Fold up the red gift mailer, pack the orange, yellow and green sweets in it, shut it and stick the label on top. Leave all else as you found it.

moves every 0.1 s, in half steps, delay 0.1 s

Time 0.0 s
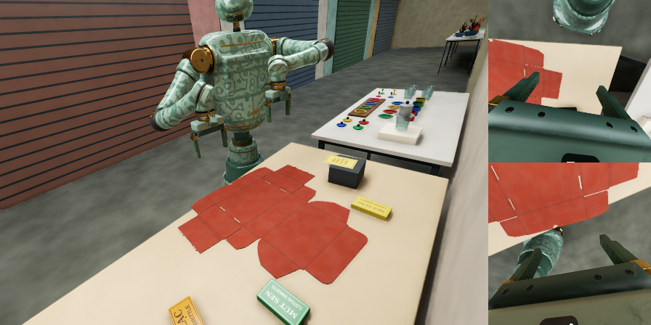C528 R458593449500600499422499438110e402569485 L528584505500600500578500562110e587522547

hold
B500498500
B500493500
B500487501
B501481501
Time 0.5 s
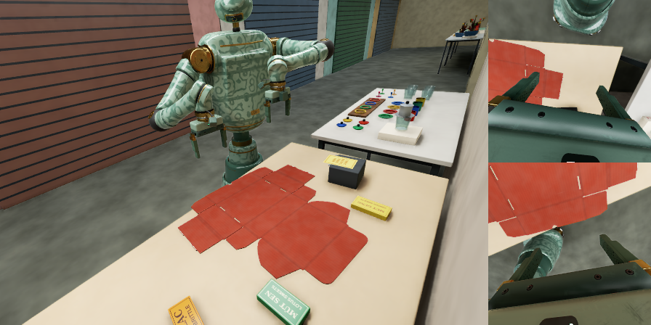C528 R456593448500600499422499437110e401569484 L527584504499600500578501562110e586522546

B501474501
B501468501
B501463502
R497500500 B501459502
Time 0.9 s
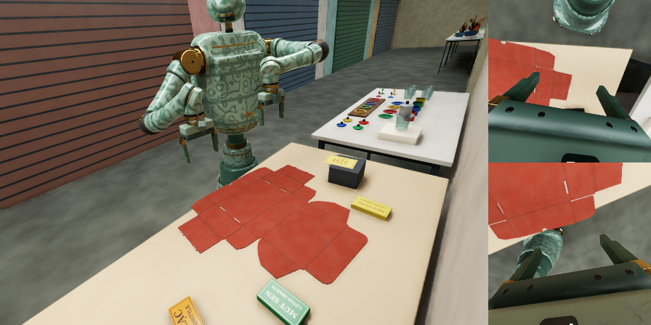C528 R446593439500600499422499437110e391569474 L516584495500600500578501563110e575522537

B501455502
B501451502
B502449502
B502448502
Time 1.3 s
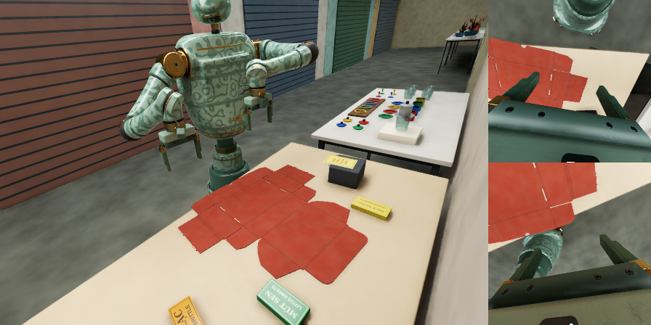C528 R431593425500600499423499437110e375569460 L501585482500600500577500563110e560522524

B501448502
L500498503 B501448502
B501449502
B501451502
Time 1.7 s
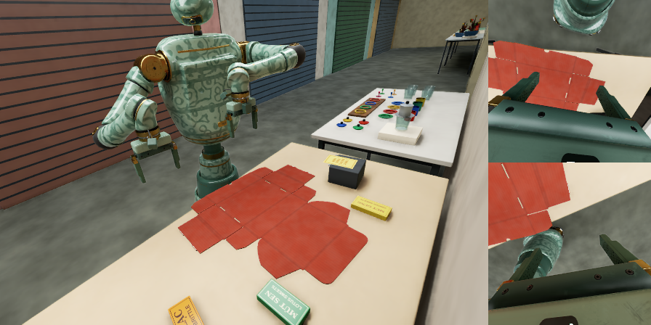C528 R417593412500600499423499436110e363569449 L486584469500600500577500564110e547522514

B501454502
B502458502
B502462502
B501467502
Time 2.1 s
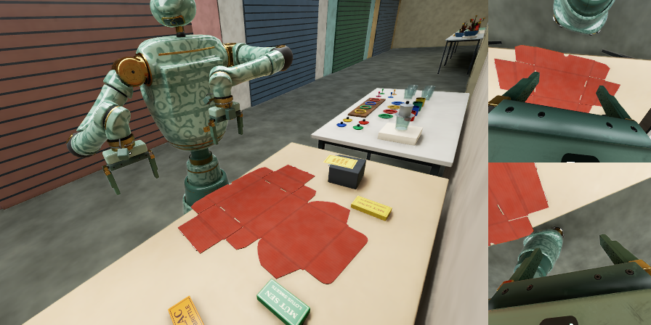C528 R403593399500600499423500436110e348569435 L472584457500600500577500564110e532522501

B500473501
B500479501
B501485500
B501492500
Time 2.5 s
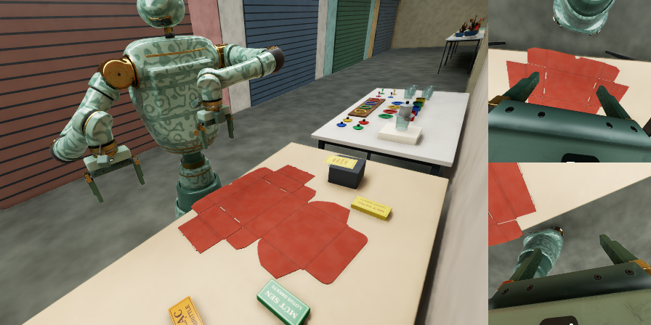C528 R395593392500600499424500435110e340569427 L464584450500600500577500564110e523522493

hold
hold
hold
hold
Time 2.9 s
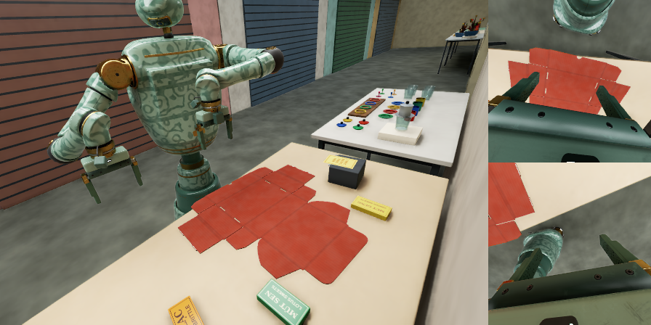C528 R395593391500600499424499435110e338569425 L463584449500600500577500564110e522522492

hold
hold
R501498499497496500500
R505496491493488502500
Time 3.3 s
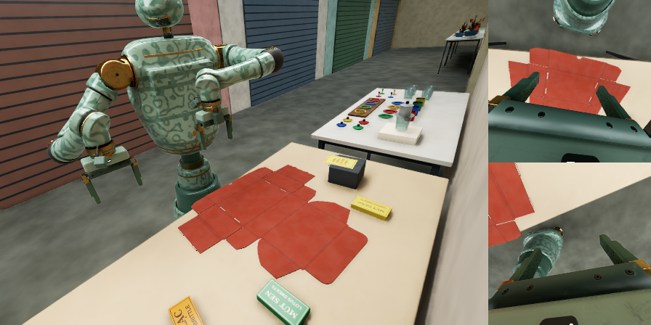C528 R394593391500600499424499435110e338569425 L463584449500600500577500564110e522522492

R509496484489478503500
R513494477485470505500
R518490468479460505500
R523484462474452509500
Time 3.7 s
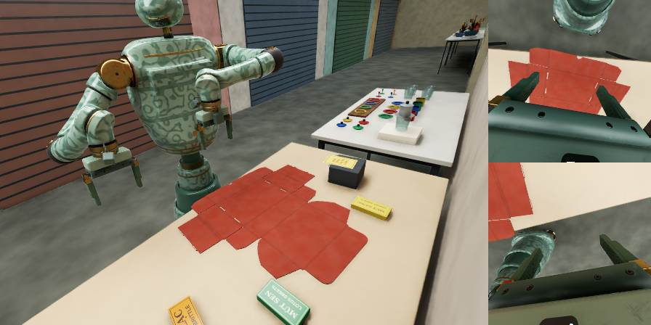C528 R397592386498599490437490423110e340568423 L463584449500600500577500564110e522522492

R530478454470442513500
R538470448464434516500
R546462445460428521500e515482474
R555454444455420527500e517478472
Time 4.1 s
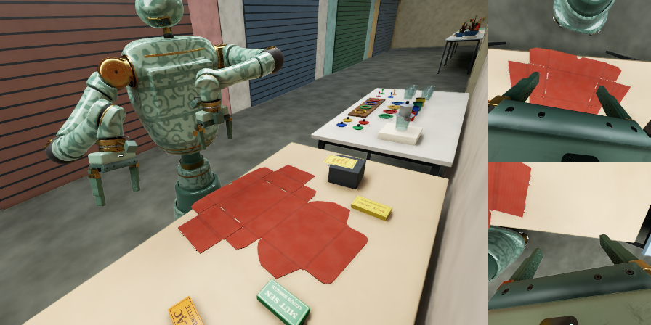C528 R404587376497594465479465409110e343566419 L463584449500600500577500564110e522522492

R563444444451416531500e517478472
R572434446445412537500e518478473
R582428453441412542500e517476475
R587424462436416545500e516476476
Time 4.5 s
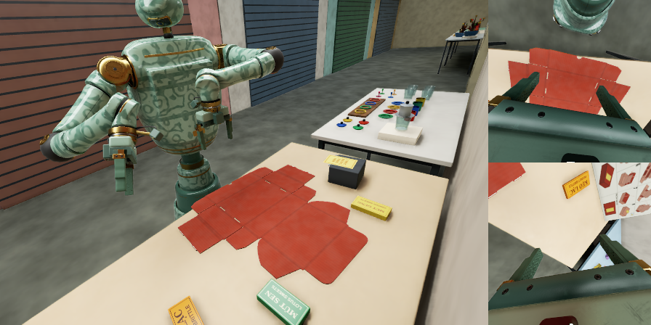C528 R418575364507574434545438436110e347561412 L463584449500600500577500564110e522522492

R589426472435422543500e512480481
R593430483433426542500e508484485
R592438496433432536500e505488491
R591450509435438531500e502492494
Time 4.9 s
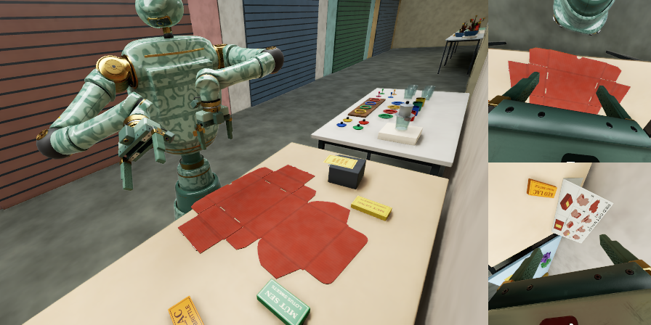C528 R439558358534539414586450512110e351556407 L463584449500600500577500564110e522522492

R591462522438442525500e503496497
R590472534442444520500e503500500
R588480549443444519500e503504503
R587484562440442519500e504506501
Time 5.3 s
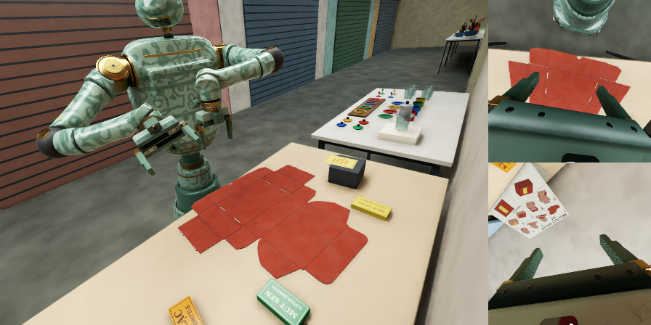C528 R459551365564511424577482562110e352555407 L463584449500600500577500564110e522522492

R586488571436440521500
R584490583428440524500
R579490592419440525500
R572492596411440525500
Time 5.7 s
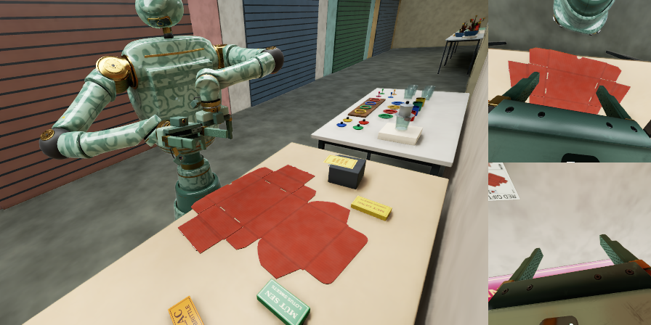C528 R475550379588495452548527584110e354556406 L463584449500600500577500564110e522522492

R564498600401442524500e529494488
R553508600394444520500e533494490
R542520597389442519500e536488487
R531534589388442518500e537482485
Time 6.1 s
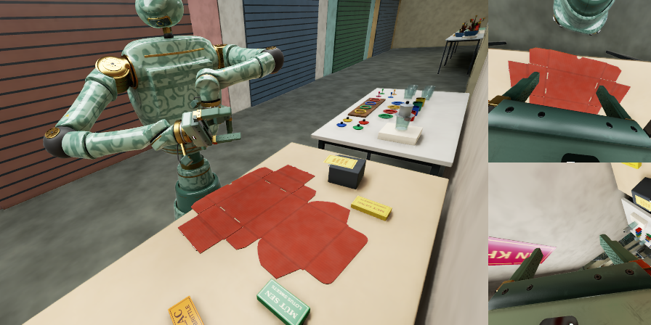C528 R488550400600493498507587550110e360554403 L463584449500600500577500564110e522522492

R516548578389442514500e537480485
R502558566392440511500e536478484
R491570549396440512500e536476484
R479576530401438511500e535474485
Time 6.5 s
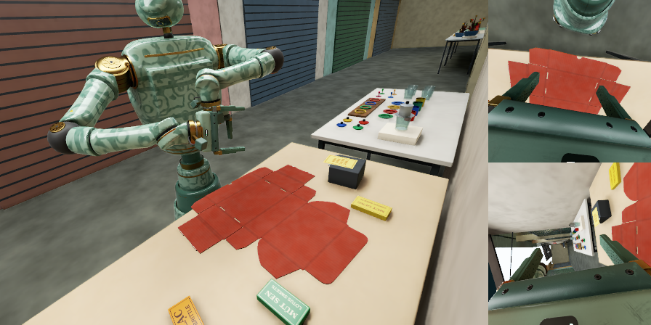C528 R491564416589524538493591459110e370549399 L463585449500600500577500564110e522522492

R468576512409438512500e532472488
R461576495413438514500e531472490
R456570480419438516500
R451562465426438517500
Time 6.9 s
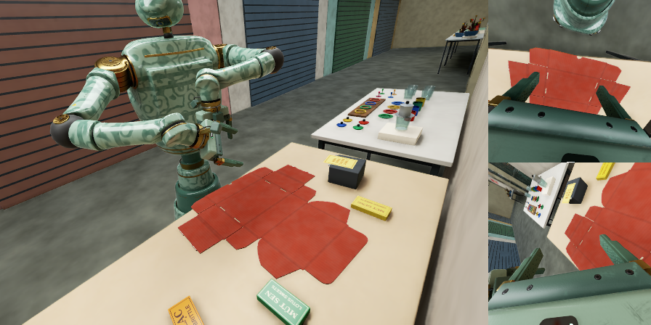C528 R483580415564561546518547413110e376543397 L463584449500600500577500564110e522522492

R449552452433440518500
R449544443439444521500
R450532439445448520500
R451522438450452523500
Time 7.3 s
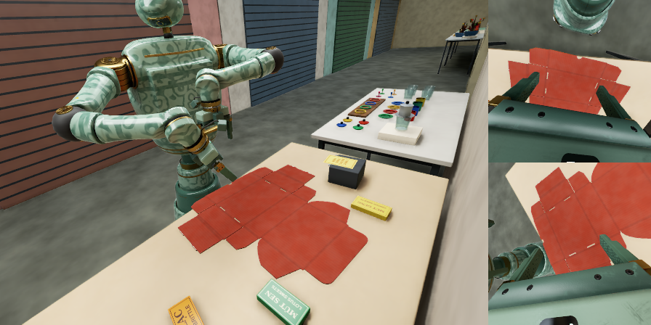C528 R472590404536587533552510415110e381538396 L463584449500600500577500564110e522522492

R453512439457456524500
R458504441464460522500
R463500445469466520500
R467496452473472519500
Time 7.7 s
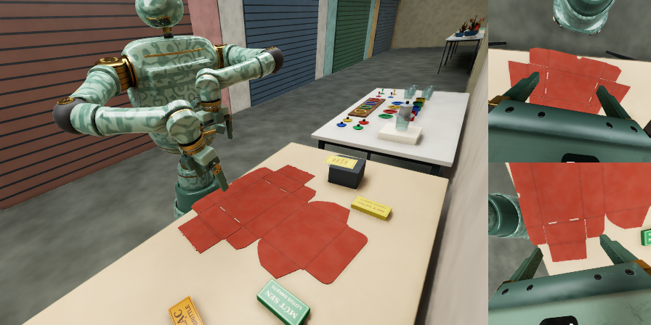C528 R463591391514598514574499433110e385533395 L463584449500600500577500564110e522522492

R472494459477476517500
R478492467484480515500
R483492474488486511500
R489494482492492506500
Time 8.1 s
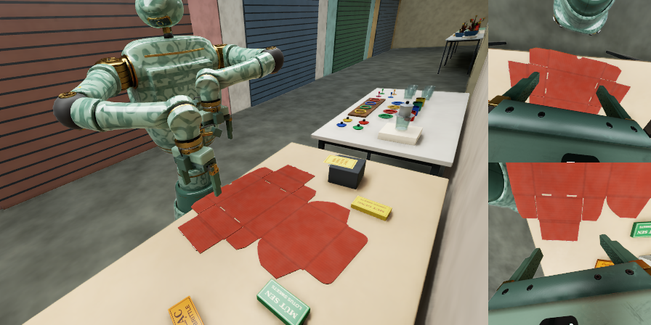C528 R458590384502600503583500444110e386531395 L463584449500600500577500564110e522522492

R494498492496496504500
hold
hold
hold
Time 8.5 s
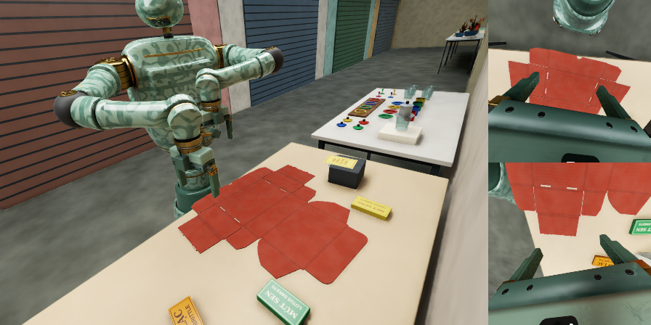C528 R457590382500600500585500447110e387530395 L463584449500600500577500564110e522522492

hold
R499498504
hold
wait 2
R500498500500500500496 L511500502500508500496
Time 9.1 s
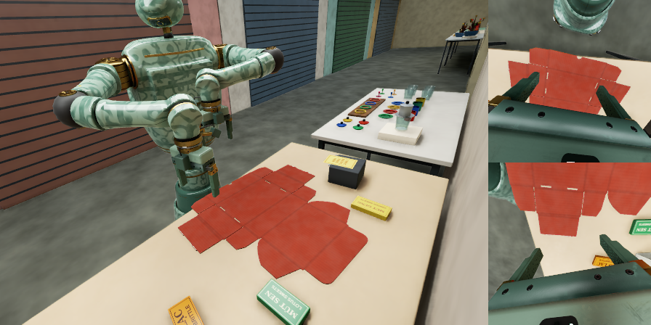C528 R457590382500600500585500447110e387530395 L463584449500600500577500564110e522522492

R500498500500500500487 L524500503500518500487
L540502503500528500500
R500500503500500500492 L550504504500534500492
L556504507500538500500
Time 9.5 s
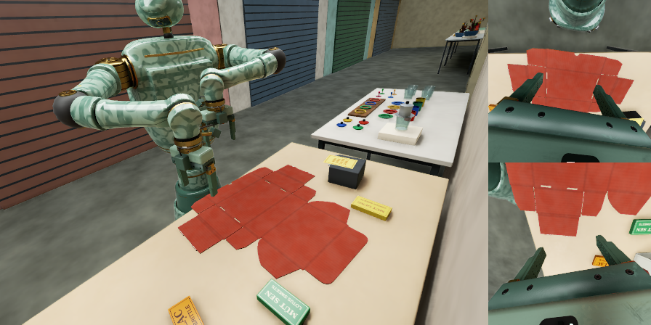C528 R457590382500600500585500447089e387530395 L470585449500600500586501552089e526524497

R499498501500500500491 L556502507500538500491
R500498500 L554502505501538499500
R500498500499498499492 L554504505501538499492
L557504505500538500500e522524536
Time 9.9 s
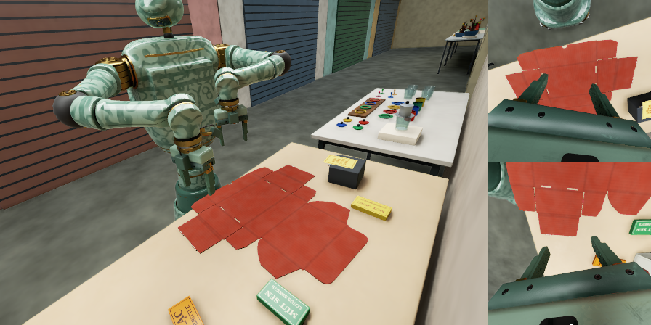C528 R457590382500600500585500447072e386530395 L482585450500600500597500525072e532527504

R499500501500500500491 L556504507500538500491
L554502505500538500500
R500498500500500500492 L554502505500538500492
L554502505499538499500
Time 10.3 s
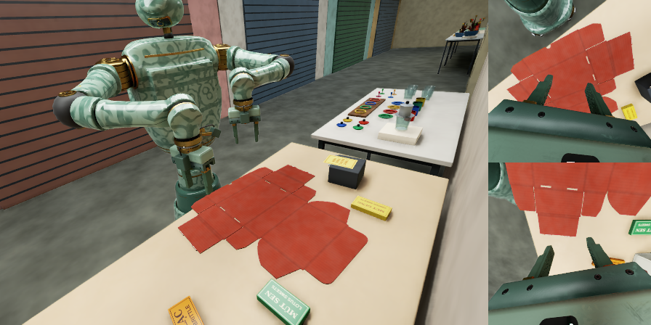C528 R457590382500600500585500447055e386530395 L494586451499600500600501496055e536532512

R499500501500500500492 L554504505500538497492
R499500501 L555504504501538499500
R500500500500500500491 L554504505500538500491
R500498500 L554502505500538500500
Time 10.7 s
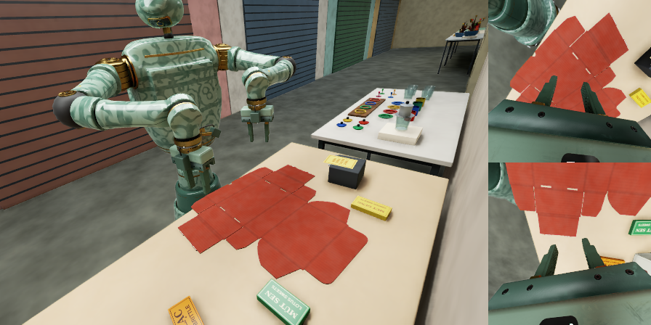C528 R457590382500600500585500447047e386530395 L504587451500600500596500472047e538534516

R499498501500500500492 L556502507500538500492
L554504505500538500500
R500500500500500500491 L554502505501538499491e502518518
L554502505501540499500e501516517
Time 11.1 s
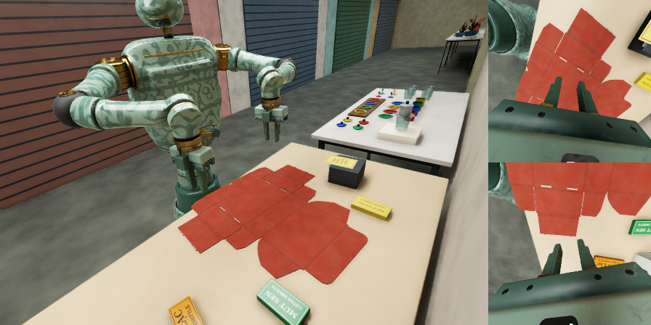C528 R457590382500600500585500447021e386530395 L518588452499600500582501443021e540537522

R499498501500500500492e501506501 L554504505500540500492
R499498501 L554504505500538500500
R499500501500500500494 L554502505500538500494
L555502504499538499500
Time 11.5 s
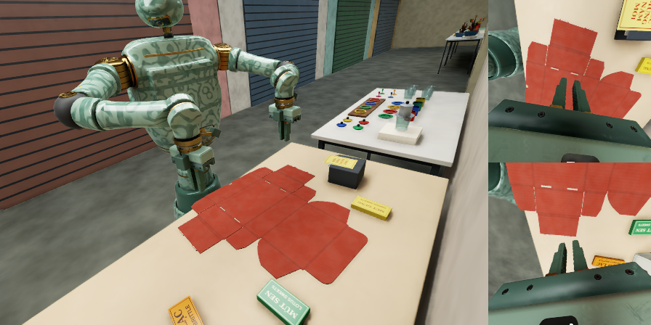C528 R457590382500600500585500447013e386531395 L528589453499600500565501424013e540539525

R500498500500500500495 L554502505499536499495
L543502506500530500500
L531502504500522500500
R499500501 L516500501501512499500
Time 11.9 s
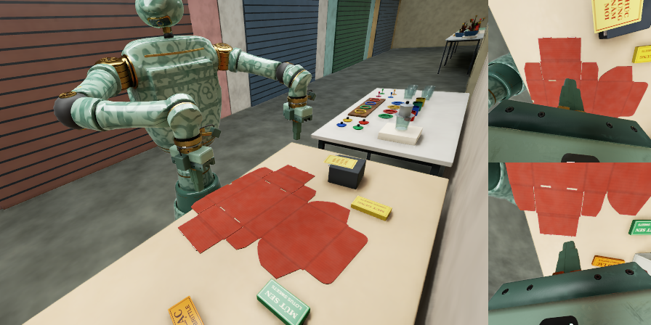C528 R457590382500600500585500447000e386530395 L540589454499600500543500410000e540540527

hold
hold
L499500501499500499500
hold
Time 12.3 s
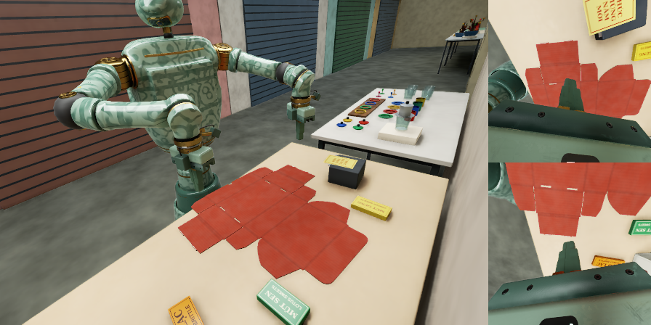C528 R457590382500600500585500447000e386531395 L542589454500600501538501407000e540541527

hold
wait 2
L499498501
L499496501
hold
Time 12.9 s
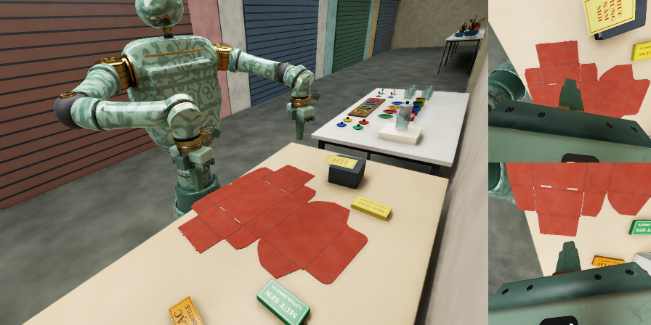C528 R457590382500600500585500447000e386531395 L542589454500600500538500407000e540541527

hold
hold
R500504500 L500504500
R500516500e501520499 L500516500e504512498
R499530501e500540494 L499532501501500501500e508524500
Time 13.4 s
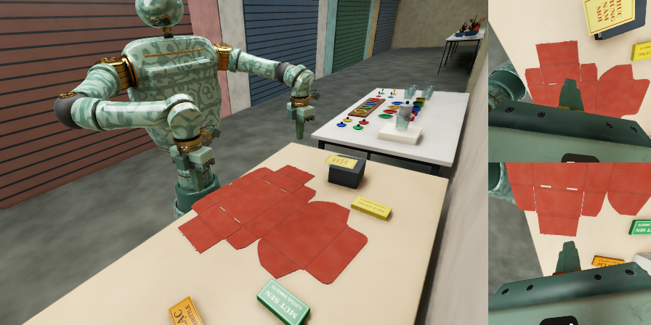C528 R457591382500600500585500447000e387532395 L542590454500600500538500407000e541542527

R499546501e500552492 L500546500e511534499
R501554499e501556493 L500554500e511540499
R500550500e501552493 L500548500e510540501
R499540501e500544492 L499540501e510536501
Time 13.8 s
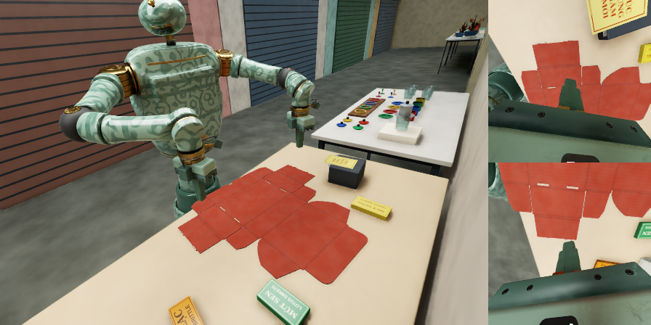C528 R457600382500600500585500447000e386541394 L542599454500600501538501407000e542548527

R499534501500500500500e500540492 L499536501e511534499
R499536501e501542490 L500536500e511536499
R500538500e501542490 L500536500e513536501
R500538500e499542489 L499536501e513536501
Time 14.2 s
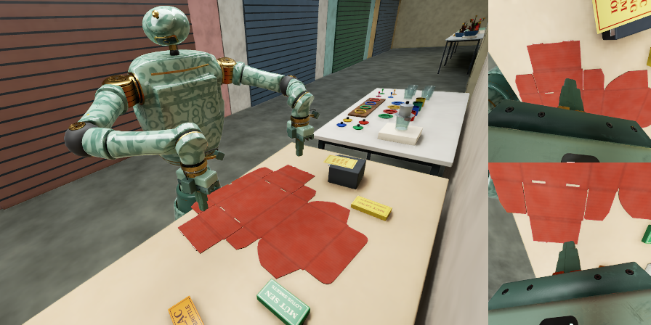C528 R457610382500600500585500447000e386553391 L542609454500600501538501407000e545558527

R499536501e499544489 L499538501e513534501
R499530501e498540487 L500532500e514530499
R499518501e498530487 L500518500e516522501
Le509508502
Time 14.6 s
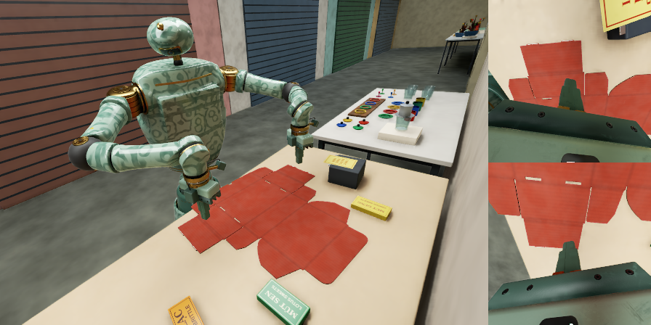C528 R457617382500600500585500447000e386560389 L542616454500600501538501407000e547563527

L499496501499500499500
hold
R499502501
hold
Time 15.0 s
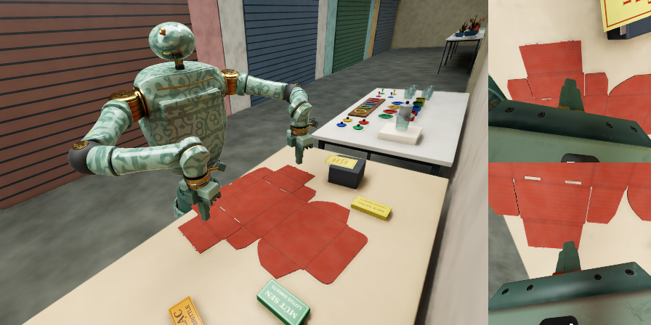C528 R457617382500600500585500447000e385561388 L541616454501600500538500407000e549564527

R503504497 L503506497
R509516492 L508516491
R520530483 L516532482
R531548474 L528550471
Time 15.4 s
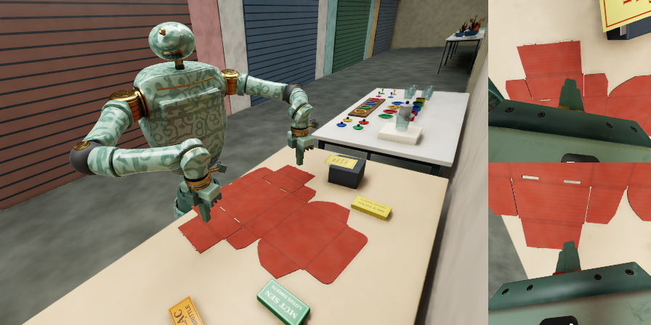C528 R459619381500600500585500447000e388563389 L543619453500600500538500407000e548566525

R539558468 L535560464499502501500
R541562466 L536562462
R537558471 L532558467500500500500
R526548480 L521548476
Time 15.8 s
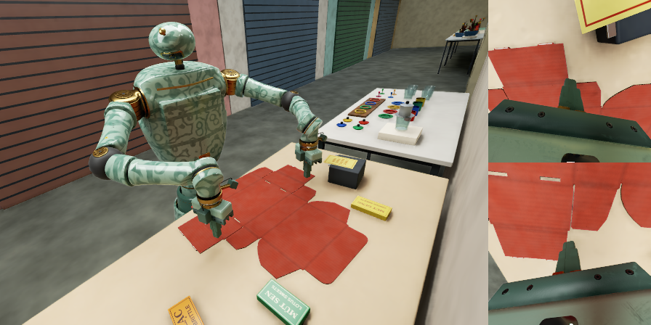C528 R466630375500600501585501447000e396569391 L549630446499600500537500407000e544571519

R516532488 L510534485
R507520495 L502520494
R503510500 L501512499
R500510500
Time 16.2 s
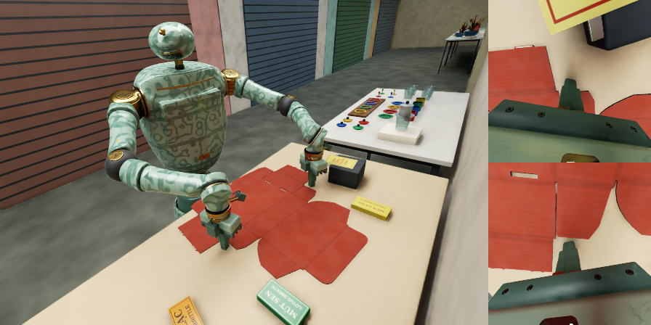C528 R470638372500600500585500447000e403572394 L552637442499600500537500407000e541575514

L500514500
hold
hold
R507506507 L493510493
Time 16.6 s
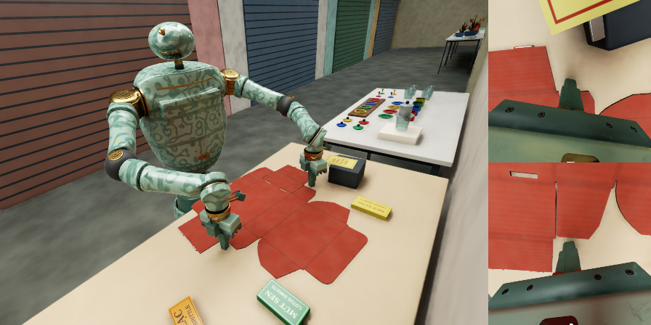C528 R470638372500600500585499447000e402573394 L552637442499600499537500407000e541575514

R515502513 L485506487
R519502517500500500500 L481506483
R513502509 L484506485
R509498508 L488502489
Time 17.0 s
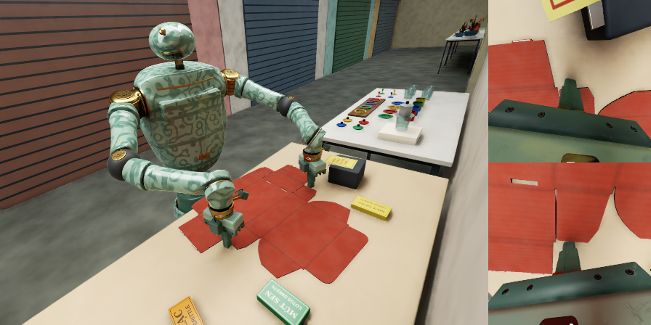C528 R472637373499600499585500447000e404572395 L551637441501600501538501407000e540575512

R509494508 L488498489
R509484508 L488486489
R509472511 L485474490
R514462515 L482462490
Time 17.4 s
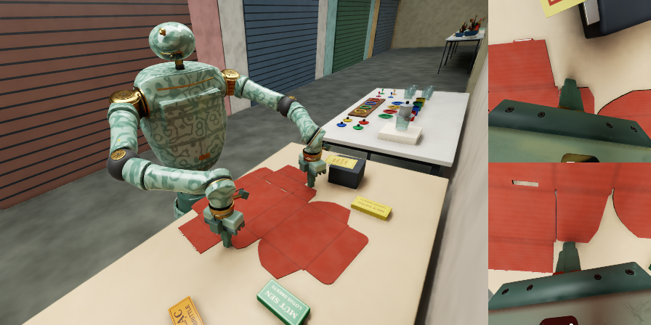C528 R472635373498600498585500447000e404571394 L551634440501600502538501407000e541573512

R514462515 L484464488
R499484501 L499486501
R481514486 L515512516
R479536484 L518534519
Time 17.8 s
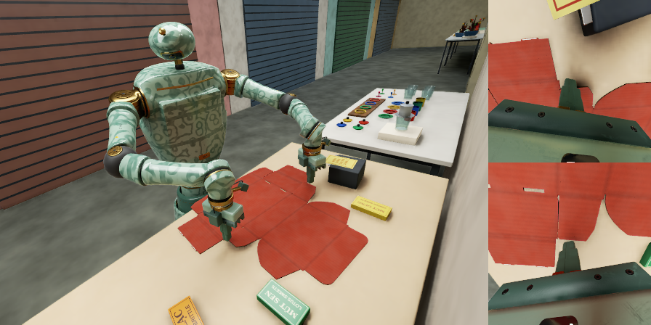C528 R471632372499600499585500447000e402570393 L551631441500600501537501407000e542572513

R491540495 L508542509
R508528509 L493528493
R518510516503500497500 L481508483499500501500
R516496515511500488500 L481500486489500512500
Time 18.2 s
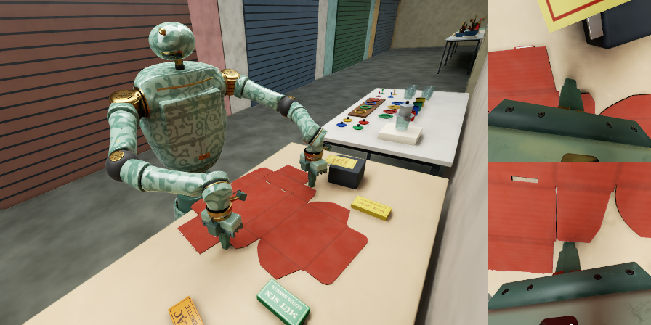C528 R472638373500600500585500447000e404573395 L551637441499600500538500407000e540575513

R509490508520500478500 L485494490480500525500
R509482511524500470500 L484486488476500530500
R514474515524500470500 L484476488475500528500
R518464519517500481500 L478462483483502519500
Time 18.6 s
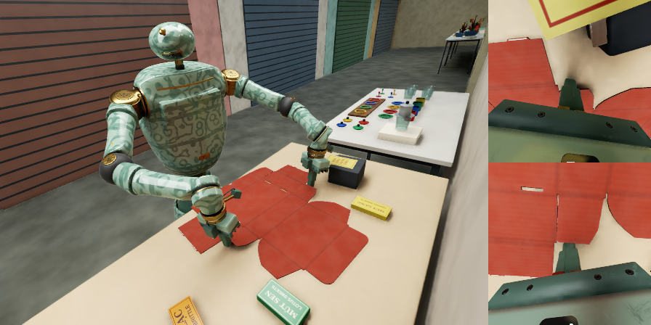C528 R472635373515598512584493446000e398574394 L550635440484598488538495408000e542576517

R527458524 L472456478
R536456532 L463456470497500503500
R542462537500498500500 L455462463500500500500
R545468537489500512500 L455466460509500490500
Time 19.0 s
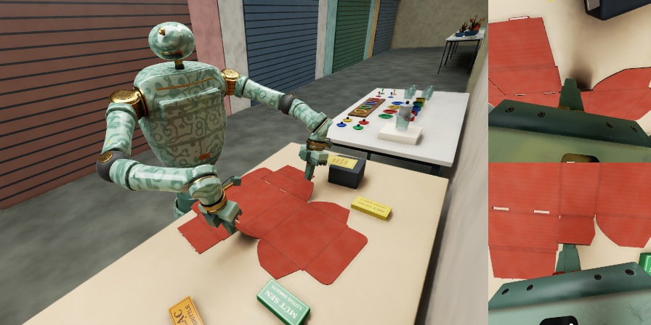C528 R477626378521596517584492446000e397572393 L545626436479596483539492408000e543574518

R546472541480500522500 L451470459517500478500
R552488547476500527500 L446488455522502472500
R555506546477500525500 L443508452522502472500
R554534545485500516500e582496543 L446534455513500482500
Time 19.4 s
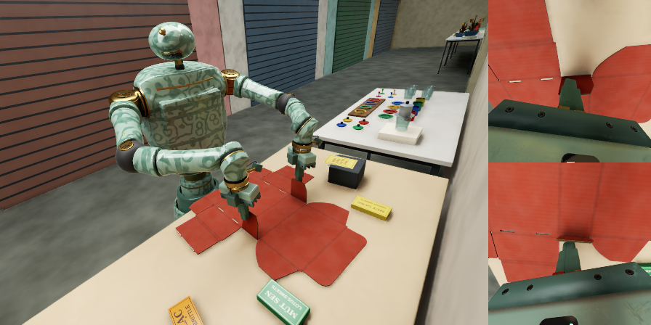C528 R490623388503600502585499447000e417566398 L533623425497600498537499407000e535568499

R546554541 L451554462
R530558529 L466558475500500500500
R517548517 L482550487
R507528507 L493528496
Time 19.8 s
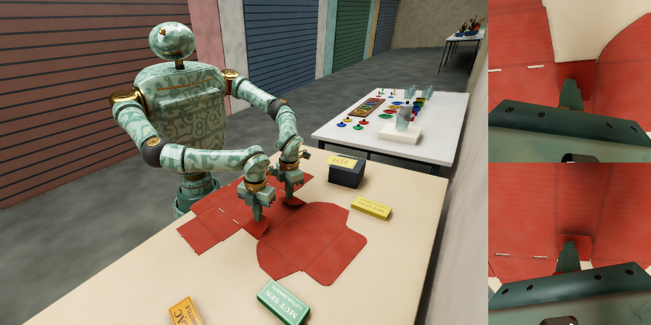C528 R497634394500600500585500447000e427570405 L525634419499600500537500407000e527573492

R500504503 L497502500
R496472499 L502470504
R490440496 L506438508e525464508
R479432505 L500434521
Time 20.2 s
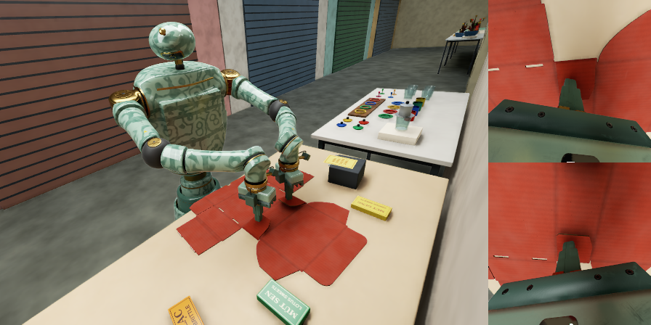C528 R497631394500600499585500447000e426569405 L526630419499600500537500407000e528572492

R466448518 L488448538
R445456529 L481452558
R424452534 L476450578
R407462538 L477462598
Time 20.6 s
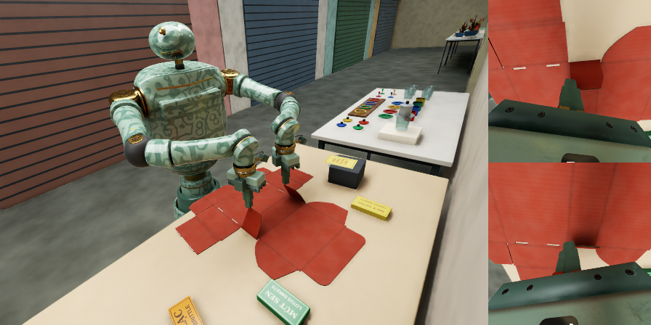C528 R488619398501600499585499447000e417564398 L523619429500600499537500407000e536566499

R397480537 L479480607
R393494533 L484492611
R391500529 L487498611
R390510528 L490508614
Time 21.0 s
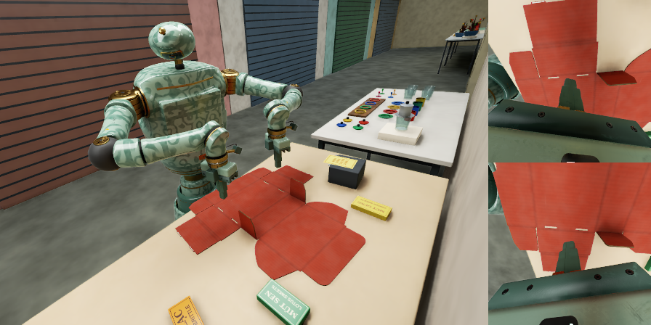C528 R466615406501600499585498447000e398560390 L519615452500600499537499407000e546563517

R394516523 L494514609
R413516516 L498516589
R437514511 L498512565
R465508506 L499506534
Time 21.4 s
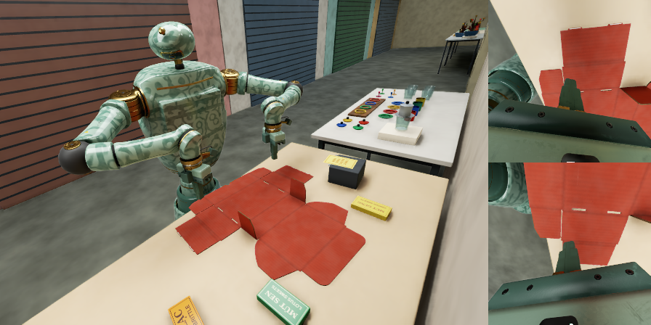C528 R445619411501600499585499447000e376561388 L518618473500600499537500407000e550563539

L499502513
hold
hold
hold
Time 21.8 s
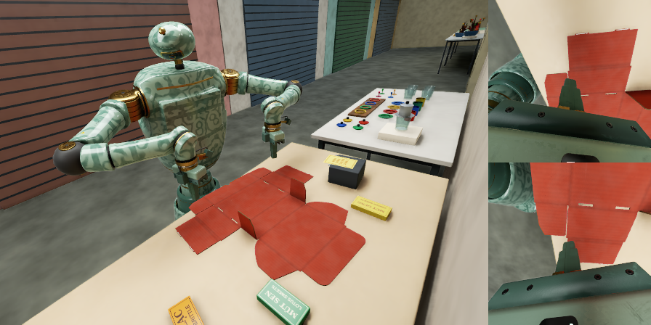C528 R444619411500600500585500447000e375561389 L518618475499600500537500407000e550563540

hold
R482512502 L495512514
R462528506 L490528529
R447548512 L484546542
R444564515 L480560546
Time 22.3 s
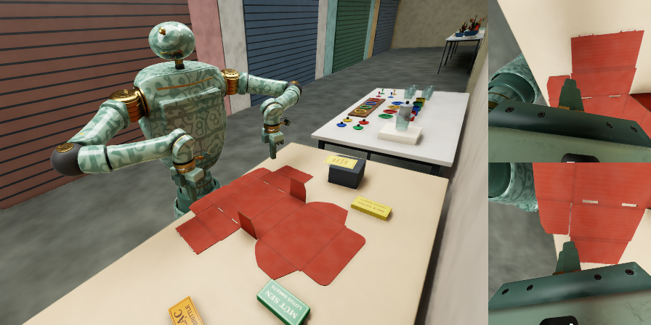C528 R440622411500600500585500447000e371562389 L517621478499600500537500407000e550565543

R461566511 L484566534
R482558508 L491560516
R496540504 L496540504
R502520504 L496520499
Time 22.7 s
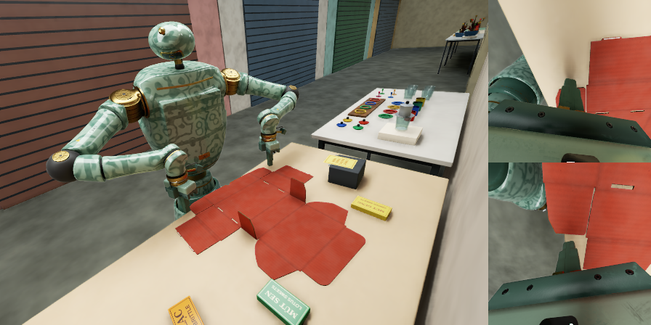C528 R432637414500600500585500447000e364570393 L514636485499600500537501407000e548572549

R508506509 L490506494
R514502515 L485500490
R516502515 L487500488
R512502511 L492498491
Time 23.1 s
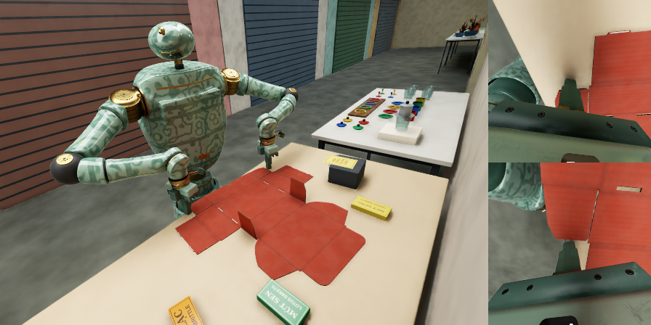C528 R433638415500600499585500447000e366571392 L512637483500600500537500407000e547573546

R512500511 L493496493
R512494511 L493490493
R512484511 L490480494
R512472511 L488472492
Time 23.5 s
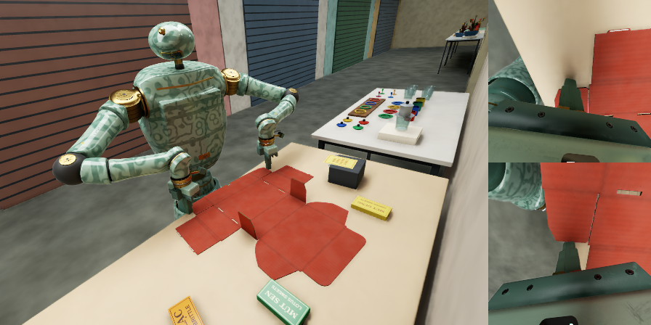C528 R433637415499600498584500447000e368570392 L513636483501600501538501407000e548572545

R514462515 L485464490
R512462513 L485464490
R497484500 L500484503
R481514486 L518512516
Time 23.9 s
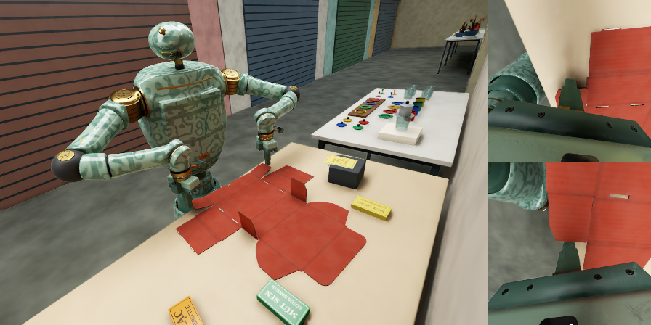C528 R434630416499600499585500447000e368567391 L512630482501600501537501407000e549569545

R479534484 L519534517
R491540495 L506542508
R509528508 L491528495
R521508516501500499500 L481508486497500503500
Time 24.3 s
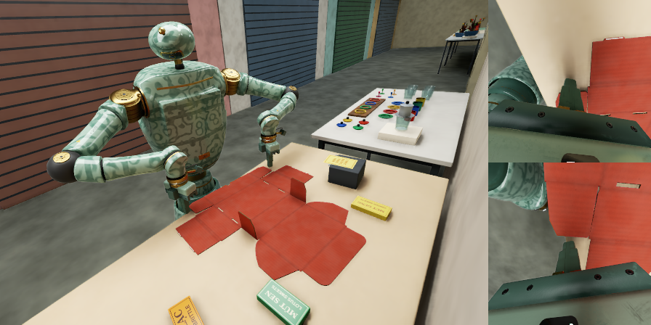C528 R431637414500600500585500447000e364570393 L514636485499600500537501407000e548572549

R518498516511500488500 L482496487489500512500
R509492511520500478500 L490488494482500524500
R509482514525500469500 L488480492476500530500
R514474515524500470500 L485474490475500528500
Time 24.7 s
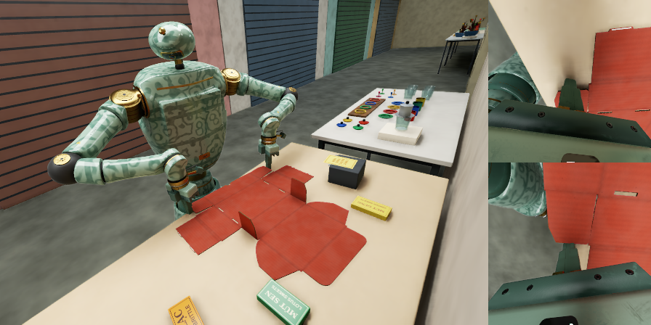C528 R434637415507600506584497447000e361570394 L512636483491599494538498407000e547572552

R519464517514498481500 L481464486484500518500
R525456523 L475458480493500507500
R534456531503500497500 L466458472
R540462536501500501500 L458462466500500500500
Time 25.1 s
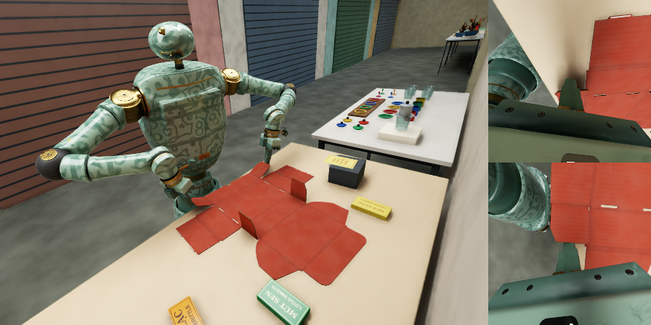C528 R436630418520597516584491447000e355567395 L510629481479596483539492408000e547569558

R545466537492500512500 L457466461509500490500
R546472541481500521500 L454472459519500479500
R552490544476500527500 L448488453522502472500
R555508546476500527500 L446508452521502473500
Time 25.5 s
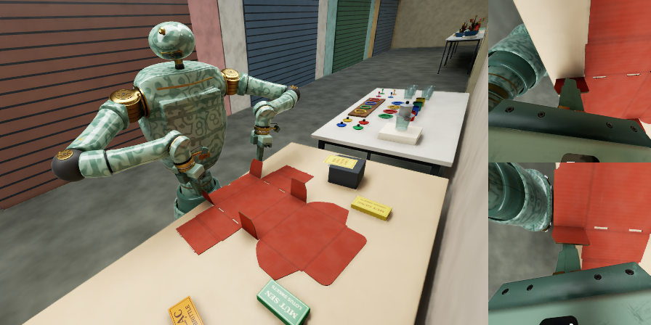C528 R447622427510599508584496447000e382566389 L499621472489599492538497408000e548569530

R554534545485500516500 L446534455513500482500
R546554541 L452554460
R530558529 L466558475
R517548517 L481548488
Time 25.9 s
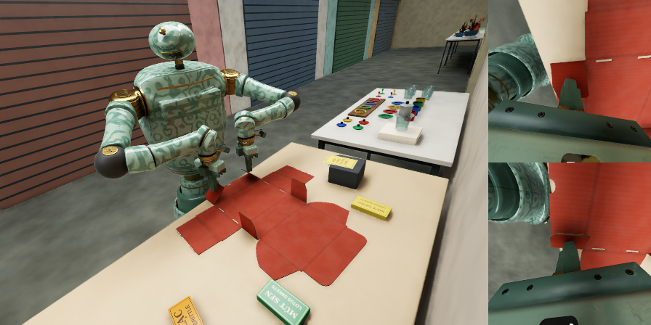C528 R457629435499600499585500447000e400569392 L489628463500600501537501407000e542571513

R506528508 L491528498
R500504503 L497504500
R494470498 L503468503
R491436492 L509434505e518460500
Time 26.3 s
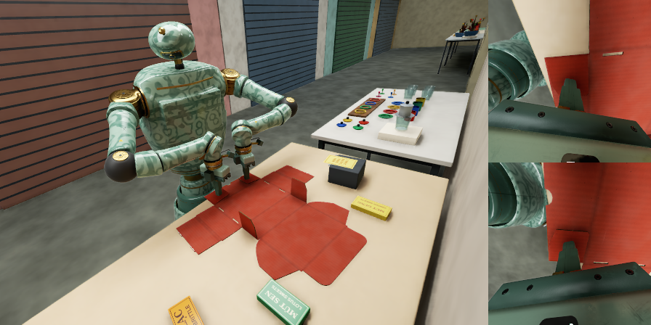C528 R459635437500600499585500447000e402573395 L487634462500600500538500407000e539576512

R490428494 L509426508e518452500
R491438495 L506436508e516456501
R494442495 L506442505
R494446495 L506448505
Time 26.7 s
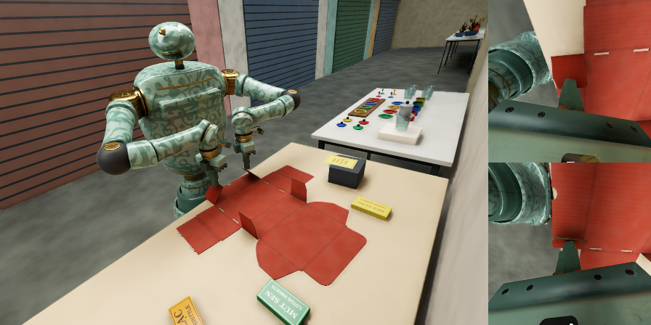C528 R457620435500600500585499447000e401561391 L489619463500600500537500407000e544564512

R496466499 L504468504
L501488501
hold
hold
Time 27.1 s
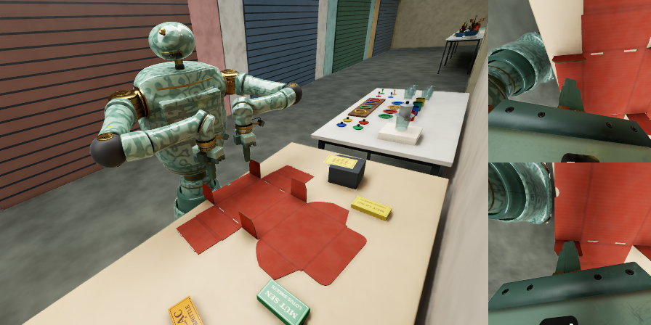C528 R457615435500600500585500447000e401558390 L489614464500600500537500407000e544561512

hold
hold
hold
R496498496500504500512 L497504479498496506514
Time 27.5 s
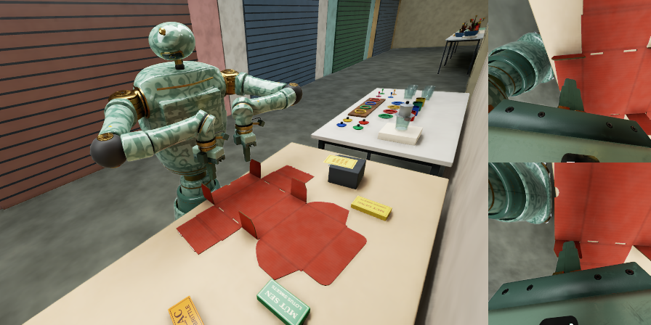C528 R457615435500600500585500447000e401558390 L489614464500600500537500407000e544561512

R493496493500508500537 L496508453495490509540
R490496491500514500500 L494510428491484513540
R485496490500518500540 L492512410490482518538
R484496488500520500540 L490514400487480521500
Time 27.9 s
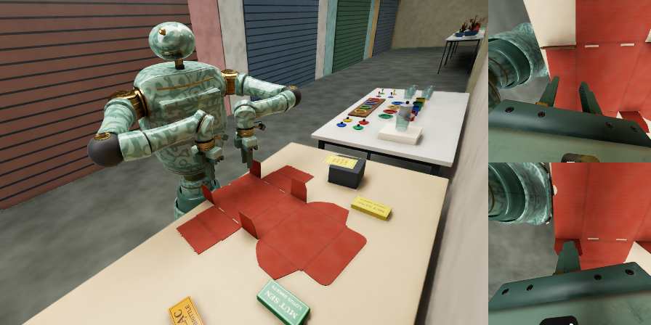C528 R455614434500600500581500442000e399557389 L489615454494600496543500410040e542564509

R484494488500522500540 L491514396486478519528
R484494488500520500540 L493514397486478519500
R484494488499520501540 L493512400486480519514e461538468
R490496491499516501533 L494510420488484516500e466532472
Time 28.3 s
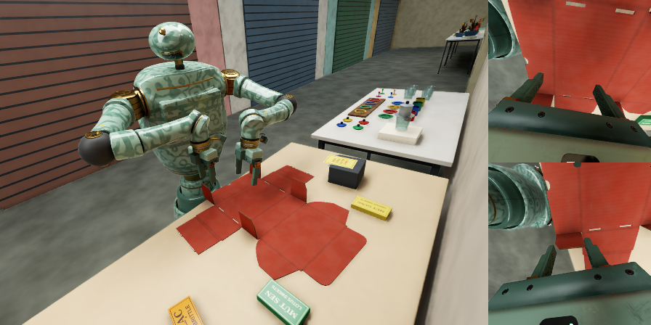C528 R452613431500600500570500429078e393554388 L487618430478596485558500419108e534573500

R493504493500512500500 L495514442491488510500
R496538496 L498546469493492505500
R499570499 L498576490
R500570500 L497580500
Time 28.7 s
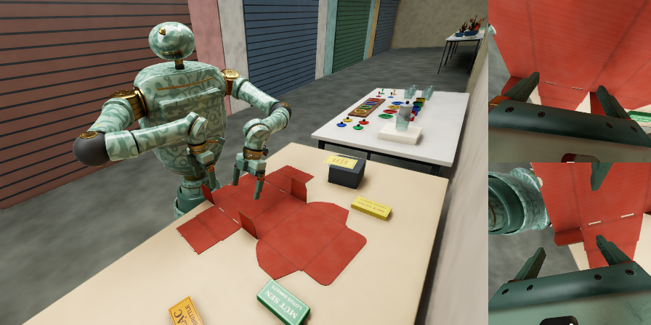C528 R450616429500600500564500424098e392556388 L486623419473594479564501423110e529578498

R501550499 L499562501
R505524494 L500538503500500500500
R509506490 L499522504
R512492487
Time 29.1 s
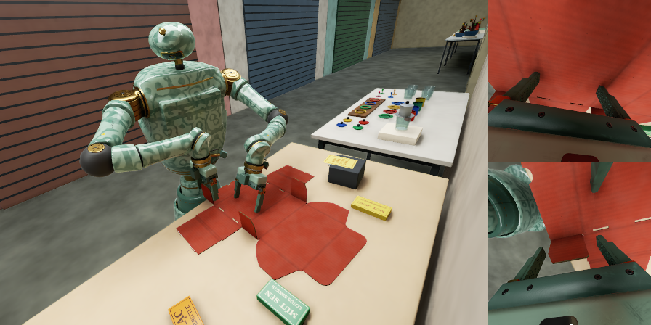C528 R451627428500600500565500424098e391564390 L486635419473594477564500424109e526585499

R513482485 L499522504
R517472481
R524466473e505484497
R528466466
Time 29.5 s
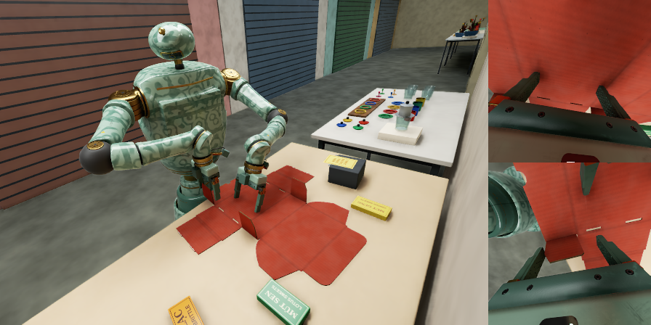C528 R453624426500600500565500424098e392562389 L486635419473594477565500424109e526585499

R532472461
R536480457
R538486454
R537494453
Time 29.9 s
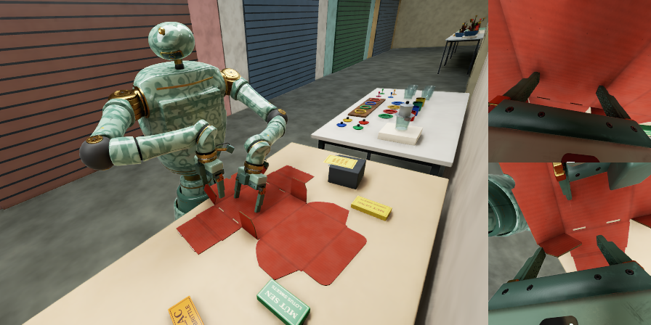C528 R460617418499600501565501424099e395558389 L486635419473593477565500424109e526585499

R536502454
R536512457
R532520461 L499516504
R524522470 L500490503
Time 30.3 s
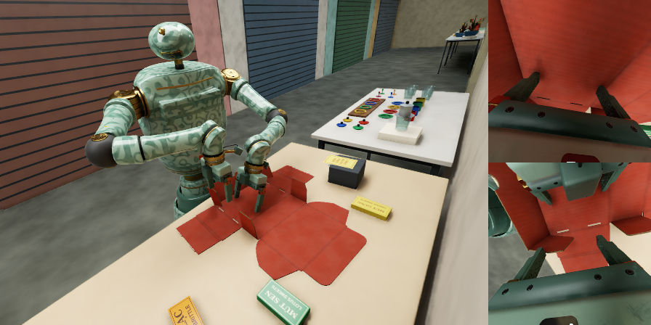C528 R466617411499600501565502424098e398558390 L486635419473593477565500424109e526585499

R514522481 L500460503
R505516491 L499418501503500503500
L493396507506500505500
L484400518509500508500
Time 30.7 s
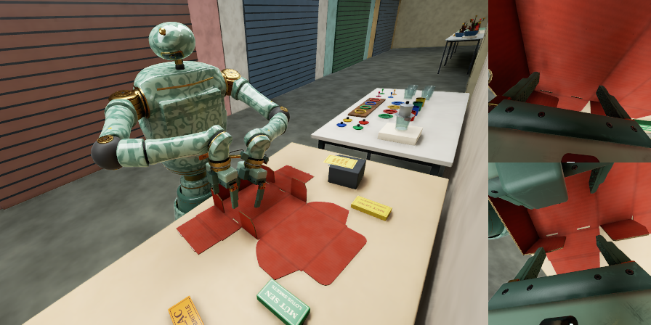C528 R470619406499600501565501424097e400560390 L485624419472594479564502424110e530577498

L472418531512500511500
L460456548
L454498555506502502500
L467544537
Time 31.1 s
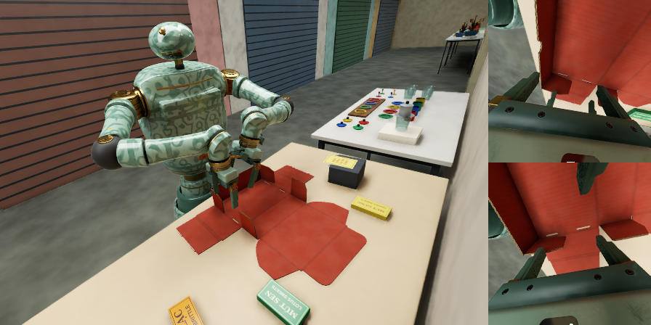C528 R470619406499600501565501424097e400560390 L479611427468593484564510424110e533571499

L488578513501500501500
L505588494
L512580487
L511564488
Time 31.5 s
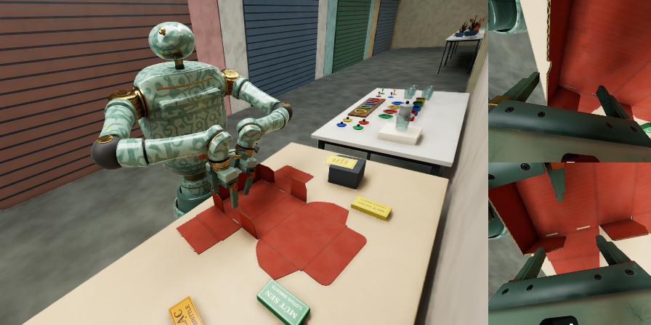C528 R470619406499600501565501424097e400560390 L477626429467593486564511424110e530581501

L508548491
L505532494
L504522496
R499512501 L505522497
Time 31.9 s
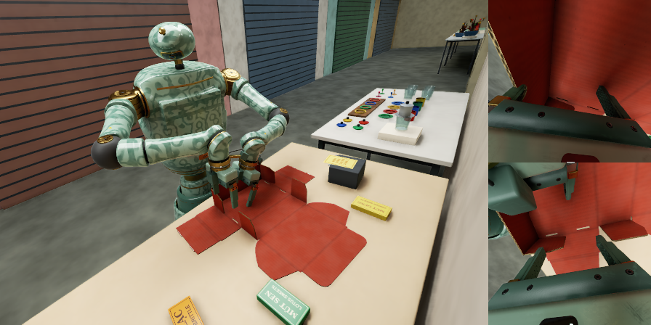C528 R470619406499600500565500424096e400560390 L478634428467593485564510424110e528584502

hold
L504520498
hold
R499508501
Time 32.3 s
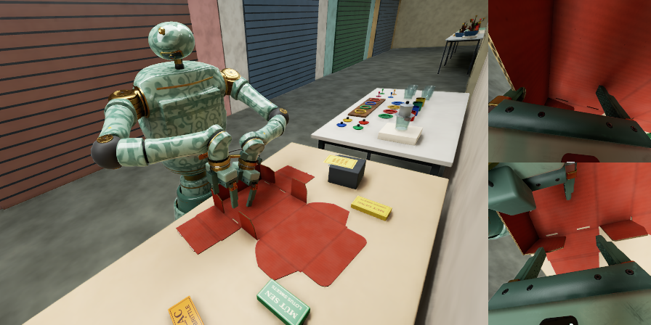C528 R470619406500600500565500424097e400560390 L478634428468593483564508424108e528585502

R500492500
R502474494
R518460476499502499500
R536460457500502500500 L500518500
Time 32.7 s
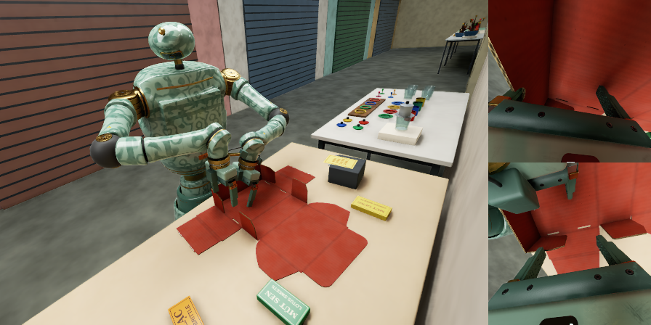C528 R470615405500600500565500424098e401557390 L479634427469593482564507424109e529585502

R550474440 L501518499
R560490430 L501518499507502504497
R560508430 L501518499
R552520436
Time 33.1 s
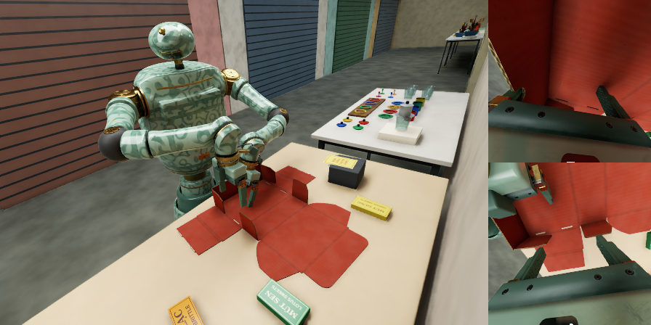C528 R481610392499600500564501423098e411556393 L479634427469594482564507424106e528585502

R536532457
R520544475
R509568490 L499518501507500507500
R501582499
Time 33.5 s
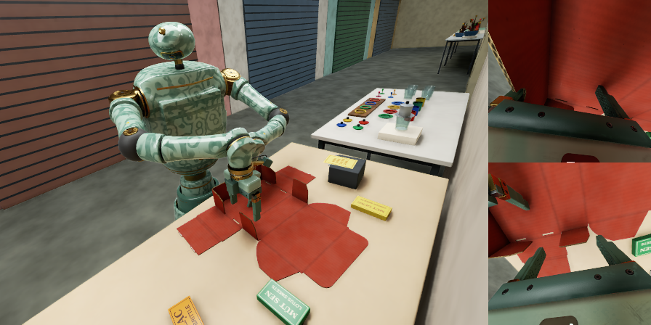C528 R488618384499600500564500423098e418561397 L479634427469594482564507424106e528585502

R493560507
R487522512
R487496512
R488486513
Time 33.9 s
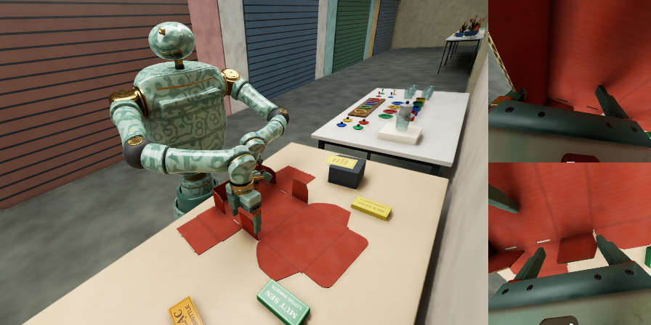C528 R486627386500600499564499423098e415565397 L479634427469593482564507424106e528585502

R486476519
R479470527
R475474531
R472478534
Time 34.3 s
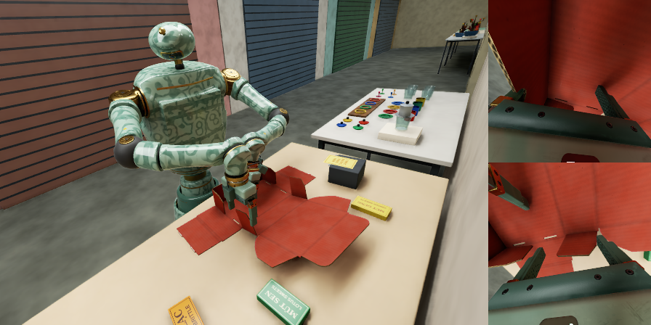C528 R484622389501600498564498423099e411562395 L479634427469593482564507424105e528585502

R468484539
R465490539504500504497
R465496539
R465502539504500504494
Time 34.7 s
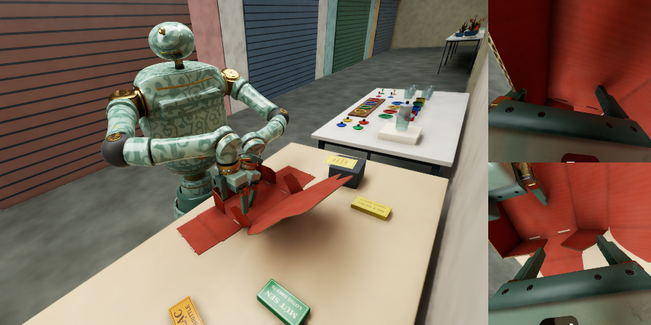C528 R478617396501600498564497423097e405559392 L479634427469593482564507424106e528585502

R468508536
R472512534504500504494
R478516528
R482516524503500503490
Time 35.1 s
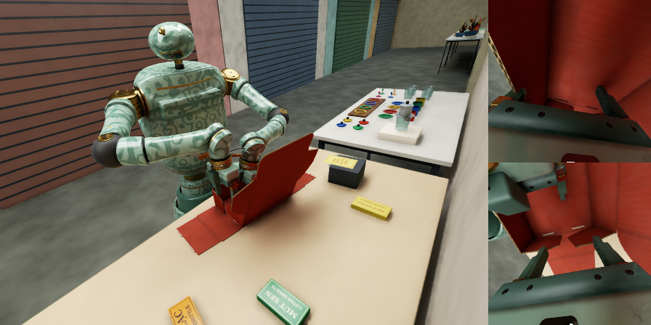C528 R471617405501600499564498423086e400559390 L479634427469593482564507424106e528585502

R487514515
R492510509501500501492
R496508507
R498508506
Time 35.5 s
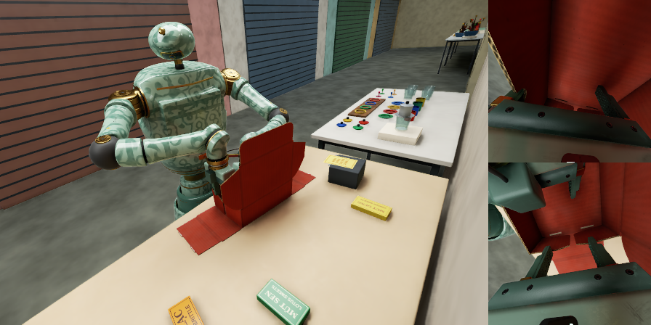C528 R469619408501600499564498423068e399560390 L479634427469593482564507424106e528585502

R499512507
hold
hold
hold
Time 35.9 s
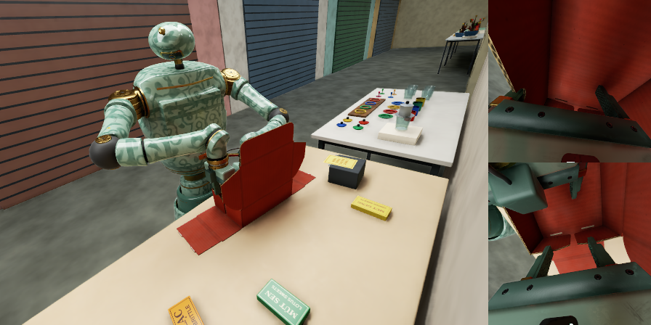C528 R469619408500600499564499423067e399560390 L479634427469593482564507424106e528585502

L499496501509502505500
R497514503501500501497 L499468501509502505504
R496514504501500501500 L497428500
L497400503503502503500
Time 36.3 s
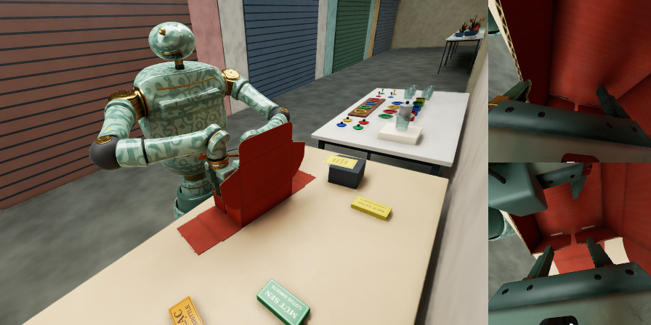C528 R469619408500600499564499423064e399560390 L479627427468593485564510424110e530580500

R495512506 L505402507500506500497e519448490
L515418513500510497488
L531450525498518490500
R496512504 L544478534495526485490
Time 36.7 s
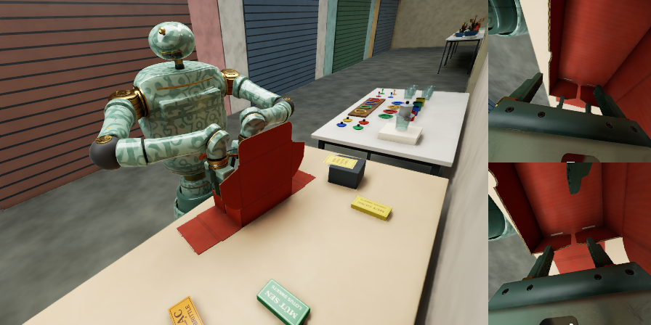C528 R469619408500600499564500423064e399560390 L481611429469594486559508420098e533572499

L552494541495530482500
L553498542495532482490
L556500542495532482500
L556500542493532481490
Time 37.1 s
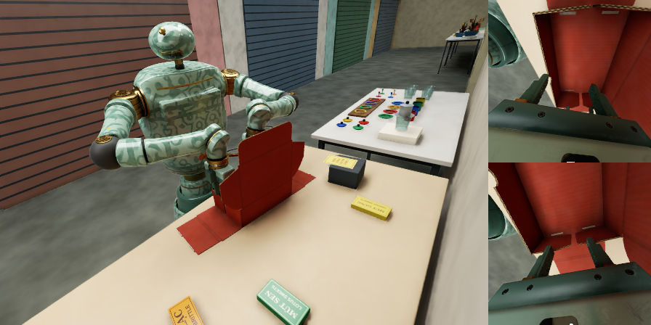C528 R469619409500600500564500423064e399560390 L494610439480597487538496407078e541568508

L556500542493532481500
L555498541493532481490
L555498541495532482500e517506550
L556500539495532482490
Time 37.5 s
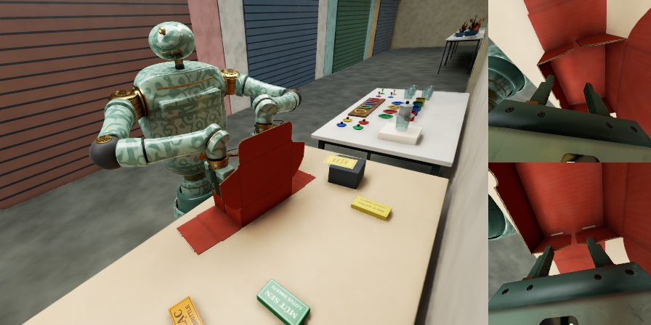C528 R469619409500600500564500423064e399560390 L505609446489598485516487402058e545567517

L556500539493532481500
L553498539493532481490
L553502539496532483500
L553508537499532486493
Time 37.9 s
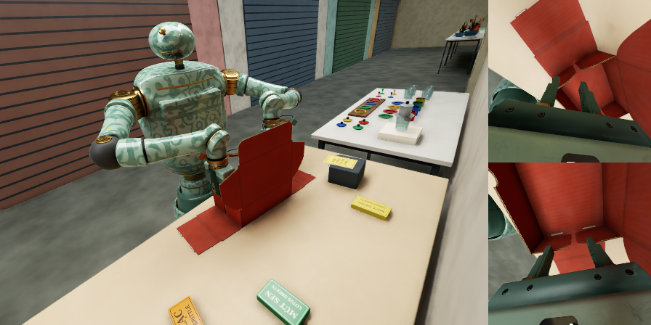C528 R469619409500600500564500423064e399560390 L517609455499598481490481402038e548569529

L551514532502534489500
L548520530507536493493
L548524530507536495500
L548526530508536497493
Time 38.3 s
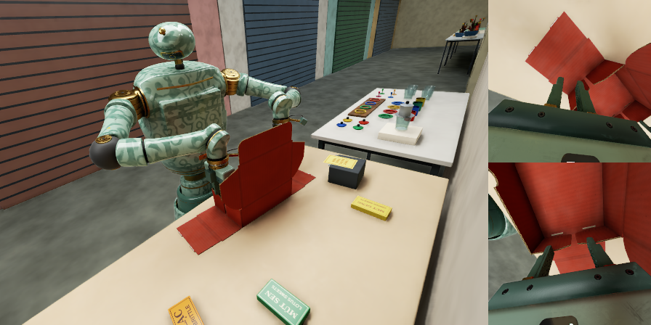C528 R469619409500600500564500423064e399560390 L530613463501599484461485409024e549570541

L548526530510538495500
L547526528510538495493
L547526528510536495500
L548526530508536497497
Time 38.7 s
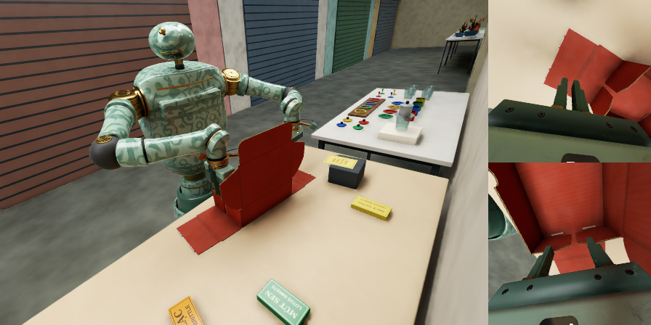C528 R469619409500600500564500423064e399560390 L540619469501600490437493423010e548571546

L548526530507536495500
L547524528507536495495
L540518522507530495500
L528514517505522497500
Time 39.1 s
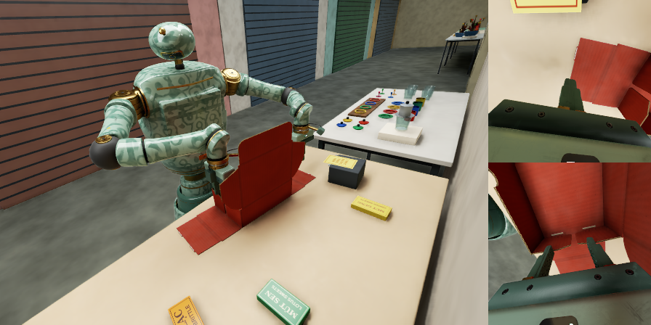C528 R469619409500600500564500423064e399560390 L549624474502600494421498439000e548572550

L515506508
hold
L500500500501500499500
hold
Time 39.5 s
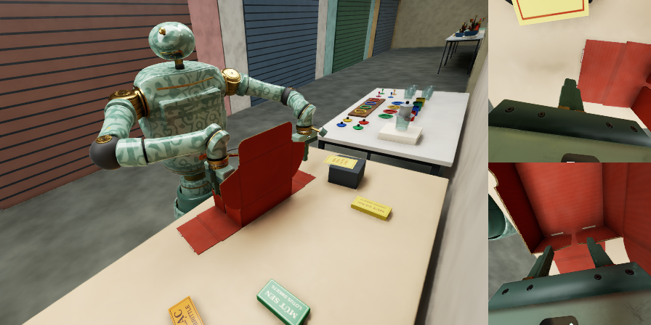C528 R469619409500600500564500423064e399560390 L552625475502600496417500445000e547573551

L499500499500500500500
L499502499
L499516499501500501500
L499530499504500504500
L497536497504500504500
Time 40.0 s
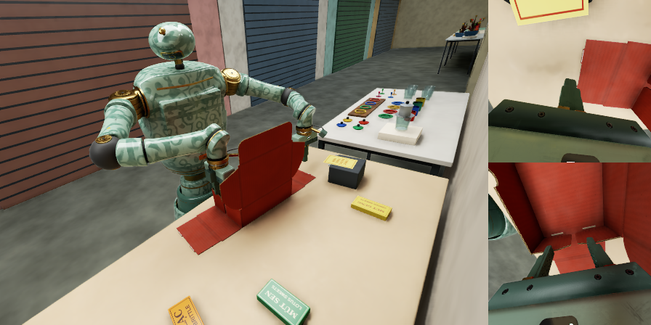C528 R469619409500600500564500423064e399560390 L552627475502600496417500445000e547573550

L497536497506500502500
L497534497
L496528496
L488516492
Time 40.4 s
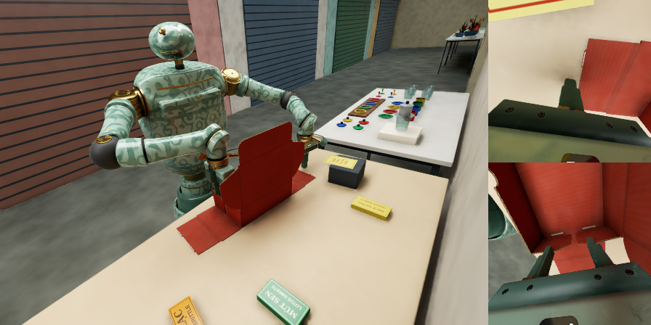C528 R469619409500600500564500423064e399560390 L552635475500600500417500445000e546577547

L485504490
L488498489
hold
L494494495496502499500
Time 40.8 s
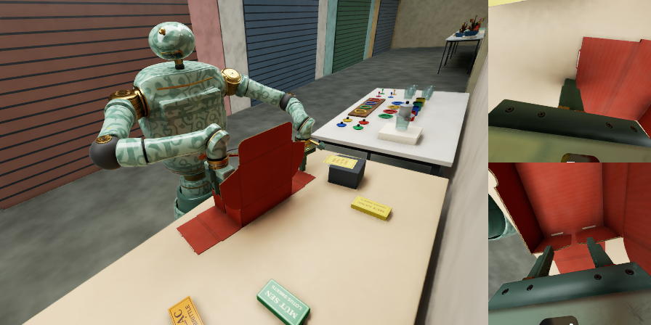C528 R469619409500600500564500423064e399560390 L550637473501600500417501445000e545579545

L496490496491502495500
L496488496484500488500
L493486496473500482500
L491484495470500479500e490506553
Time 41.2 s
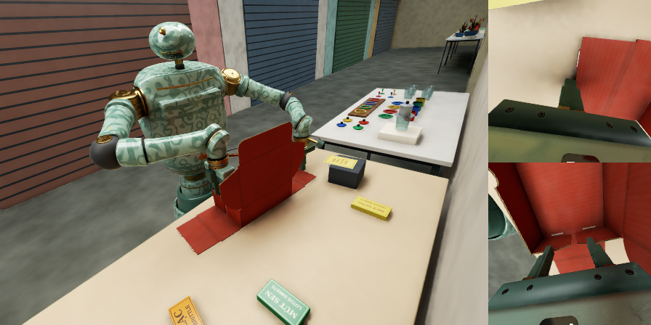C528 R469619409500600499564500423064e399559390 L550635473508599492417502445000e545578552

L491482495472498480500
L491482495478492491500
L490480494485490505500
L487472491484490518500
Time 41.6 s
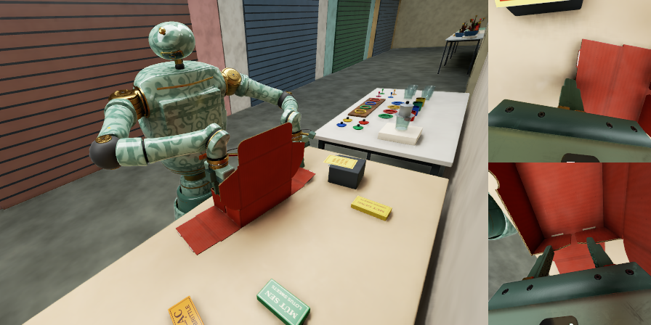C528 R468619409500600499564500423064e399560390 L549631472519595476419501441000e544578559

L482466487483492525500
L478466483483496531500
L475468480481500534500
L472474478479502535500
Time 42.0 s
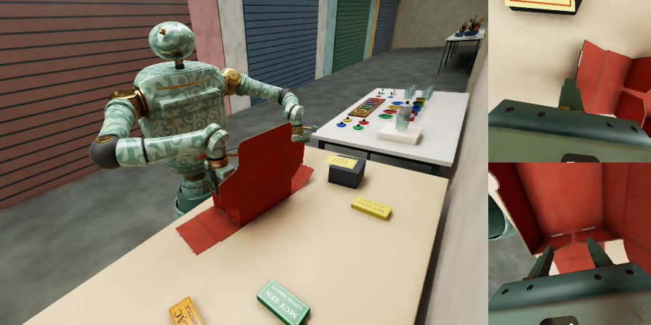C528 R468619409500600499564500423064e399560390 L546625471505594467424482438000e544575561

L470480476478502534510
L470486476478500531508
L470490473476500530522
L472496475476500530500
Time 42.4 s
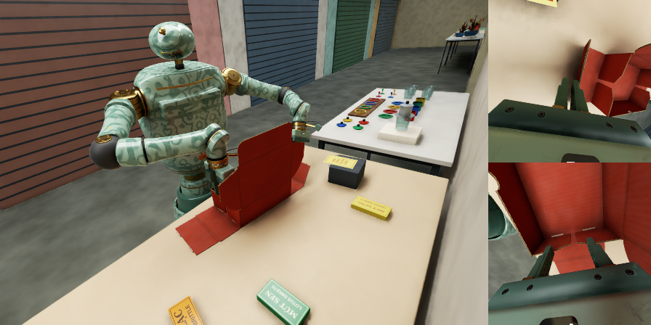C528 R468619409500600499564500423064e399560390 L540620466481585451432453444007e543575565

L472498475476500530528
L470498473476500530500
L466496469476500527525
L458494463479500524500
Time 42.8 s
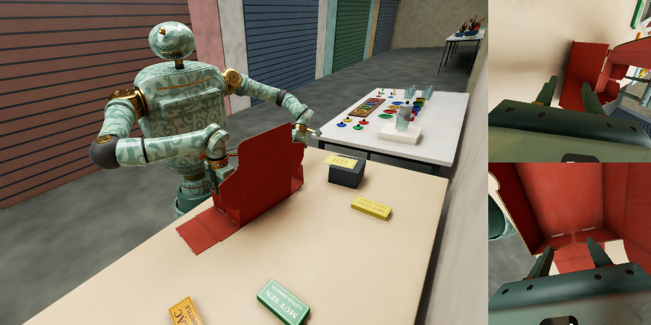C528 R468619409500600499564500423064e399560390 L534620460464569437445430455062e541580566

L451494456483500522504
L446492455488500516500
L446490455493500507500
L448490456
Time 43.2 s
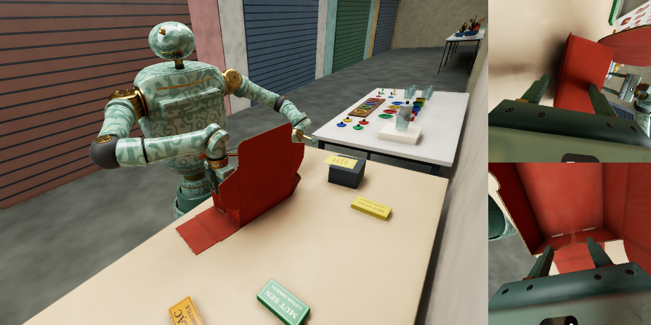C528 R468619409500600499564500423064e399560390 L525618452455556430455419463076e539586563

L452494460
L463496470
L473498479
L487498488
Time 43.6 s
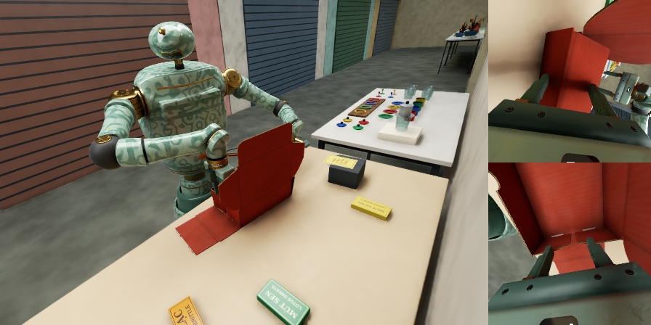C528 R468619409500600499564500423064e399560390 L514616444455555430456418464076e538590555

hold
hold
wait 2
L500502500
L501504499
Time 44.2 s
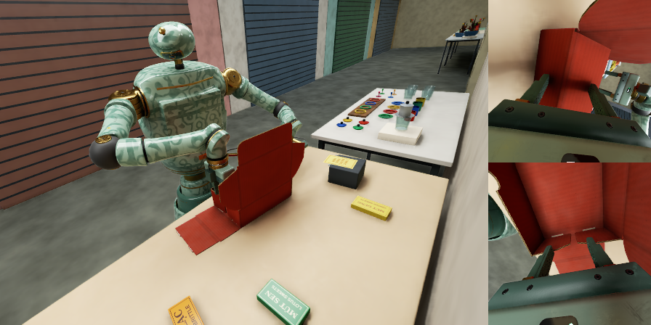C528 R468619409500600499564500423064e399560390 L513616443455555430456418464076e538590554

hold
hold
hold
L498502496505498494500
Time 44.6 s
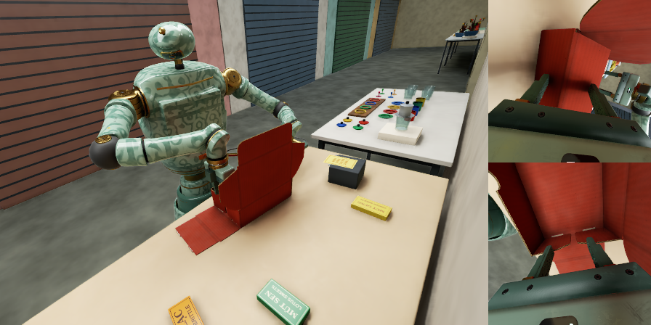C528 R468619409500600499564500423064e399560390 L513616443455555430456418464076e538591554

L495504493512500487497
L494506489516502479497
L494508486521502473500
L494508486524500470500
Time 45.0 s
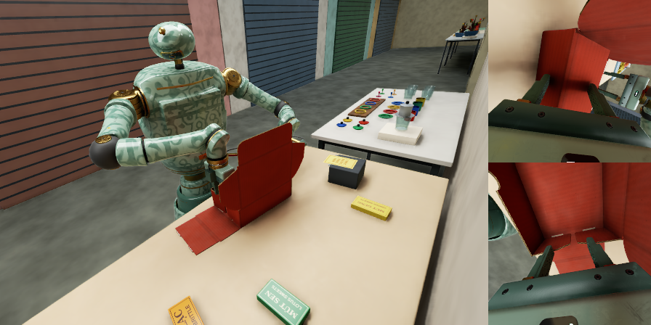C528 R468619409500600499564499423064e399560390 L512618441461566436446427457073e540588548

L495508488522498469497
L497510489521498470500
L497510492520500472496
L498510493521500470500
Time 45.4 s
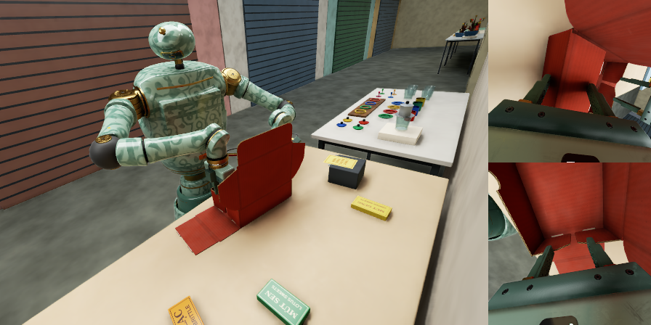C528 R468619409500600499564499423064e399559390 L512619440477581447434446447070e541586539

L498510493519498469496
L501514493519498469500
L501516496521500470491
L507524498519500469500
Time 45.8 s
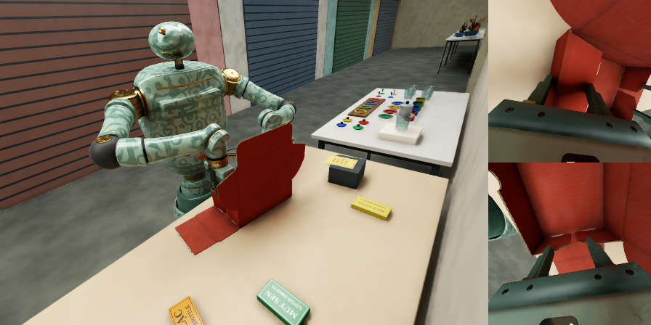C528 R468619409500600499564499423064e399559390 L512622439498591459425471440063e541583527

L508534500515500471485
L516540501511500475500
L516544501506500481490
L517534505503500487480
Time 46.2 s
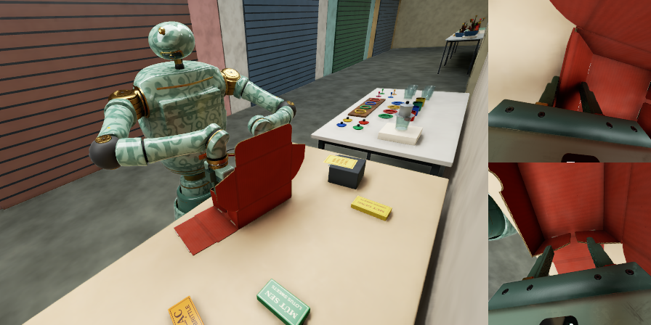C528 R468619409500600499564500423064e399560390 L515628439520594471422497438032e539583519

L515522508501500493475
L518518510502498494500
L519518512507498493490
L519518512508498491490
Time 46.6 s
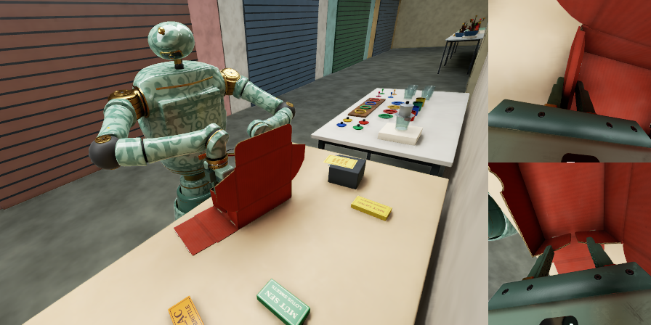C528 R468619409500600499564500423064e399560390 L516630439522593469421498439022e539583520

L519518512508498491490
L518518510508496491490
L515518510509496492490
L513518509508498494491
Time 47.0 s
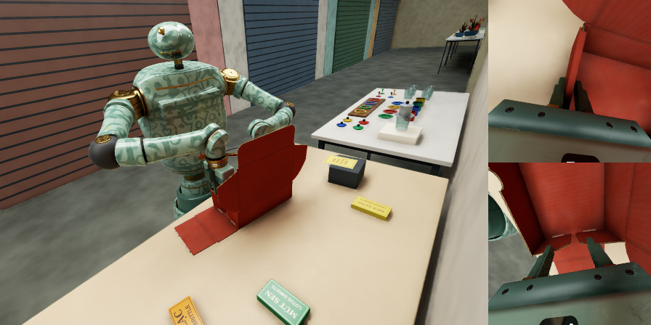C528 R468618409500600500564500423064e399560390 L517630440523592469421499439017e539583521

L513518509508498494492
L512518508508496494492
L510518506508496494493
L507518504507498495495
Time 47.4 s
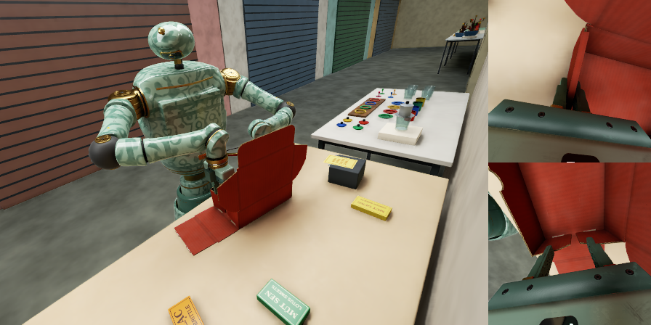C528 R468618409500600499564500423064e399559390 L518630440523592469421500438010e539583521

L507516504505498497495
L507516504505496497495
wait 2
L501502499500500500500
hold
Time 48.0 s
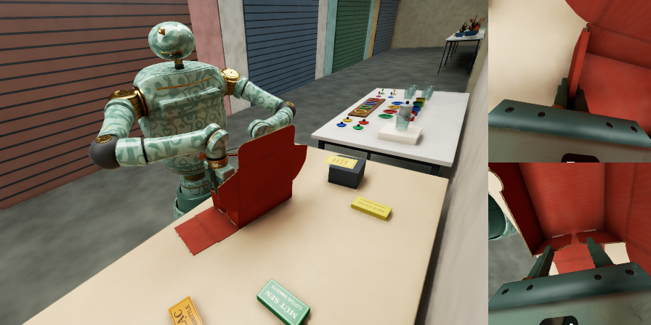C528 R468619409500600500564500423064e399560390 L518630440524592470421500439009e539583521

hold
hold
L500500500500500500500
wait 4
L503506500503498497500
L506514502507496495507
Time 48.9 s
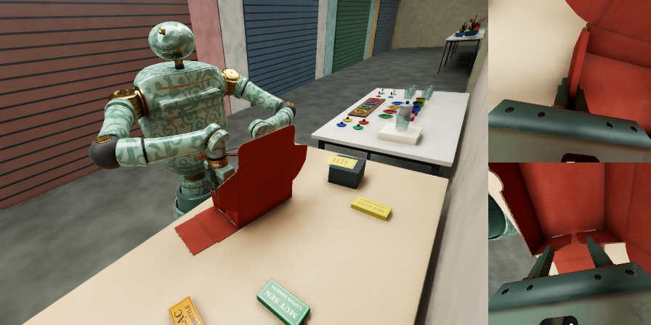C528 R468619409500600499564500423064e399559390 L518630440523592469421500439009e540583521

L507518504
L507520504507496495509
L506522502
L506524502504496498506
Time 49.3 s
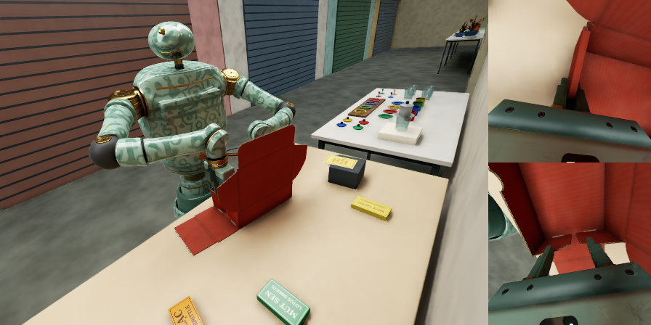C528 R468619409500600500564500423063e399560390 L518631440525592471421502439011e539583520

L506528502
L504530504
L504530504
L506530502
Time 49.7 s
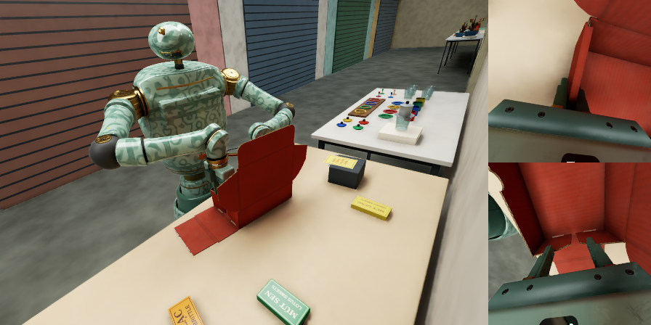C528 R468619409500600500564500423063e399560390 L518633440524593470421501439010e539585521

hold
hold
hold
hold
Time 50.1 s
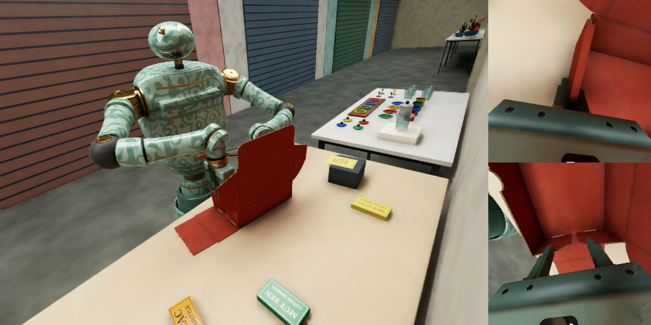C528 R468619409500600500564500423063e399560390 L518634440523593471421501439010e539585521

hold
R499510499 L506522502502496494504
R499494499
R497474497500496500495 L506520502502496494490
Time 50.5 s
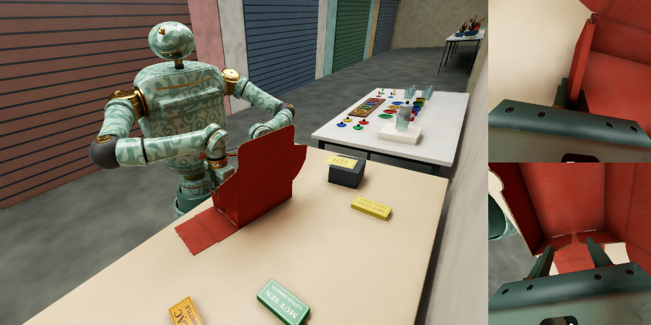C528 R468618409500600500564500423064e399560390 L518634440523593471421501439009e539585521

R491462492497488497500 L506518502
R485466487496480499495
R478482480494472498500
R473496479494466498495
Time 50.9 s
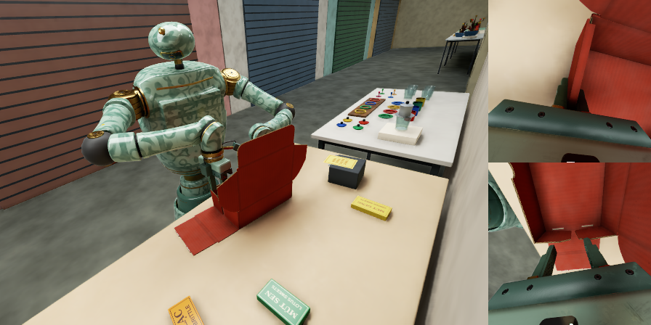C528 R465612407501600497572497431053e397556389 L518634440523593471421500439009e539585521

R470502479493464499500
R472502478491464498494
R472502478491466498500
R470502479494466498495
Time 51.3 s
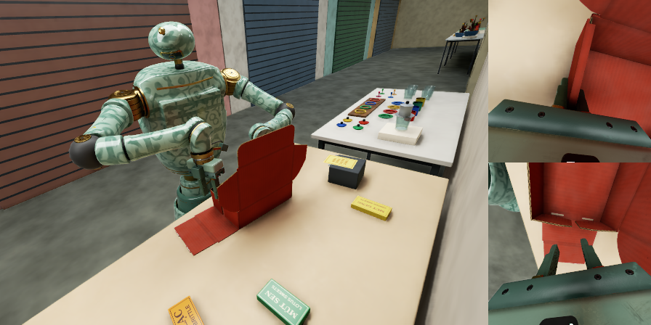C528 R459612403505600492588492452042e388557388 L518634440523593471421500439009e539585521

R472502478494464498500
R472504478493464499495
R472508478494466500500
R474512475497466500495
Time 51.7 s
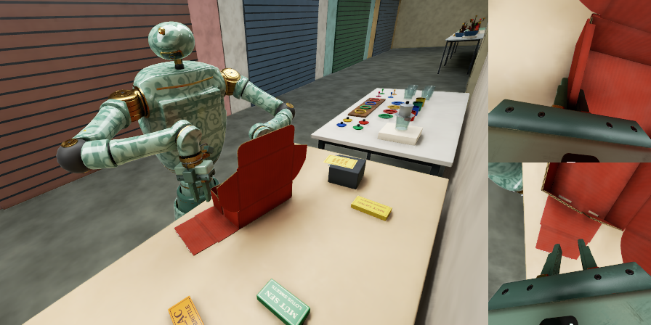C528 R452612398508599488597489478032e379559388 L518634440523593471421500439009e539585521

R477514474500464503500
R477516474500464506495
R477518474500464506500
R476518473500464506495
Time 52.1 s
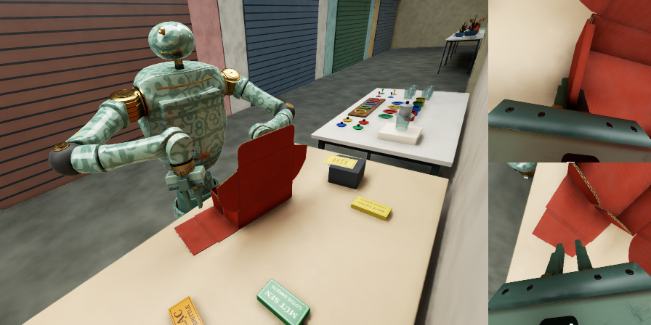C528 R446616392509599491599492508022e370562389 L518634440523593471421500439009e539585521

R476518473500464506500
R476518473500464506495
R477518474500464506500
R477516474502464504497
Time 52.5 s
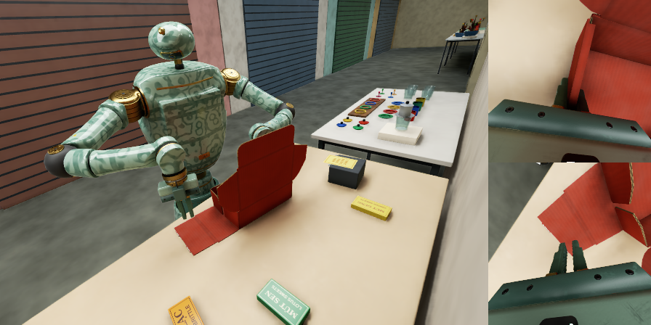C528 R441619386507600493594496534012e365564391 L518634440523593471421500439009e539585521

R476516473502464504500
R476518473500464506500
R476518473500464506500
R477516474500464506492
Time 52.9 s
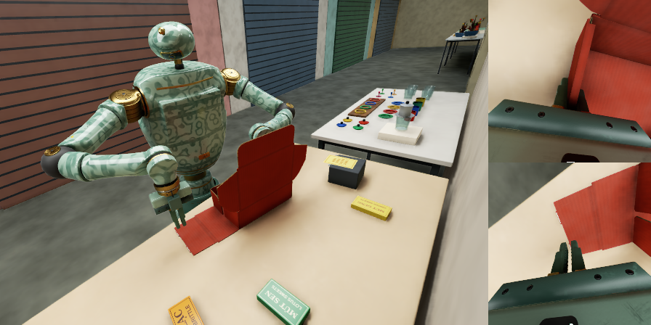C528 R436623381505600495583499555008e363565392 L518634440523593471421500439009e539585521

R482514478500472503500
R486510485500480503500
R494504492499488501500
R500502497
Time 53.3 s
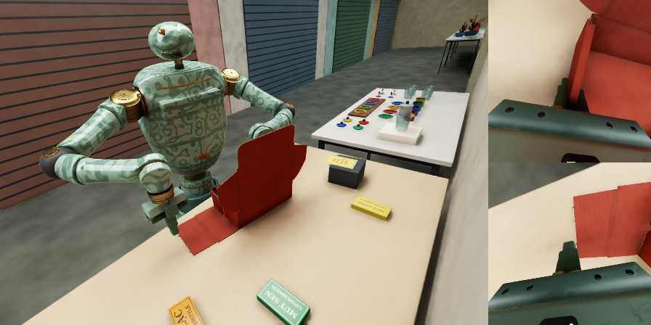C528 R432625377503600496571501571000e360566392 L518634440523593471421500439009e539585521

R500502500500500500500
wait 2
R503500500
R500510500501502501500
R499526501504504504500
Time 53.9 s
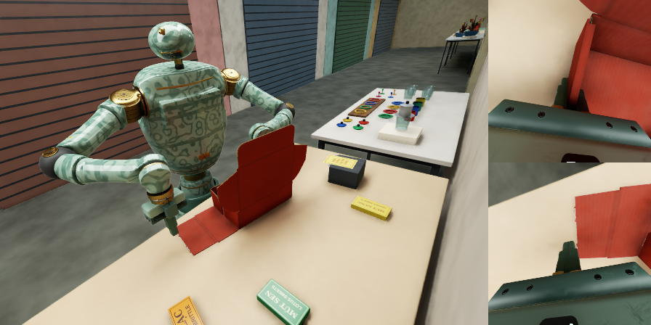C528 R432625377503600496571501571000e360566393 L518634440523593471421500439009e539585521

R499540501506504505500
R497544500506504505500
R499540501
R502534504501502501500
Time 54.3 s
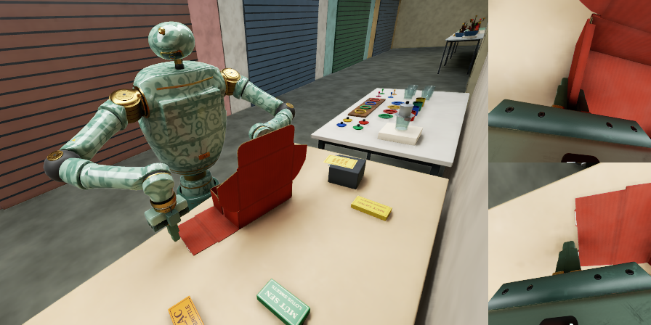C528 R432634378500600500573500569000e362570393 L518634440523593471421500439009e539585521

R506522505
R515510510
R516502512
R510500506
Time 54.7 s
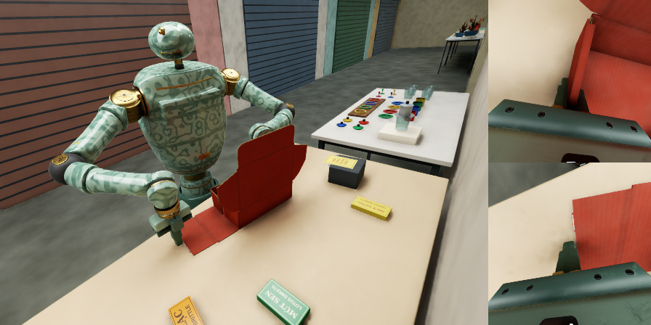C528 R433637379499600500573500568000e364571393 L518634440523593471421500439009e539585521

R509498505500498497500
R509492505497498495500
R509488505491500489500
R507488507481500483500
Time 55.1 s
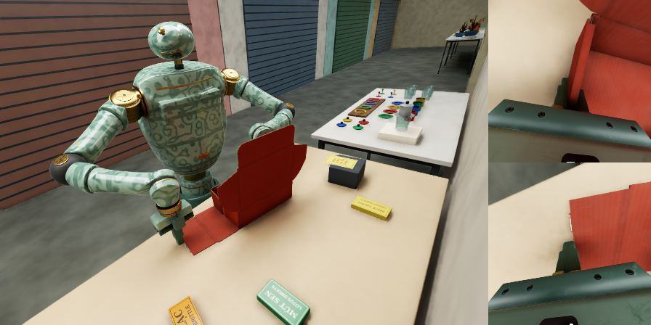C528 R434637379501600497573502568000e363571393 L518634440523593471421500439009e539585521

R507486507475500477500
R509484508473502473500
R510482509480504477500
R510482509496508483500
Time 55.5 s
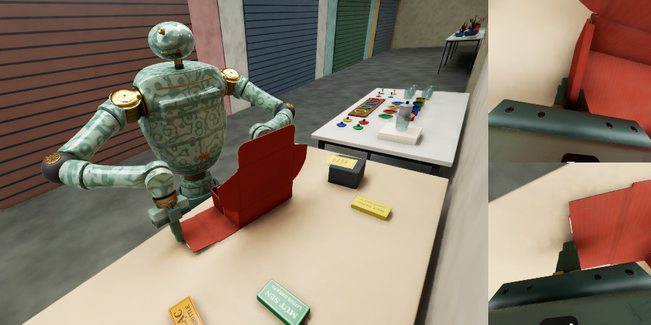C528 R434634379514597479575504567000e356571395 L518634441523593471421500439009e539585521

R513478512512510484500
R516470515520510480500
R521466519524506476500
R525468520527502473500
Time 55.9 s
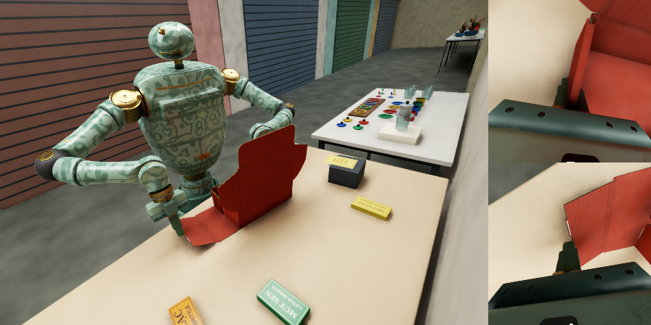C528 R436629381524595481579492561000e351568396 L518634441523593471421500439009e539585521

R528472522530498473500
R528476522530498473500
R528482522527498470510
R530488521525500469508
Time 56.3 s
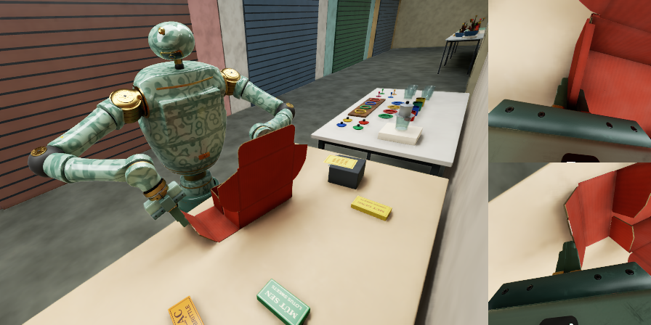C528 R441622385544590501574463556000e346566398 L518634441523593471421500439009e539585521

R531492519525500469522
R531496519524500470500
R532498521521500470534
R535498523521500470500
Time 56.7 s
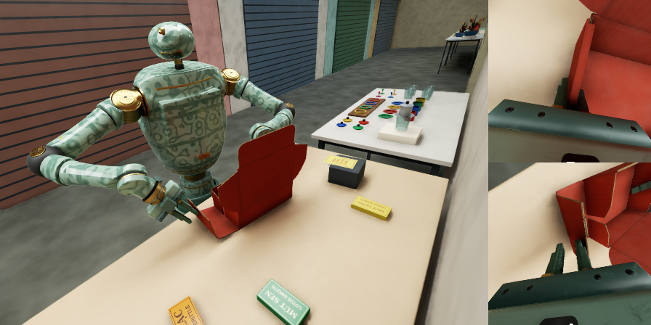C528 R447621390563576516563438547036e344568400 L518634441523593471421500439009e539585521

R543496527521502473524
R550494534520502475500
R553492539514500481504 L504516501
R556492542509500490500e531522493
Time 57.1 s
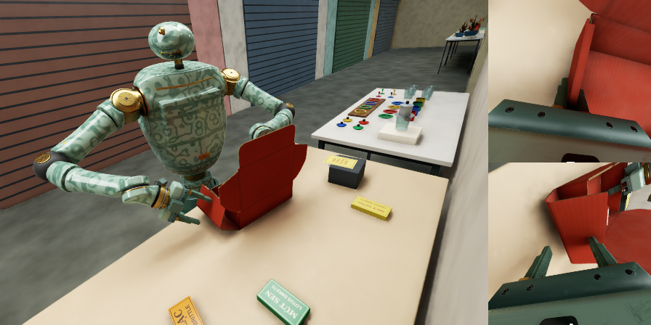C528 R455619395576561524550422538072e346573401 L518634441523593471421500438009e539585521

R556492542504500496500e538516488
R553494539
R543496533
R533496524
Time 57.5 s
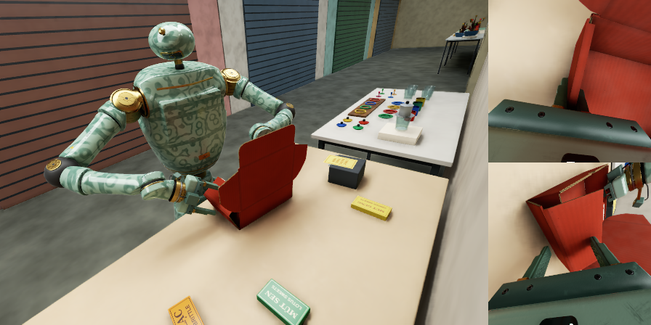C528 R468617405579555527546418534076e355578399 L518634441523593471421500438009e539585521

R519498514
R509500505
hold
hold
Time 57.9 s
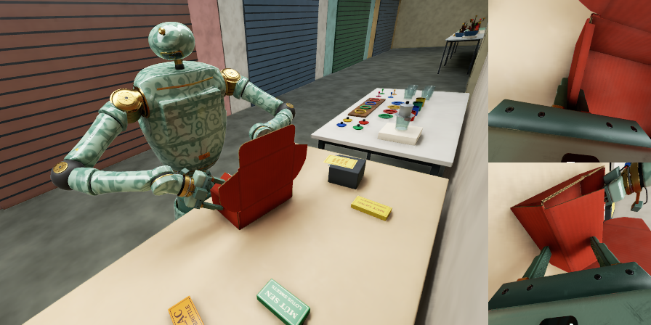C528 R471617408579556527546418535076e357579398 L518634441523593471421500438009e539585521

R504504501495500506500
R509506502491500513500
R512508505484498521500
R514508505479496527496
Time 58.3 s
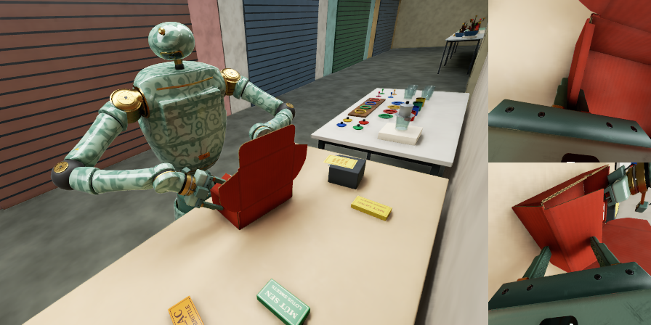C528 R472618408575562524551423539076e360578396 L518634441523593471421500438009e539585521

R514508505478498528500
R514508505478500528497
R513510503476500527500
R511510502476500527495
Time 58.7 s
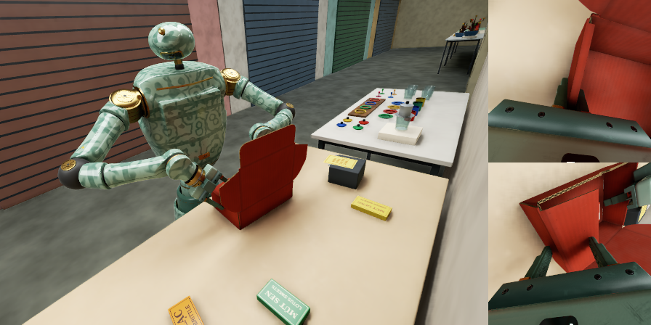C528 R474620408559580512566444551071e372575393 L518634441523593472422500438009e539585521

R508510500476502527500
R508510500476502524495
R507512498475500526500
R505516497475500526492
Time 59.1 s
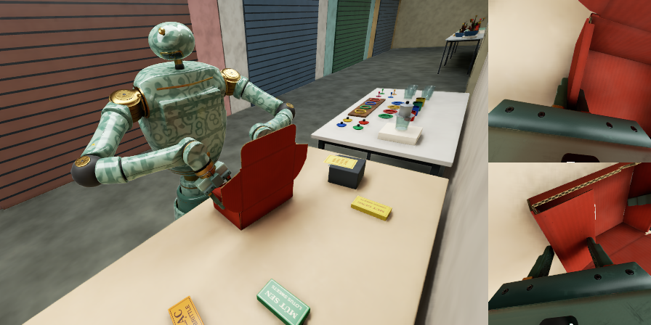C528 R475622408541591495575469558063e385572391 L518634441523593472422500437009e539585521

R504526493476500524500
R504534490476500521483
R501544484478500515500
R501550487485498508490
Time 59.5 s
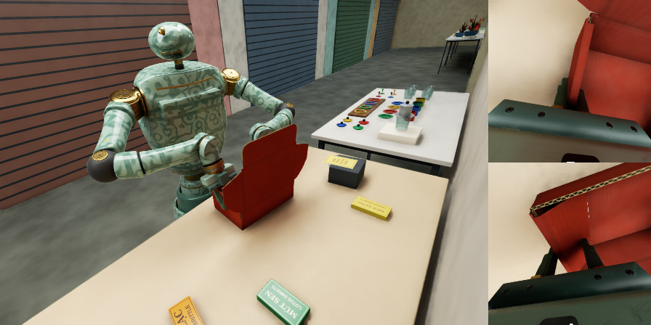C528 R474626406524594476579495561041e395571392 L519634441524593472423501437009e539585521

R495542485489500503490
R492530488494500500490
R489514488496500502490
R488510489496500504490
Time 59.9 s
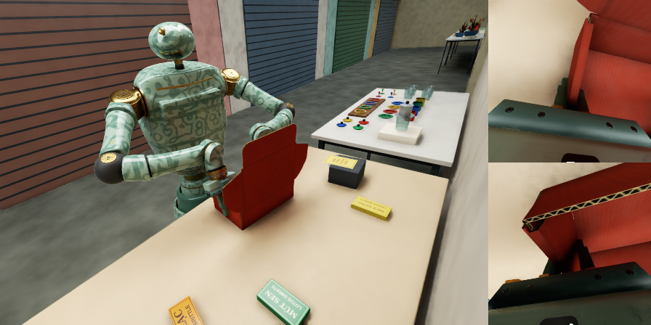C528 R473631404522593470579501561027e395573393 L519634441524593472422501437009e539585521

R488510489498502506490
R491510489496502507490
R492510491496502507490
R494510492496502507491
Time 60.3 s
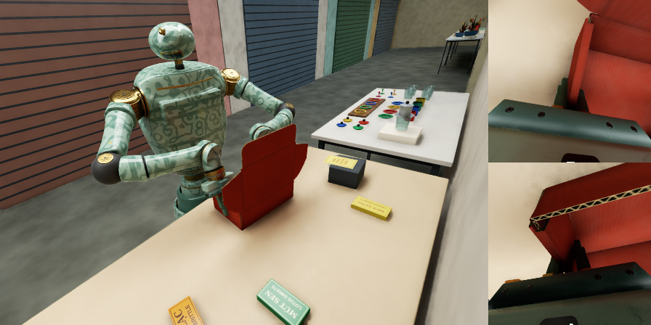C528 R472631403524593470578500562018e393573392 L518634441523593472422501437009e539585521

R495510493496502507492
R495510493496504507492
R497512495496504507494
R500510497498502506495
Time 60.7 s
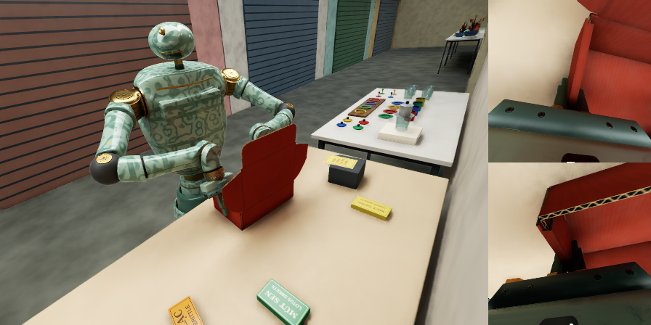C528 R472631402523592470578501562009e393573392 L519634441523593472422501437009e539585521

R500510497498502506495
R500510497498504506495
hold
R499512499
R497512497498504506507
R496514496
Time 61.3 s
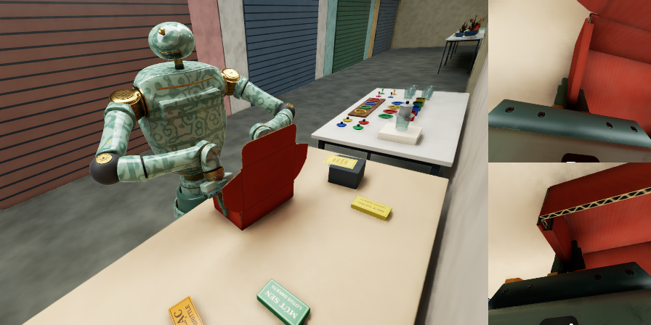C528 R472631402523592470578501563009e393573392 L519634441523593472422501437009e539585521

R494516498498504506508
R494522498
R494526498
R494532498499502504505
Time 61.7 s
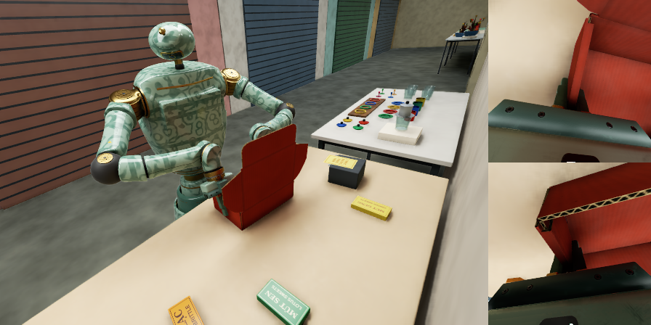C528 R471632402523592469578502562011e393574393 L518634441523593472422501437009e539585521

R494532498
R494530498
R494530495499506507507
R494530495
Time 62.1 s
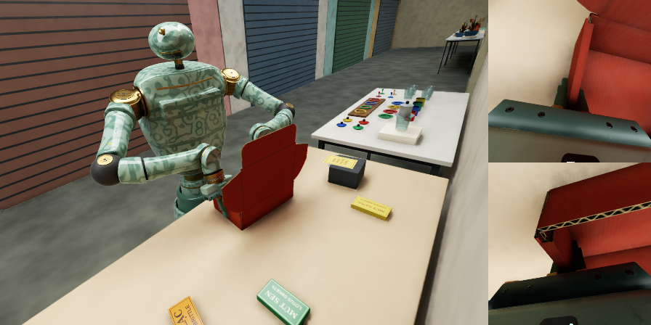C528 R471634402523593470578501563010e392575393 L518634441523593472422501437009e539585521

hold
hold
hold
hold
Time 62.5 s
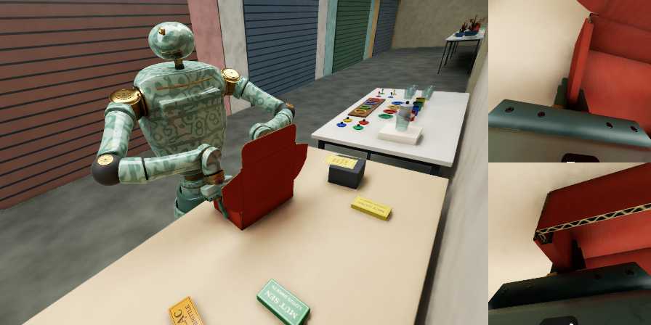C528 R471634403522593471578501563010e393575393 L518634441523593472422501437009e539585521

R495524493495504503500
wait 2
R498518493495504503510 L501512499502500494510
R500512492495502503524 L503508497502500494525
R502498489 L505494494
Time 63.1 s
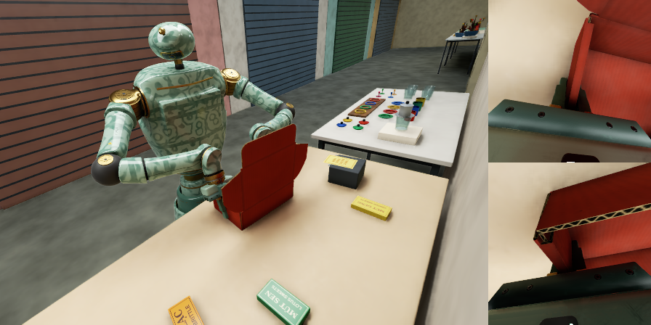C528 R471635403521593471578502563032e393575393 L518634441523593473422501437032e539585521

R505478488494500500509 L508476491500498494510
R507446493496498499500 L507442493498498496500
R501416499497498500506 L503414500497498497505
R496400502497498500500 L510404506
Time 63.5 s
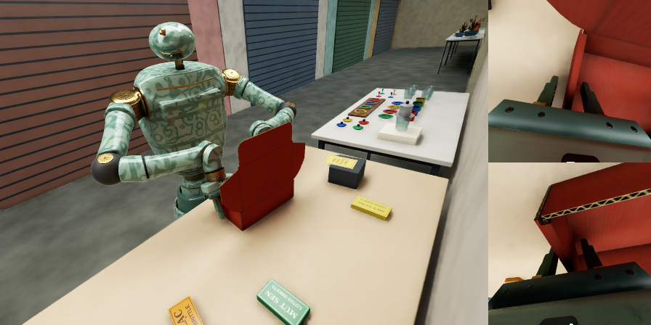C528 R472629401521593470578503563043e394571392 L520628439525593473422503437044e540582519

R489396503499494501500 L522408511
R473398506498486506500 L548424521499502499500
R461400508496476507500 L574444534497502497500
R458400502495470509500 L593458534496502499500
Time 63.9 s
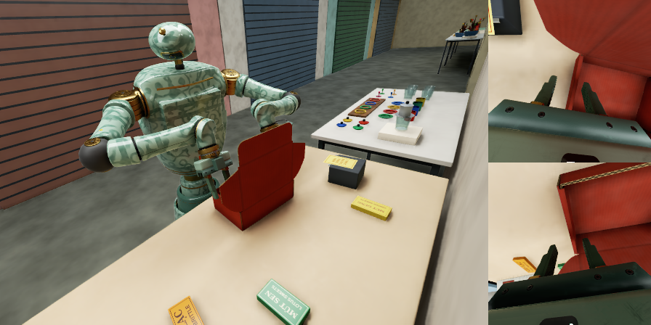C528 R469607402522593469574505567049e392558388 L525609442526592472422503437049e545570521

R457402491494468510500 L599466527496502499500
R460404475495466512500 L606472514494502498500
R464406462495464512500 L608476499494502498500
R467408449494464510500 L605480481494500498500
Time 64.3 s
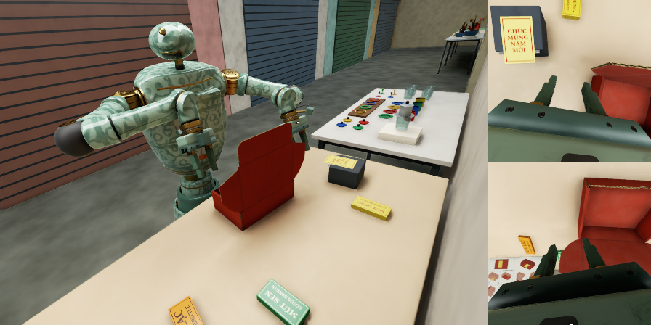C528 R460583399523593470553514584049e381543387 L549600447527590467421501438049e549566536

R472412441494466510500 L598482462494500498500
R473416434494466510500 L586488437496502496500
R475420429494466510500 L571496424
R474426424494466510500 L548500428497500497500
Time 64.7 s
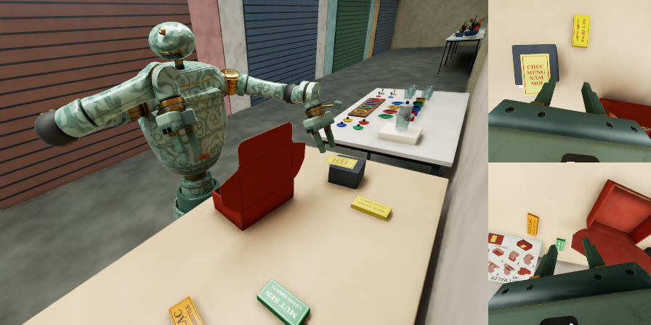C528 R454564386524593472528522594049e374537388 L569597437528589464421500439049e548566526

R476430422494464510500 L528502445
R471432421494464510500 L512500468
R467434423492464509500
R460442424492464509500
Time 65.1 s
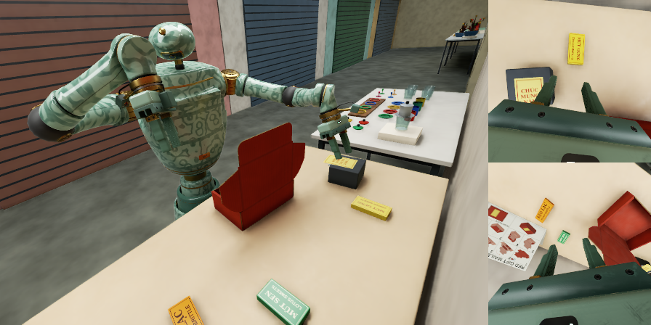C528 R449551371524594474504526597049e373535388 L575597428528589463421500439049e546565518

R455448428492464509500
R447454437492464509500
R437460447491466510500
R423468461491466510500
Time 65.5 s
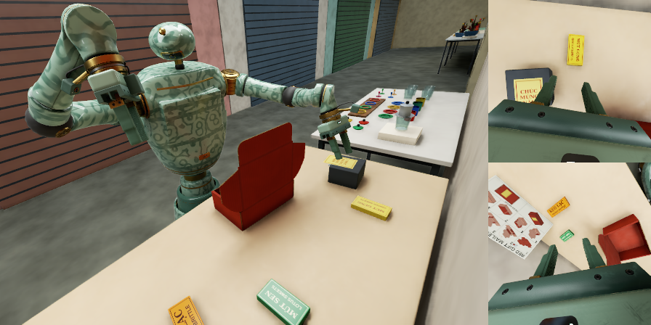C528 R439539356525594476476530592049e372532389 L575597428528588463421500439049e546565518

R411476477492466509500
R401488497492468509500
R400496513495472509500
R418500520496480507500
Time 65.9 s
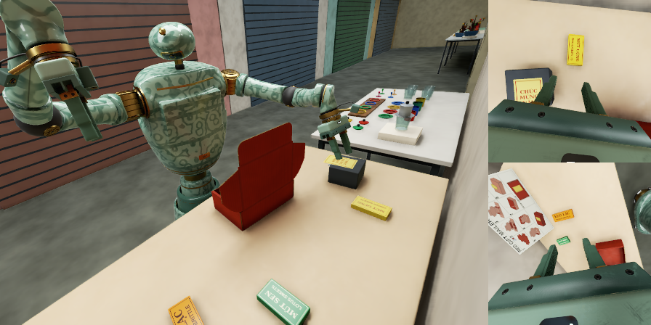C528 R417534351524594476449533580049e359534391 L575597427528588463421500439049e546565518

R442502523499488504500
R471504517500494503500
hold
hold
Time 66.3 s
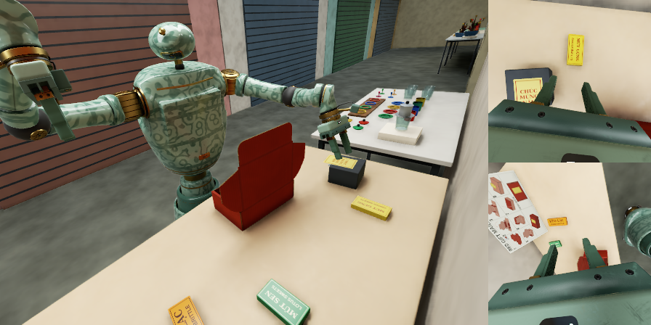C528 R407535354524594477442533574049e352535394 L575597428528588463421500439049e546565518

hold
hold
hold
L499498501
L499496501
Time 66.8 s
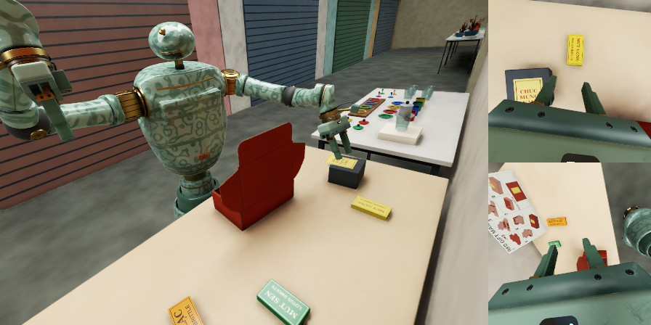C528 R407535354523595477442532575049e352535394 L575597428528588463421500439049e546565518

hold
hold
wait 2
B502498502
B506495503
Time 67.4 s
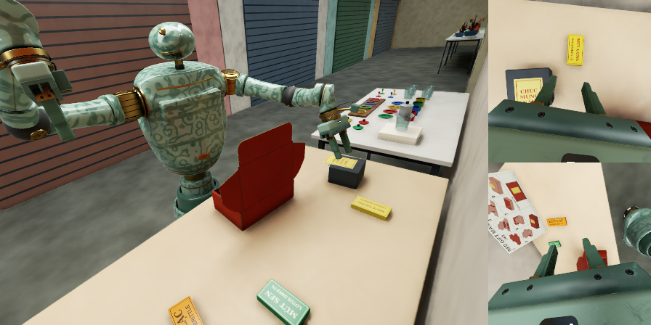C528 R407535354523595477442532575049e352535394 L575597428528588463421500439049e546565518

B509493505
B511491506
B514489508
B517487510
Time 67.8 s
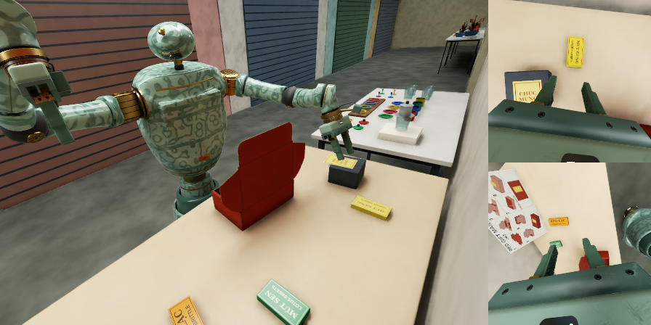C528 R410535349523595478441532574049e355535386 L576597425529588463422500438049e546565514

B519485511
B520483511
B521482512
B523482513
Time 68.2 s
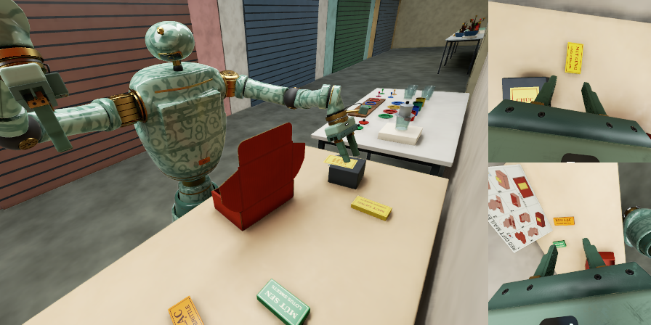C528 R415535340524595478438532572049e358535376 L579597420530588464424500436049e546565509

B524482514
B524481514
B524481514
L499498501 B523481513
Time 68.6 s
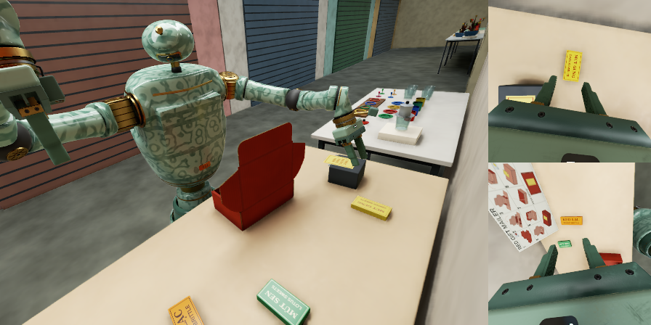C528 R423535327525595479436532569049e365535361 L584597414531588465426500432049e547565502

B522482512
B521483512
B520484511
B518486510
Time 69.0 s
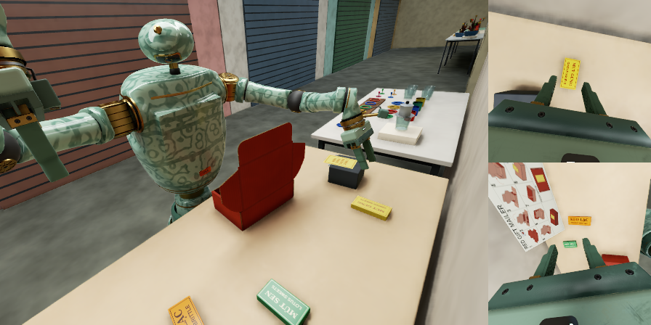C528 R431535315526595480433532567049e371535347 L588597408533588467429500430049e548565495

B516488509
B513489508
B510491506
B507494504
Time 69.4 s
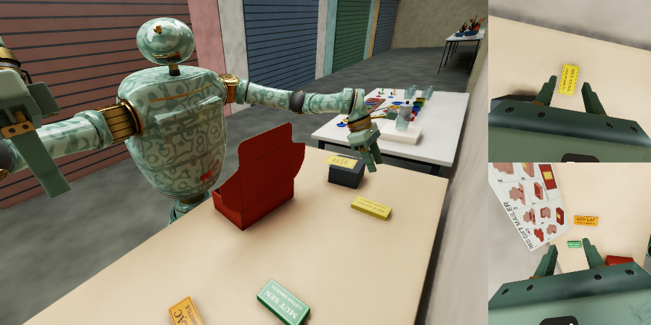C528 R437535306526595481431532565049e377535335 L592597404534588468431500428049e549565489

B504497502
hold
hold
hold
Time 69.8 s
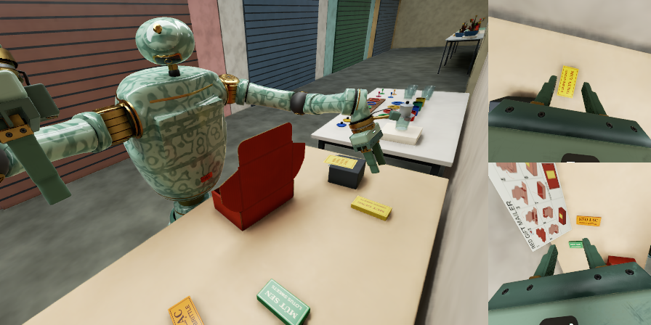C528 R439535304526595481431532564049e378535334 L593597403534588468431500427049e549565488

hold
hold
hold
R520504505501506501500 L499520499500500500504
R544512507503512503500 L498546496500500500520
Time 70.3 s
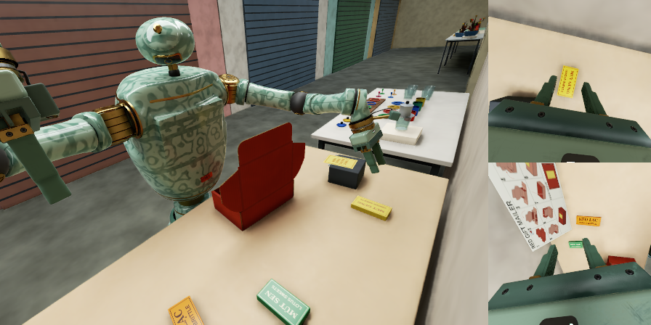C528 R438535304526595481431532564049e378535334 L592597403534588468431500427049e549565488

R574522510503518505500e552488493 L498576493
R591530512505524507500 L498590493500502500505
R593536513506530508500 L497580495
R584542511506534508500 L497556495
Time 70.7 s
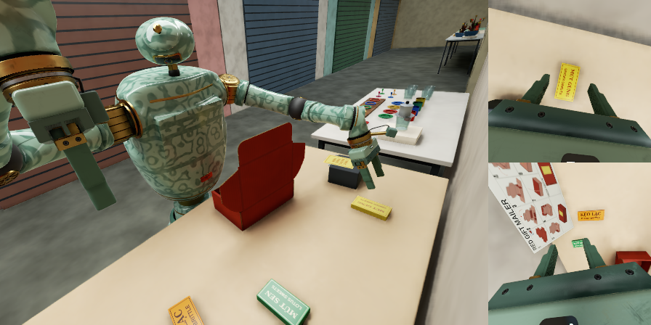C528 R453539306521596481439528574049e389533333 L592611402534589468431500427074e547572487

R571544507506536508500 L497528497
R560548505508536509503
R547550504508536509500
R536552502506536508503 L500498500
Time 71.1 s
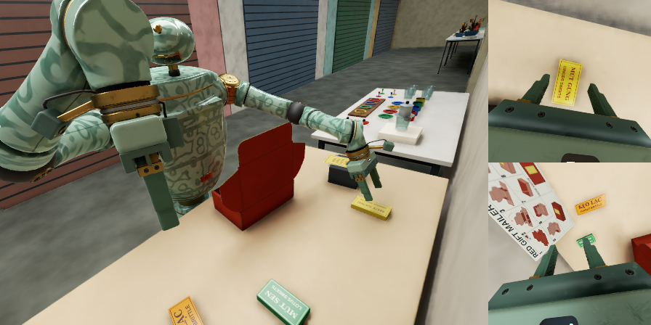C528 R469549307509598483458519589050e405532333 L592619401534588468431500428074e546575486

R524554500506536508500 L500498500
R517554499508536509500
R511552499508536509500
R506554500506536508505
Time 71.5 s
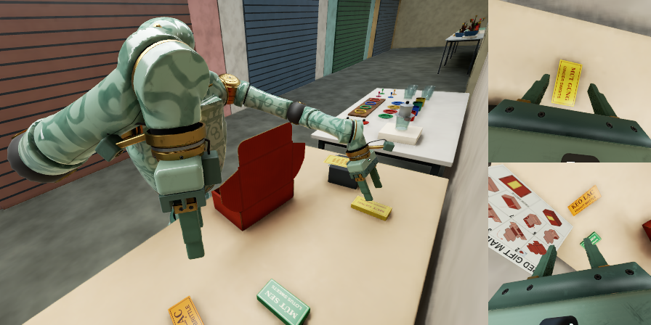C528 R475561307497599488483511598053e413534334 L592619401534588468431500428074e546575486

R497556497506536508500
R493556496508536509500
R490556496508536509500
R486556498509534508504
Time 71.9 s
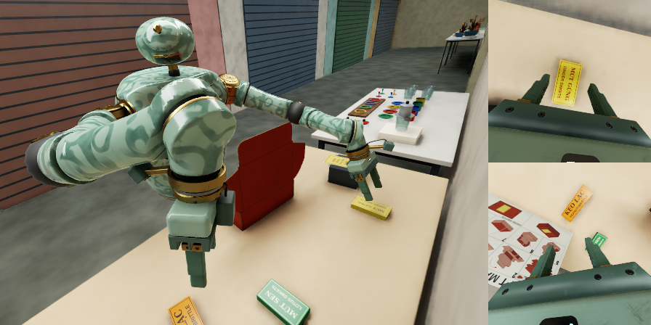C528 R475573306488599496510505599058e417537335 L592619401534588468431500428074e546575486

R480558498508534509500
R476560497506536508503
R473560497506536508500
R470560497508536509503
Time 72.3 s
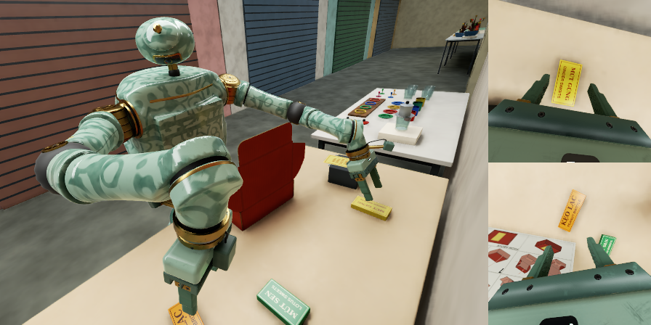C528 R471588305481598507539501592065e418543334 L592619401534588468431500428074e546575486

R467560500508536509500
R466560502508536509503
R462564504508534509500
R461566508508534509500
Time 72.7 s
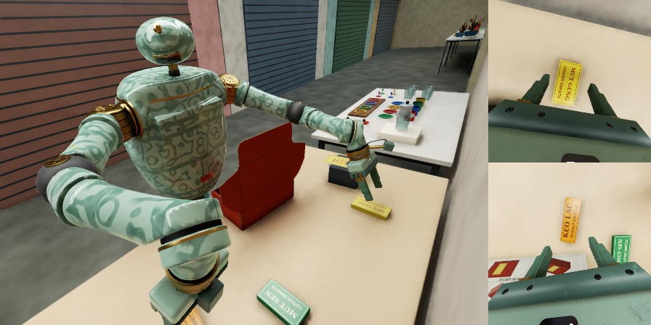C528 R465600305478596517560499580071e416548334 L592619401534588468431500428074e546575486

R461566519508536509500
R463564529507534507500
R475552534506524505500
R486536533504516504500
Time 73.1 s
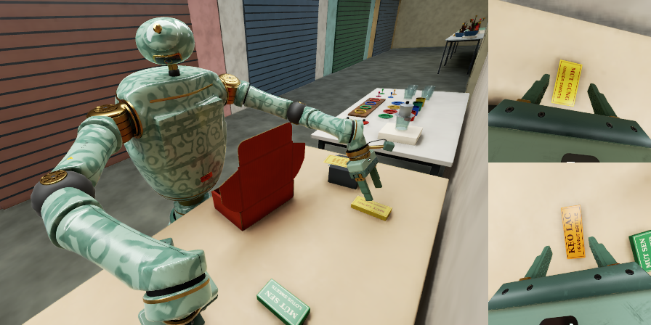C528 R456616310478593530580499560071e408556333 L592619401534588468431500428074e546575486

R496516523
hold
R499498501500500500500
hold
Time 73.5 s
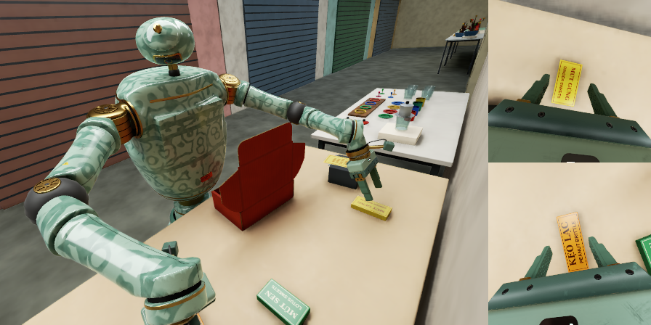C528 R455619314478592532583500556071e407557333 L592619401534588468431500428074e546575486

R500502500 L499502501
R503512500 L500512503
R504528501500500500497 L500526503499500499497
R504544501 L500542503
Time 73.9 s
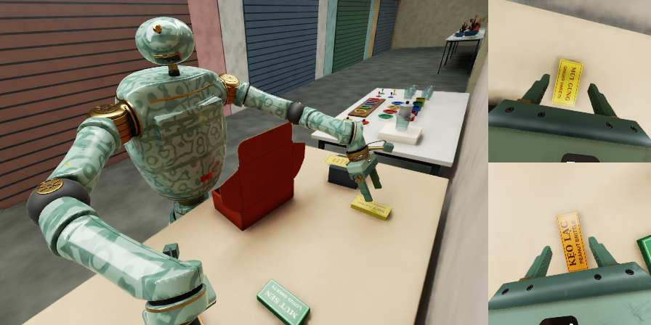C528 R456621314478592532583500556071e407558333 L592621401534588467431500428074e546575486

R504554501 L502552504500502500500
R503550503500500500497 L502548504500502500497
R501542501 L499540501
R499528501499502499497 L497526500501500499497
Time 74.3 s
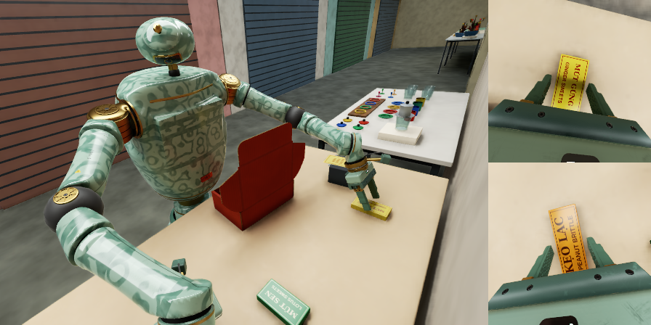C528 R457632314478592533583500556065e411564335 L593632402534588467430500428068e544579486

R499516501 L499516501
R500506500
hold
hold
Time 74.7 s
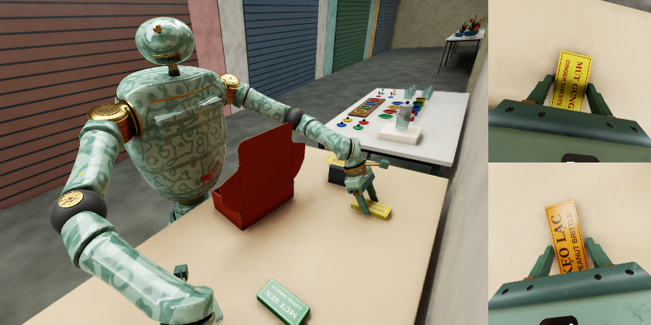C528 R457636314478592533583500556062e411566335 L592635401534588468430501428065e543581485

R499500501500498500497 L500498500500500500497
hold
R499498501500500500497 L500498500500500500497
hold
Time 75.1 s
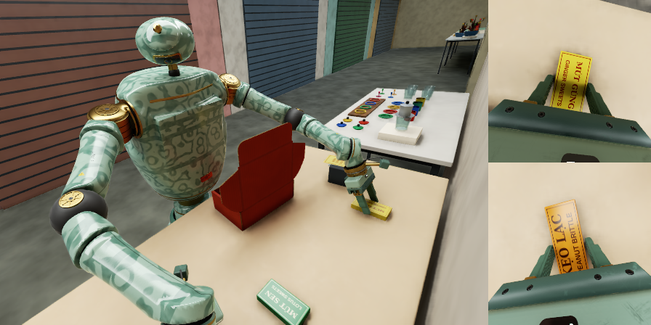C528 R457636314478592532583500556056e411566335 L593635401534588468430501428059e543581485

R500498500500500500497 L499498501500500500497
hold
R500498500500500500497 L499500501500500500497
hold
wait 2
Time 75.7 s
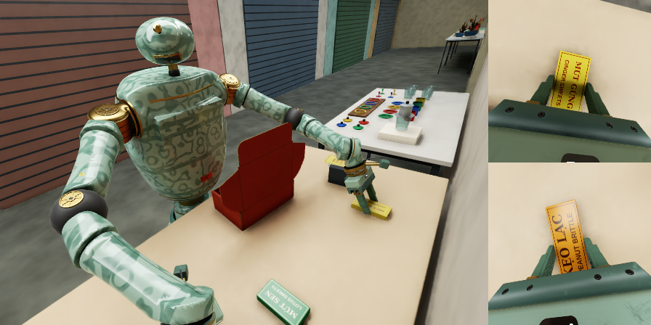C528 R457636314478592533583500556054e411566335 L592635401534588468430500428057e543581485

hold
R499484501 L500484500
R499468501 L499464501500498500500
R499454504500502500500e487470491 L496434507499494499500
R496448510500504500500 L491410516499488499500
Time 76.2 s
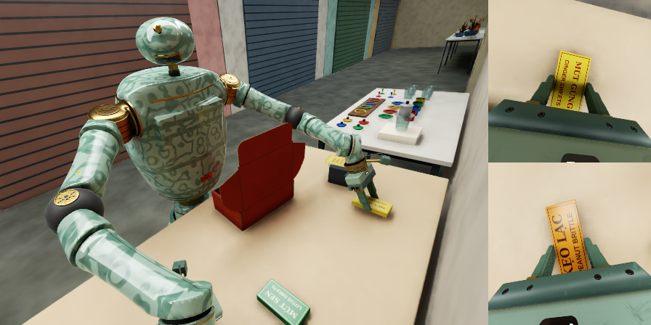C528 R457631314478592533583500556054e410565335 L592630402534588468431500427057e544580486

R495458517500508500500 L485396526500482500500
R494470522500510500500 L478394534500478500500
R495474530500512500500 L475394540500476500500
R494468537500514500500 L473396543500474500500
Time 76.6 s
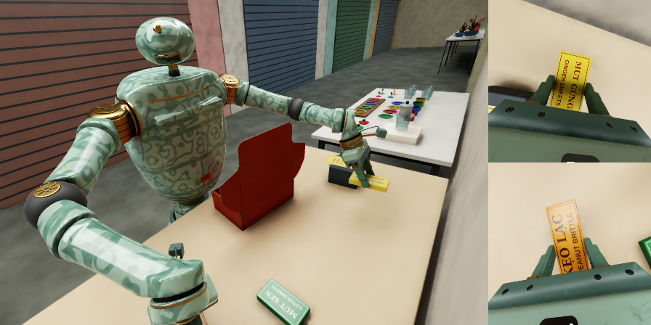C528 R456623319481592534587500550054e403558332 L588606409539588473443500418057e548571493

R492464542500516500500 L470398546500474500500
R491460543501518501500 L467402549500474500500
R491460546501520501500 L462406552500472500500
R493460547500520500500 L456410555500472500500
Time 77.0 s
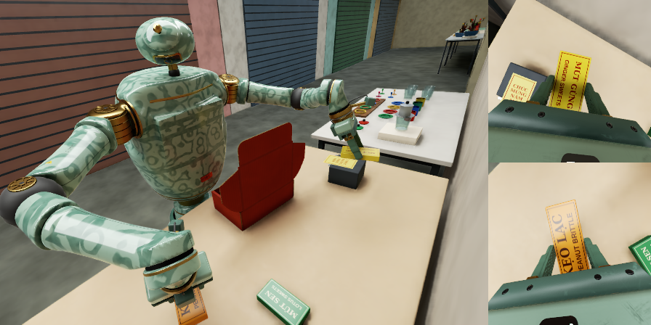C528 R454616327484592535592500540054e397555332 L582587418543588480458500409057e551563498

R493460547501518499500 L450414560501472501500
R494460546503518500500 L441422560500470503500
R497460546501520501500 L431434559499468501500
R497460546500520500500 L421446558500466500500
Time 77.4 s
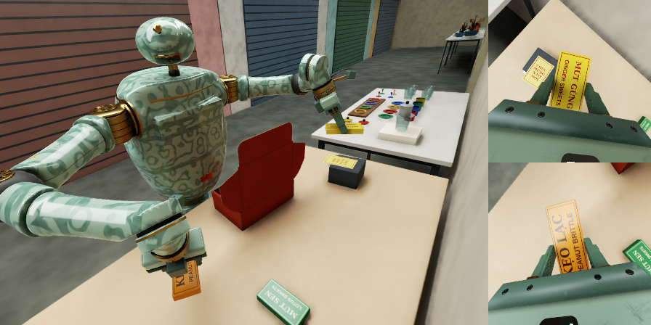C528 R453607338491592538597500524054e388550332 L568569432547588490481499402057e553544506

R496460547500518500500 L408466552501464501500
R498460547500518500500 L399486544500464503500
R500460545501518501500 L396508530500464503500
R500462545501518501500 L395528519501464501500
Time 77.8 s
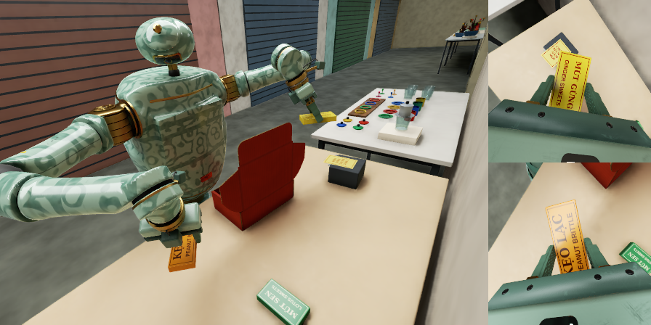C528 R453599347496592538599500512054e384547332 L551565441548588501504499400057e551531508

R499470537500514500500 L397542505501466501500
R499478526501510499500 L401552494501468501500
R501486514 L406560486500470503500
R500496506501502501500 L409564478500472503500
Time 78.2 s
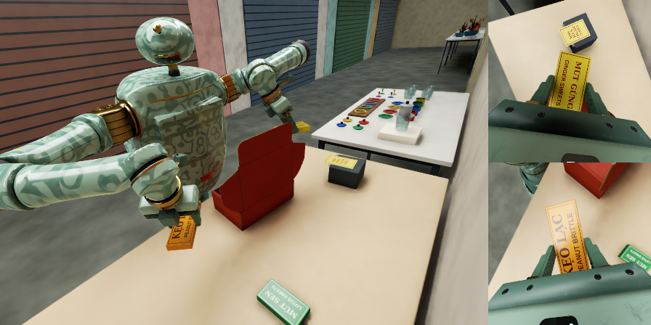C528 R453594354500592539600500502054e382545332 L530575441546588513528500404057e547519495

L413568471500474503500
L416570468499476501500e469524387
R499498499 L419572465499476501500
L421572462499476501500
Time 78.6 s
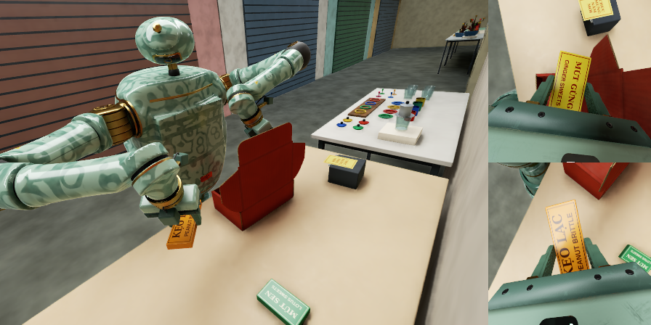C528 R453594354499592539600500502054e382545332 L512590435542588522546500411057e542519472

L425574458499478501500
L428576457499478501500
L441580464499482501500e462570431
L456586474499488501500
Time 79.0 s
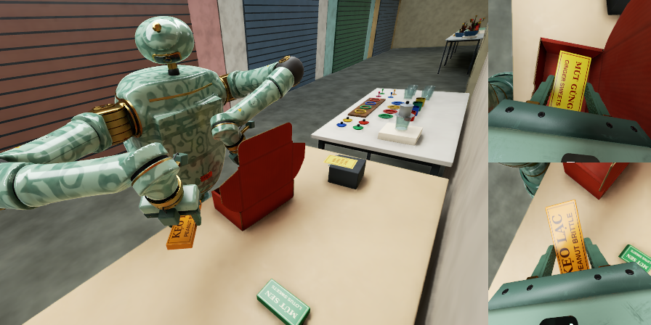C528 R453594354499592539600500502054e382544333 L496606427538588529560500420057e532528451

L477592487499494501500
L490592496
L496582502
L499566501
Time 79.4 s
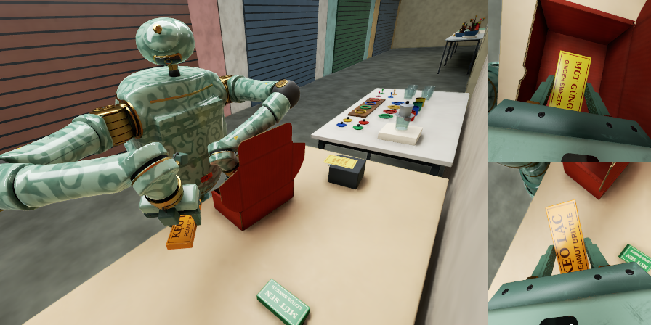C528 R453593354499592539600500502054e382545332 L492626424537588530563500423057e527544443

L500544500
L499524501
L497510500
hold
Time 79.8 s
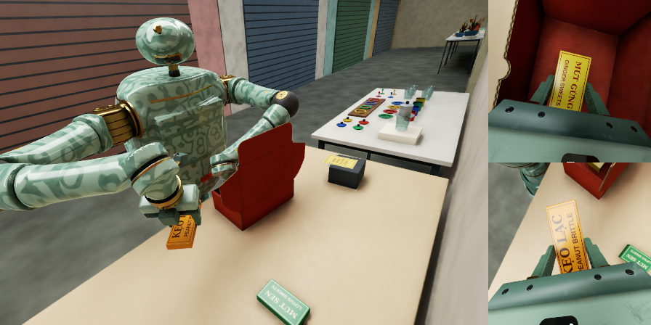C528 R453594354499592539600500502054e382545332 L492634424536588530563500423057e527553443

L500498500
hold
L500498503500500500514
hold
L500500500
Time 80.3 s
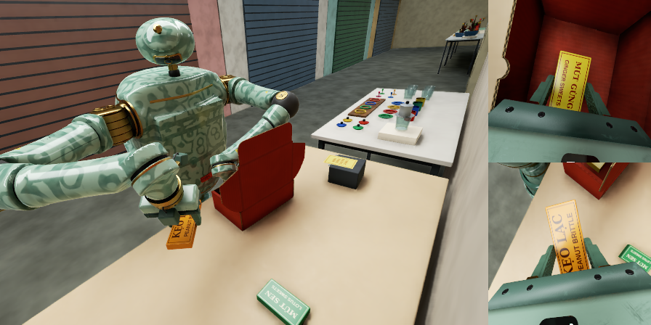C528 R453594354499592539600500502054e382545332 L492634424536588530563500423070e527553443

hold
L499496501
L499484501e503492503
R500496506 L500464500e503478503
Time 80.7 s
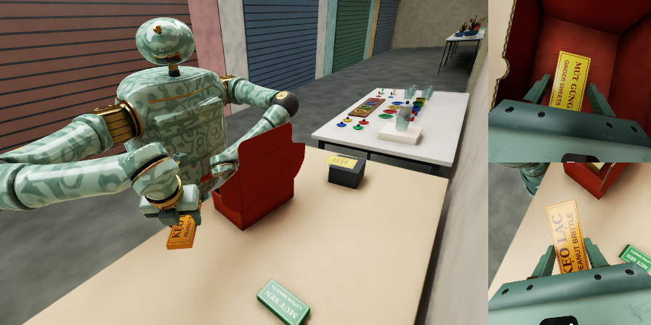C528 R453594354499592539600500502054e382545332 L492634424536588530563500423071e527553443

R503488521500508500500 L500434500e506448502
R507478541500516500500 L501410501e506424505
R511464566499522499500 L509398508499498501500e514416520
R518452585499526499500 L517398517497498503500e525418538
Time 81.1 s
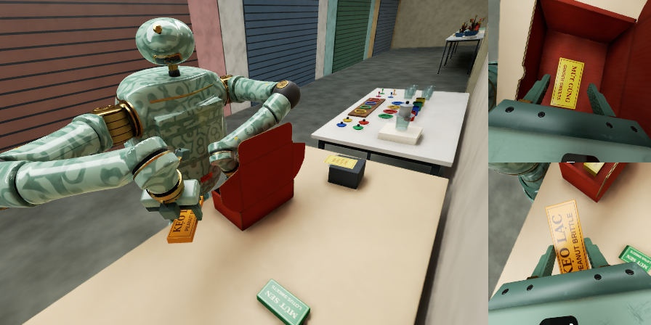C528 R454591360502592539600500494054e382543333 L493618424536588529563500423071e529538445

R525446595500528500500e525464499 L532406534493498507500
R530446596501526501500 L548416545491498510500
R532448596501522501500 L557420551489496512500
R535452596500520500500 L558422549488496513500
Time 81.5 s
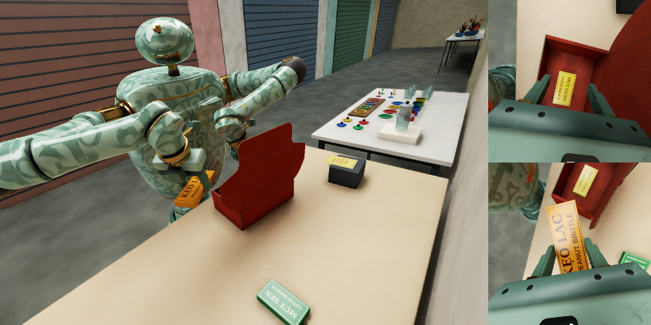C528 R460580380510592537597500475054e390535332 L501599431530592524564499424071e540525464

R540460597501522499500 L562424545485496516500
R545470597501522499500 L566426540483496519500
R551486596500524500500 L570430533480496520500e531514646
R555502595500526500500e599458530 L572436524477494523500e518526634
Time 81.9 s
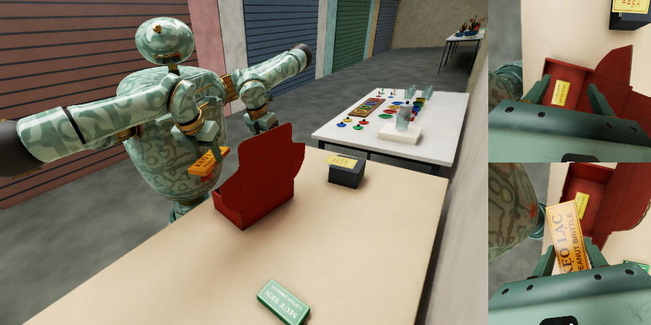C528 R468573397515592536592500462054e403528334 L512584439519597515566498425071e547521487

R556526587501526499500e598470534 L574446513477494525500e510536616
R555546576501528499500 L571456502475494526500e502536588
R552570559501528499500 L566472486475494526500
R549584544501528499500 L563482471473494527500
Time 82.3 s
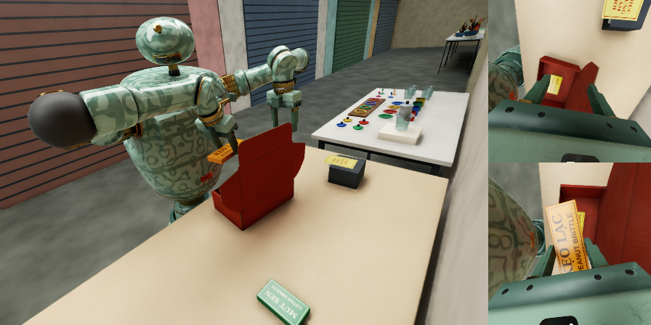C528 R479578416521592532583500444054e424522341 L527572442500600497569498428071e550528512

R544594531501526499500 L563492457473494527500
R537600522500524497500 L561500447475494526500
R531602514500522497500 L561508434473494524500
R525602508500520500500 L564510423473494524500
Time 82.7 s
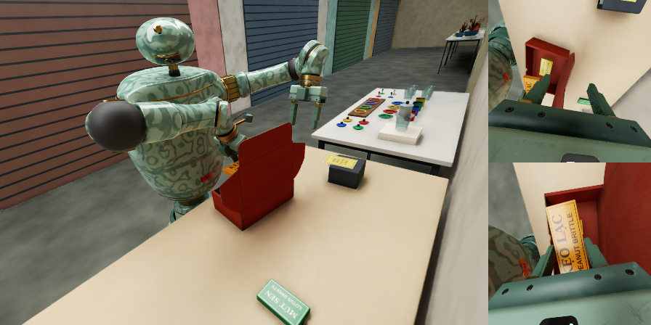C528 R489598423527592528571500429054e440530347 L541570433480595478572499431071e551536516

R514602505500512500500 L566508414479494521500
R507596501 L565504416483494517500
R501582499500502497500 L553496429488496511500
R500564500 L538492451493498505500
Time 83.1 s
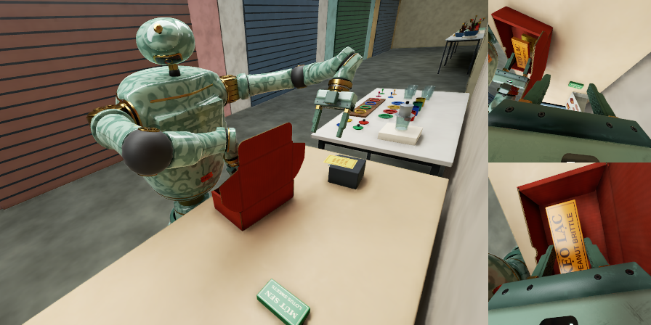C528 R493622425530592525564500423054e447549350 L557571414465585461575501434071e553543501

R497542500 L520492475
R499524499
R499510499
L497500500
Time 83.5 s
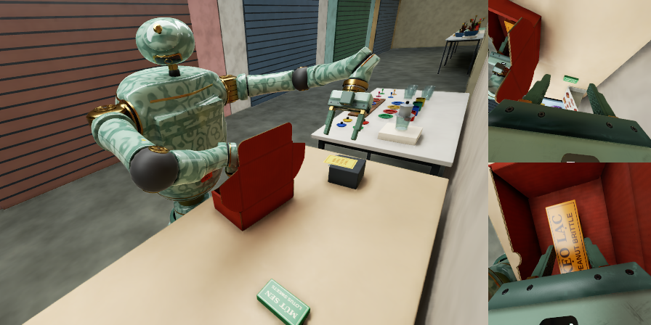C528 R493630425531592525563500423054e447554350 L561570409464584459576500434071e553543497

hold
hold
hold
hold
R500500500500500500515
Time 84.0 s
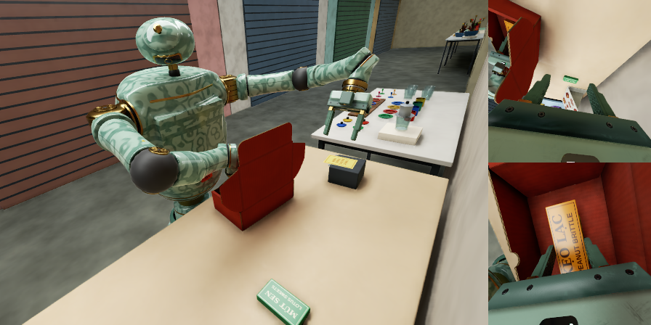C528 R493630424531592525563500423054e447554350 L561570409464584459576500435071e553543497

hold
hold
R499498501
R499490501
R499478501
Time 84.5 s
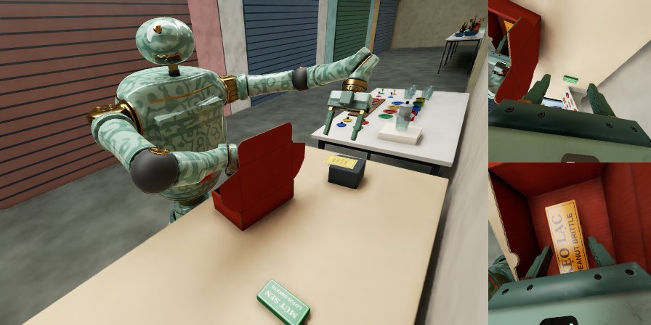C528 R493630425531592525563500423069e447554350 L561570409464584459576500435071e553543497

R500454500
R499424499
R491406495497494500500
R481402488496486502500
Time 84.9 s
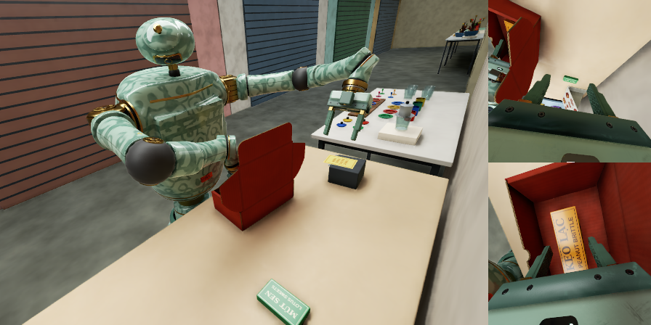C528 R493618424531592525564500423069e445542349 L561570409464584459576500435071e553543497

R469406481493478502500
R457408473489472501500
R451412465487468502500
R450414460487464502500
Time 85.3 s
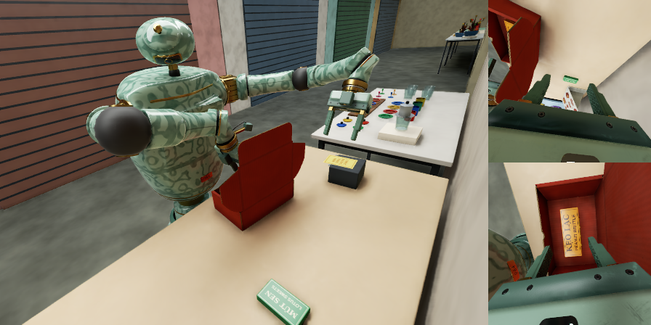C528 R487600420527593524574496433069e439528347 L561570409464584459576500435071e553543497

R454418456487464502500
R455424452487464502500
R459430447487464502500
R463436443487464502500
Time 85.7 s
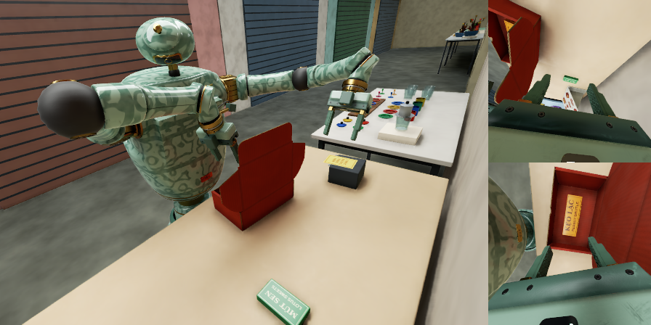C528 R475581410520596520590490458069e419517341 L561570409464584459576500435071e553543497

R465442437487464502500
R469450432486464501500
R476458425486464501500
R483468420487466502500
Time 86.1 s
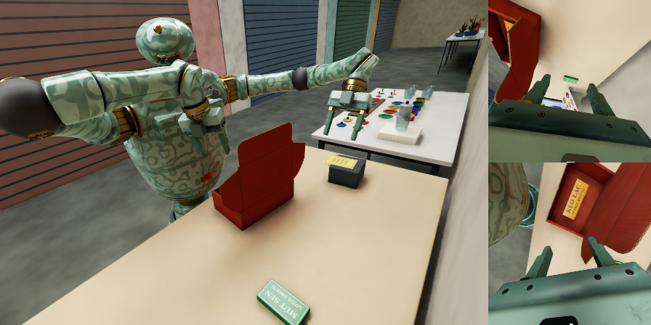C528 R468569396515598515598487484069e406516338 L561570409464584459576500435071e553543497

R489480416487466502503
R498494409486464501500
R506510406486464501500
R516524404486466501500
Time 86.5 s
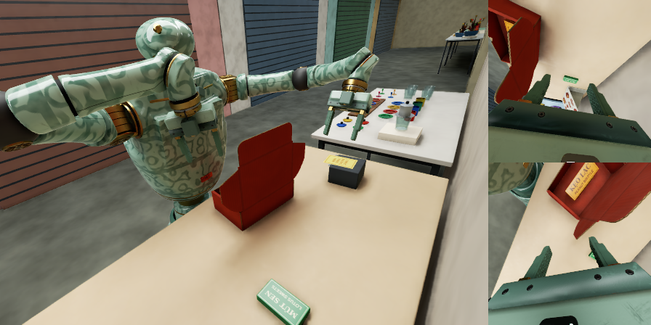C528 R467565377512599510599487511072e399521335 L561570409464584459576500435071e553543497

R524536404486468501500
R533548406487470502500
R539558414489472501500
R545564422489474501500
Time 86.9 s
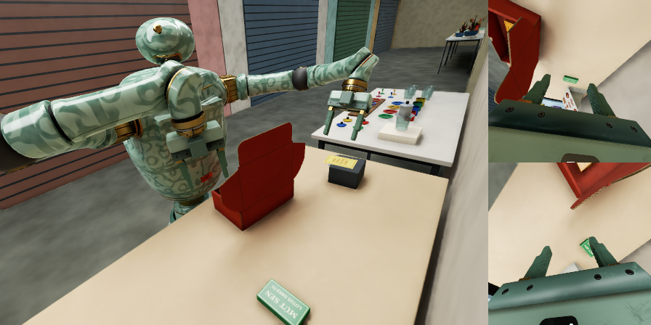C528 R472574357509600503593491535072e401531333 L561570409465584459576500435071e553543497

R547568429490476499500
R550574435490478499500
R553576440490480499503
R556580446490480499500
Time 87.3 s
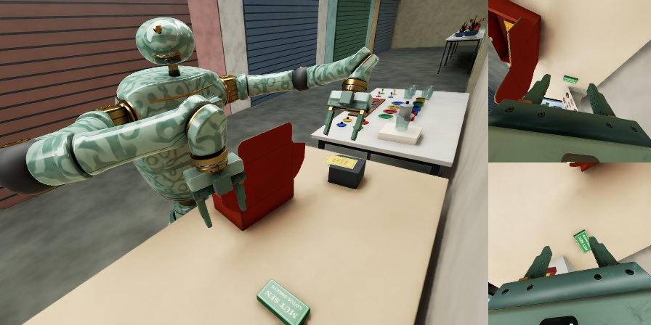C528 R481586344508600499587493549072e406539332 L561570409465584459576500435071e553543497

R558580450490480499500
R558582456491482498500e550548513
R559582458491482498500
R560584463493482499500
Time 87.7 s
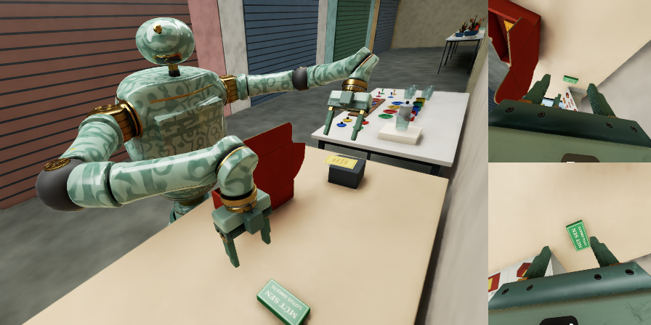C528 R495605332509599494578497563075e420552335 L561570409465584459576500435071e553543497

R555576468493484499500
R543560476493488499500
R525538487496492499500
R510518495496496499500
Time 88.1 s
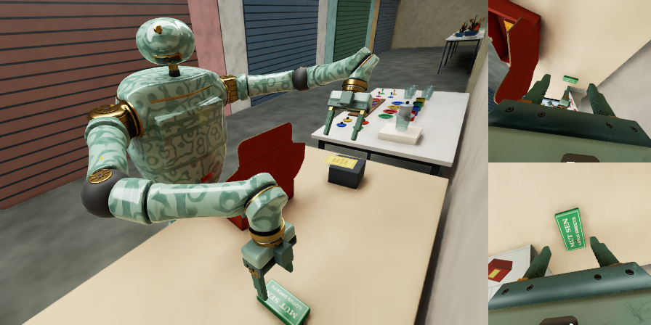C528 R506619326509599491571499571075e430560340 L561570409465584459576500435071e553543497

hold
hold
hold
hold
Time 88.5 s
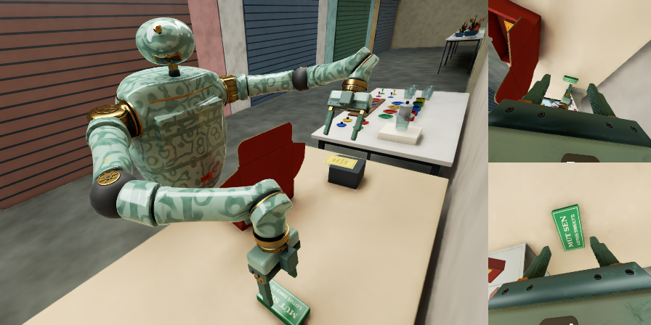C528 R507620326510599490570500571075e430560340 L561570409464584459576500435071e553543497

hold
R499500499
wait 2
R500498500
hold
R500500500500500500497
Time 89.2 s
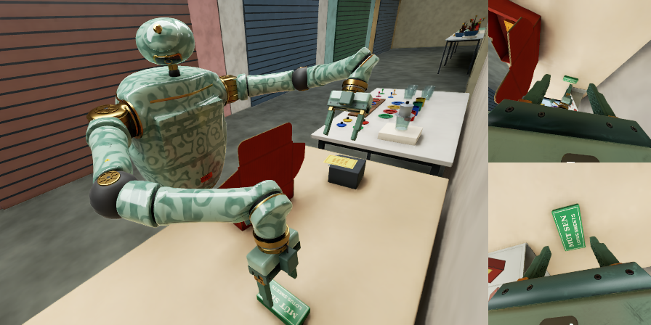C528 R507620325510599490570500571075e430560340 L561570409464584459576500435071e553543497

R501512501
R503528503
R503546505
R503554505500500500497
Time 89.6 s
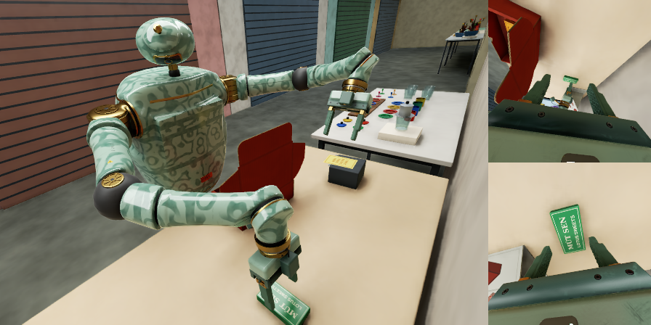C528 R507624325510599490570500571072e431562341 L561570409464584459576500435071e553543497

R503550503
R501540501500500500497
R500528503
R499516501
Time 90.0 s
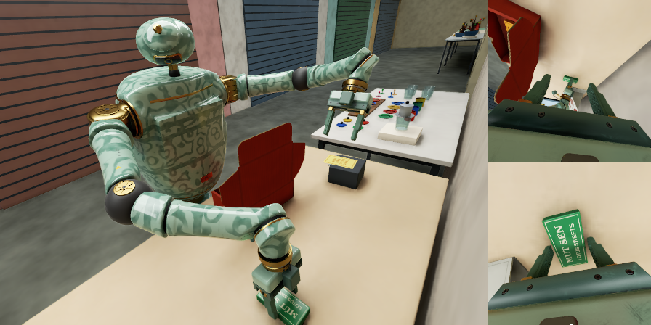C528 R508635326509599490570500571066e432567343 L561570409465584459576500435071e553543497

hold
R499502499
hold
R499498501500500500497
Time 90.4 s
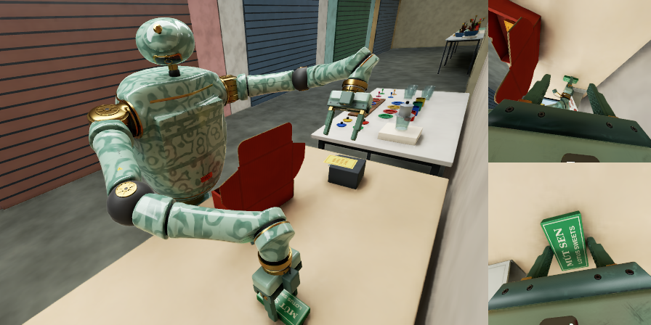C528 R508636326510599490570500571066e433569344 L561570409464584459576500435071e553543497

R499498501
R500498500499500499497
hold
R499500501500500500497
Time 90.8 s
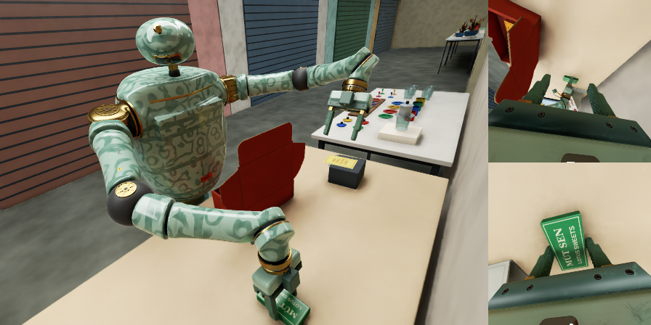C528 R508636326510599490570500571060e433569344 L561570409464584459576500435071e553543497

hold
R499498501500500500497
hold
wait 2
R500486500
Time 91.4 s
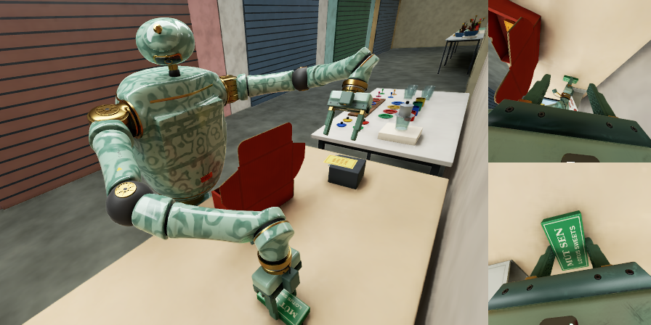C528 R508636326510599490570500571057e432569344 L561570409464584459576500435071e553543497

R497470500
R484448499500504500497
R469432499500512500500e466460472
R447430496500522500500e447454466
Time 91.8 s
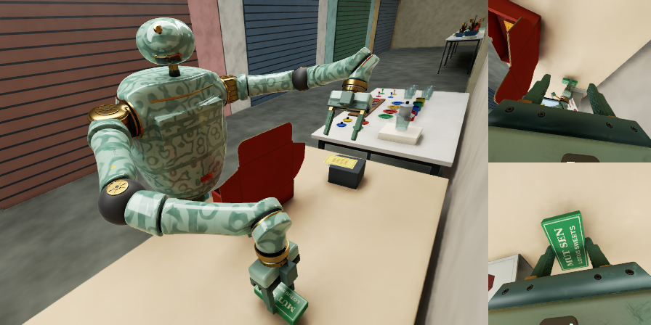C528 R505626326510599489573500569057e428563340 L561570409464584459576500435071e553543497

R427440494500530500500
R416450495501534501500
R413458495501534501500
R413464495501534501500
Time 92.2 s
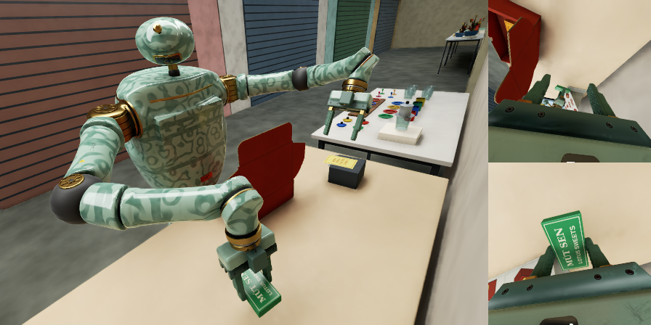C528 R488616325507599487587500550057e412556334 L561570409464584459576500435071e553543497

R412468494501534501500
R410472495501536501500
R410474495500536500500
R412476497501536501500
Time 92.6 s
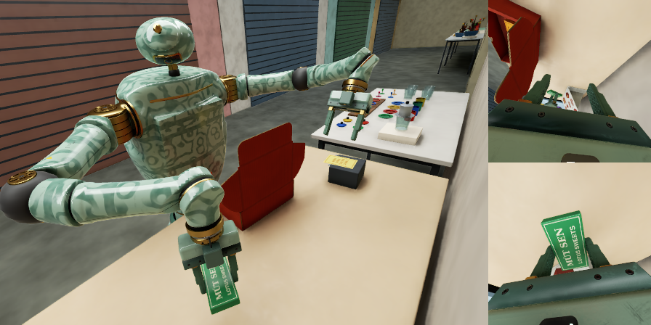C528 R470610324505599486597499526057e395551331 L561570409464584459576500435071e553543497

R416474495500534503500
R429476496500528503500
R449482497500520500500
R473490500501510501500
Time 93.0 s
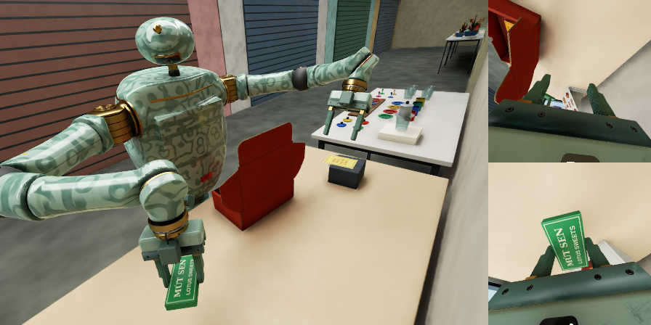C528 R455605323502599486600499506057e382548332 L561570409464584459576500435071e553543497

R490496499
hold
hold
hold
B495503498
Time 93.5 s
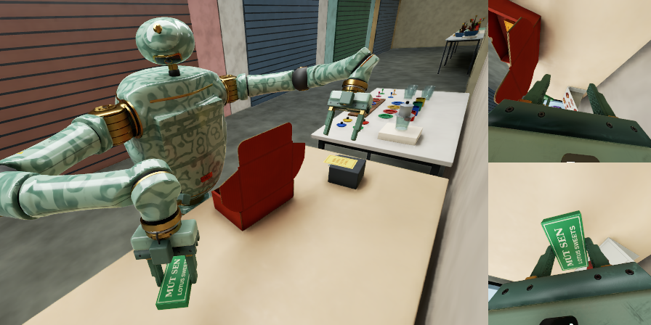C528 R454605323501599486600500505057e381548333 L561570409464584459576500435071e553543497

B487508494
B477514490
B468519486
B461524483
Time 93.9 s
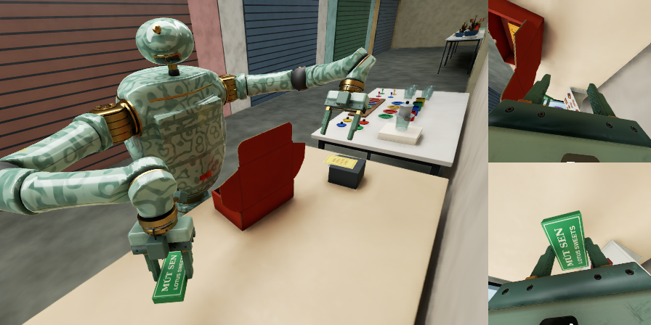C528 R450605328500599487600500503057e377548339 L558570412464584460575500433071e551543500

B456527480
B452530479
B451531478
B450531478
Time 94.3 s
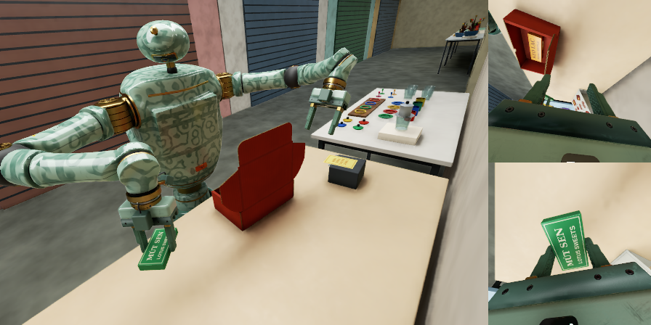C528 R435605347500599487600500497057e364548362 L548570426462584462571500429071e546543514

B452530478
B455528480
B461525482
B468520486
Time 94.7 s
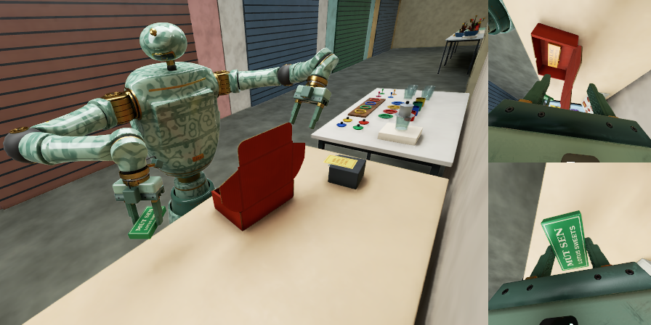C528 R418605373499599486600500490057e347548395 L537570443459584464566500424071e541543532

B476514489
B485509493
hold
hold
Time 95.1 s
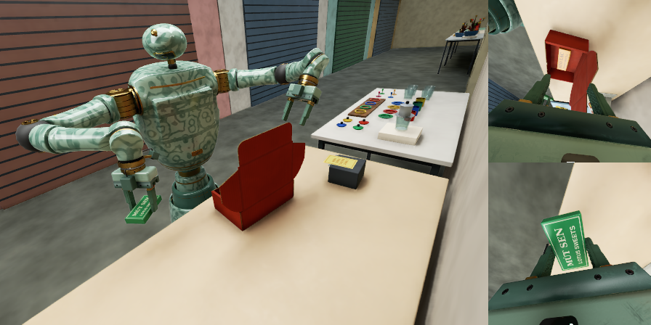C528 R412604383498599486599500487057e343548404 L533570449458584465563500423071e540543537

hold
hold
hold
hold
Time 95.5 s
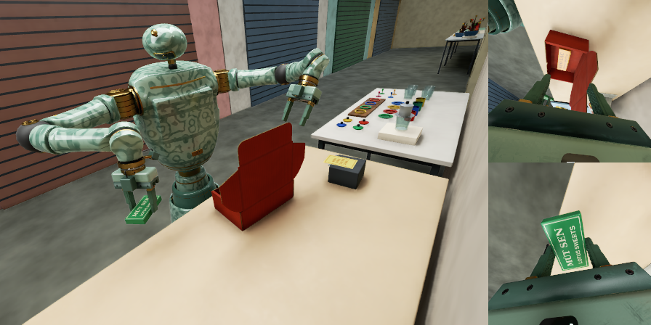C528 R413605383498599487599500487057e343548404 L533570449458584466563500423071e540543537

hold
hold
hold
R519498512500506500500
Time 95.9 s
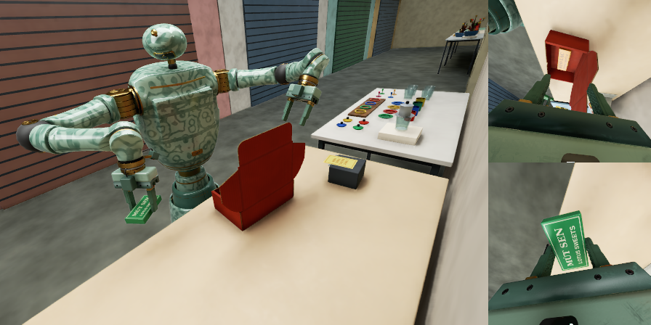C528 R413605383498599487599500487057e343548404 L533570449458584466563500423071e540543537

R542500524500512500500
R569500537500518500500
R586498547500524500500
R594494551499526501500
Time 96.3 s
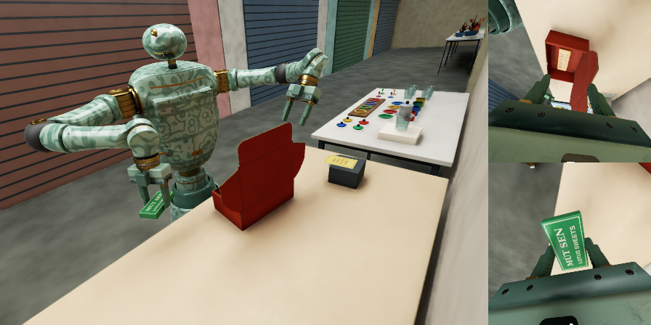C528 R426605390496599487597500474057e357547401 L533570449458584466563500423071e540543537

R595492553497526500500
R595492553499526499500
R595492553500526497500
R594494554500524500500
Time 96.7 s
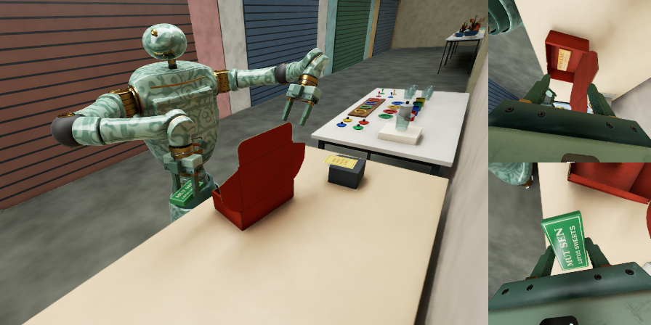C528 R445604399494599487591500458057e374544400 L533570449458584466563500423071e540543537

R594496554500524500500
R595498553499526499500
R594504551499526499500
R594510551500526497500
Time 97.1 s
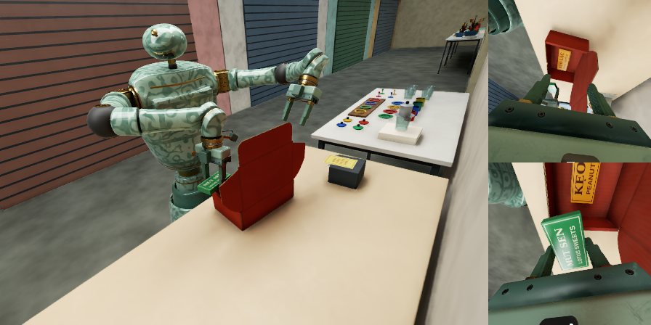C528 R465604410491599488581500441057e397542404 L533570449458584466563500423071e540543537

R591518551500526497500
R589526550499524499500
R582536546499522499500
R560554535500516497500
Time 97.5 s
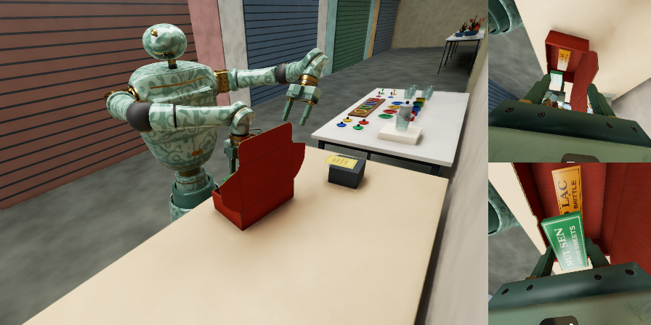C528 R485608421489599490569500427057e418543416 L533570449458584466563500423071e540543537

R534568519501508499500
R513568506501504499500
R503560500
R499542499
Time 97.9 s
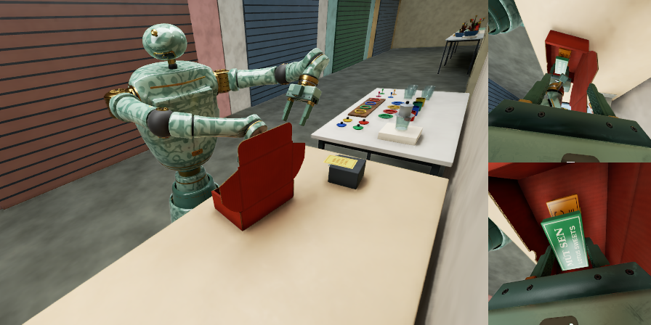C528 R492624425489599492563501423057e428555425 L533570449458584466563500423071e540543537

R499524499
hold
R497502500
hold
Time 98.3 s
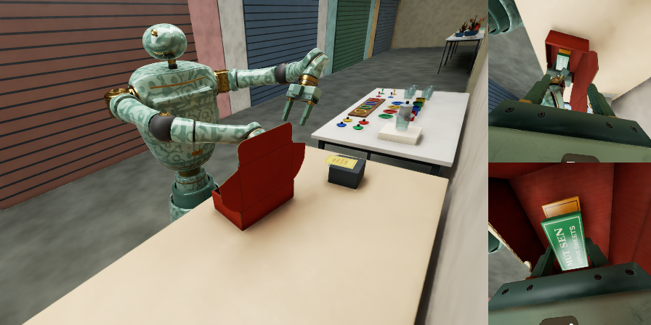C528 R492627425489599491564500423057e428557425 L533570449458584466563500423071e540543537

hold
R500498500500500500514
hold
hold
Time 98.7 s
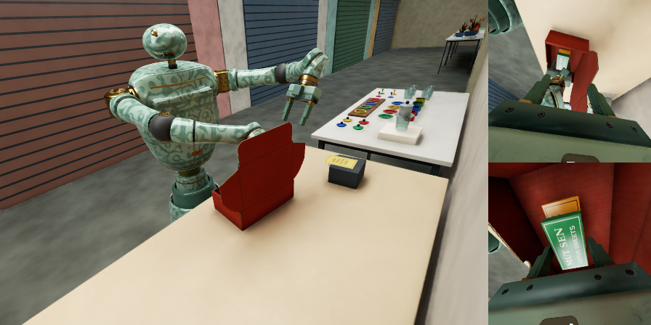C528 R492627425489599491564500423071e428557425 L533570449458584466563500423071e540543537

hold
R499496501 L501500499500500500496
R499486501 L509508490
R497468500 L517518478500500500481
R496440499 L529532461
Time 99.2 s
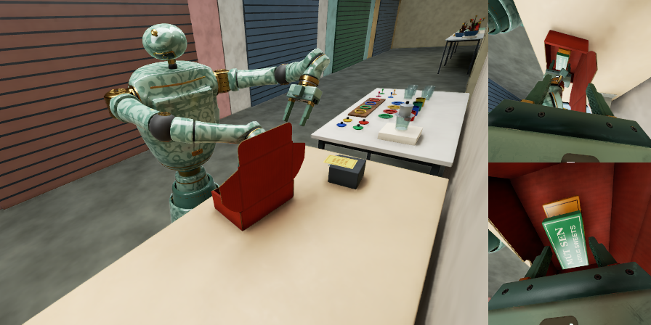C528 R492625425489599491564500423071e427555425 L535571448458584466563500423053e539544534

R490418494e488442481 L538540451500500500495
R471414485 L534536458
R452418473501500499500 L525524469500498500500
R441422464 L512510484
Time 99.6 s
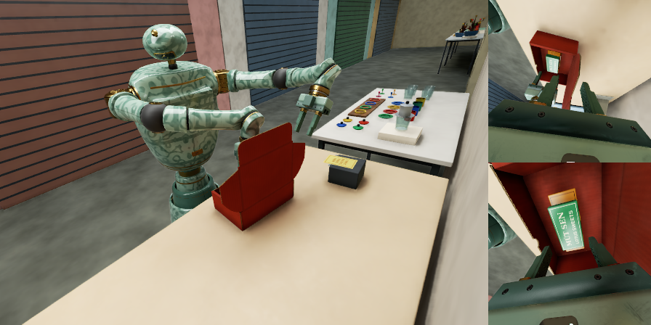C528 R488609422490599491564500423071e421543418 L542579439457584466563501422044e535546521

R437426457503500497497
R439428451504500498500
R444430445504500498493
R451432438505500497500 L500500500
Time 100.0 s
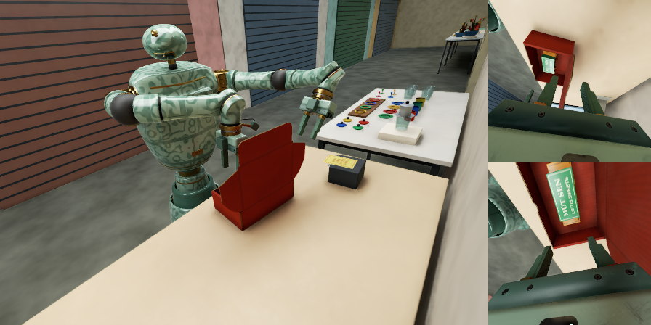C528 R477595414492599493564499423068e409536411 L543580437457584466564501423044e535546520

R456436432507500495491
R467442423507500493500
R482450415509500490492
R505468413512500487500
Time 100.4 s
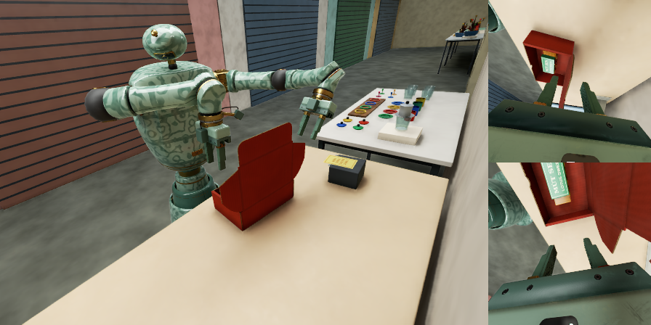C528 R467579397498600498564500423045e397531406 L543580437457584465564501423044e535546520

R525486415513500485500
R533504436512500487500
R533514460511502488500
R522510482
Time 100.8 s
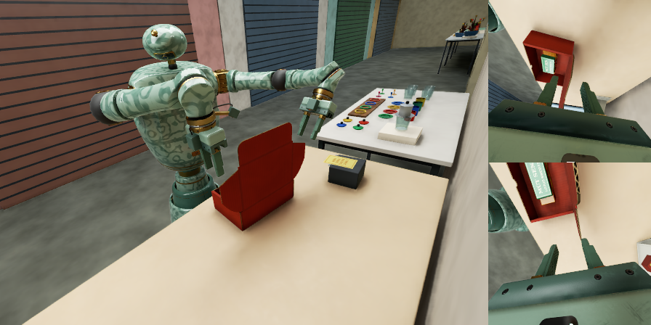C528 R472577381508599508564502423045e405535408 L543580437457584466564501423044e535546520

R508504497500500497500
hold
hold
hold
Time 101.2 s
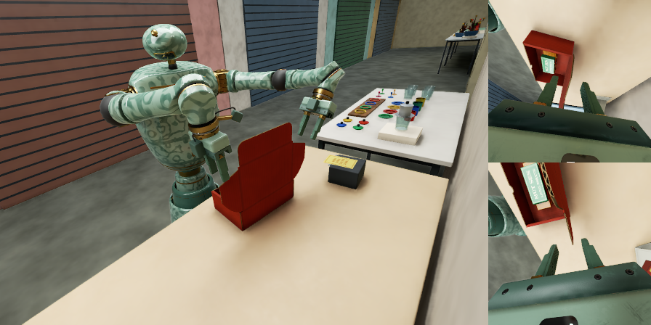C528 R474578380510599510564501423045e406536409 L543580437457584465564501423044e535546520

R500498500
R501506501500500500496 L496506499500500500497
R504522504499500499500 L490518494
R507538507499502499489 L482532487500500500489
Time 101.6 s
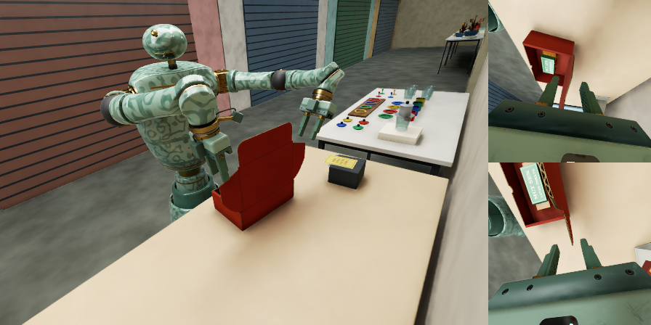C528 R474580380510599509564501423041e406536409 L542581437457584466564501423041e534547520

R510548506 L478540483
R507546507500500500494 L478538483499502499494
R506536505 L482528487
R500520503 L490516494500500500500
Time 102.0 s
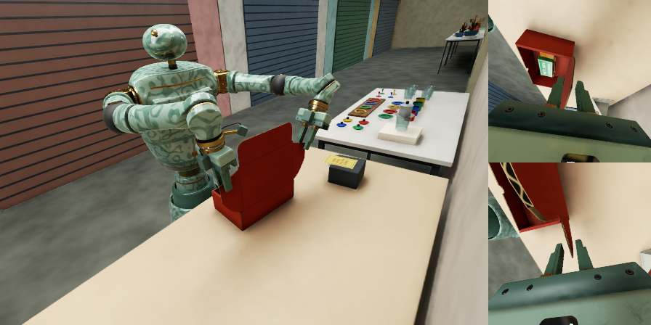C528 R476589381510599509563501423024e406541408 L538589433457584466563500422024e534551519

R500506503 L496506499
R499500501
hold
R499498501500500500476 L499498501500500500476
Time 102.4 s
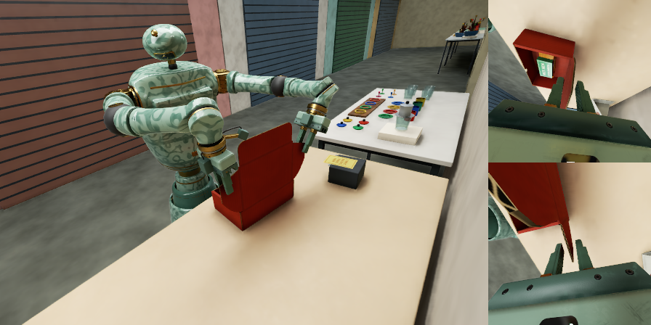C528 R476591381510599509563500423024e406543408 L537591432457584466563501423024e533552518

L499498501
hold
hold
R499498501500504500500 L497498503500496500500
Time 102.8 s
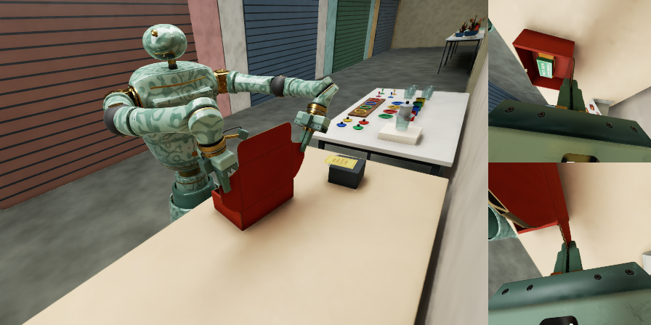C528 R476591381510599509563500423002e406543408 L537591432457584466563501423002e533552518

R496498504500512500500 L496498504500488500500
R493498507500522500500e483490493 L492498506501480499500
R492498512500530500500e473488492 L488498511501470499500
R491498516500536500500e475490489 L487498512500464500500
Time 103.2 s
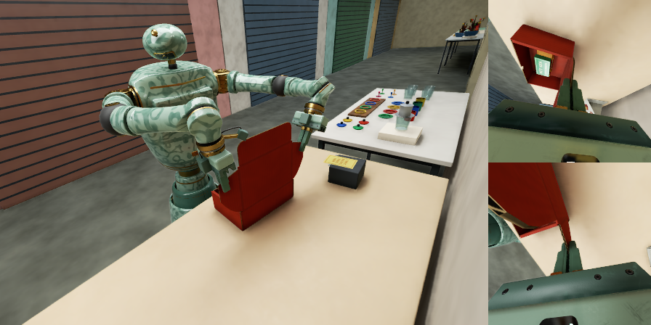C528 R475591382512599507551500414002e402541406 L536591433463584460574500433002e536553525

R493498517500538500500e477490490 L485498511500464500500e517490550
R494500516500538500500 L485498508500464500500
R494500516500538500500 L483498507500462500500
R495498517500538500500 L482498508500462500500
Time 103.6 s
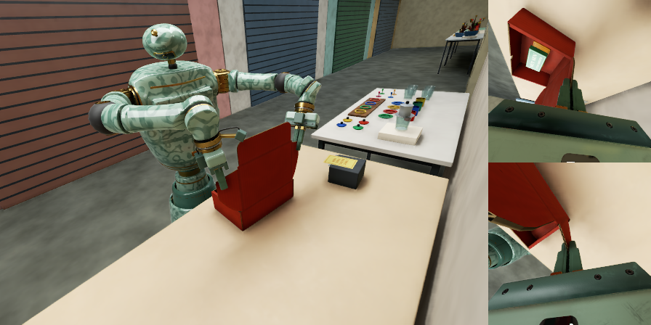C528 R474591385513599504529500404002e398540405 L534591435474584452588500453002e539551533

R497498516501538501500 L482498505501464499500
R498498517501538501500 L483496504501464499500
R498498517500536500500 L483496504501464499500
R500498518500536500500 L482496502500464500500
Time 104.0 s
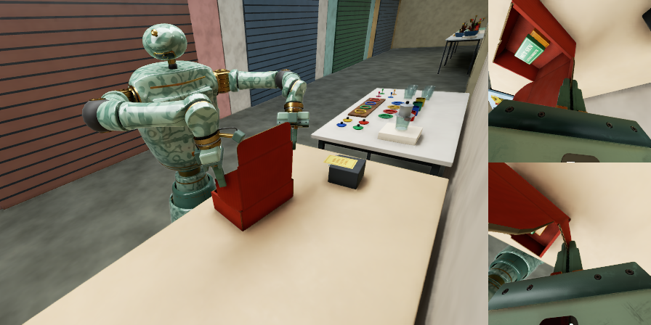C528 R473591389514599500501500400002e395537404 L531591437489584446598500480002e541549539

R502498518500536503500 L483498501500464500500
R502498518500536503500 L483498498500464500500
R502500518500538500500 L481496497501464499500
R504500517500536500500 L481496497501466499500
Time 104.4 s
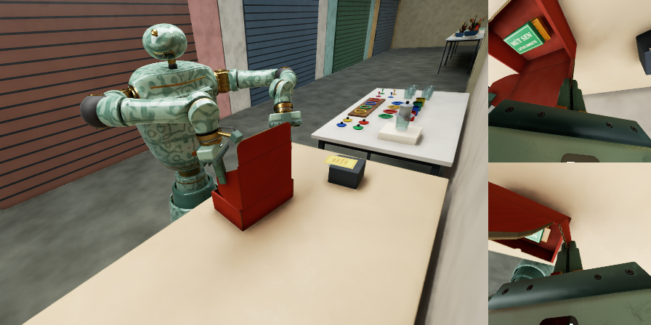C528 R474591392514599496473500404002e395534404 L527591437504584446600500508002e541546539

R505500518499536501500 L481498497499466499500
R507500519497536500500 L481498497497464497500
R507500519497536497500e506476508 L480498495497464497500
R504502520496534496500 L478498494496466496500e490482467
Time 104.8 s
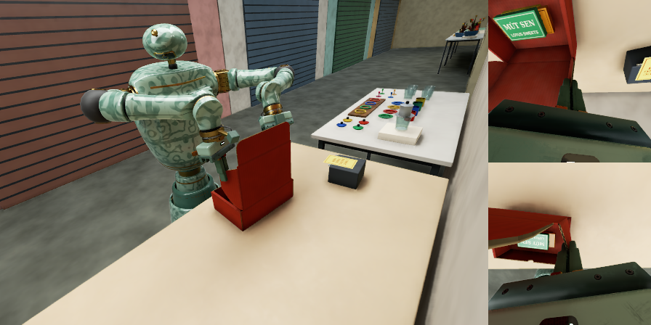C528 R475591395513599491447500415002e396531405 L524591437520583448593500536002e540543534

R505504521494534495500 L479500497494468495500e487482464
R504504522492532491500 L477502498490468494500
R503508524491530489500 L476504500487470491500
R498512523486526485500 L476506503484474488500
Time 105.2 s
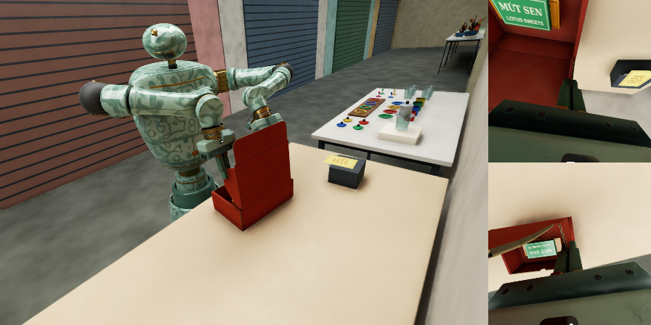C528 R476592400515597483427500432002e396526407 L520592437536579450581500559002e537540527

R496516523481522483500 L476510506479482484500
R490520523478514480500 L477516511476488482500
R487524523473506479500 L477518514473496479500
R486528522470500479500 L478520515473500476500e497536489
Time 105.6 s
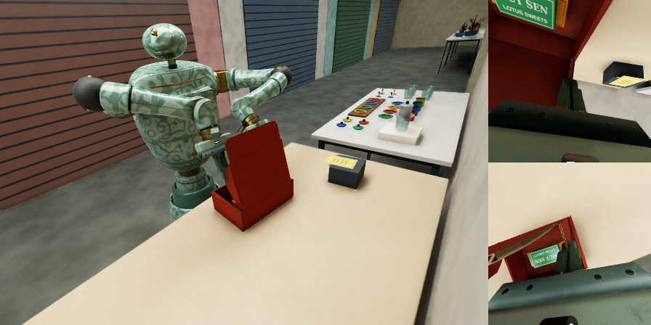C528 R474597405528589464417504444002e393523406 L515597440554562443571503570002e535545522

R487530521470498479500 L480524517473502476500e494544489
R487532518470498479500 L480526514473502476500e493564493
R488534516471498482500e515538495 L481526512472504475500e490590505
R491530516474498485500e514556491 L482524511475504477500e490594515
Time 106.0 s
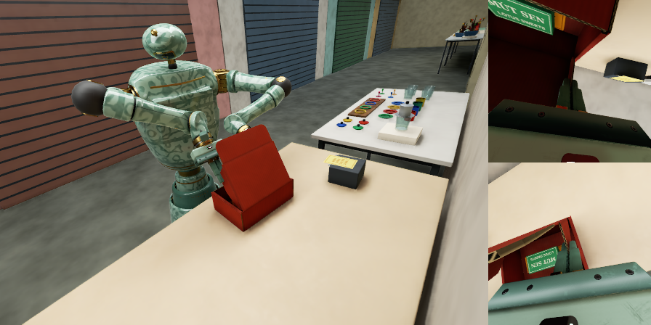C528 R470603408543573447418506443002e393528405 L512603443563539433572505570002e533560521

R495524514479498487500e508562491 L486518509481504483500e487578518
R498516509487498494500e505546494 L488510505487502488500e491548513
R500508506e507522498 Le495520503
L493498499498504496500
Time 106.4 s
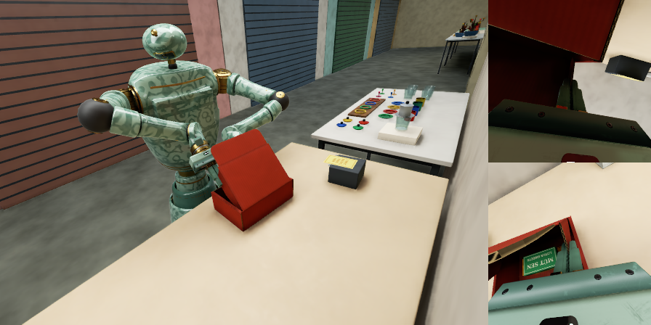C528 R469606410548564440419508442002e393537403 L510606445566527430572507570002e532571524

hold
hold
hold
R503502503499500504520
hold
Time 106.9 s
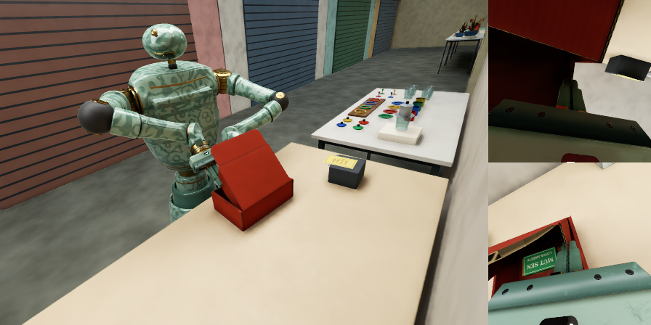C528 R469606410549564440419508442002e393538403 L510606445566527429572507569002e532571524

L496496499
R501498499
R489486509497496503500
R473466527495492506500
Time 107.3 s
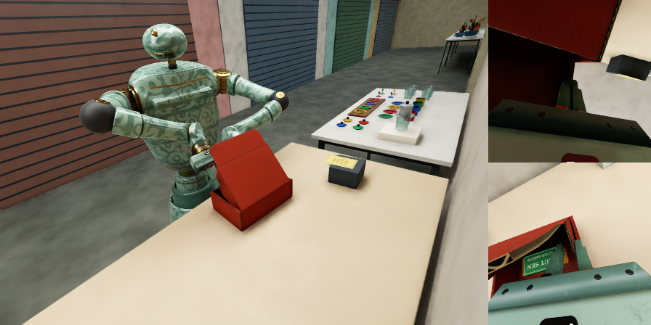C528 R469606411547564440419506442023e394538404 L510606445565527429573506568002e532571524

R465460530495492506500
R468472517497496503497
R470482497
R463486481
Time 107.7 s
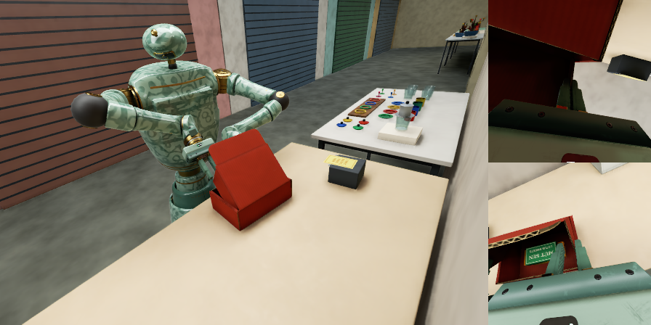C528 R462599415548564441421502438019e388533403 L510606445564527428573506568002e532571524

R463480467500496503503e433482491
R470470455500488508500
R486462447501478514506
R503458446503472521500
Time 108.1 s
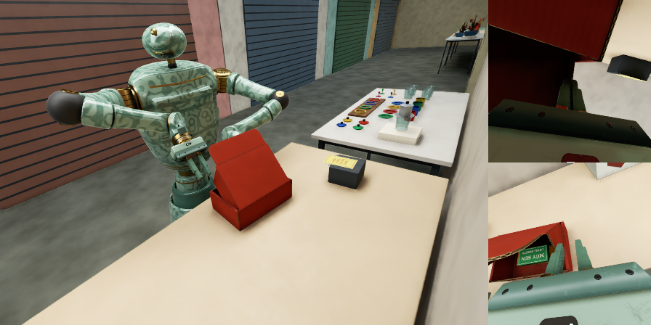C528 R456594406550567445427498432027e372528402 L510606445564527428573506568002e532570524

R513452453503468521503
R516452466503468521500
R514454481503468521504
R512458495500466521500
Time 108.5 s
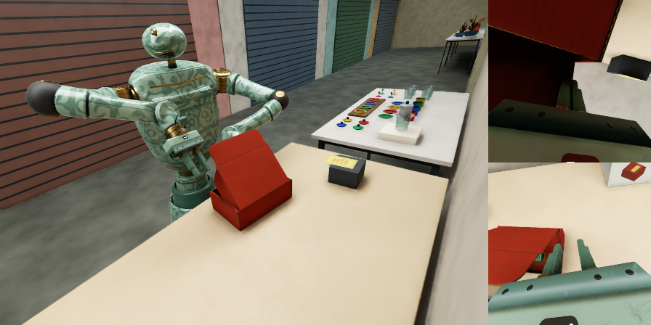C528 R459584398550576459446490416034e365521404 L510606445564527428573506568002e532570524

R509460502500466521504
R509460505501466523500
R509460505503466521504
R507462504503468521500
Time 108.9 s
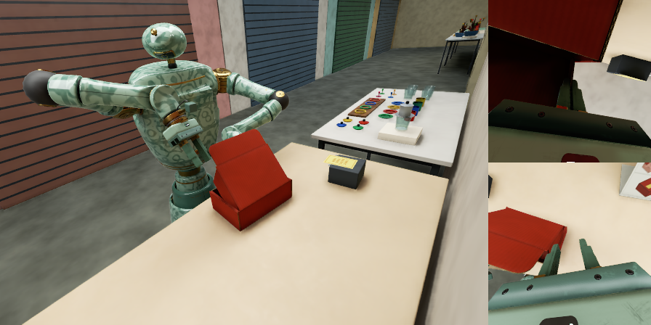C528 R461576398547583470468484407042e365517405 L510606445564527428573506568002e532570524

R509462505503468521504
R510464509501466523500
R521472519501466523503
R538486536501468520500
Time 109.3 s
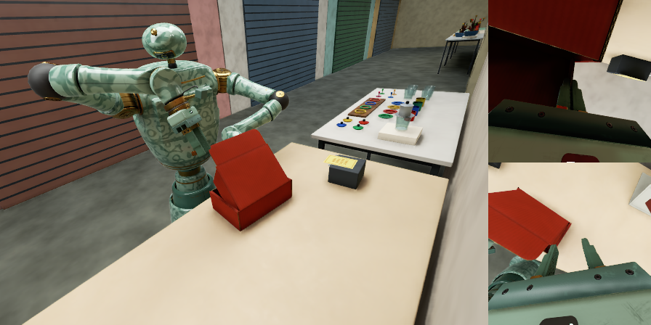C528 R463568400539590482494482402049e369513407 L510606445564527428573506568002e532570524

R551498551501468520504
R560506559503468521500
R565508563503468521504
R566508564501468520500e601500534
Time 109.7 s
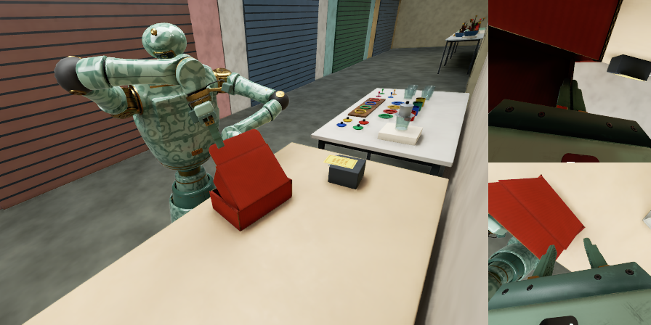C528 R475568410527596491520485403057e386511409 L510606445564527428573506568002e532570524

R565508566501468520504e602502542
R563508564501468520500e599508548
R565506563501468520503
R565506563501466520500
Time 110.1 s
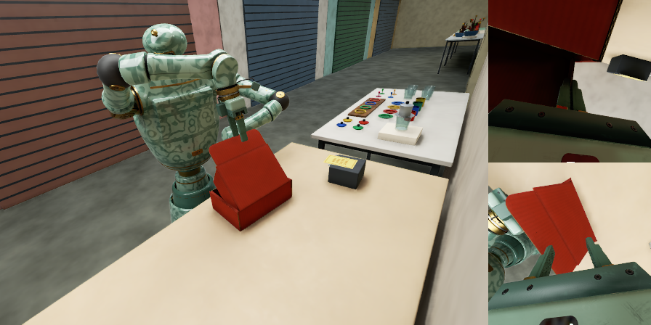C528 R491570426511599498548493413064e413513421 L510606445564527428573506568002e532571524

R557514556501470517500e588546554
R542526543502478513500e569554543 Le497502497
R523540528500488508500e538544523
R504550520
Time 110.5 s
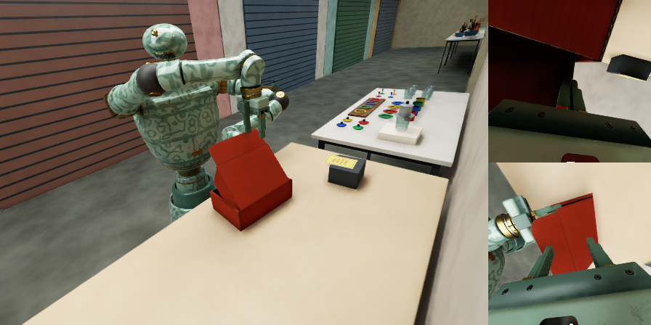C528 R501576435500600500563500422064e429523431 L510606445565527428573506568002e532571523

R492552515500498500503
R487550512
R491554508499500499500
R500558497
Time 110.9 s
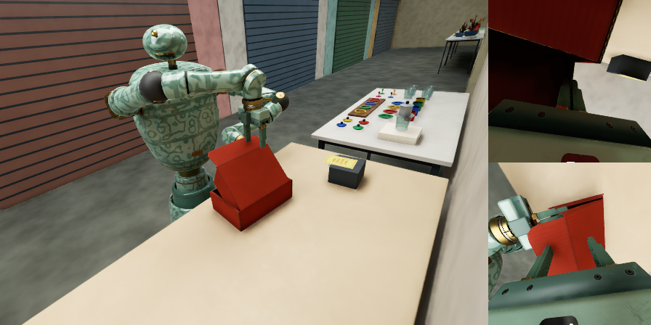C528 R499587438499600501564501423067e428528428 L510606445565526428573506568002e532571523

R504548490
R502532491499502499497
R501512496497502497497
R495492503
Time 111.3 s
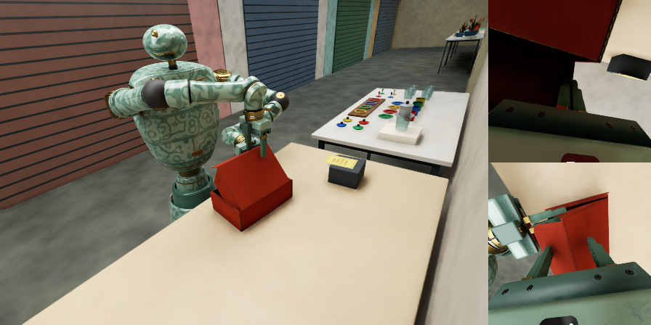C528 R500593437499600501563501423064e429531427 L510606445565526428573506568002e532571523

R492486506
R495492503
hold
hold
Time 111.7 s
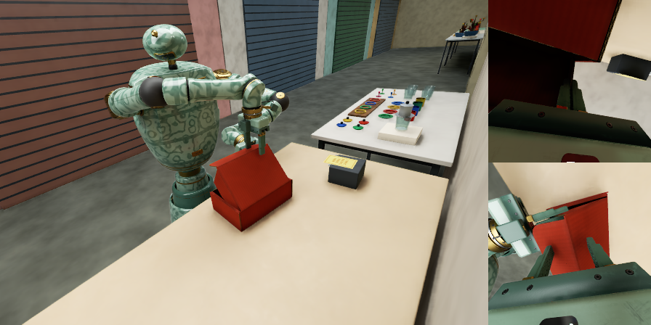C528 R499591438500600500563500422064e428530427 L510606445565526429573506568002e532571523

L499498501500500500520
hold
hold
L500500500
L485494516501502499500e497516516
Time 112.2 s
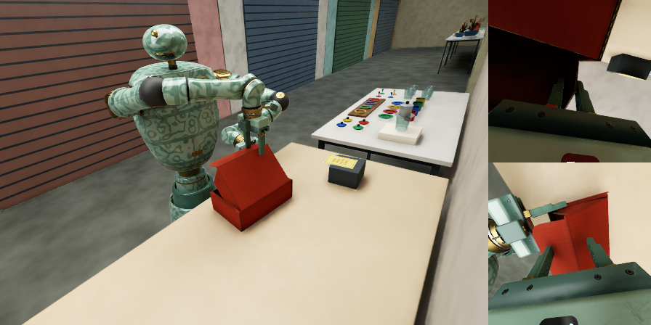C528 R499591438500600500563500423064e428530427 L510606445565526429573506568022e532571523

L459484546504504496500e492552539
L457482558504504496500e491560546
L479488545500502497497
L506494529
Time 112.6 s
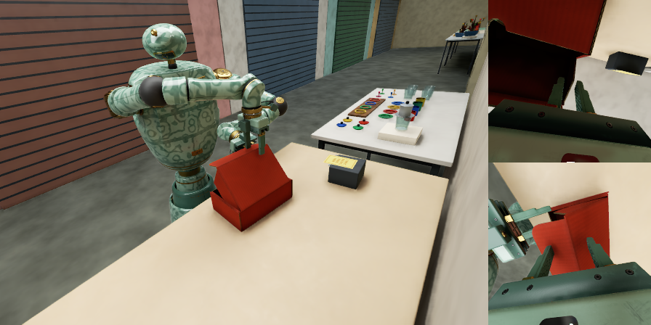C528 R498591439500600500563500422064e428530427 L504603452564526428575503567022e530579529

L528498525500500500500
L551500518503504503500
L573502506506508505500e544416547
L583504485512514508500e541400547
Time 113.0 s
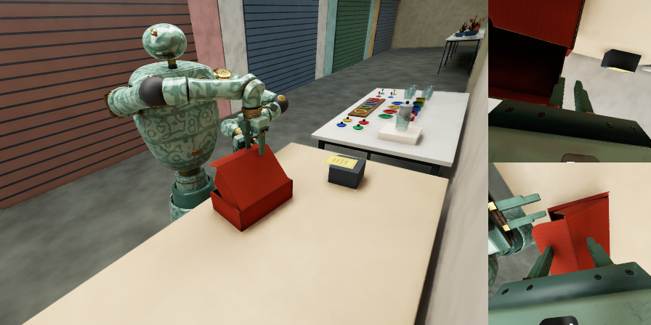C528 R499591438500600500563500423064e428530427 L511603458562527426576503565019e537570540

L582508466516518512497e529404542
L570508458518522516500e518416534
L553508459519524517500e511430526
L542510462522526517497e507440517
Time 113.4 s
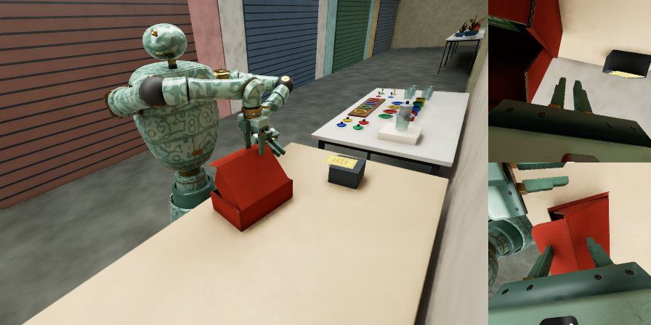C528 R499591438500600500563500422064e428530427 L526604452551538423583502556016e541556546

L538510464522526517500e503446508
L536508465521526519500e500446497
L533508465522526520500e496446480
L525512463522526520496e492448464
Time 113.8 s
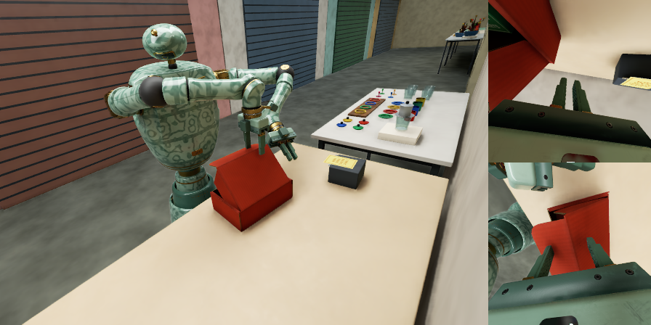C528 R499591438500600500563500422064e428530427 L535606444530556423592505540013e542544548

L512516457521528519500e482438433
L505510461515522513500e482456439
L502500477e495494479
R500500500 L497500497e506526511
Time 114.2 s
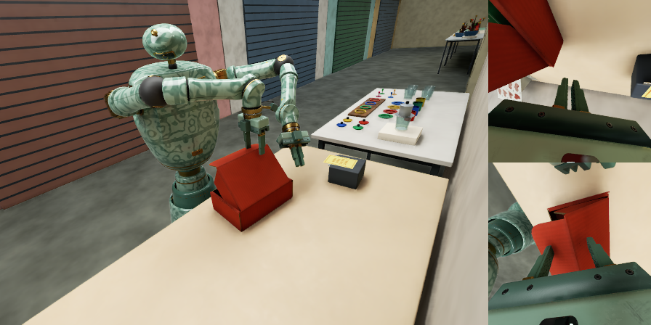C528 R499591438500600500563500422064e428529427 L539608435509568428596513524008e539533537

Le511546523
L499500501e510550525
Le507552522
Le505552521
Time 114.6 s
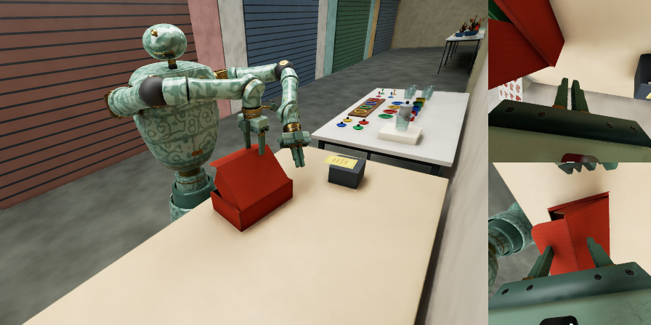C528 R499591438500600500563500422064e428530427 L539608435508569428596513523008e541541540

Le502552518
Le499554516
L501500496501502501500e498544506
L499512477510512506500e494520471
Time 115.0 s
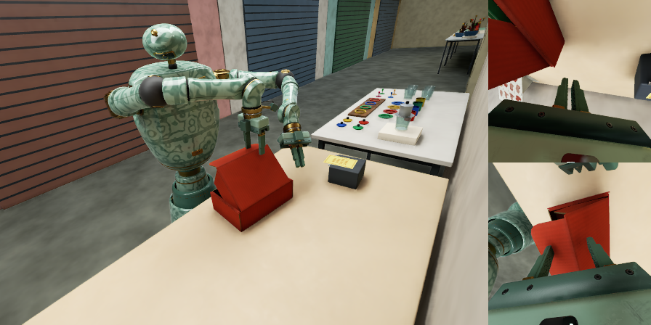C528 R499591438500600500563500422064e428529427 L539608434508569428596513523008e541552544

L495520455516520512503e488504436
L491520444519524514503
L483520447519526517496
L466522451519526517500
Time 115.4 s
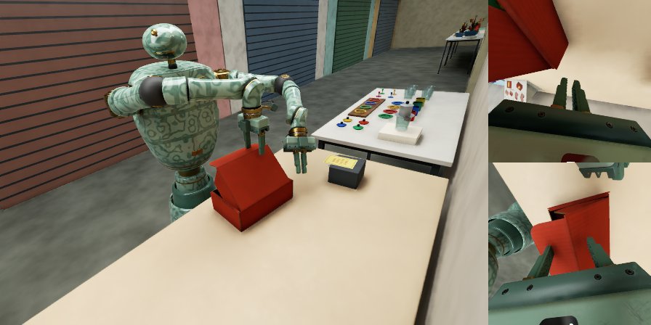C528 R499591438500600500563500422064e428529427 L538612425491578438597520511010e537556528

L451522453519526517495
L441522458519524514500
L440522465518520513500
L446520476512514511500
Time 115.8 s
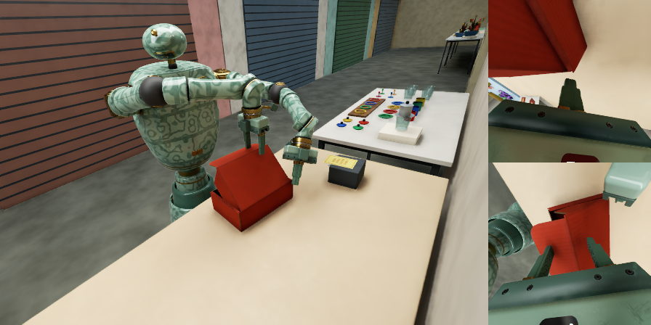C528 R499591438500600500563500422064e428529427 L529617416472583451595530497000e529560514

L458518487506508505500
L471514496
L480508501
hold
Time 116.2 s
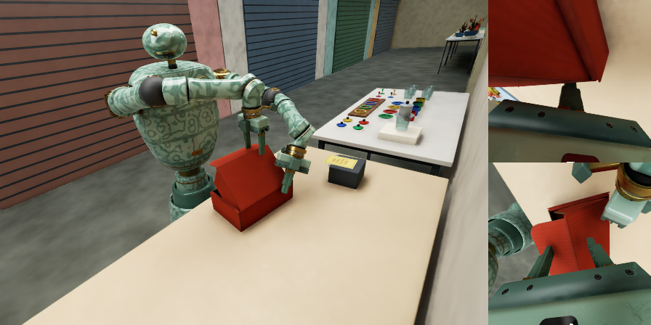C528 R499591438500600500563500422064e428529427 L519620413465584458593535492000e523563506

hold
hold
hold
R496508499497500497497
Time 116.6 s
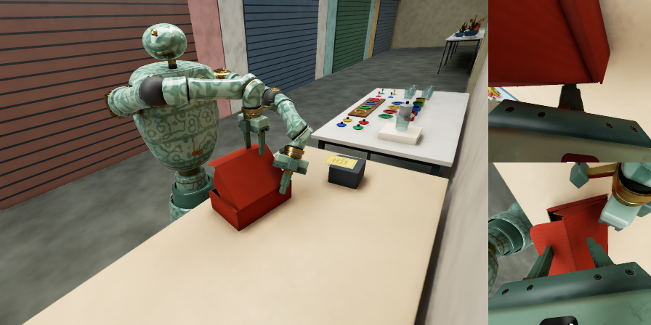C528 R499591438500600500563500422064e428529427 L518621413465584458593535492000e524563506

R491516498493502493494
R493524493485502490500
R494528489481502486495
R499532486476502482500 L499502501
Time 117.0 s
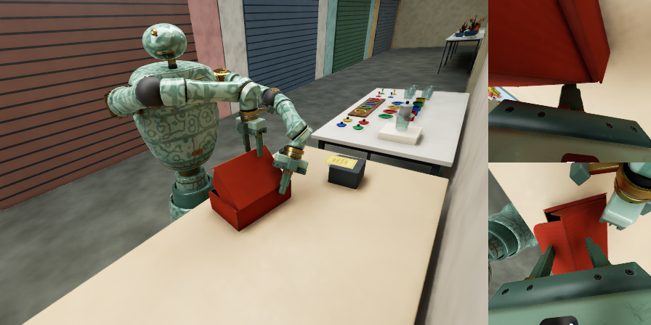C528 R497594439505600494562492422055e426529425 L518621413465584458593535492000e523563506

R505530483473500479496
R505530488473500482500
R501532493476500484500
R499536499481500486500
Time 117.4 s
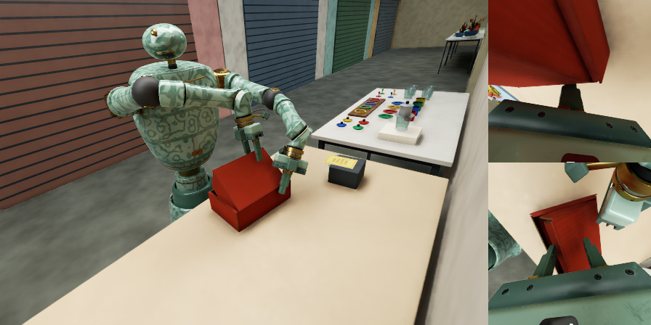C528 R498601437519595475559469426051e424529423 L518621413465584458593535492000e523563506

R496540502485500487509e504500504
R495540506491500492500e507510504
R495540506494500498506e510520504
R497538503e509522502
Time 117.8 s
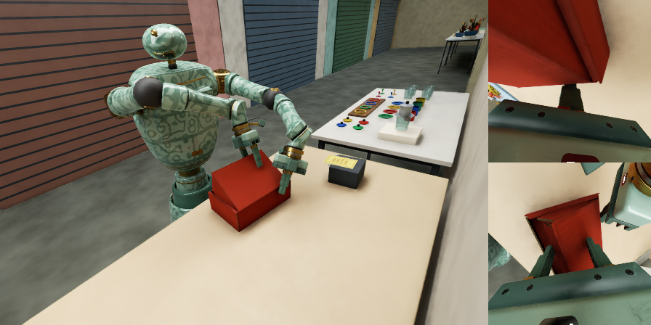C528 R497608438525592469557460428067e425529424 L518621413465584458593535492000e524563506

R499528499500500500497e504514501
R499518499e501510499
hold
R499506499501500501508
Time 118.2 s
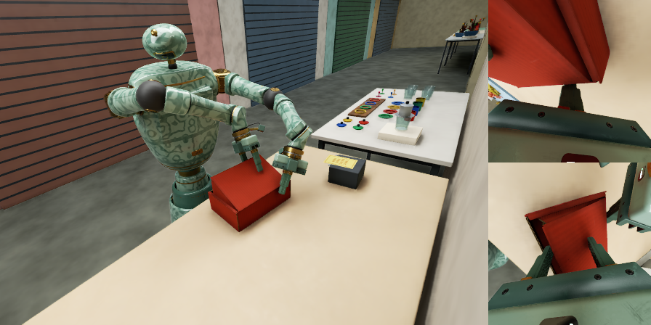C528 R497612438526591467557459429067e426532424 L518621413465584458593535492000e524563506

hold
hold
hold
hold
R500504497507500507500
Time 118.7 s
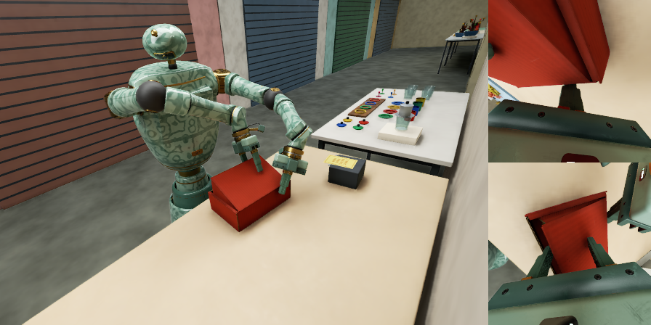C528 R497612438526591467557458429066e426532424 L518621413465584458593535492000e524563506

R498504496515500510510
R497504495521500516500
R496500496525498520500
R490504505527498521500
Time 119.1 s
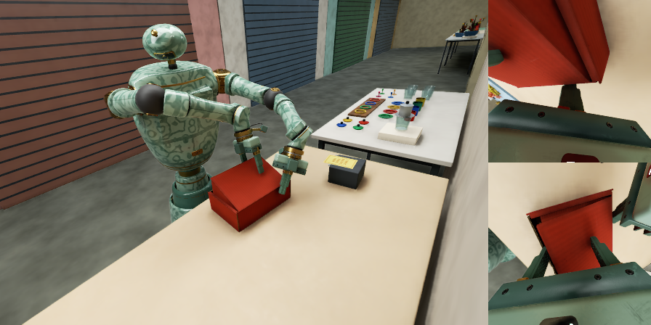C528 R497612438518596478560471426077e425534423 L518621413465584458593535492000e524563507

R484512512524500518516
R483520517518500516500
R484524518513500512511
R488526513509500508500
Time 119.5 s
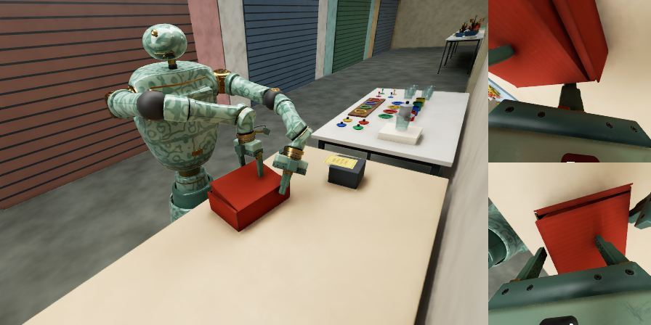C528 R494615440506600493563491423105e425539422 L518621413465584458593535492000e524563507

R493524507506500505500
R496518504
R496512504
hold
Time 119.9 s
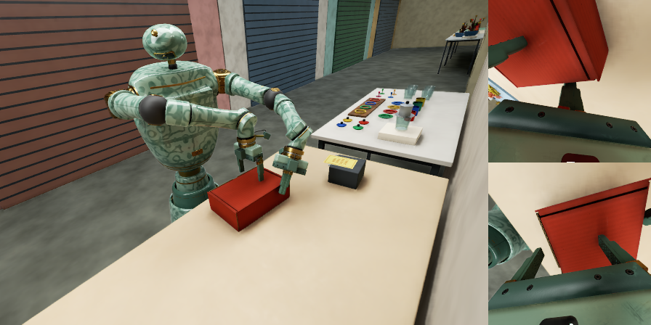C528 R493619441504600495564493423105e426542422 L518621413465584458593535492000e524563507

R497504503
R497504503503500503500
hold
R497502503503500503491 L500496500
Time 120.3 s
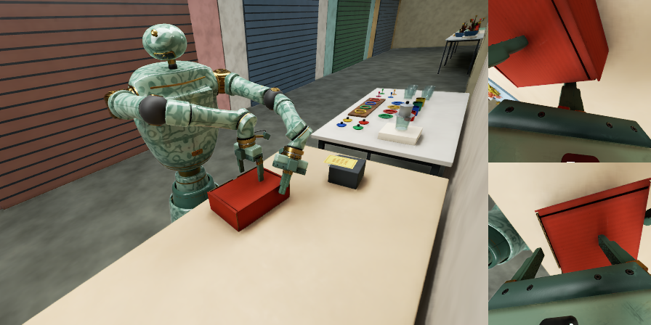C528 R493619441504600495564493423105e426542422 L518621413465584458593535492000e524563507

R499488501 L501478501
R500472497503500503486 L506454505
R501450487503498500500 L514432518500500497500e524456521
R499438480504498496500 L520422529501500493500e532446534
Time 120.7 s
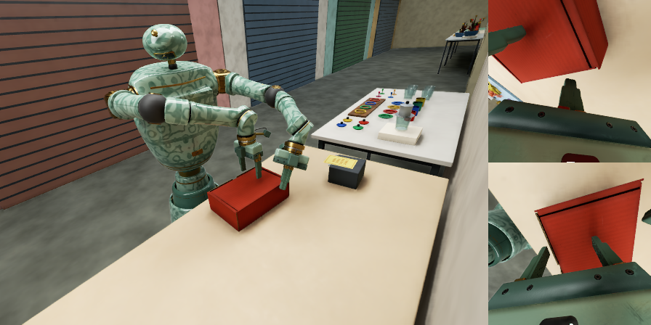C528 R493615440503600496564495423082e425540422 L519615414465584458593535492000e525561508

R491440459511498488500 L526434537499502483500e534450541
R484454440519498482500 L532454539497504473500e532456542
R477466426523500477500 L536468538498506466500
R474476424524500476497 L538476539499506465500
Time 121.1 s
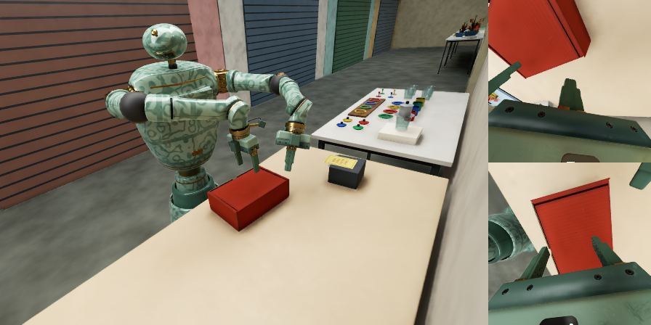C528 R490603428516598508564495423082e411538411 L526602423481588457598516490000e534548519

R474484424525498474500 L538480539498506463500
R477488423524498473500 L539484540498506463510
R476490422524500473500e430536473 L540486539498506463508
R476492425523500475500 L539488537498504463500
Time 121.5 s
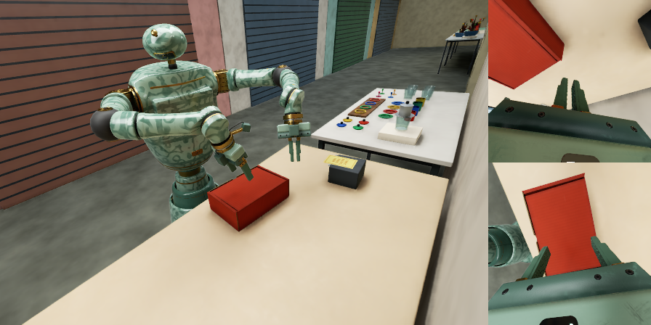C528 R485600411534590525564497424079e394546403 L535598431504590456598488486006e537542528

R481492440519500479500 L538490539498504463505
R486494458513498485500 L538494539498506463510
R493494478 L538496539498506463500
R497498495501500499500 L538496539498504463505
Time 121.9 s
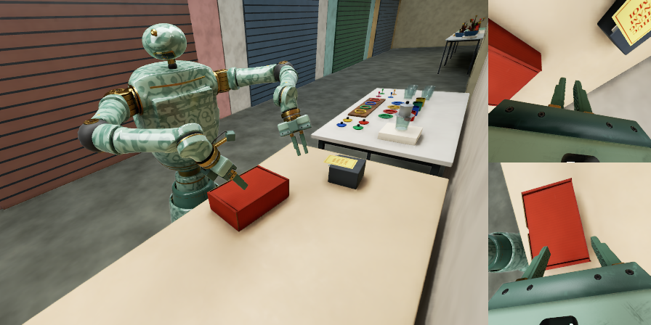C528 R481599401544583534565497424079e388551402 L543597439527584453591462483016e540540536

L538496539498504463500
L538498539498506463505
L538500539499506462500
L539500540498504463504e505506534
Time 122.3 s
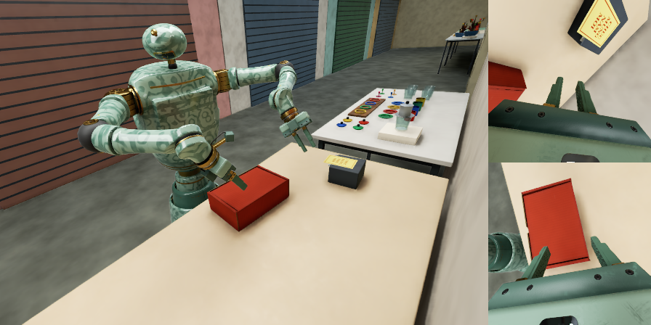C528 R481599401544583534565497424079e388551402 L551597446545575451578441481026e541541542

R500498500 L538498539498504463500
L538496539498506463500
L538498539498506463500
L539498540498504463500
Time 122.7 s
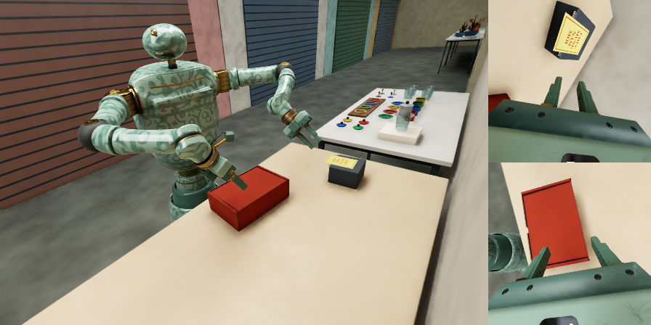C528 R482598401544583534565497424079e388551402 L561596456563557447555419479030e542544552

L538496539498504463500
L536494538498506463503
L529494531498504469500
L520496523497502479500
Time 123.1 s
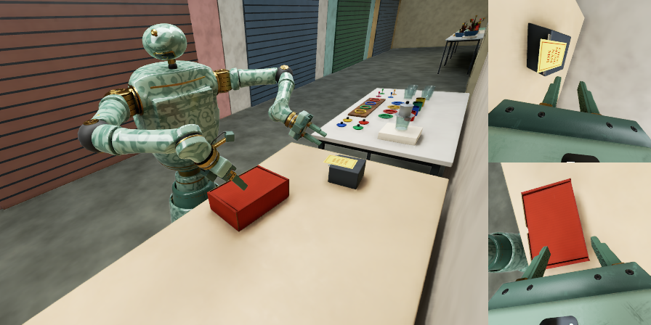C528 R482598401544583534565497424079e388551402 L568596463573540445534409479033e542547559

L511496512499502489500
hold
hold
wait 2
L500500500
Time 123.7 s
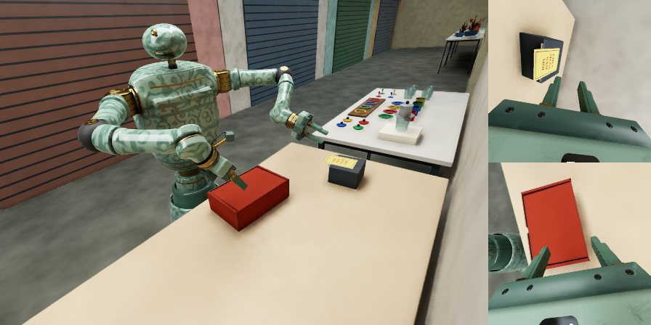C528 R482598401544583534565497424079e388551402 L570596465575535444527406479033e542549562

hold
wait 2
L497518503
L496542504e501514487
L498564506e500522482
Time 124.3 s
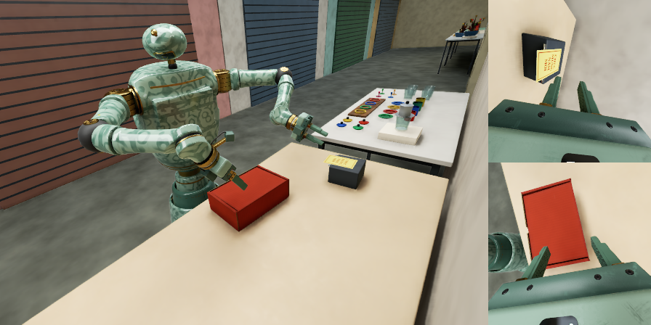C528 R482598401544583534565497424079e388551402 L570600465575535444527406479033e542551561

L498574506e499532480
L500564503e498530482
L504544498e498520482
L514526491
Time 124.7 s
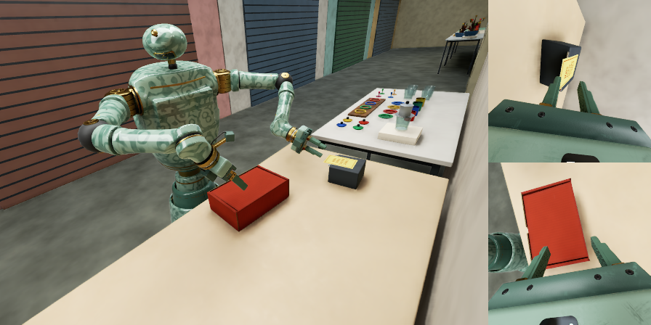C528 R482598401544583534565497424079e388551402 L570614465575534444527406479033e542556557

L520514486
L522508485
L519504488
L509500492
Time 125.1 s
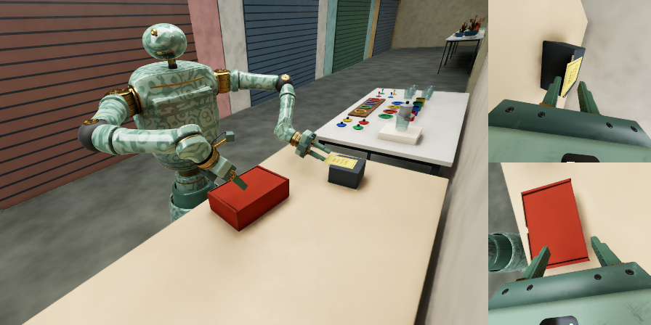C528 R482598401544583534565497424079e388551402 L574616462575535444527406479033e541557554

L503496497
hold
hold
L499498501499500499467
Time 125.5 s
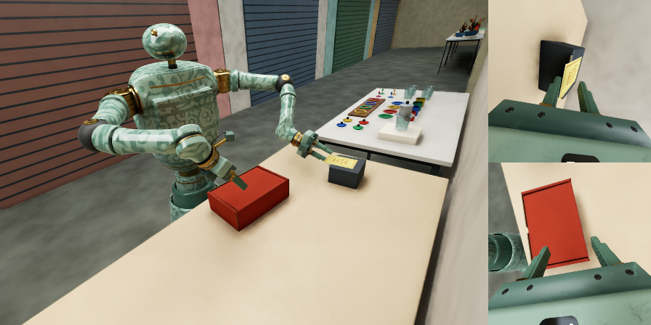C528 R482598401544583534565497424079e388551402 L575616461575535444527406479033e541557553

hold
L499498501500500500500
hold
hold
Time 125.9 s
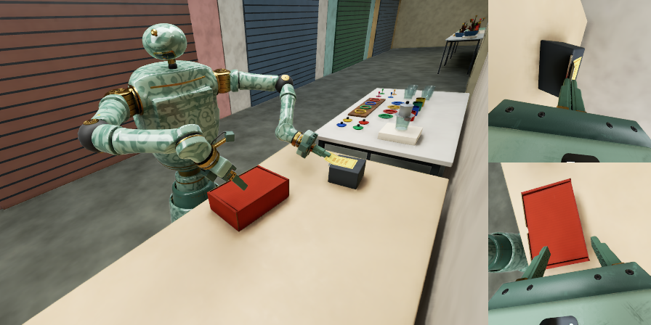C528 R482598401544583534565497424079e388551402 L575616462575534444527406480000e541557553

hold
L499492501
L499482501
L497464503
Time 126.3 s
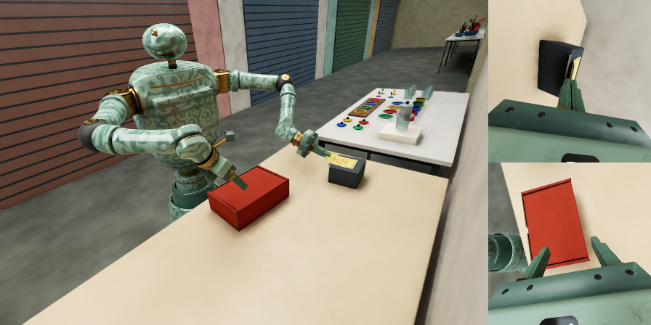C528 R482599401544583534565497424079e388551402 L575614462575534444527406480000e541557553

L493448505
L495434503e502468518
L496430502e502462518
L499438501
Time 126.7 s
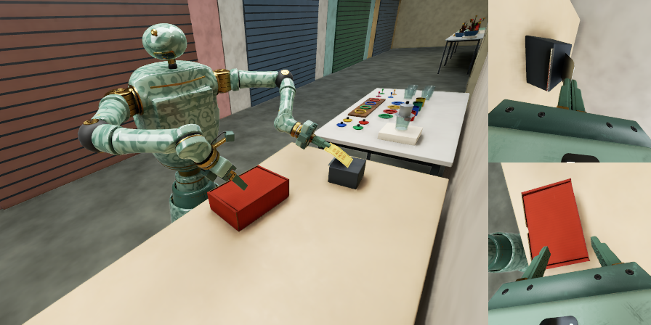C528 R482598401544583534565497424079e388551402 L574601462575534443527406479000e542550558

L499454501
L499476501
hold
hold
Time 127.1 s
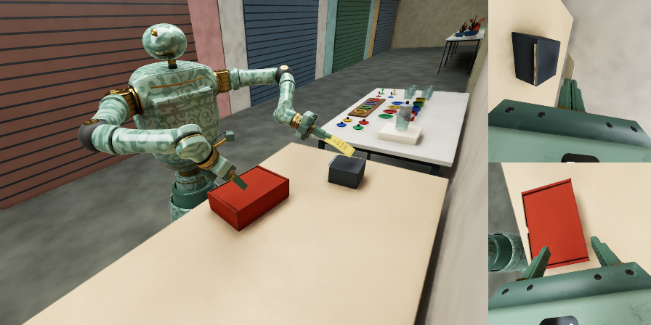C528 R482598401544583534565497424079e388551402 L574595463575534444527406479000e542548560

hold
hold
R499498501500500500488 L478498494
R499500501500500500461 L455496484499502499500
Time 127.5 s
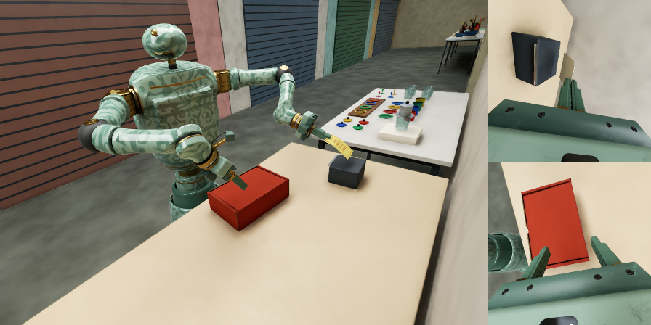C528 R482598401544583534565497424078e388551402 L574595462575534444527406479000e542548560

L431492476497504497500
R500500500500500500473 L412490470497506497500e500506457
R500498500 L403492467497506497500e500508449
R499498501500500500486 L402492466496506496500e497516441
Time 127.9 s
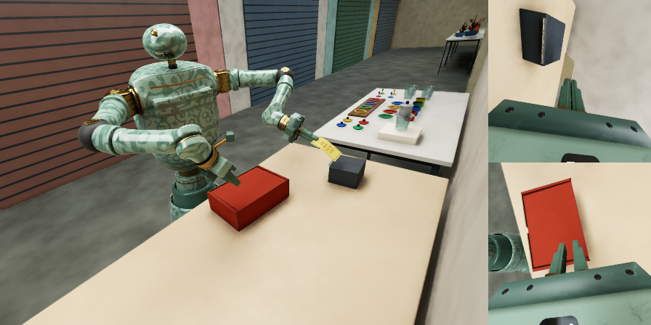C528 R482599401544583534565497424013e388551402 L557594457574532440525405480000e542549554

L402494466497506497500e492522437
L402494466497506497500e489526434
L402494466496506496500e485528430
L403496465496506496500e479534428
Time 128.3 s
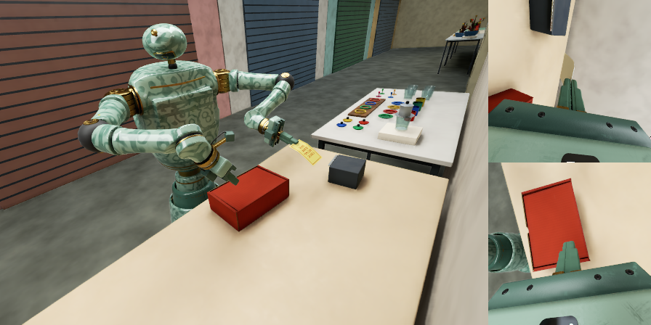C528 R481599401544583534565497424000e388551402 L533593449571529436522404481000e540555536

L403498465497508497500e472538427
L403500465497508497500e466542427
L404502463496506496500e459544426
L404504460496506496500
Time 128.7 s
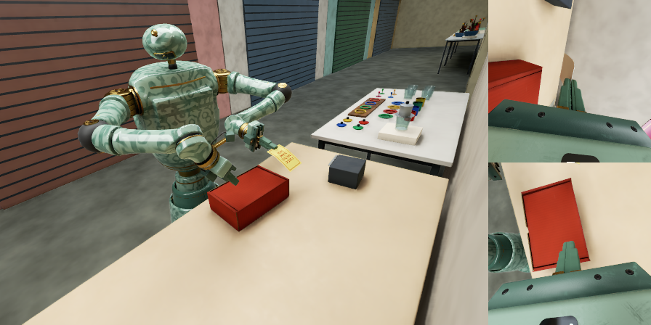C528 R482599401544583534565497424000e388551402 L512593441569525432519403483000e532564520

L406506459498508496500
L407508457498508496500e441540434
L408510456496508496500e437532436
L412512454496508496500e434526441
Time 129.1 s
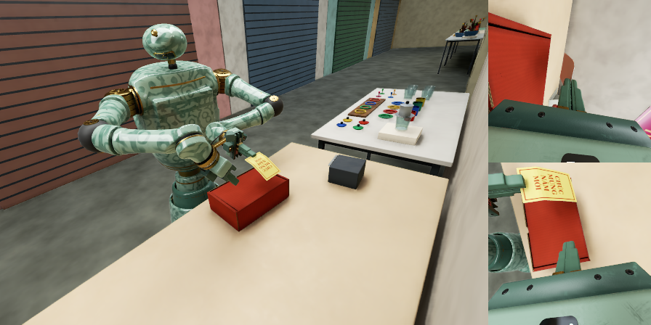C528 R482599401544583534565497424000e388551402 L492595432566522428515402484000e519573506

L428510463497506497500e445516454
L449508473499504499500
L474506487
R500498500 L493500496500502500500
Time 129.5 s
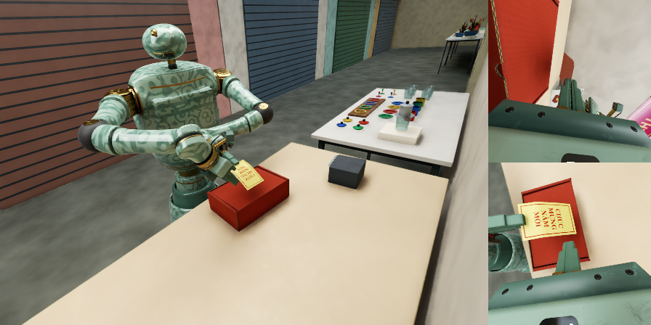C528 R481599401544583534565497424000e388551402 L481597426564520426513402484000e511576499

hold
hold
L499510501
L501520501
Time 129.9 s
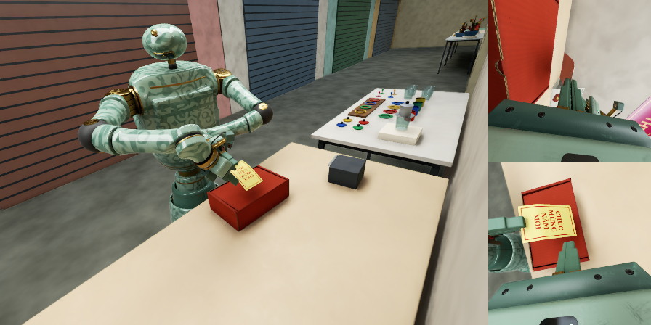C528 R481598401544583534565497424000e388551402 L481598425564520426513402484000e510576499

R500500503 L503532503
R503500505 L506538502501498501500
R512506513 L502534504506498505500
R524512521500498500500 L499524504512500511500
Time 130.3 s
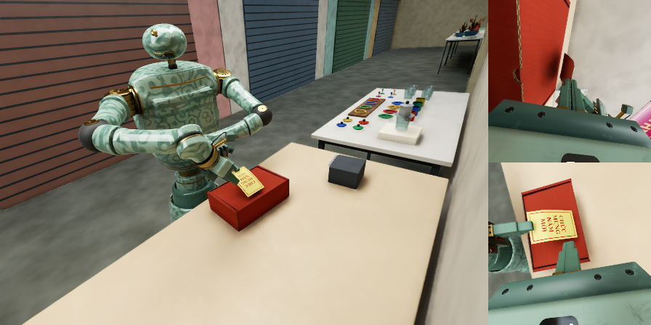C528 R483599402544583534565497424000e389551402 L481605426564523427515403483000e509579499

R532518531 L498516506516500515500e507490501
R536520538 L498512506518500516500e508486500
R535524536 L496512504519500517500e508488500
R530524532 L497512503521500519500
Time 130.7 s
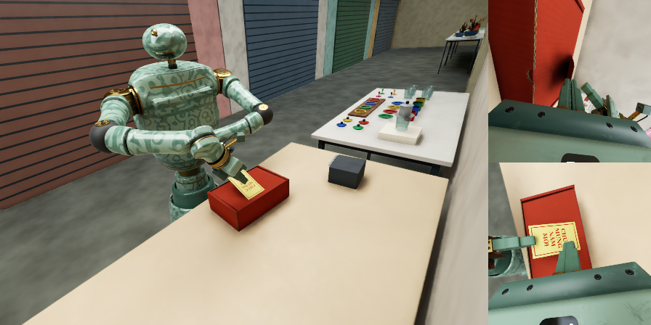C528 R489603408543583535565498424000e394553403 L481608427561537430524407472000e510577500

R526526528 L499512501521500519500
R521526524 L499512501521500519500
R512522516 L499510501516500515500
R508516509 L500508500512500511500
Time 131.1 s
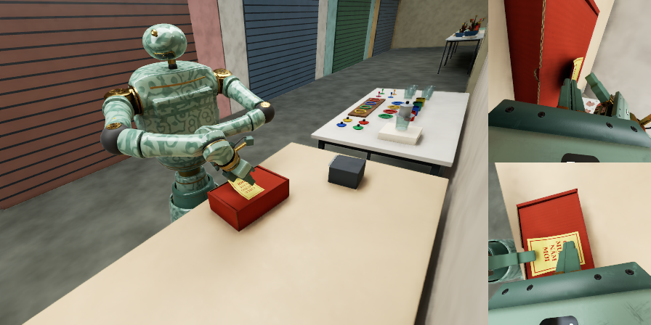C528 R495609414543583535565498424000e400556406 L481611427555555437536417458000e512575500

hold
R501502501
L499498501500500500500
R499500501
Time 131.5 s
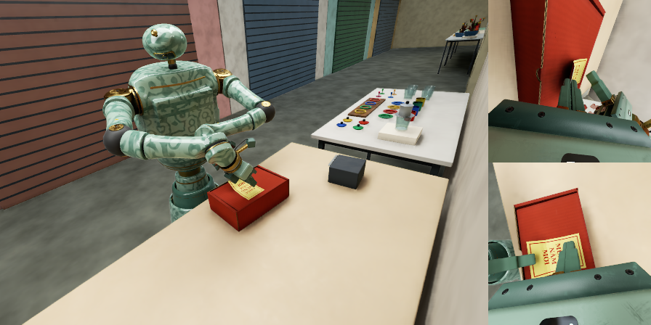C528 R495611414544583535565497424000e401558406 L481612427553559439539420455000e513575500

hold
hold
R500506500
R500516500
R499524501
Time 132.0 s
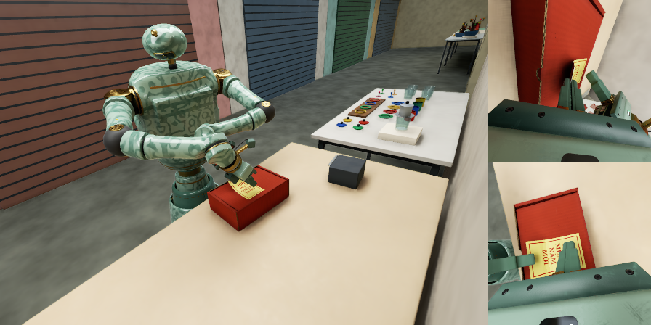C528 R495611414544583535565497424000e401558406 L481612427553559439539420455000e513575500

R499524501e503508503
R500518500
R500510500
R500506500 L500500500
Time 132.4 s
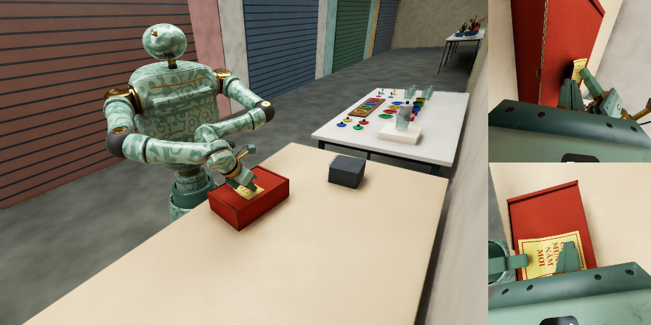C528 R495616414544583535565497424000e401560407 L481612427553559439539420455000e513575500

hold
hold
L500500500500500500514
hold
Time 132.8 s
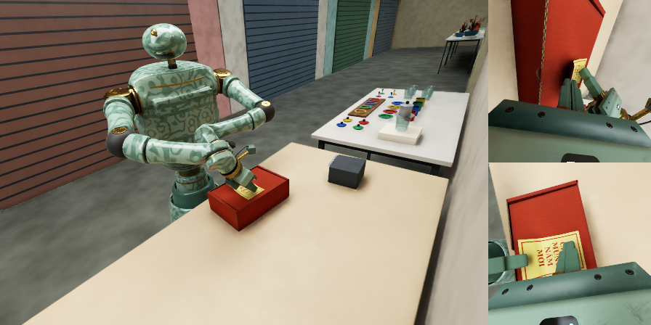C528 R495616414544583535565497424000e401560407 L481612427552559439539420455000e513575500

hold
hold
L499496501
L496490504
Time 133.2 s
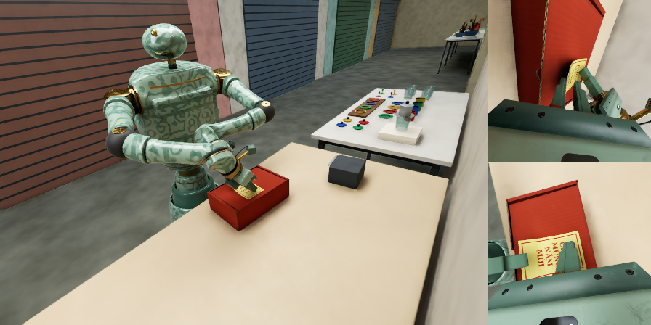C528 R495616414544583535565497424000e401560407 L480612427553559439539420455014e513575500

R500498500 L491482510
R499486501 L484472518
R492476509 L485462526e501492499
R480476522 L492454533e509488502
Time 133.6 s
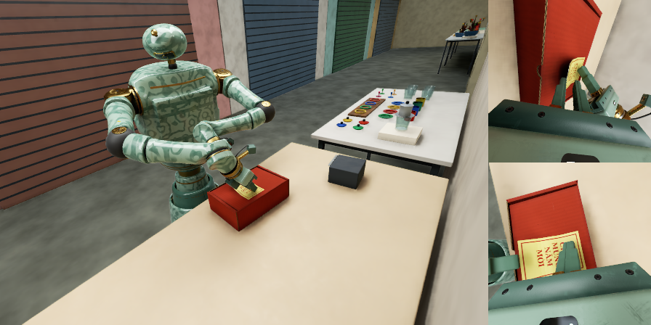C528 R495614414544583535565498424000e400559406 L478607430552560439539420455014e513574500

R472488531 L509452541500500500517e521486513
R471504533 L534452543
R477518525 L549456547501498499525
R489528512 L555464549
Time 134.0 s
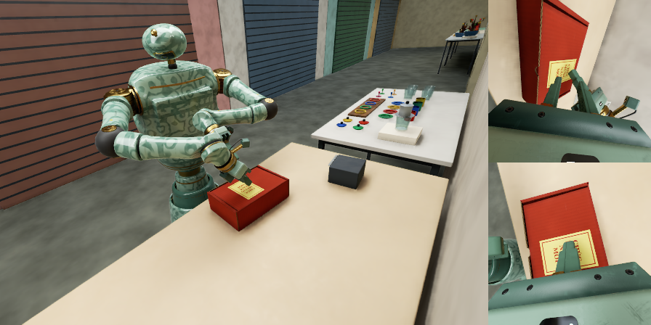C528 R490613420544583534565497424000e395557404 L481598437552560439539420455031e517572503

R497524503 L552470544500498500505
L542476534
L528484522
L513494509
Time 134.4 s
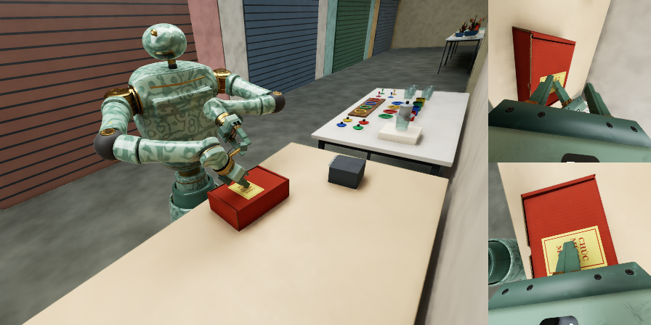C528 R489616421544583535565497424000e394560404 L491591447552560439539420455060e527567514

R500500503
R500486503
R494476510
R480476522
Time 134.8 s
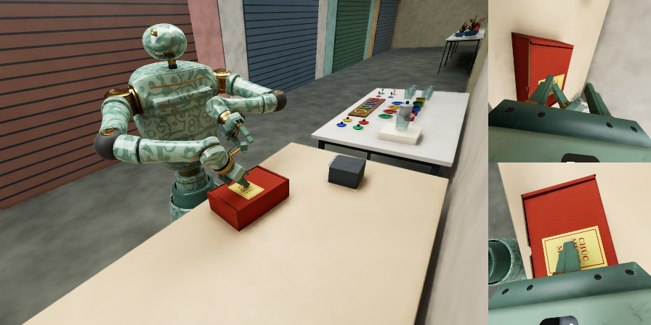C528 R489616421544583535565497424000e394559404 L492591447552560439539420455060e528567514

R472488531e474484490
R471504533e477492493
R477518525e484504497
R489526512
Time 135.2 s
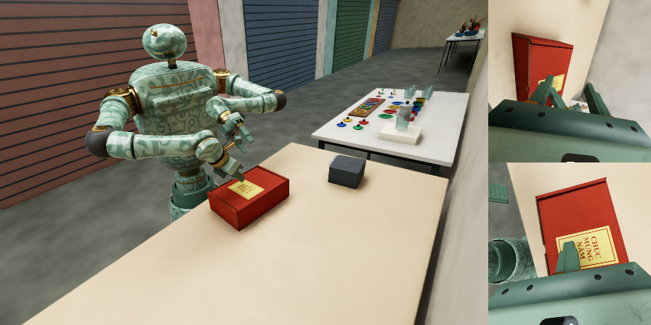C528 R484614428544583535565497424000e389557402 L492591447553560439539420455060e528567514

R497524503
hold
hold
hold
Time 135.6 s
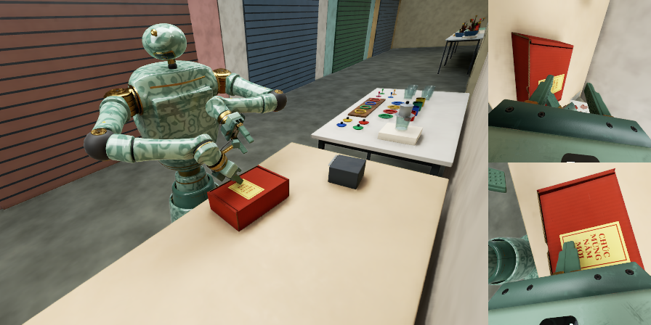C528 R483617429544583535565497424000e388558403 L492591447553560439539420455060e528567514

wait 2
R500498500
R499488499500500500510
R493464496500500500509
R484442488500500500514
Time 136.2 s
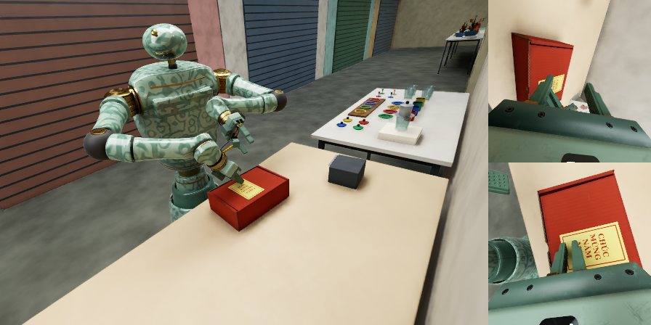C528 R482613428544583535565497424009e388556402 L493591447553560439539420455060e528567514

R470432476
R458432466500500500531
R449438458
R448446456500498500508
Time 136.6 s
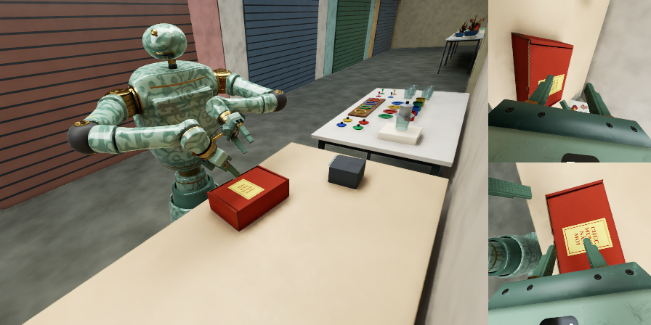C528 R474599421544583534565497424053e378549400 L492591447553560439539420455060e528567514

R454460464
R466470472e469480499
R482484484
R494494495
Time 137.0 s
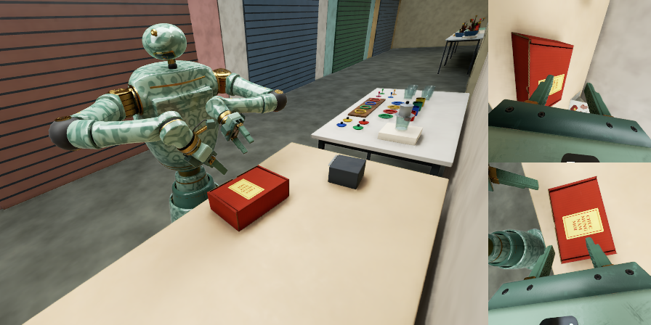C528 R467593415544583535566497425060e371546400 L492591447553560439539420455060e528567514

hold
hold
hold
hold
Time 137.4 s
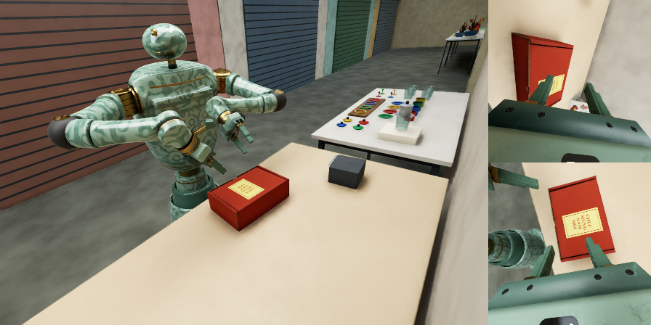C528 R467593415544583535566497425060e371546400 L492591447553560439539420455060e528567514

hold
hold
hold
hold
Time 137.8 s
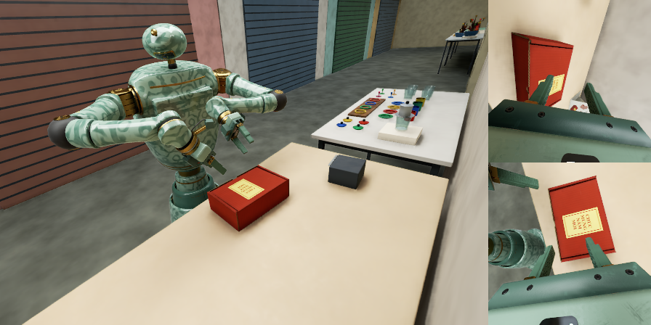C528 R467593415544583535566497425060e371546400 L492591447553560439539420455060e528567514

done
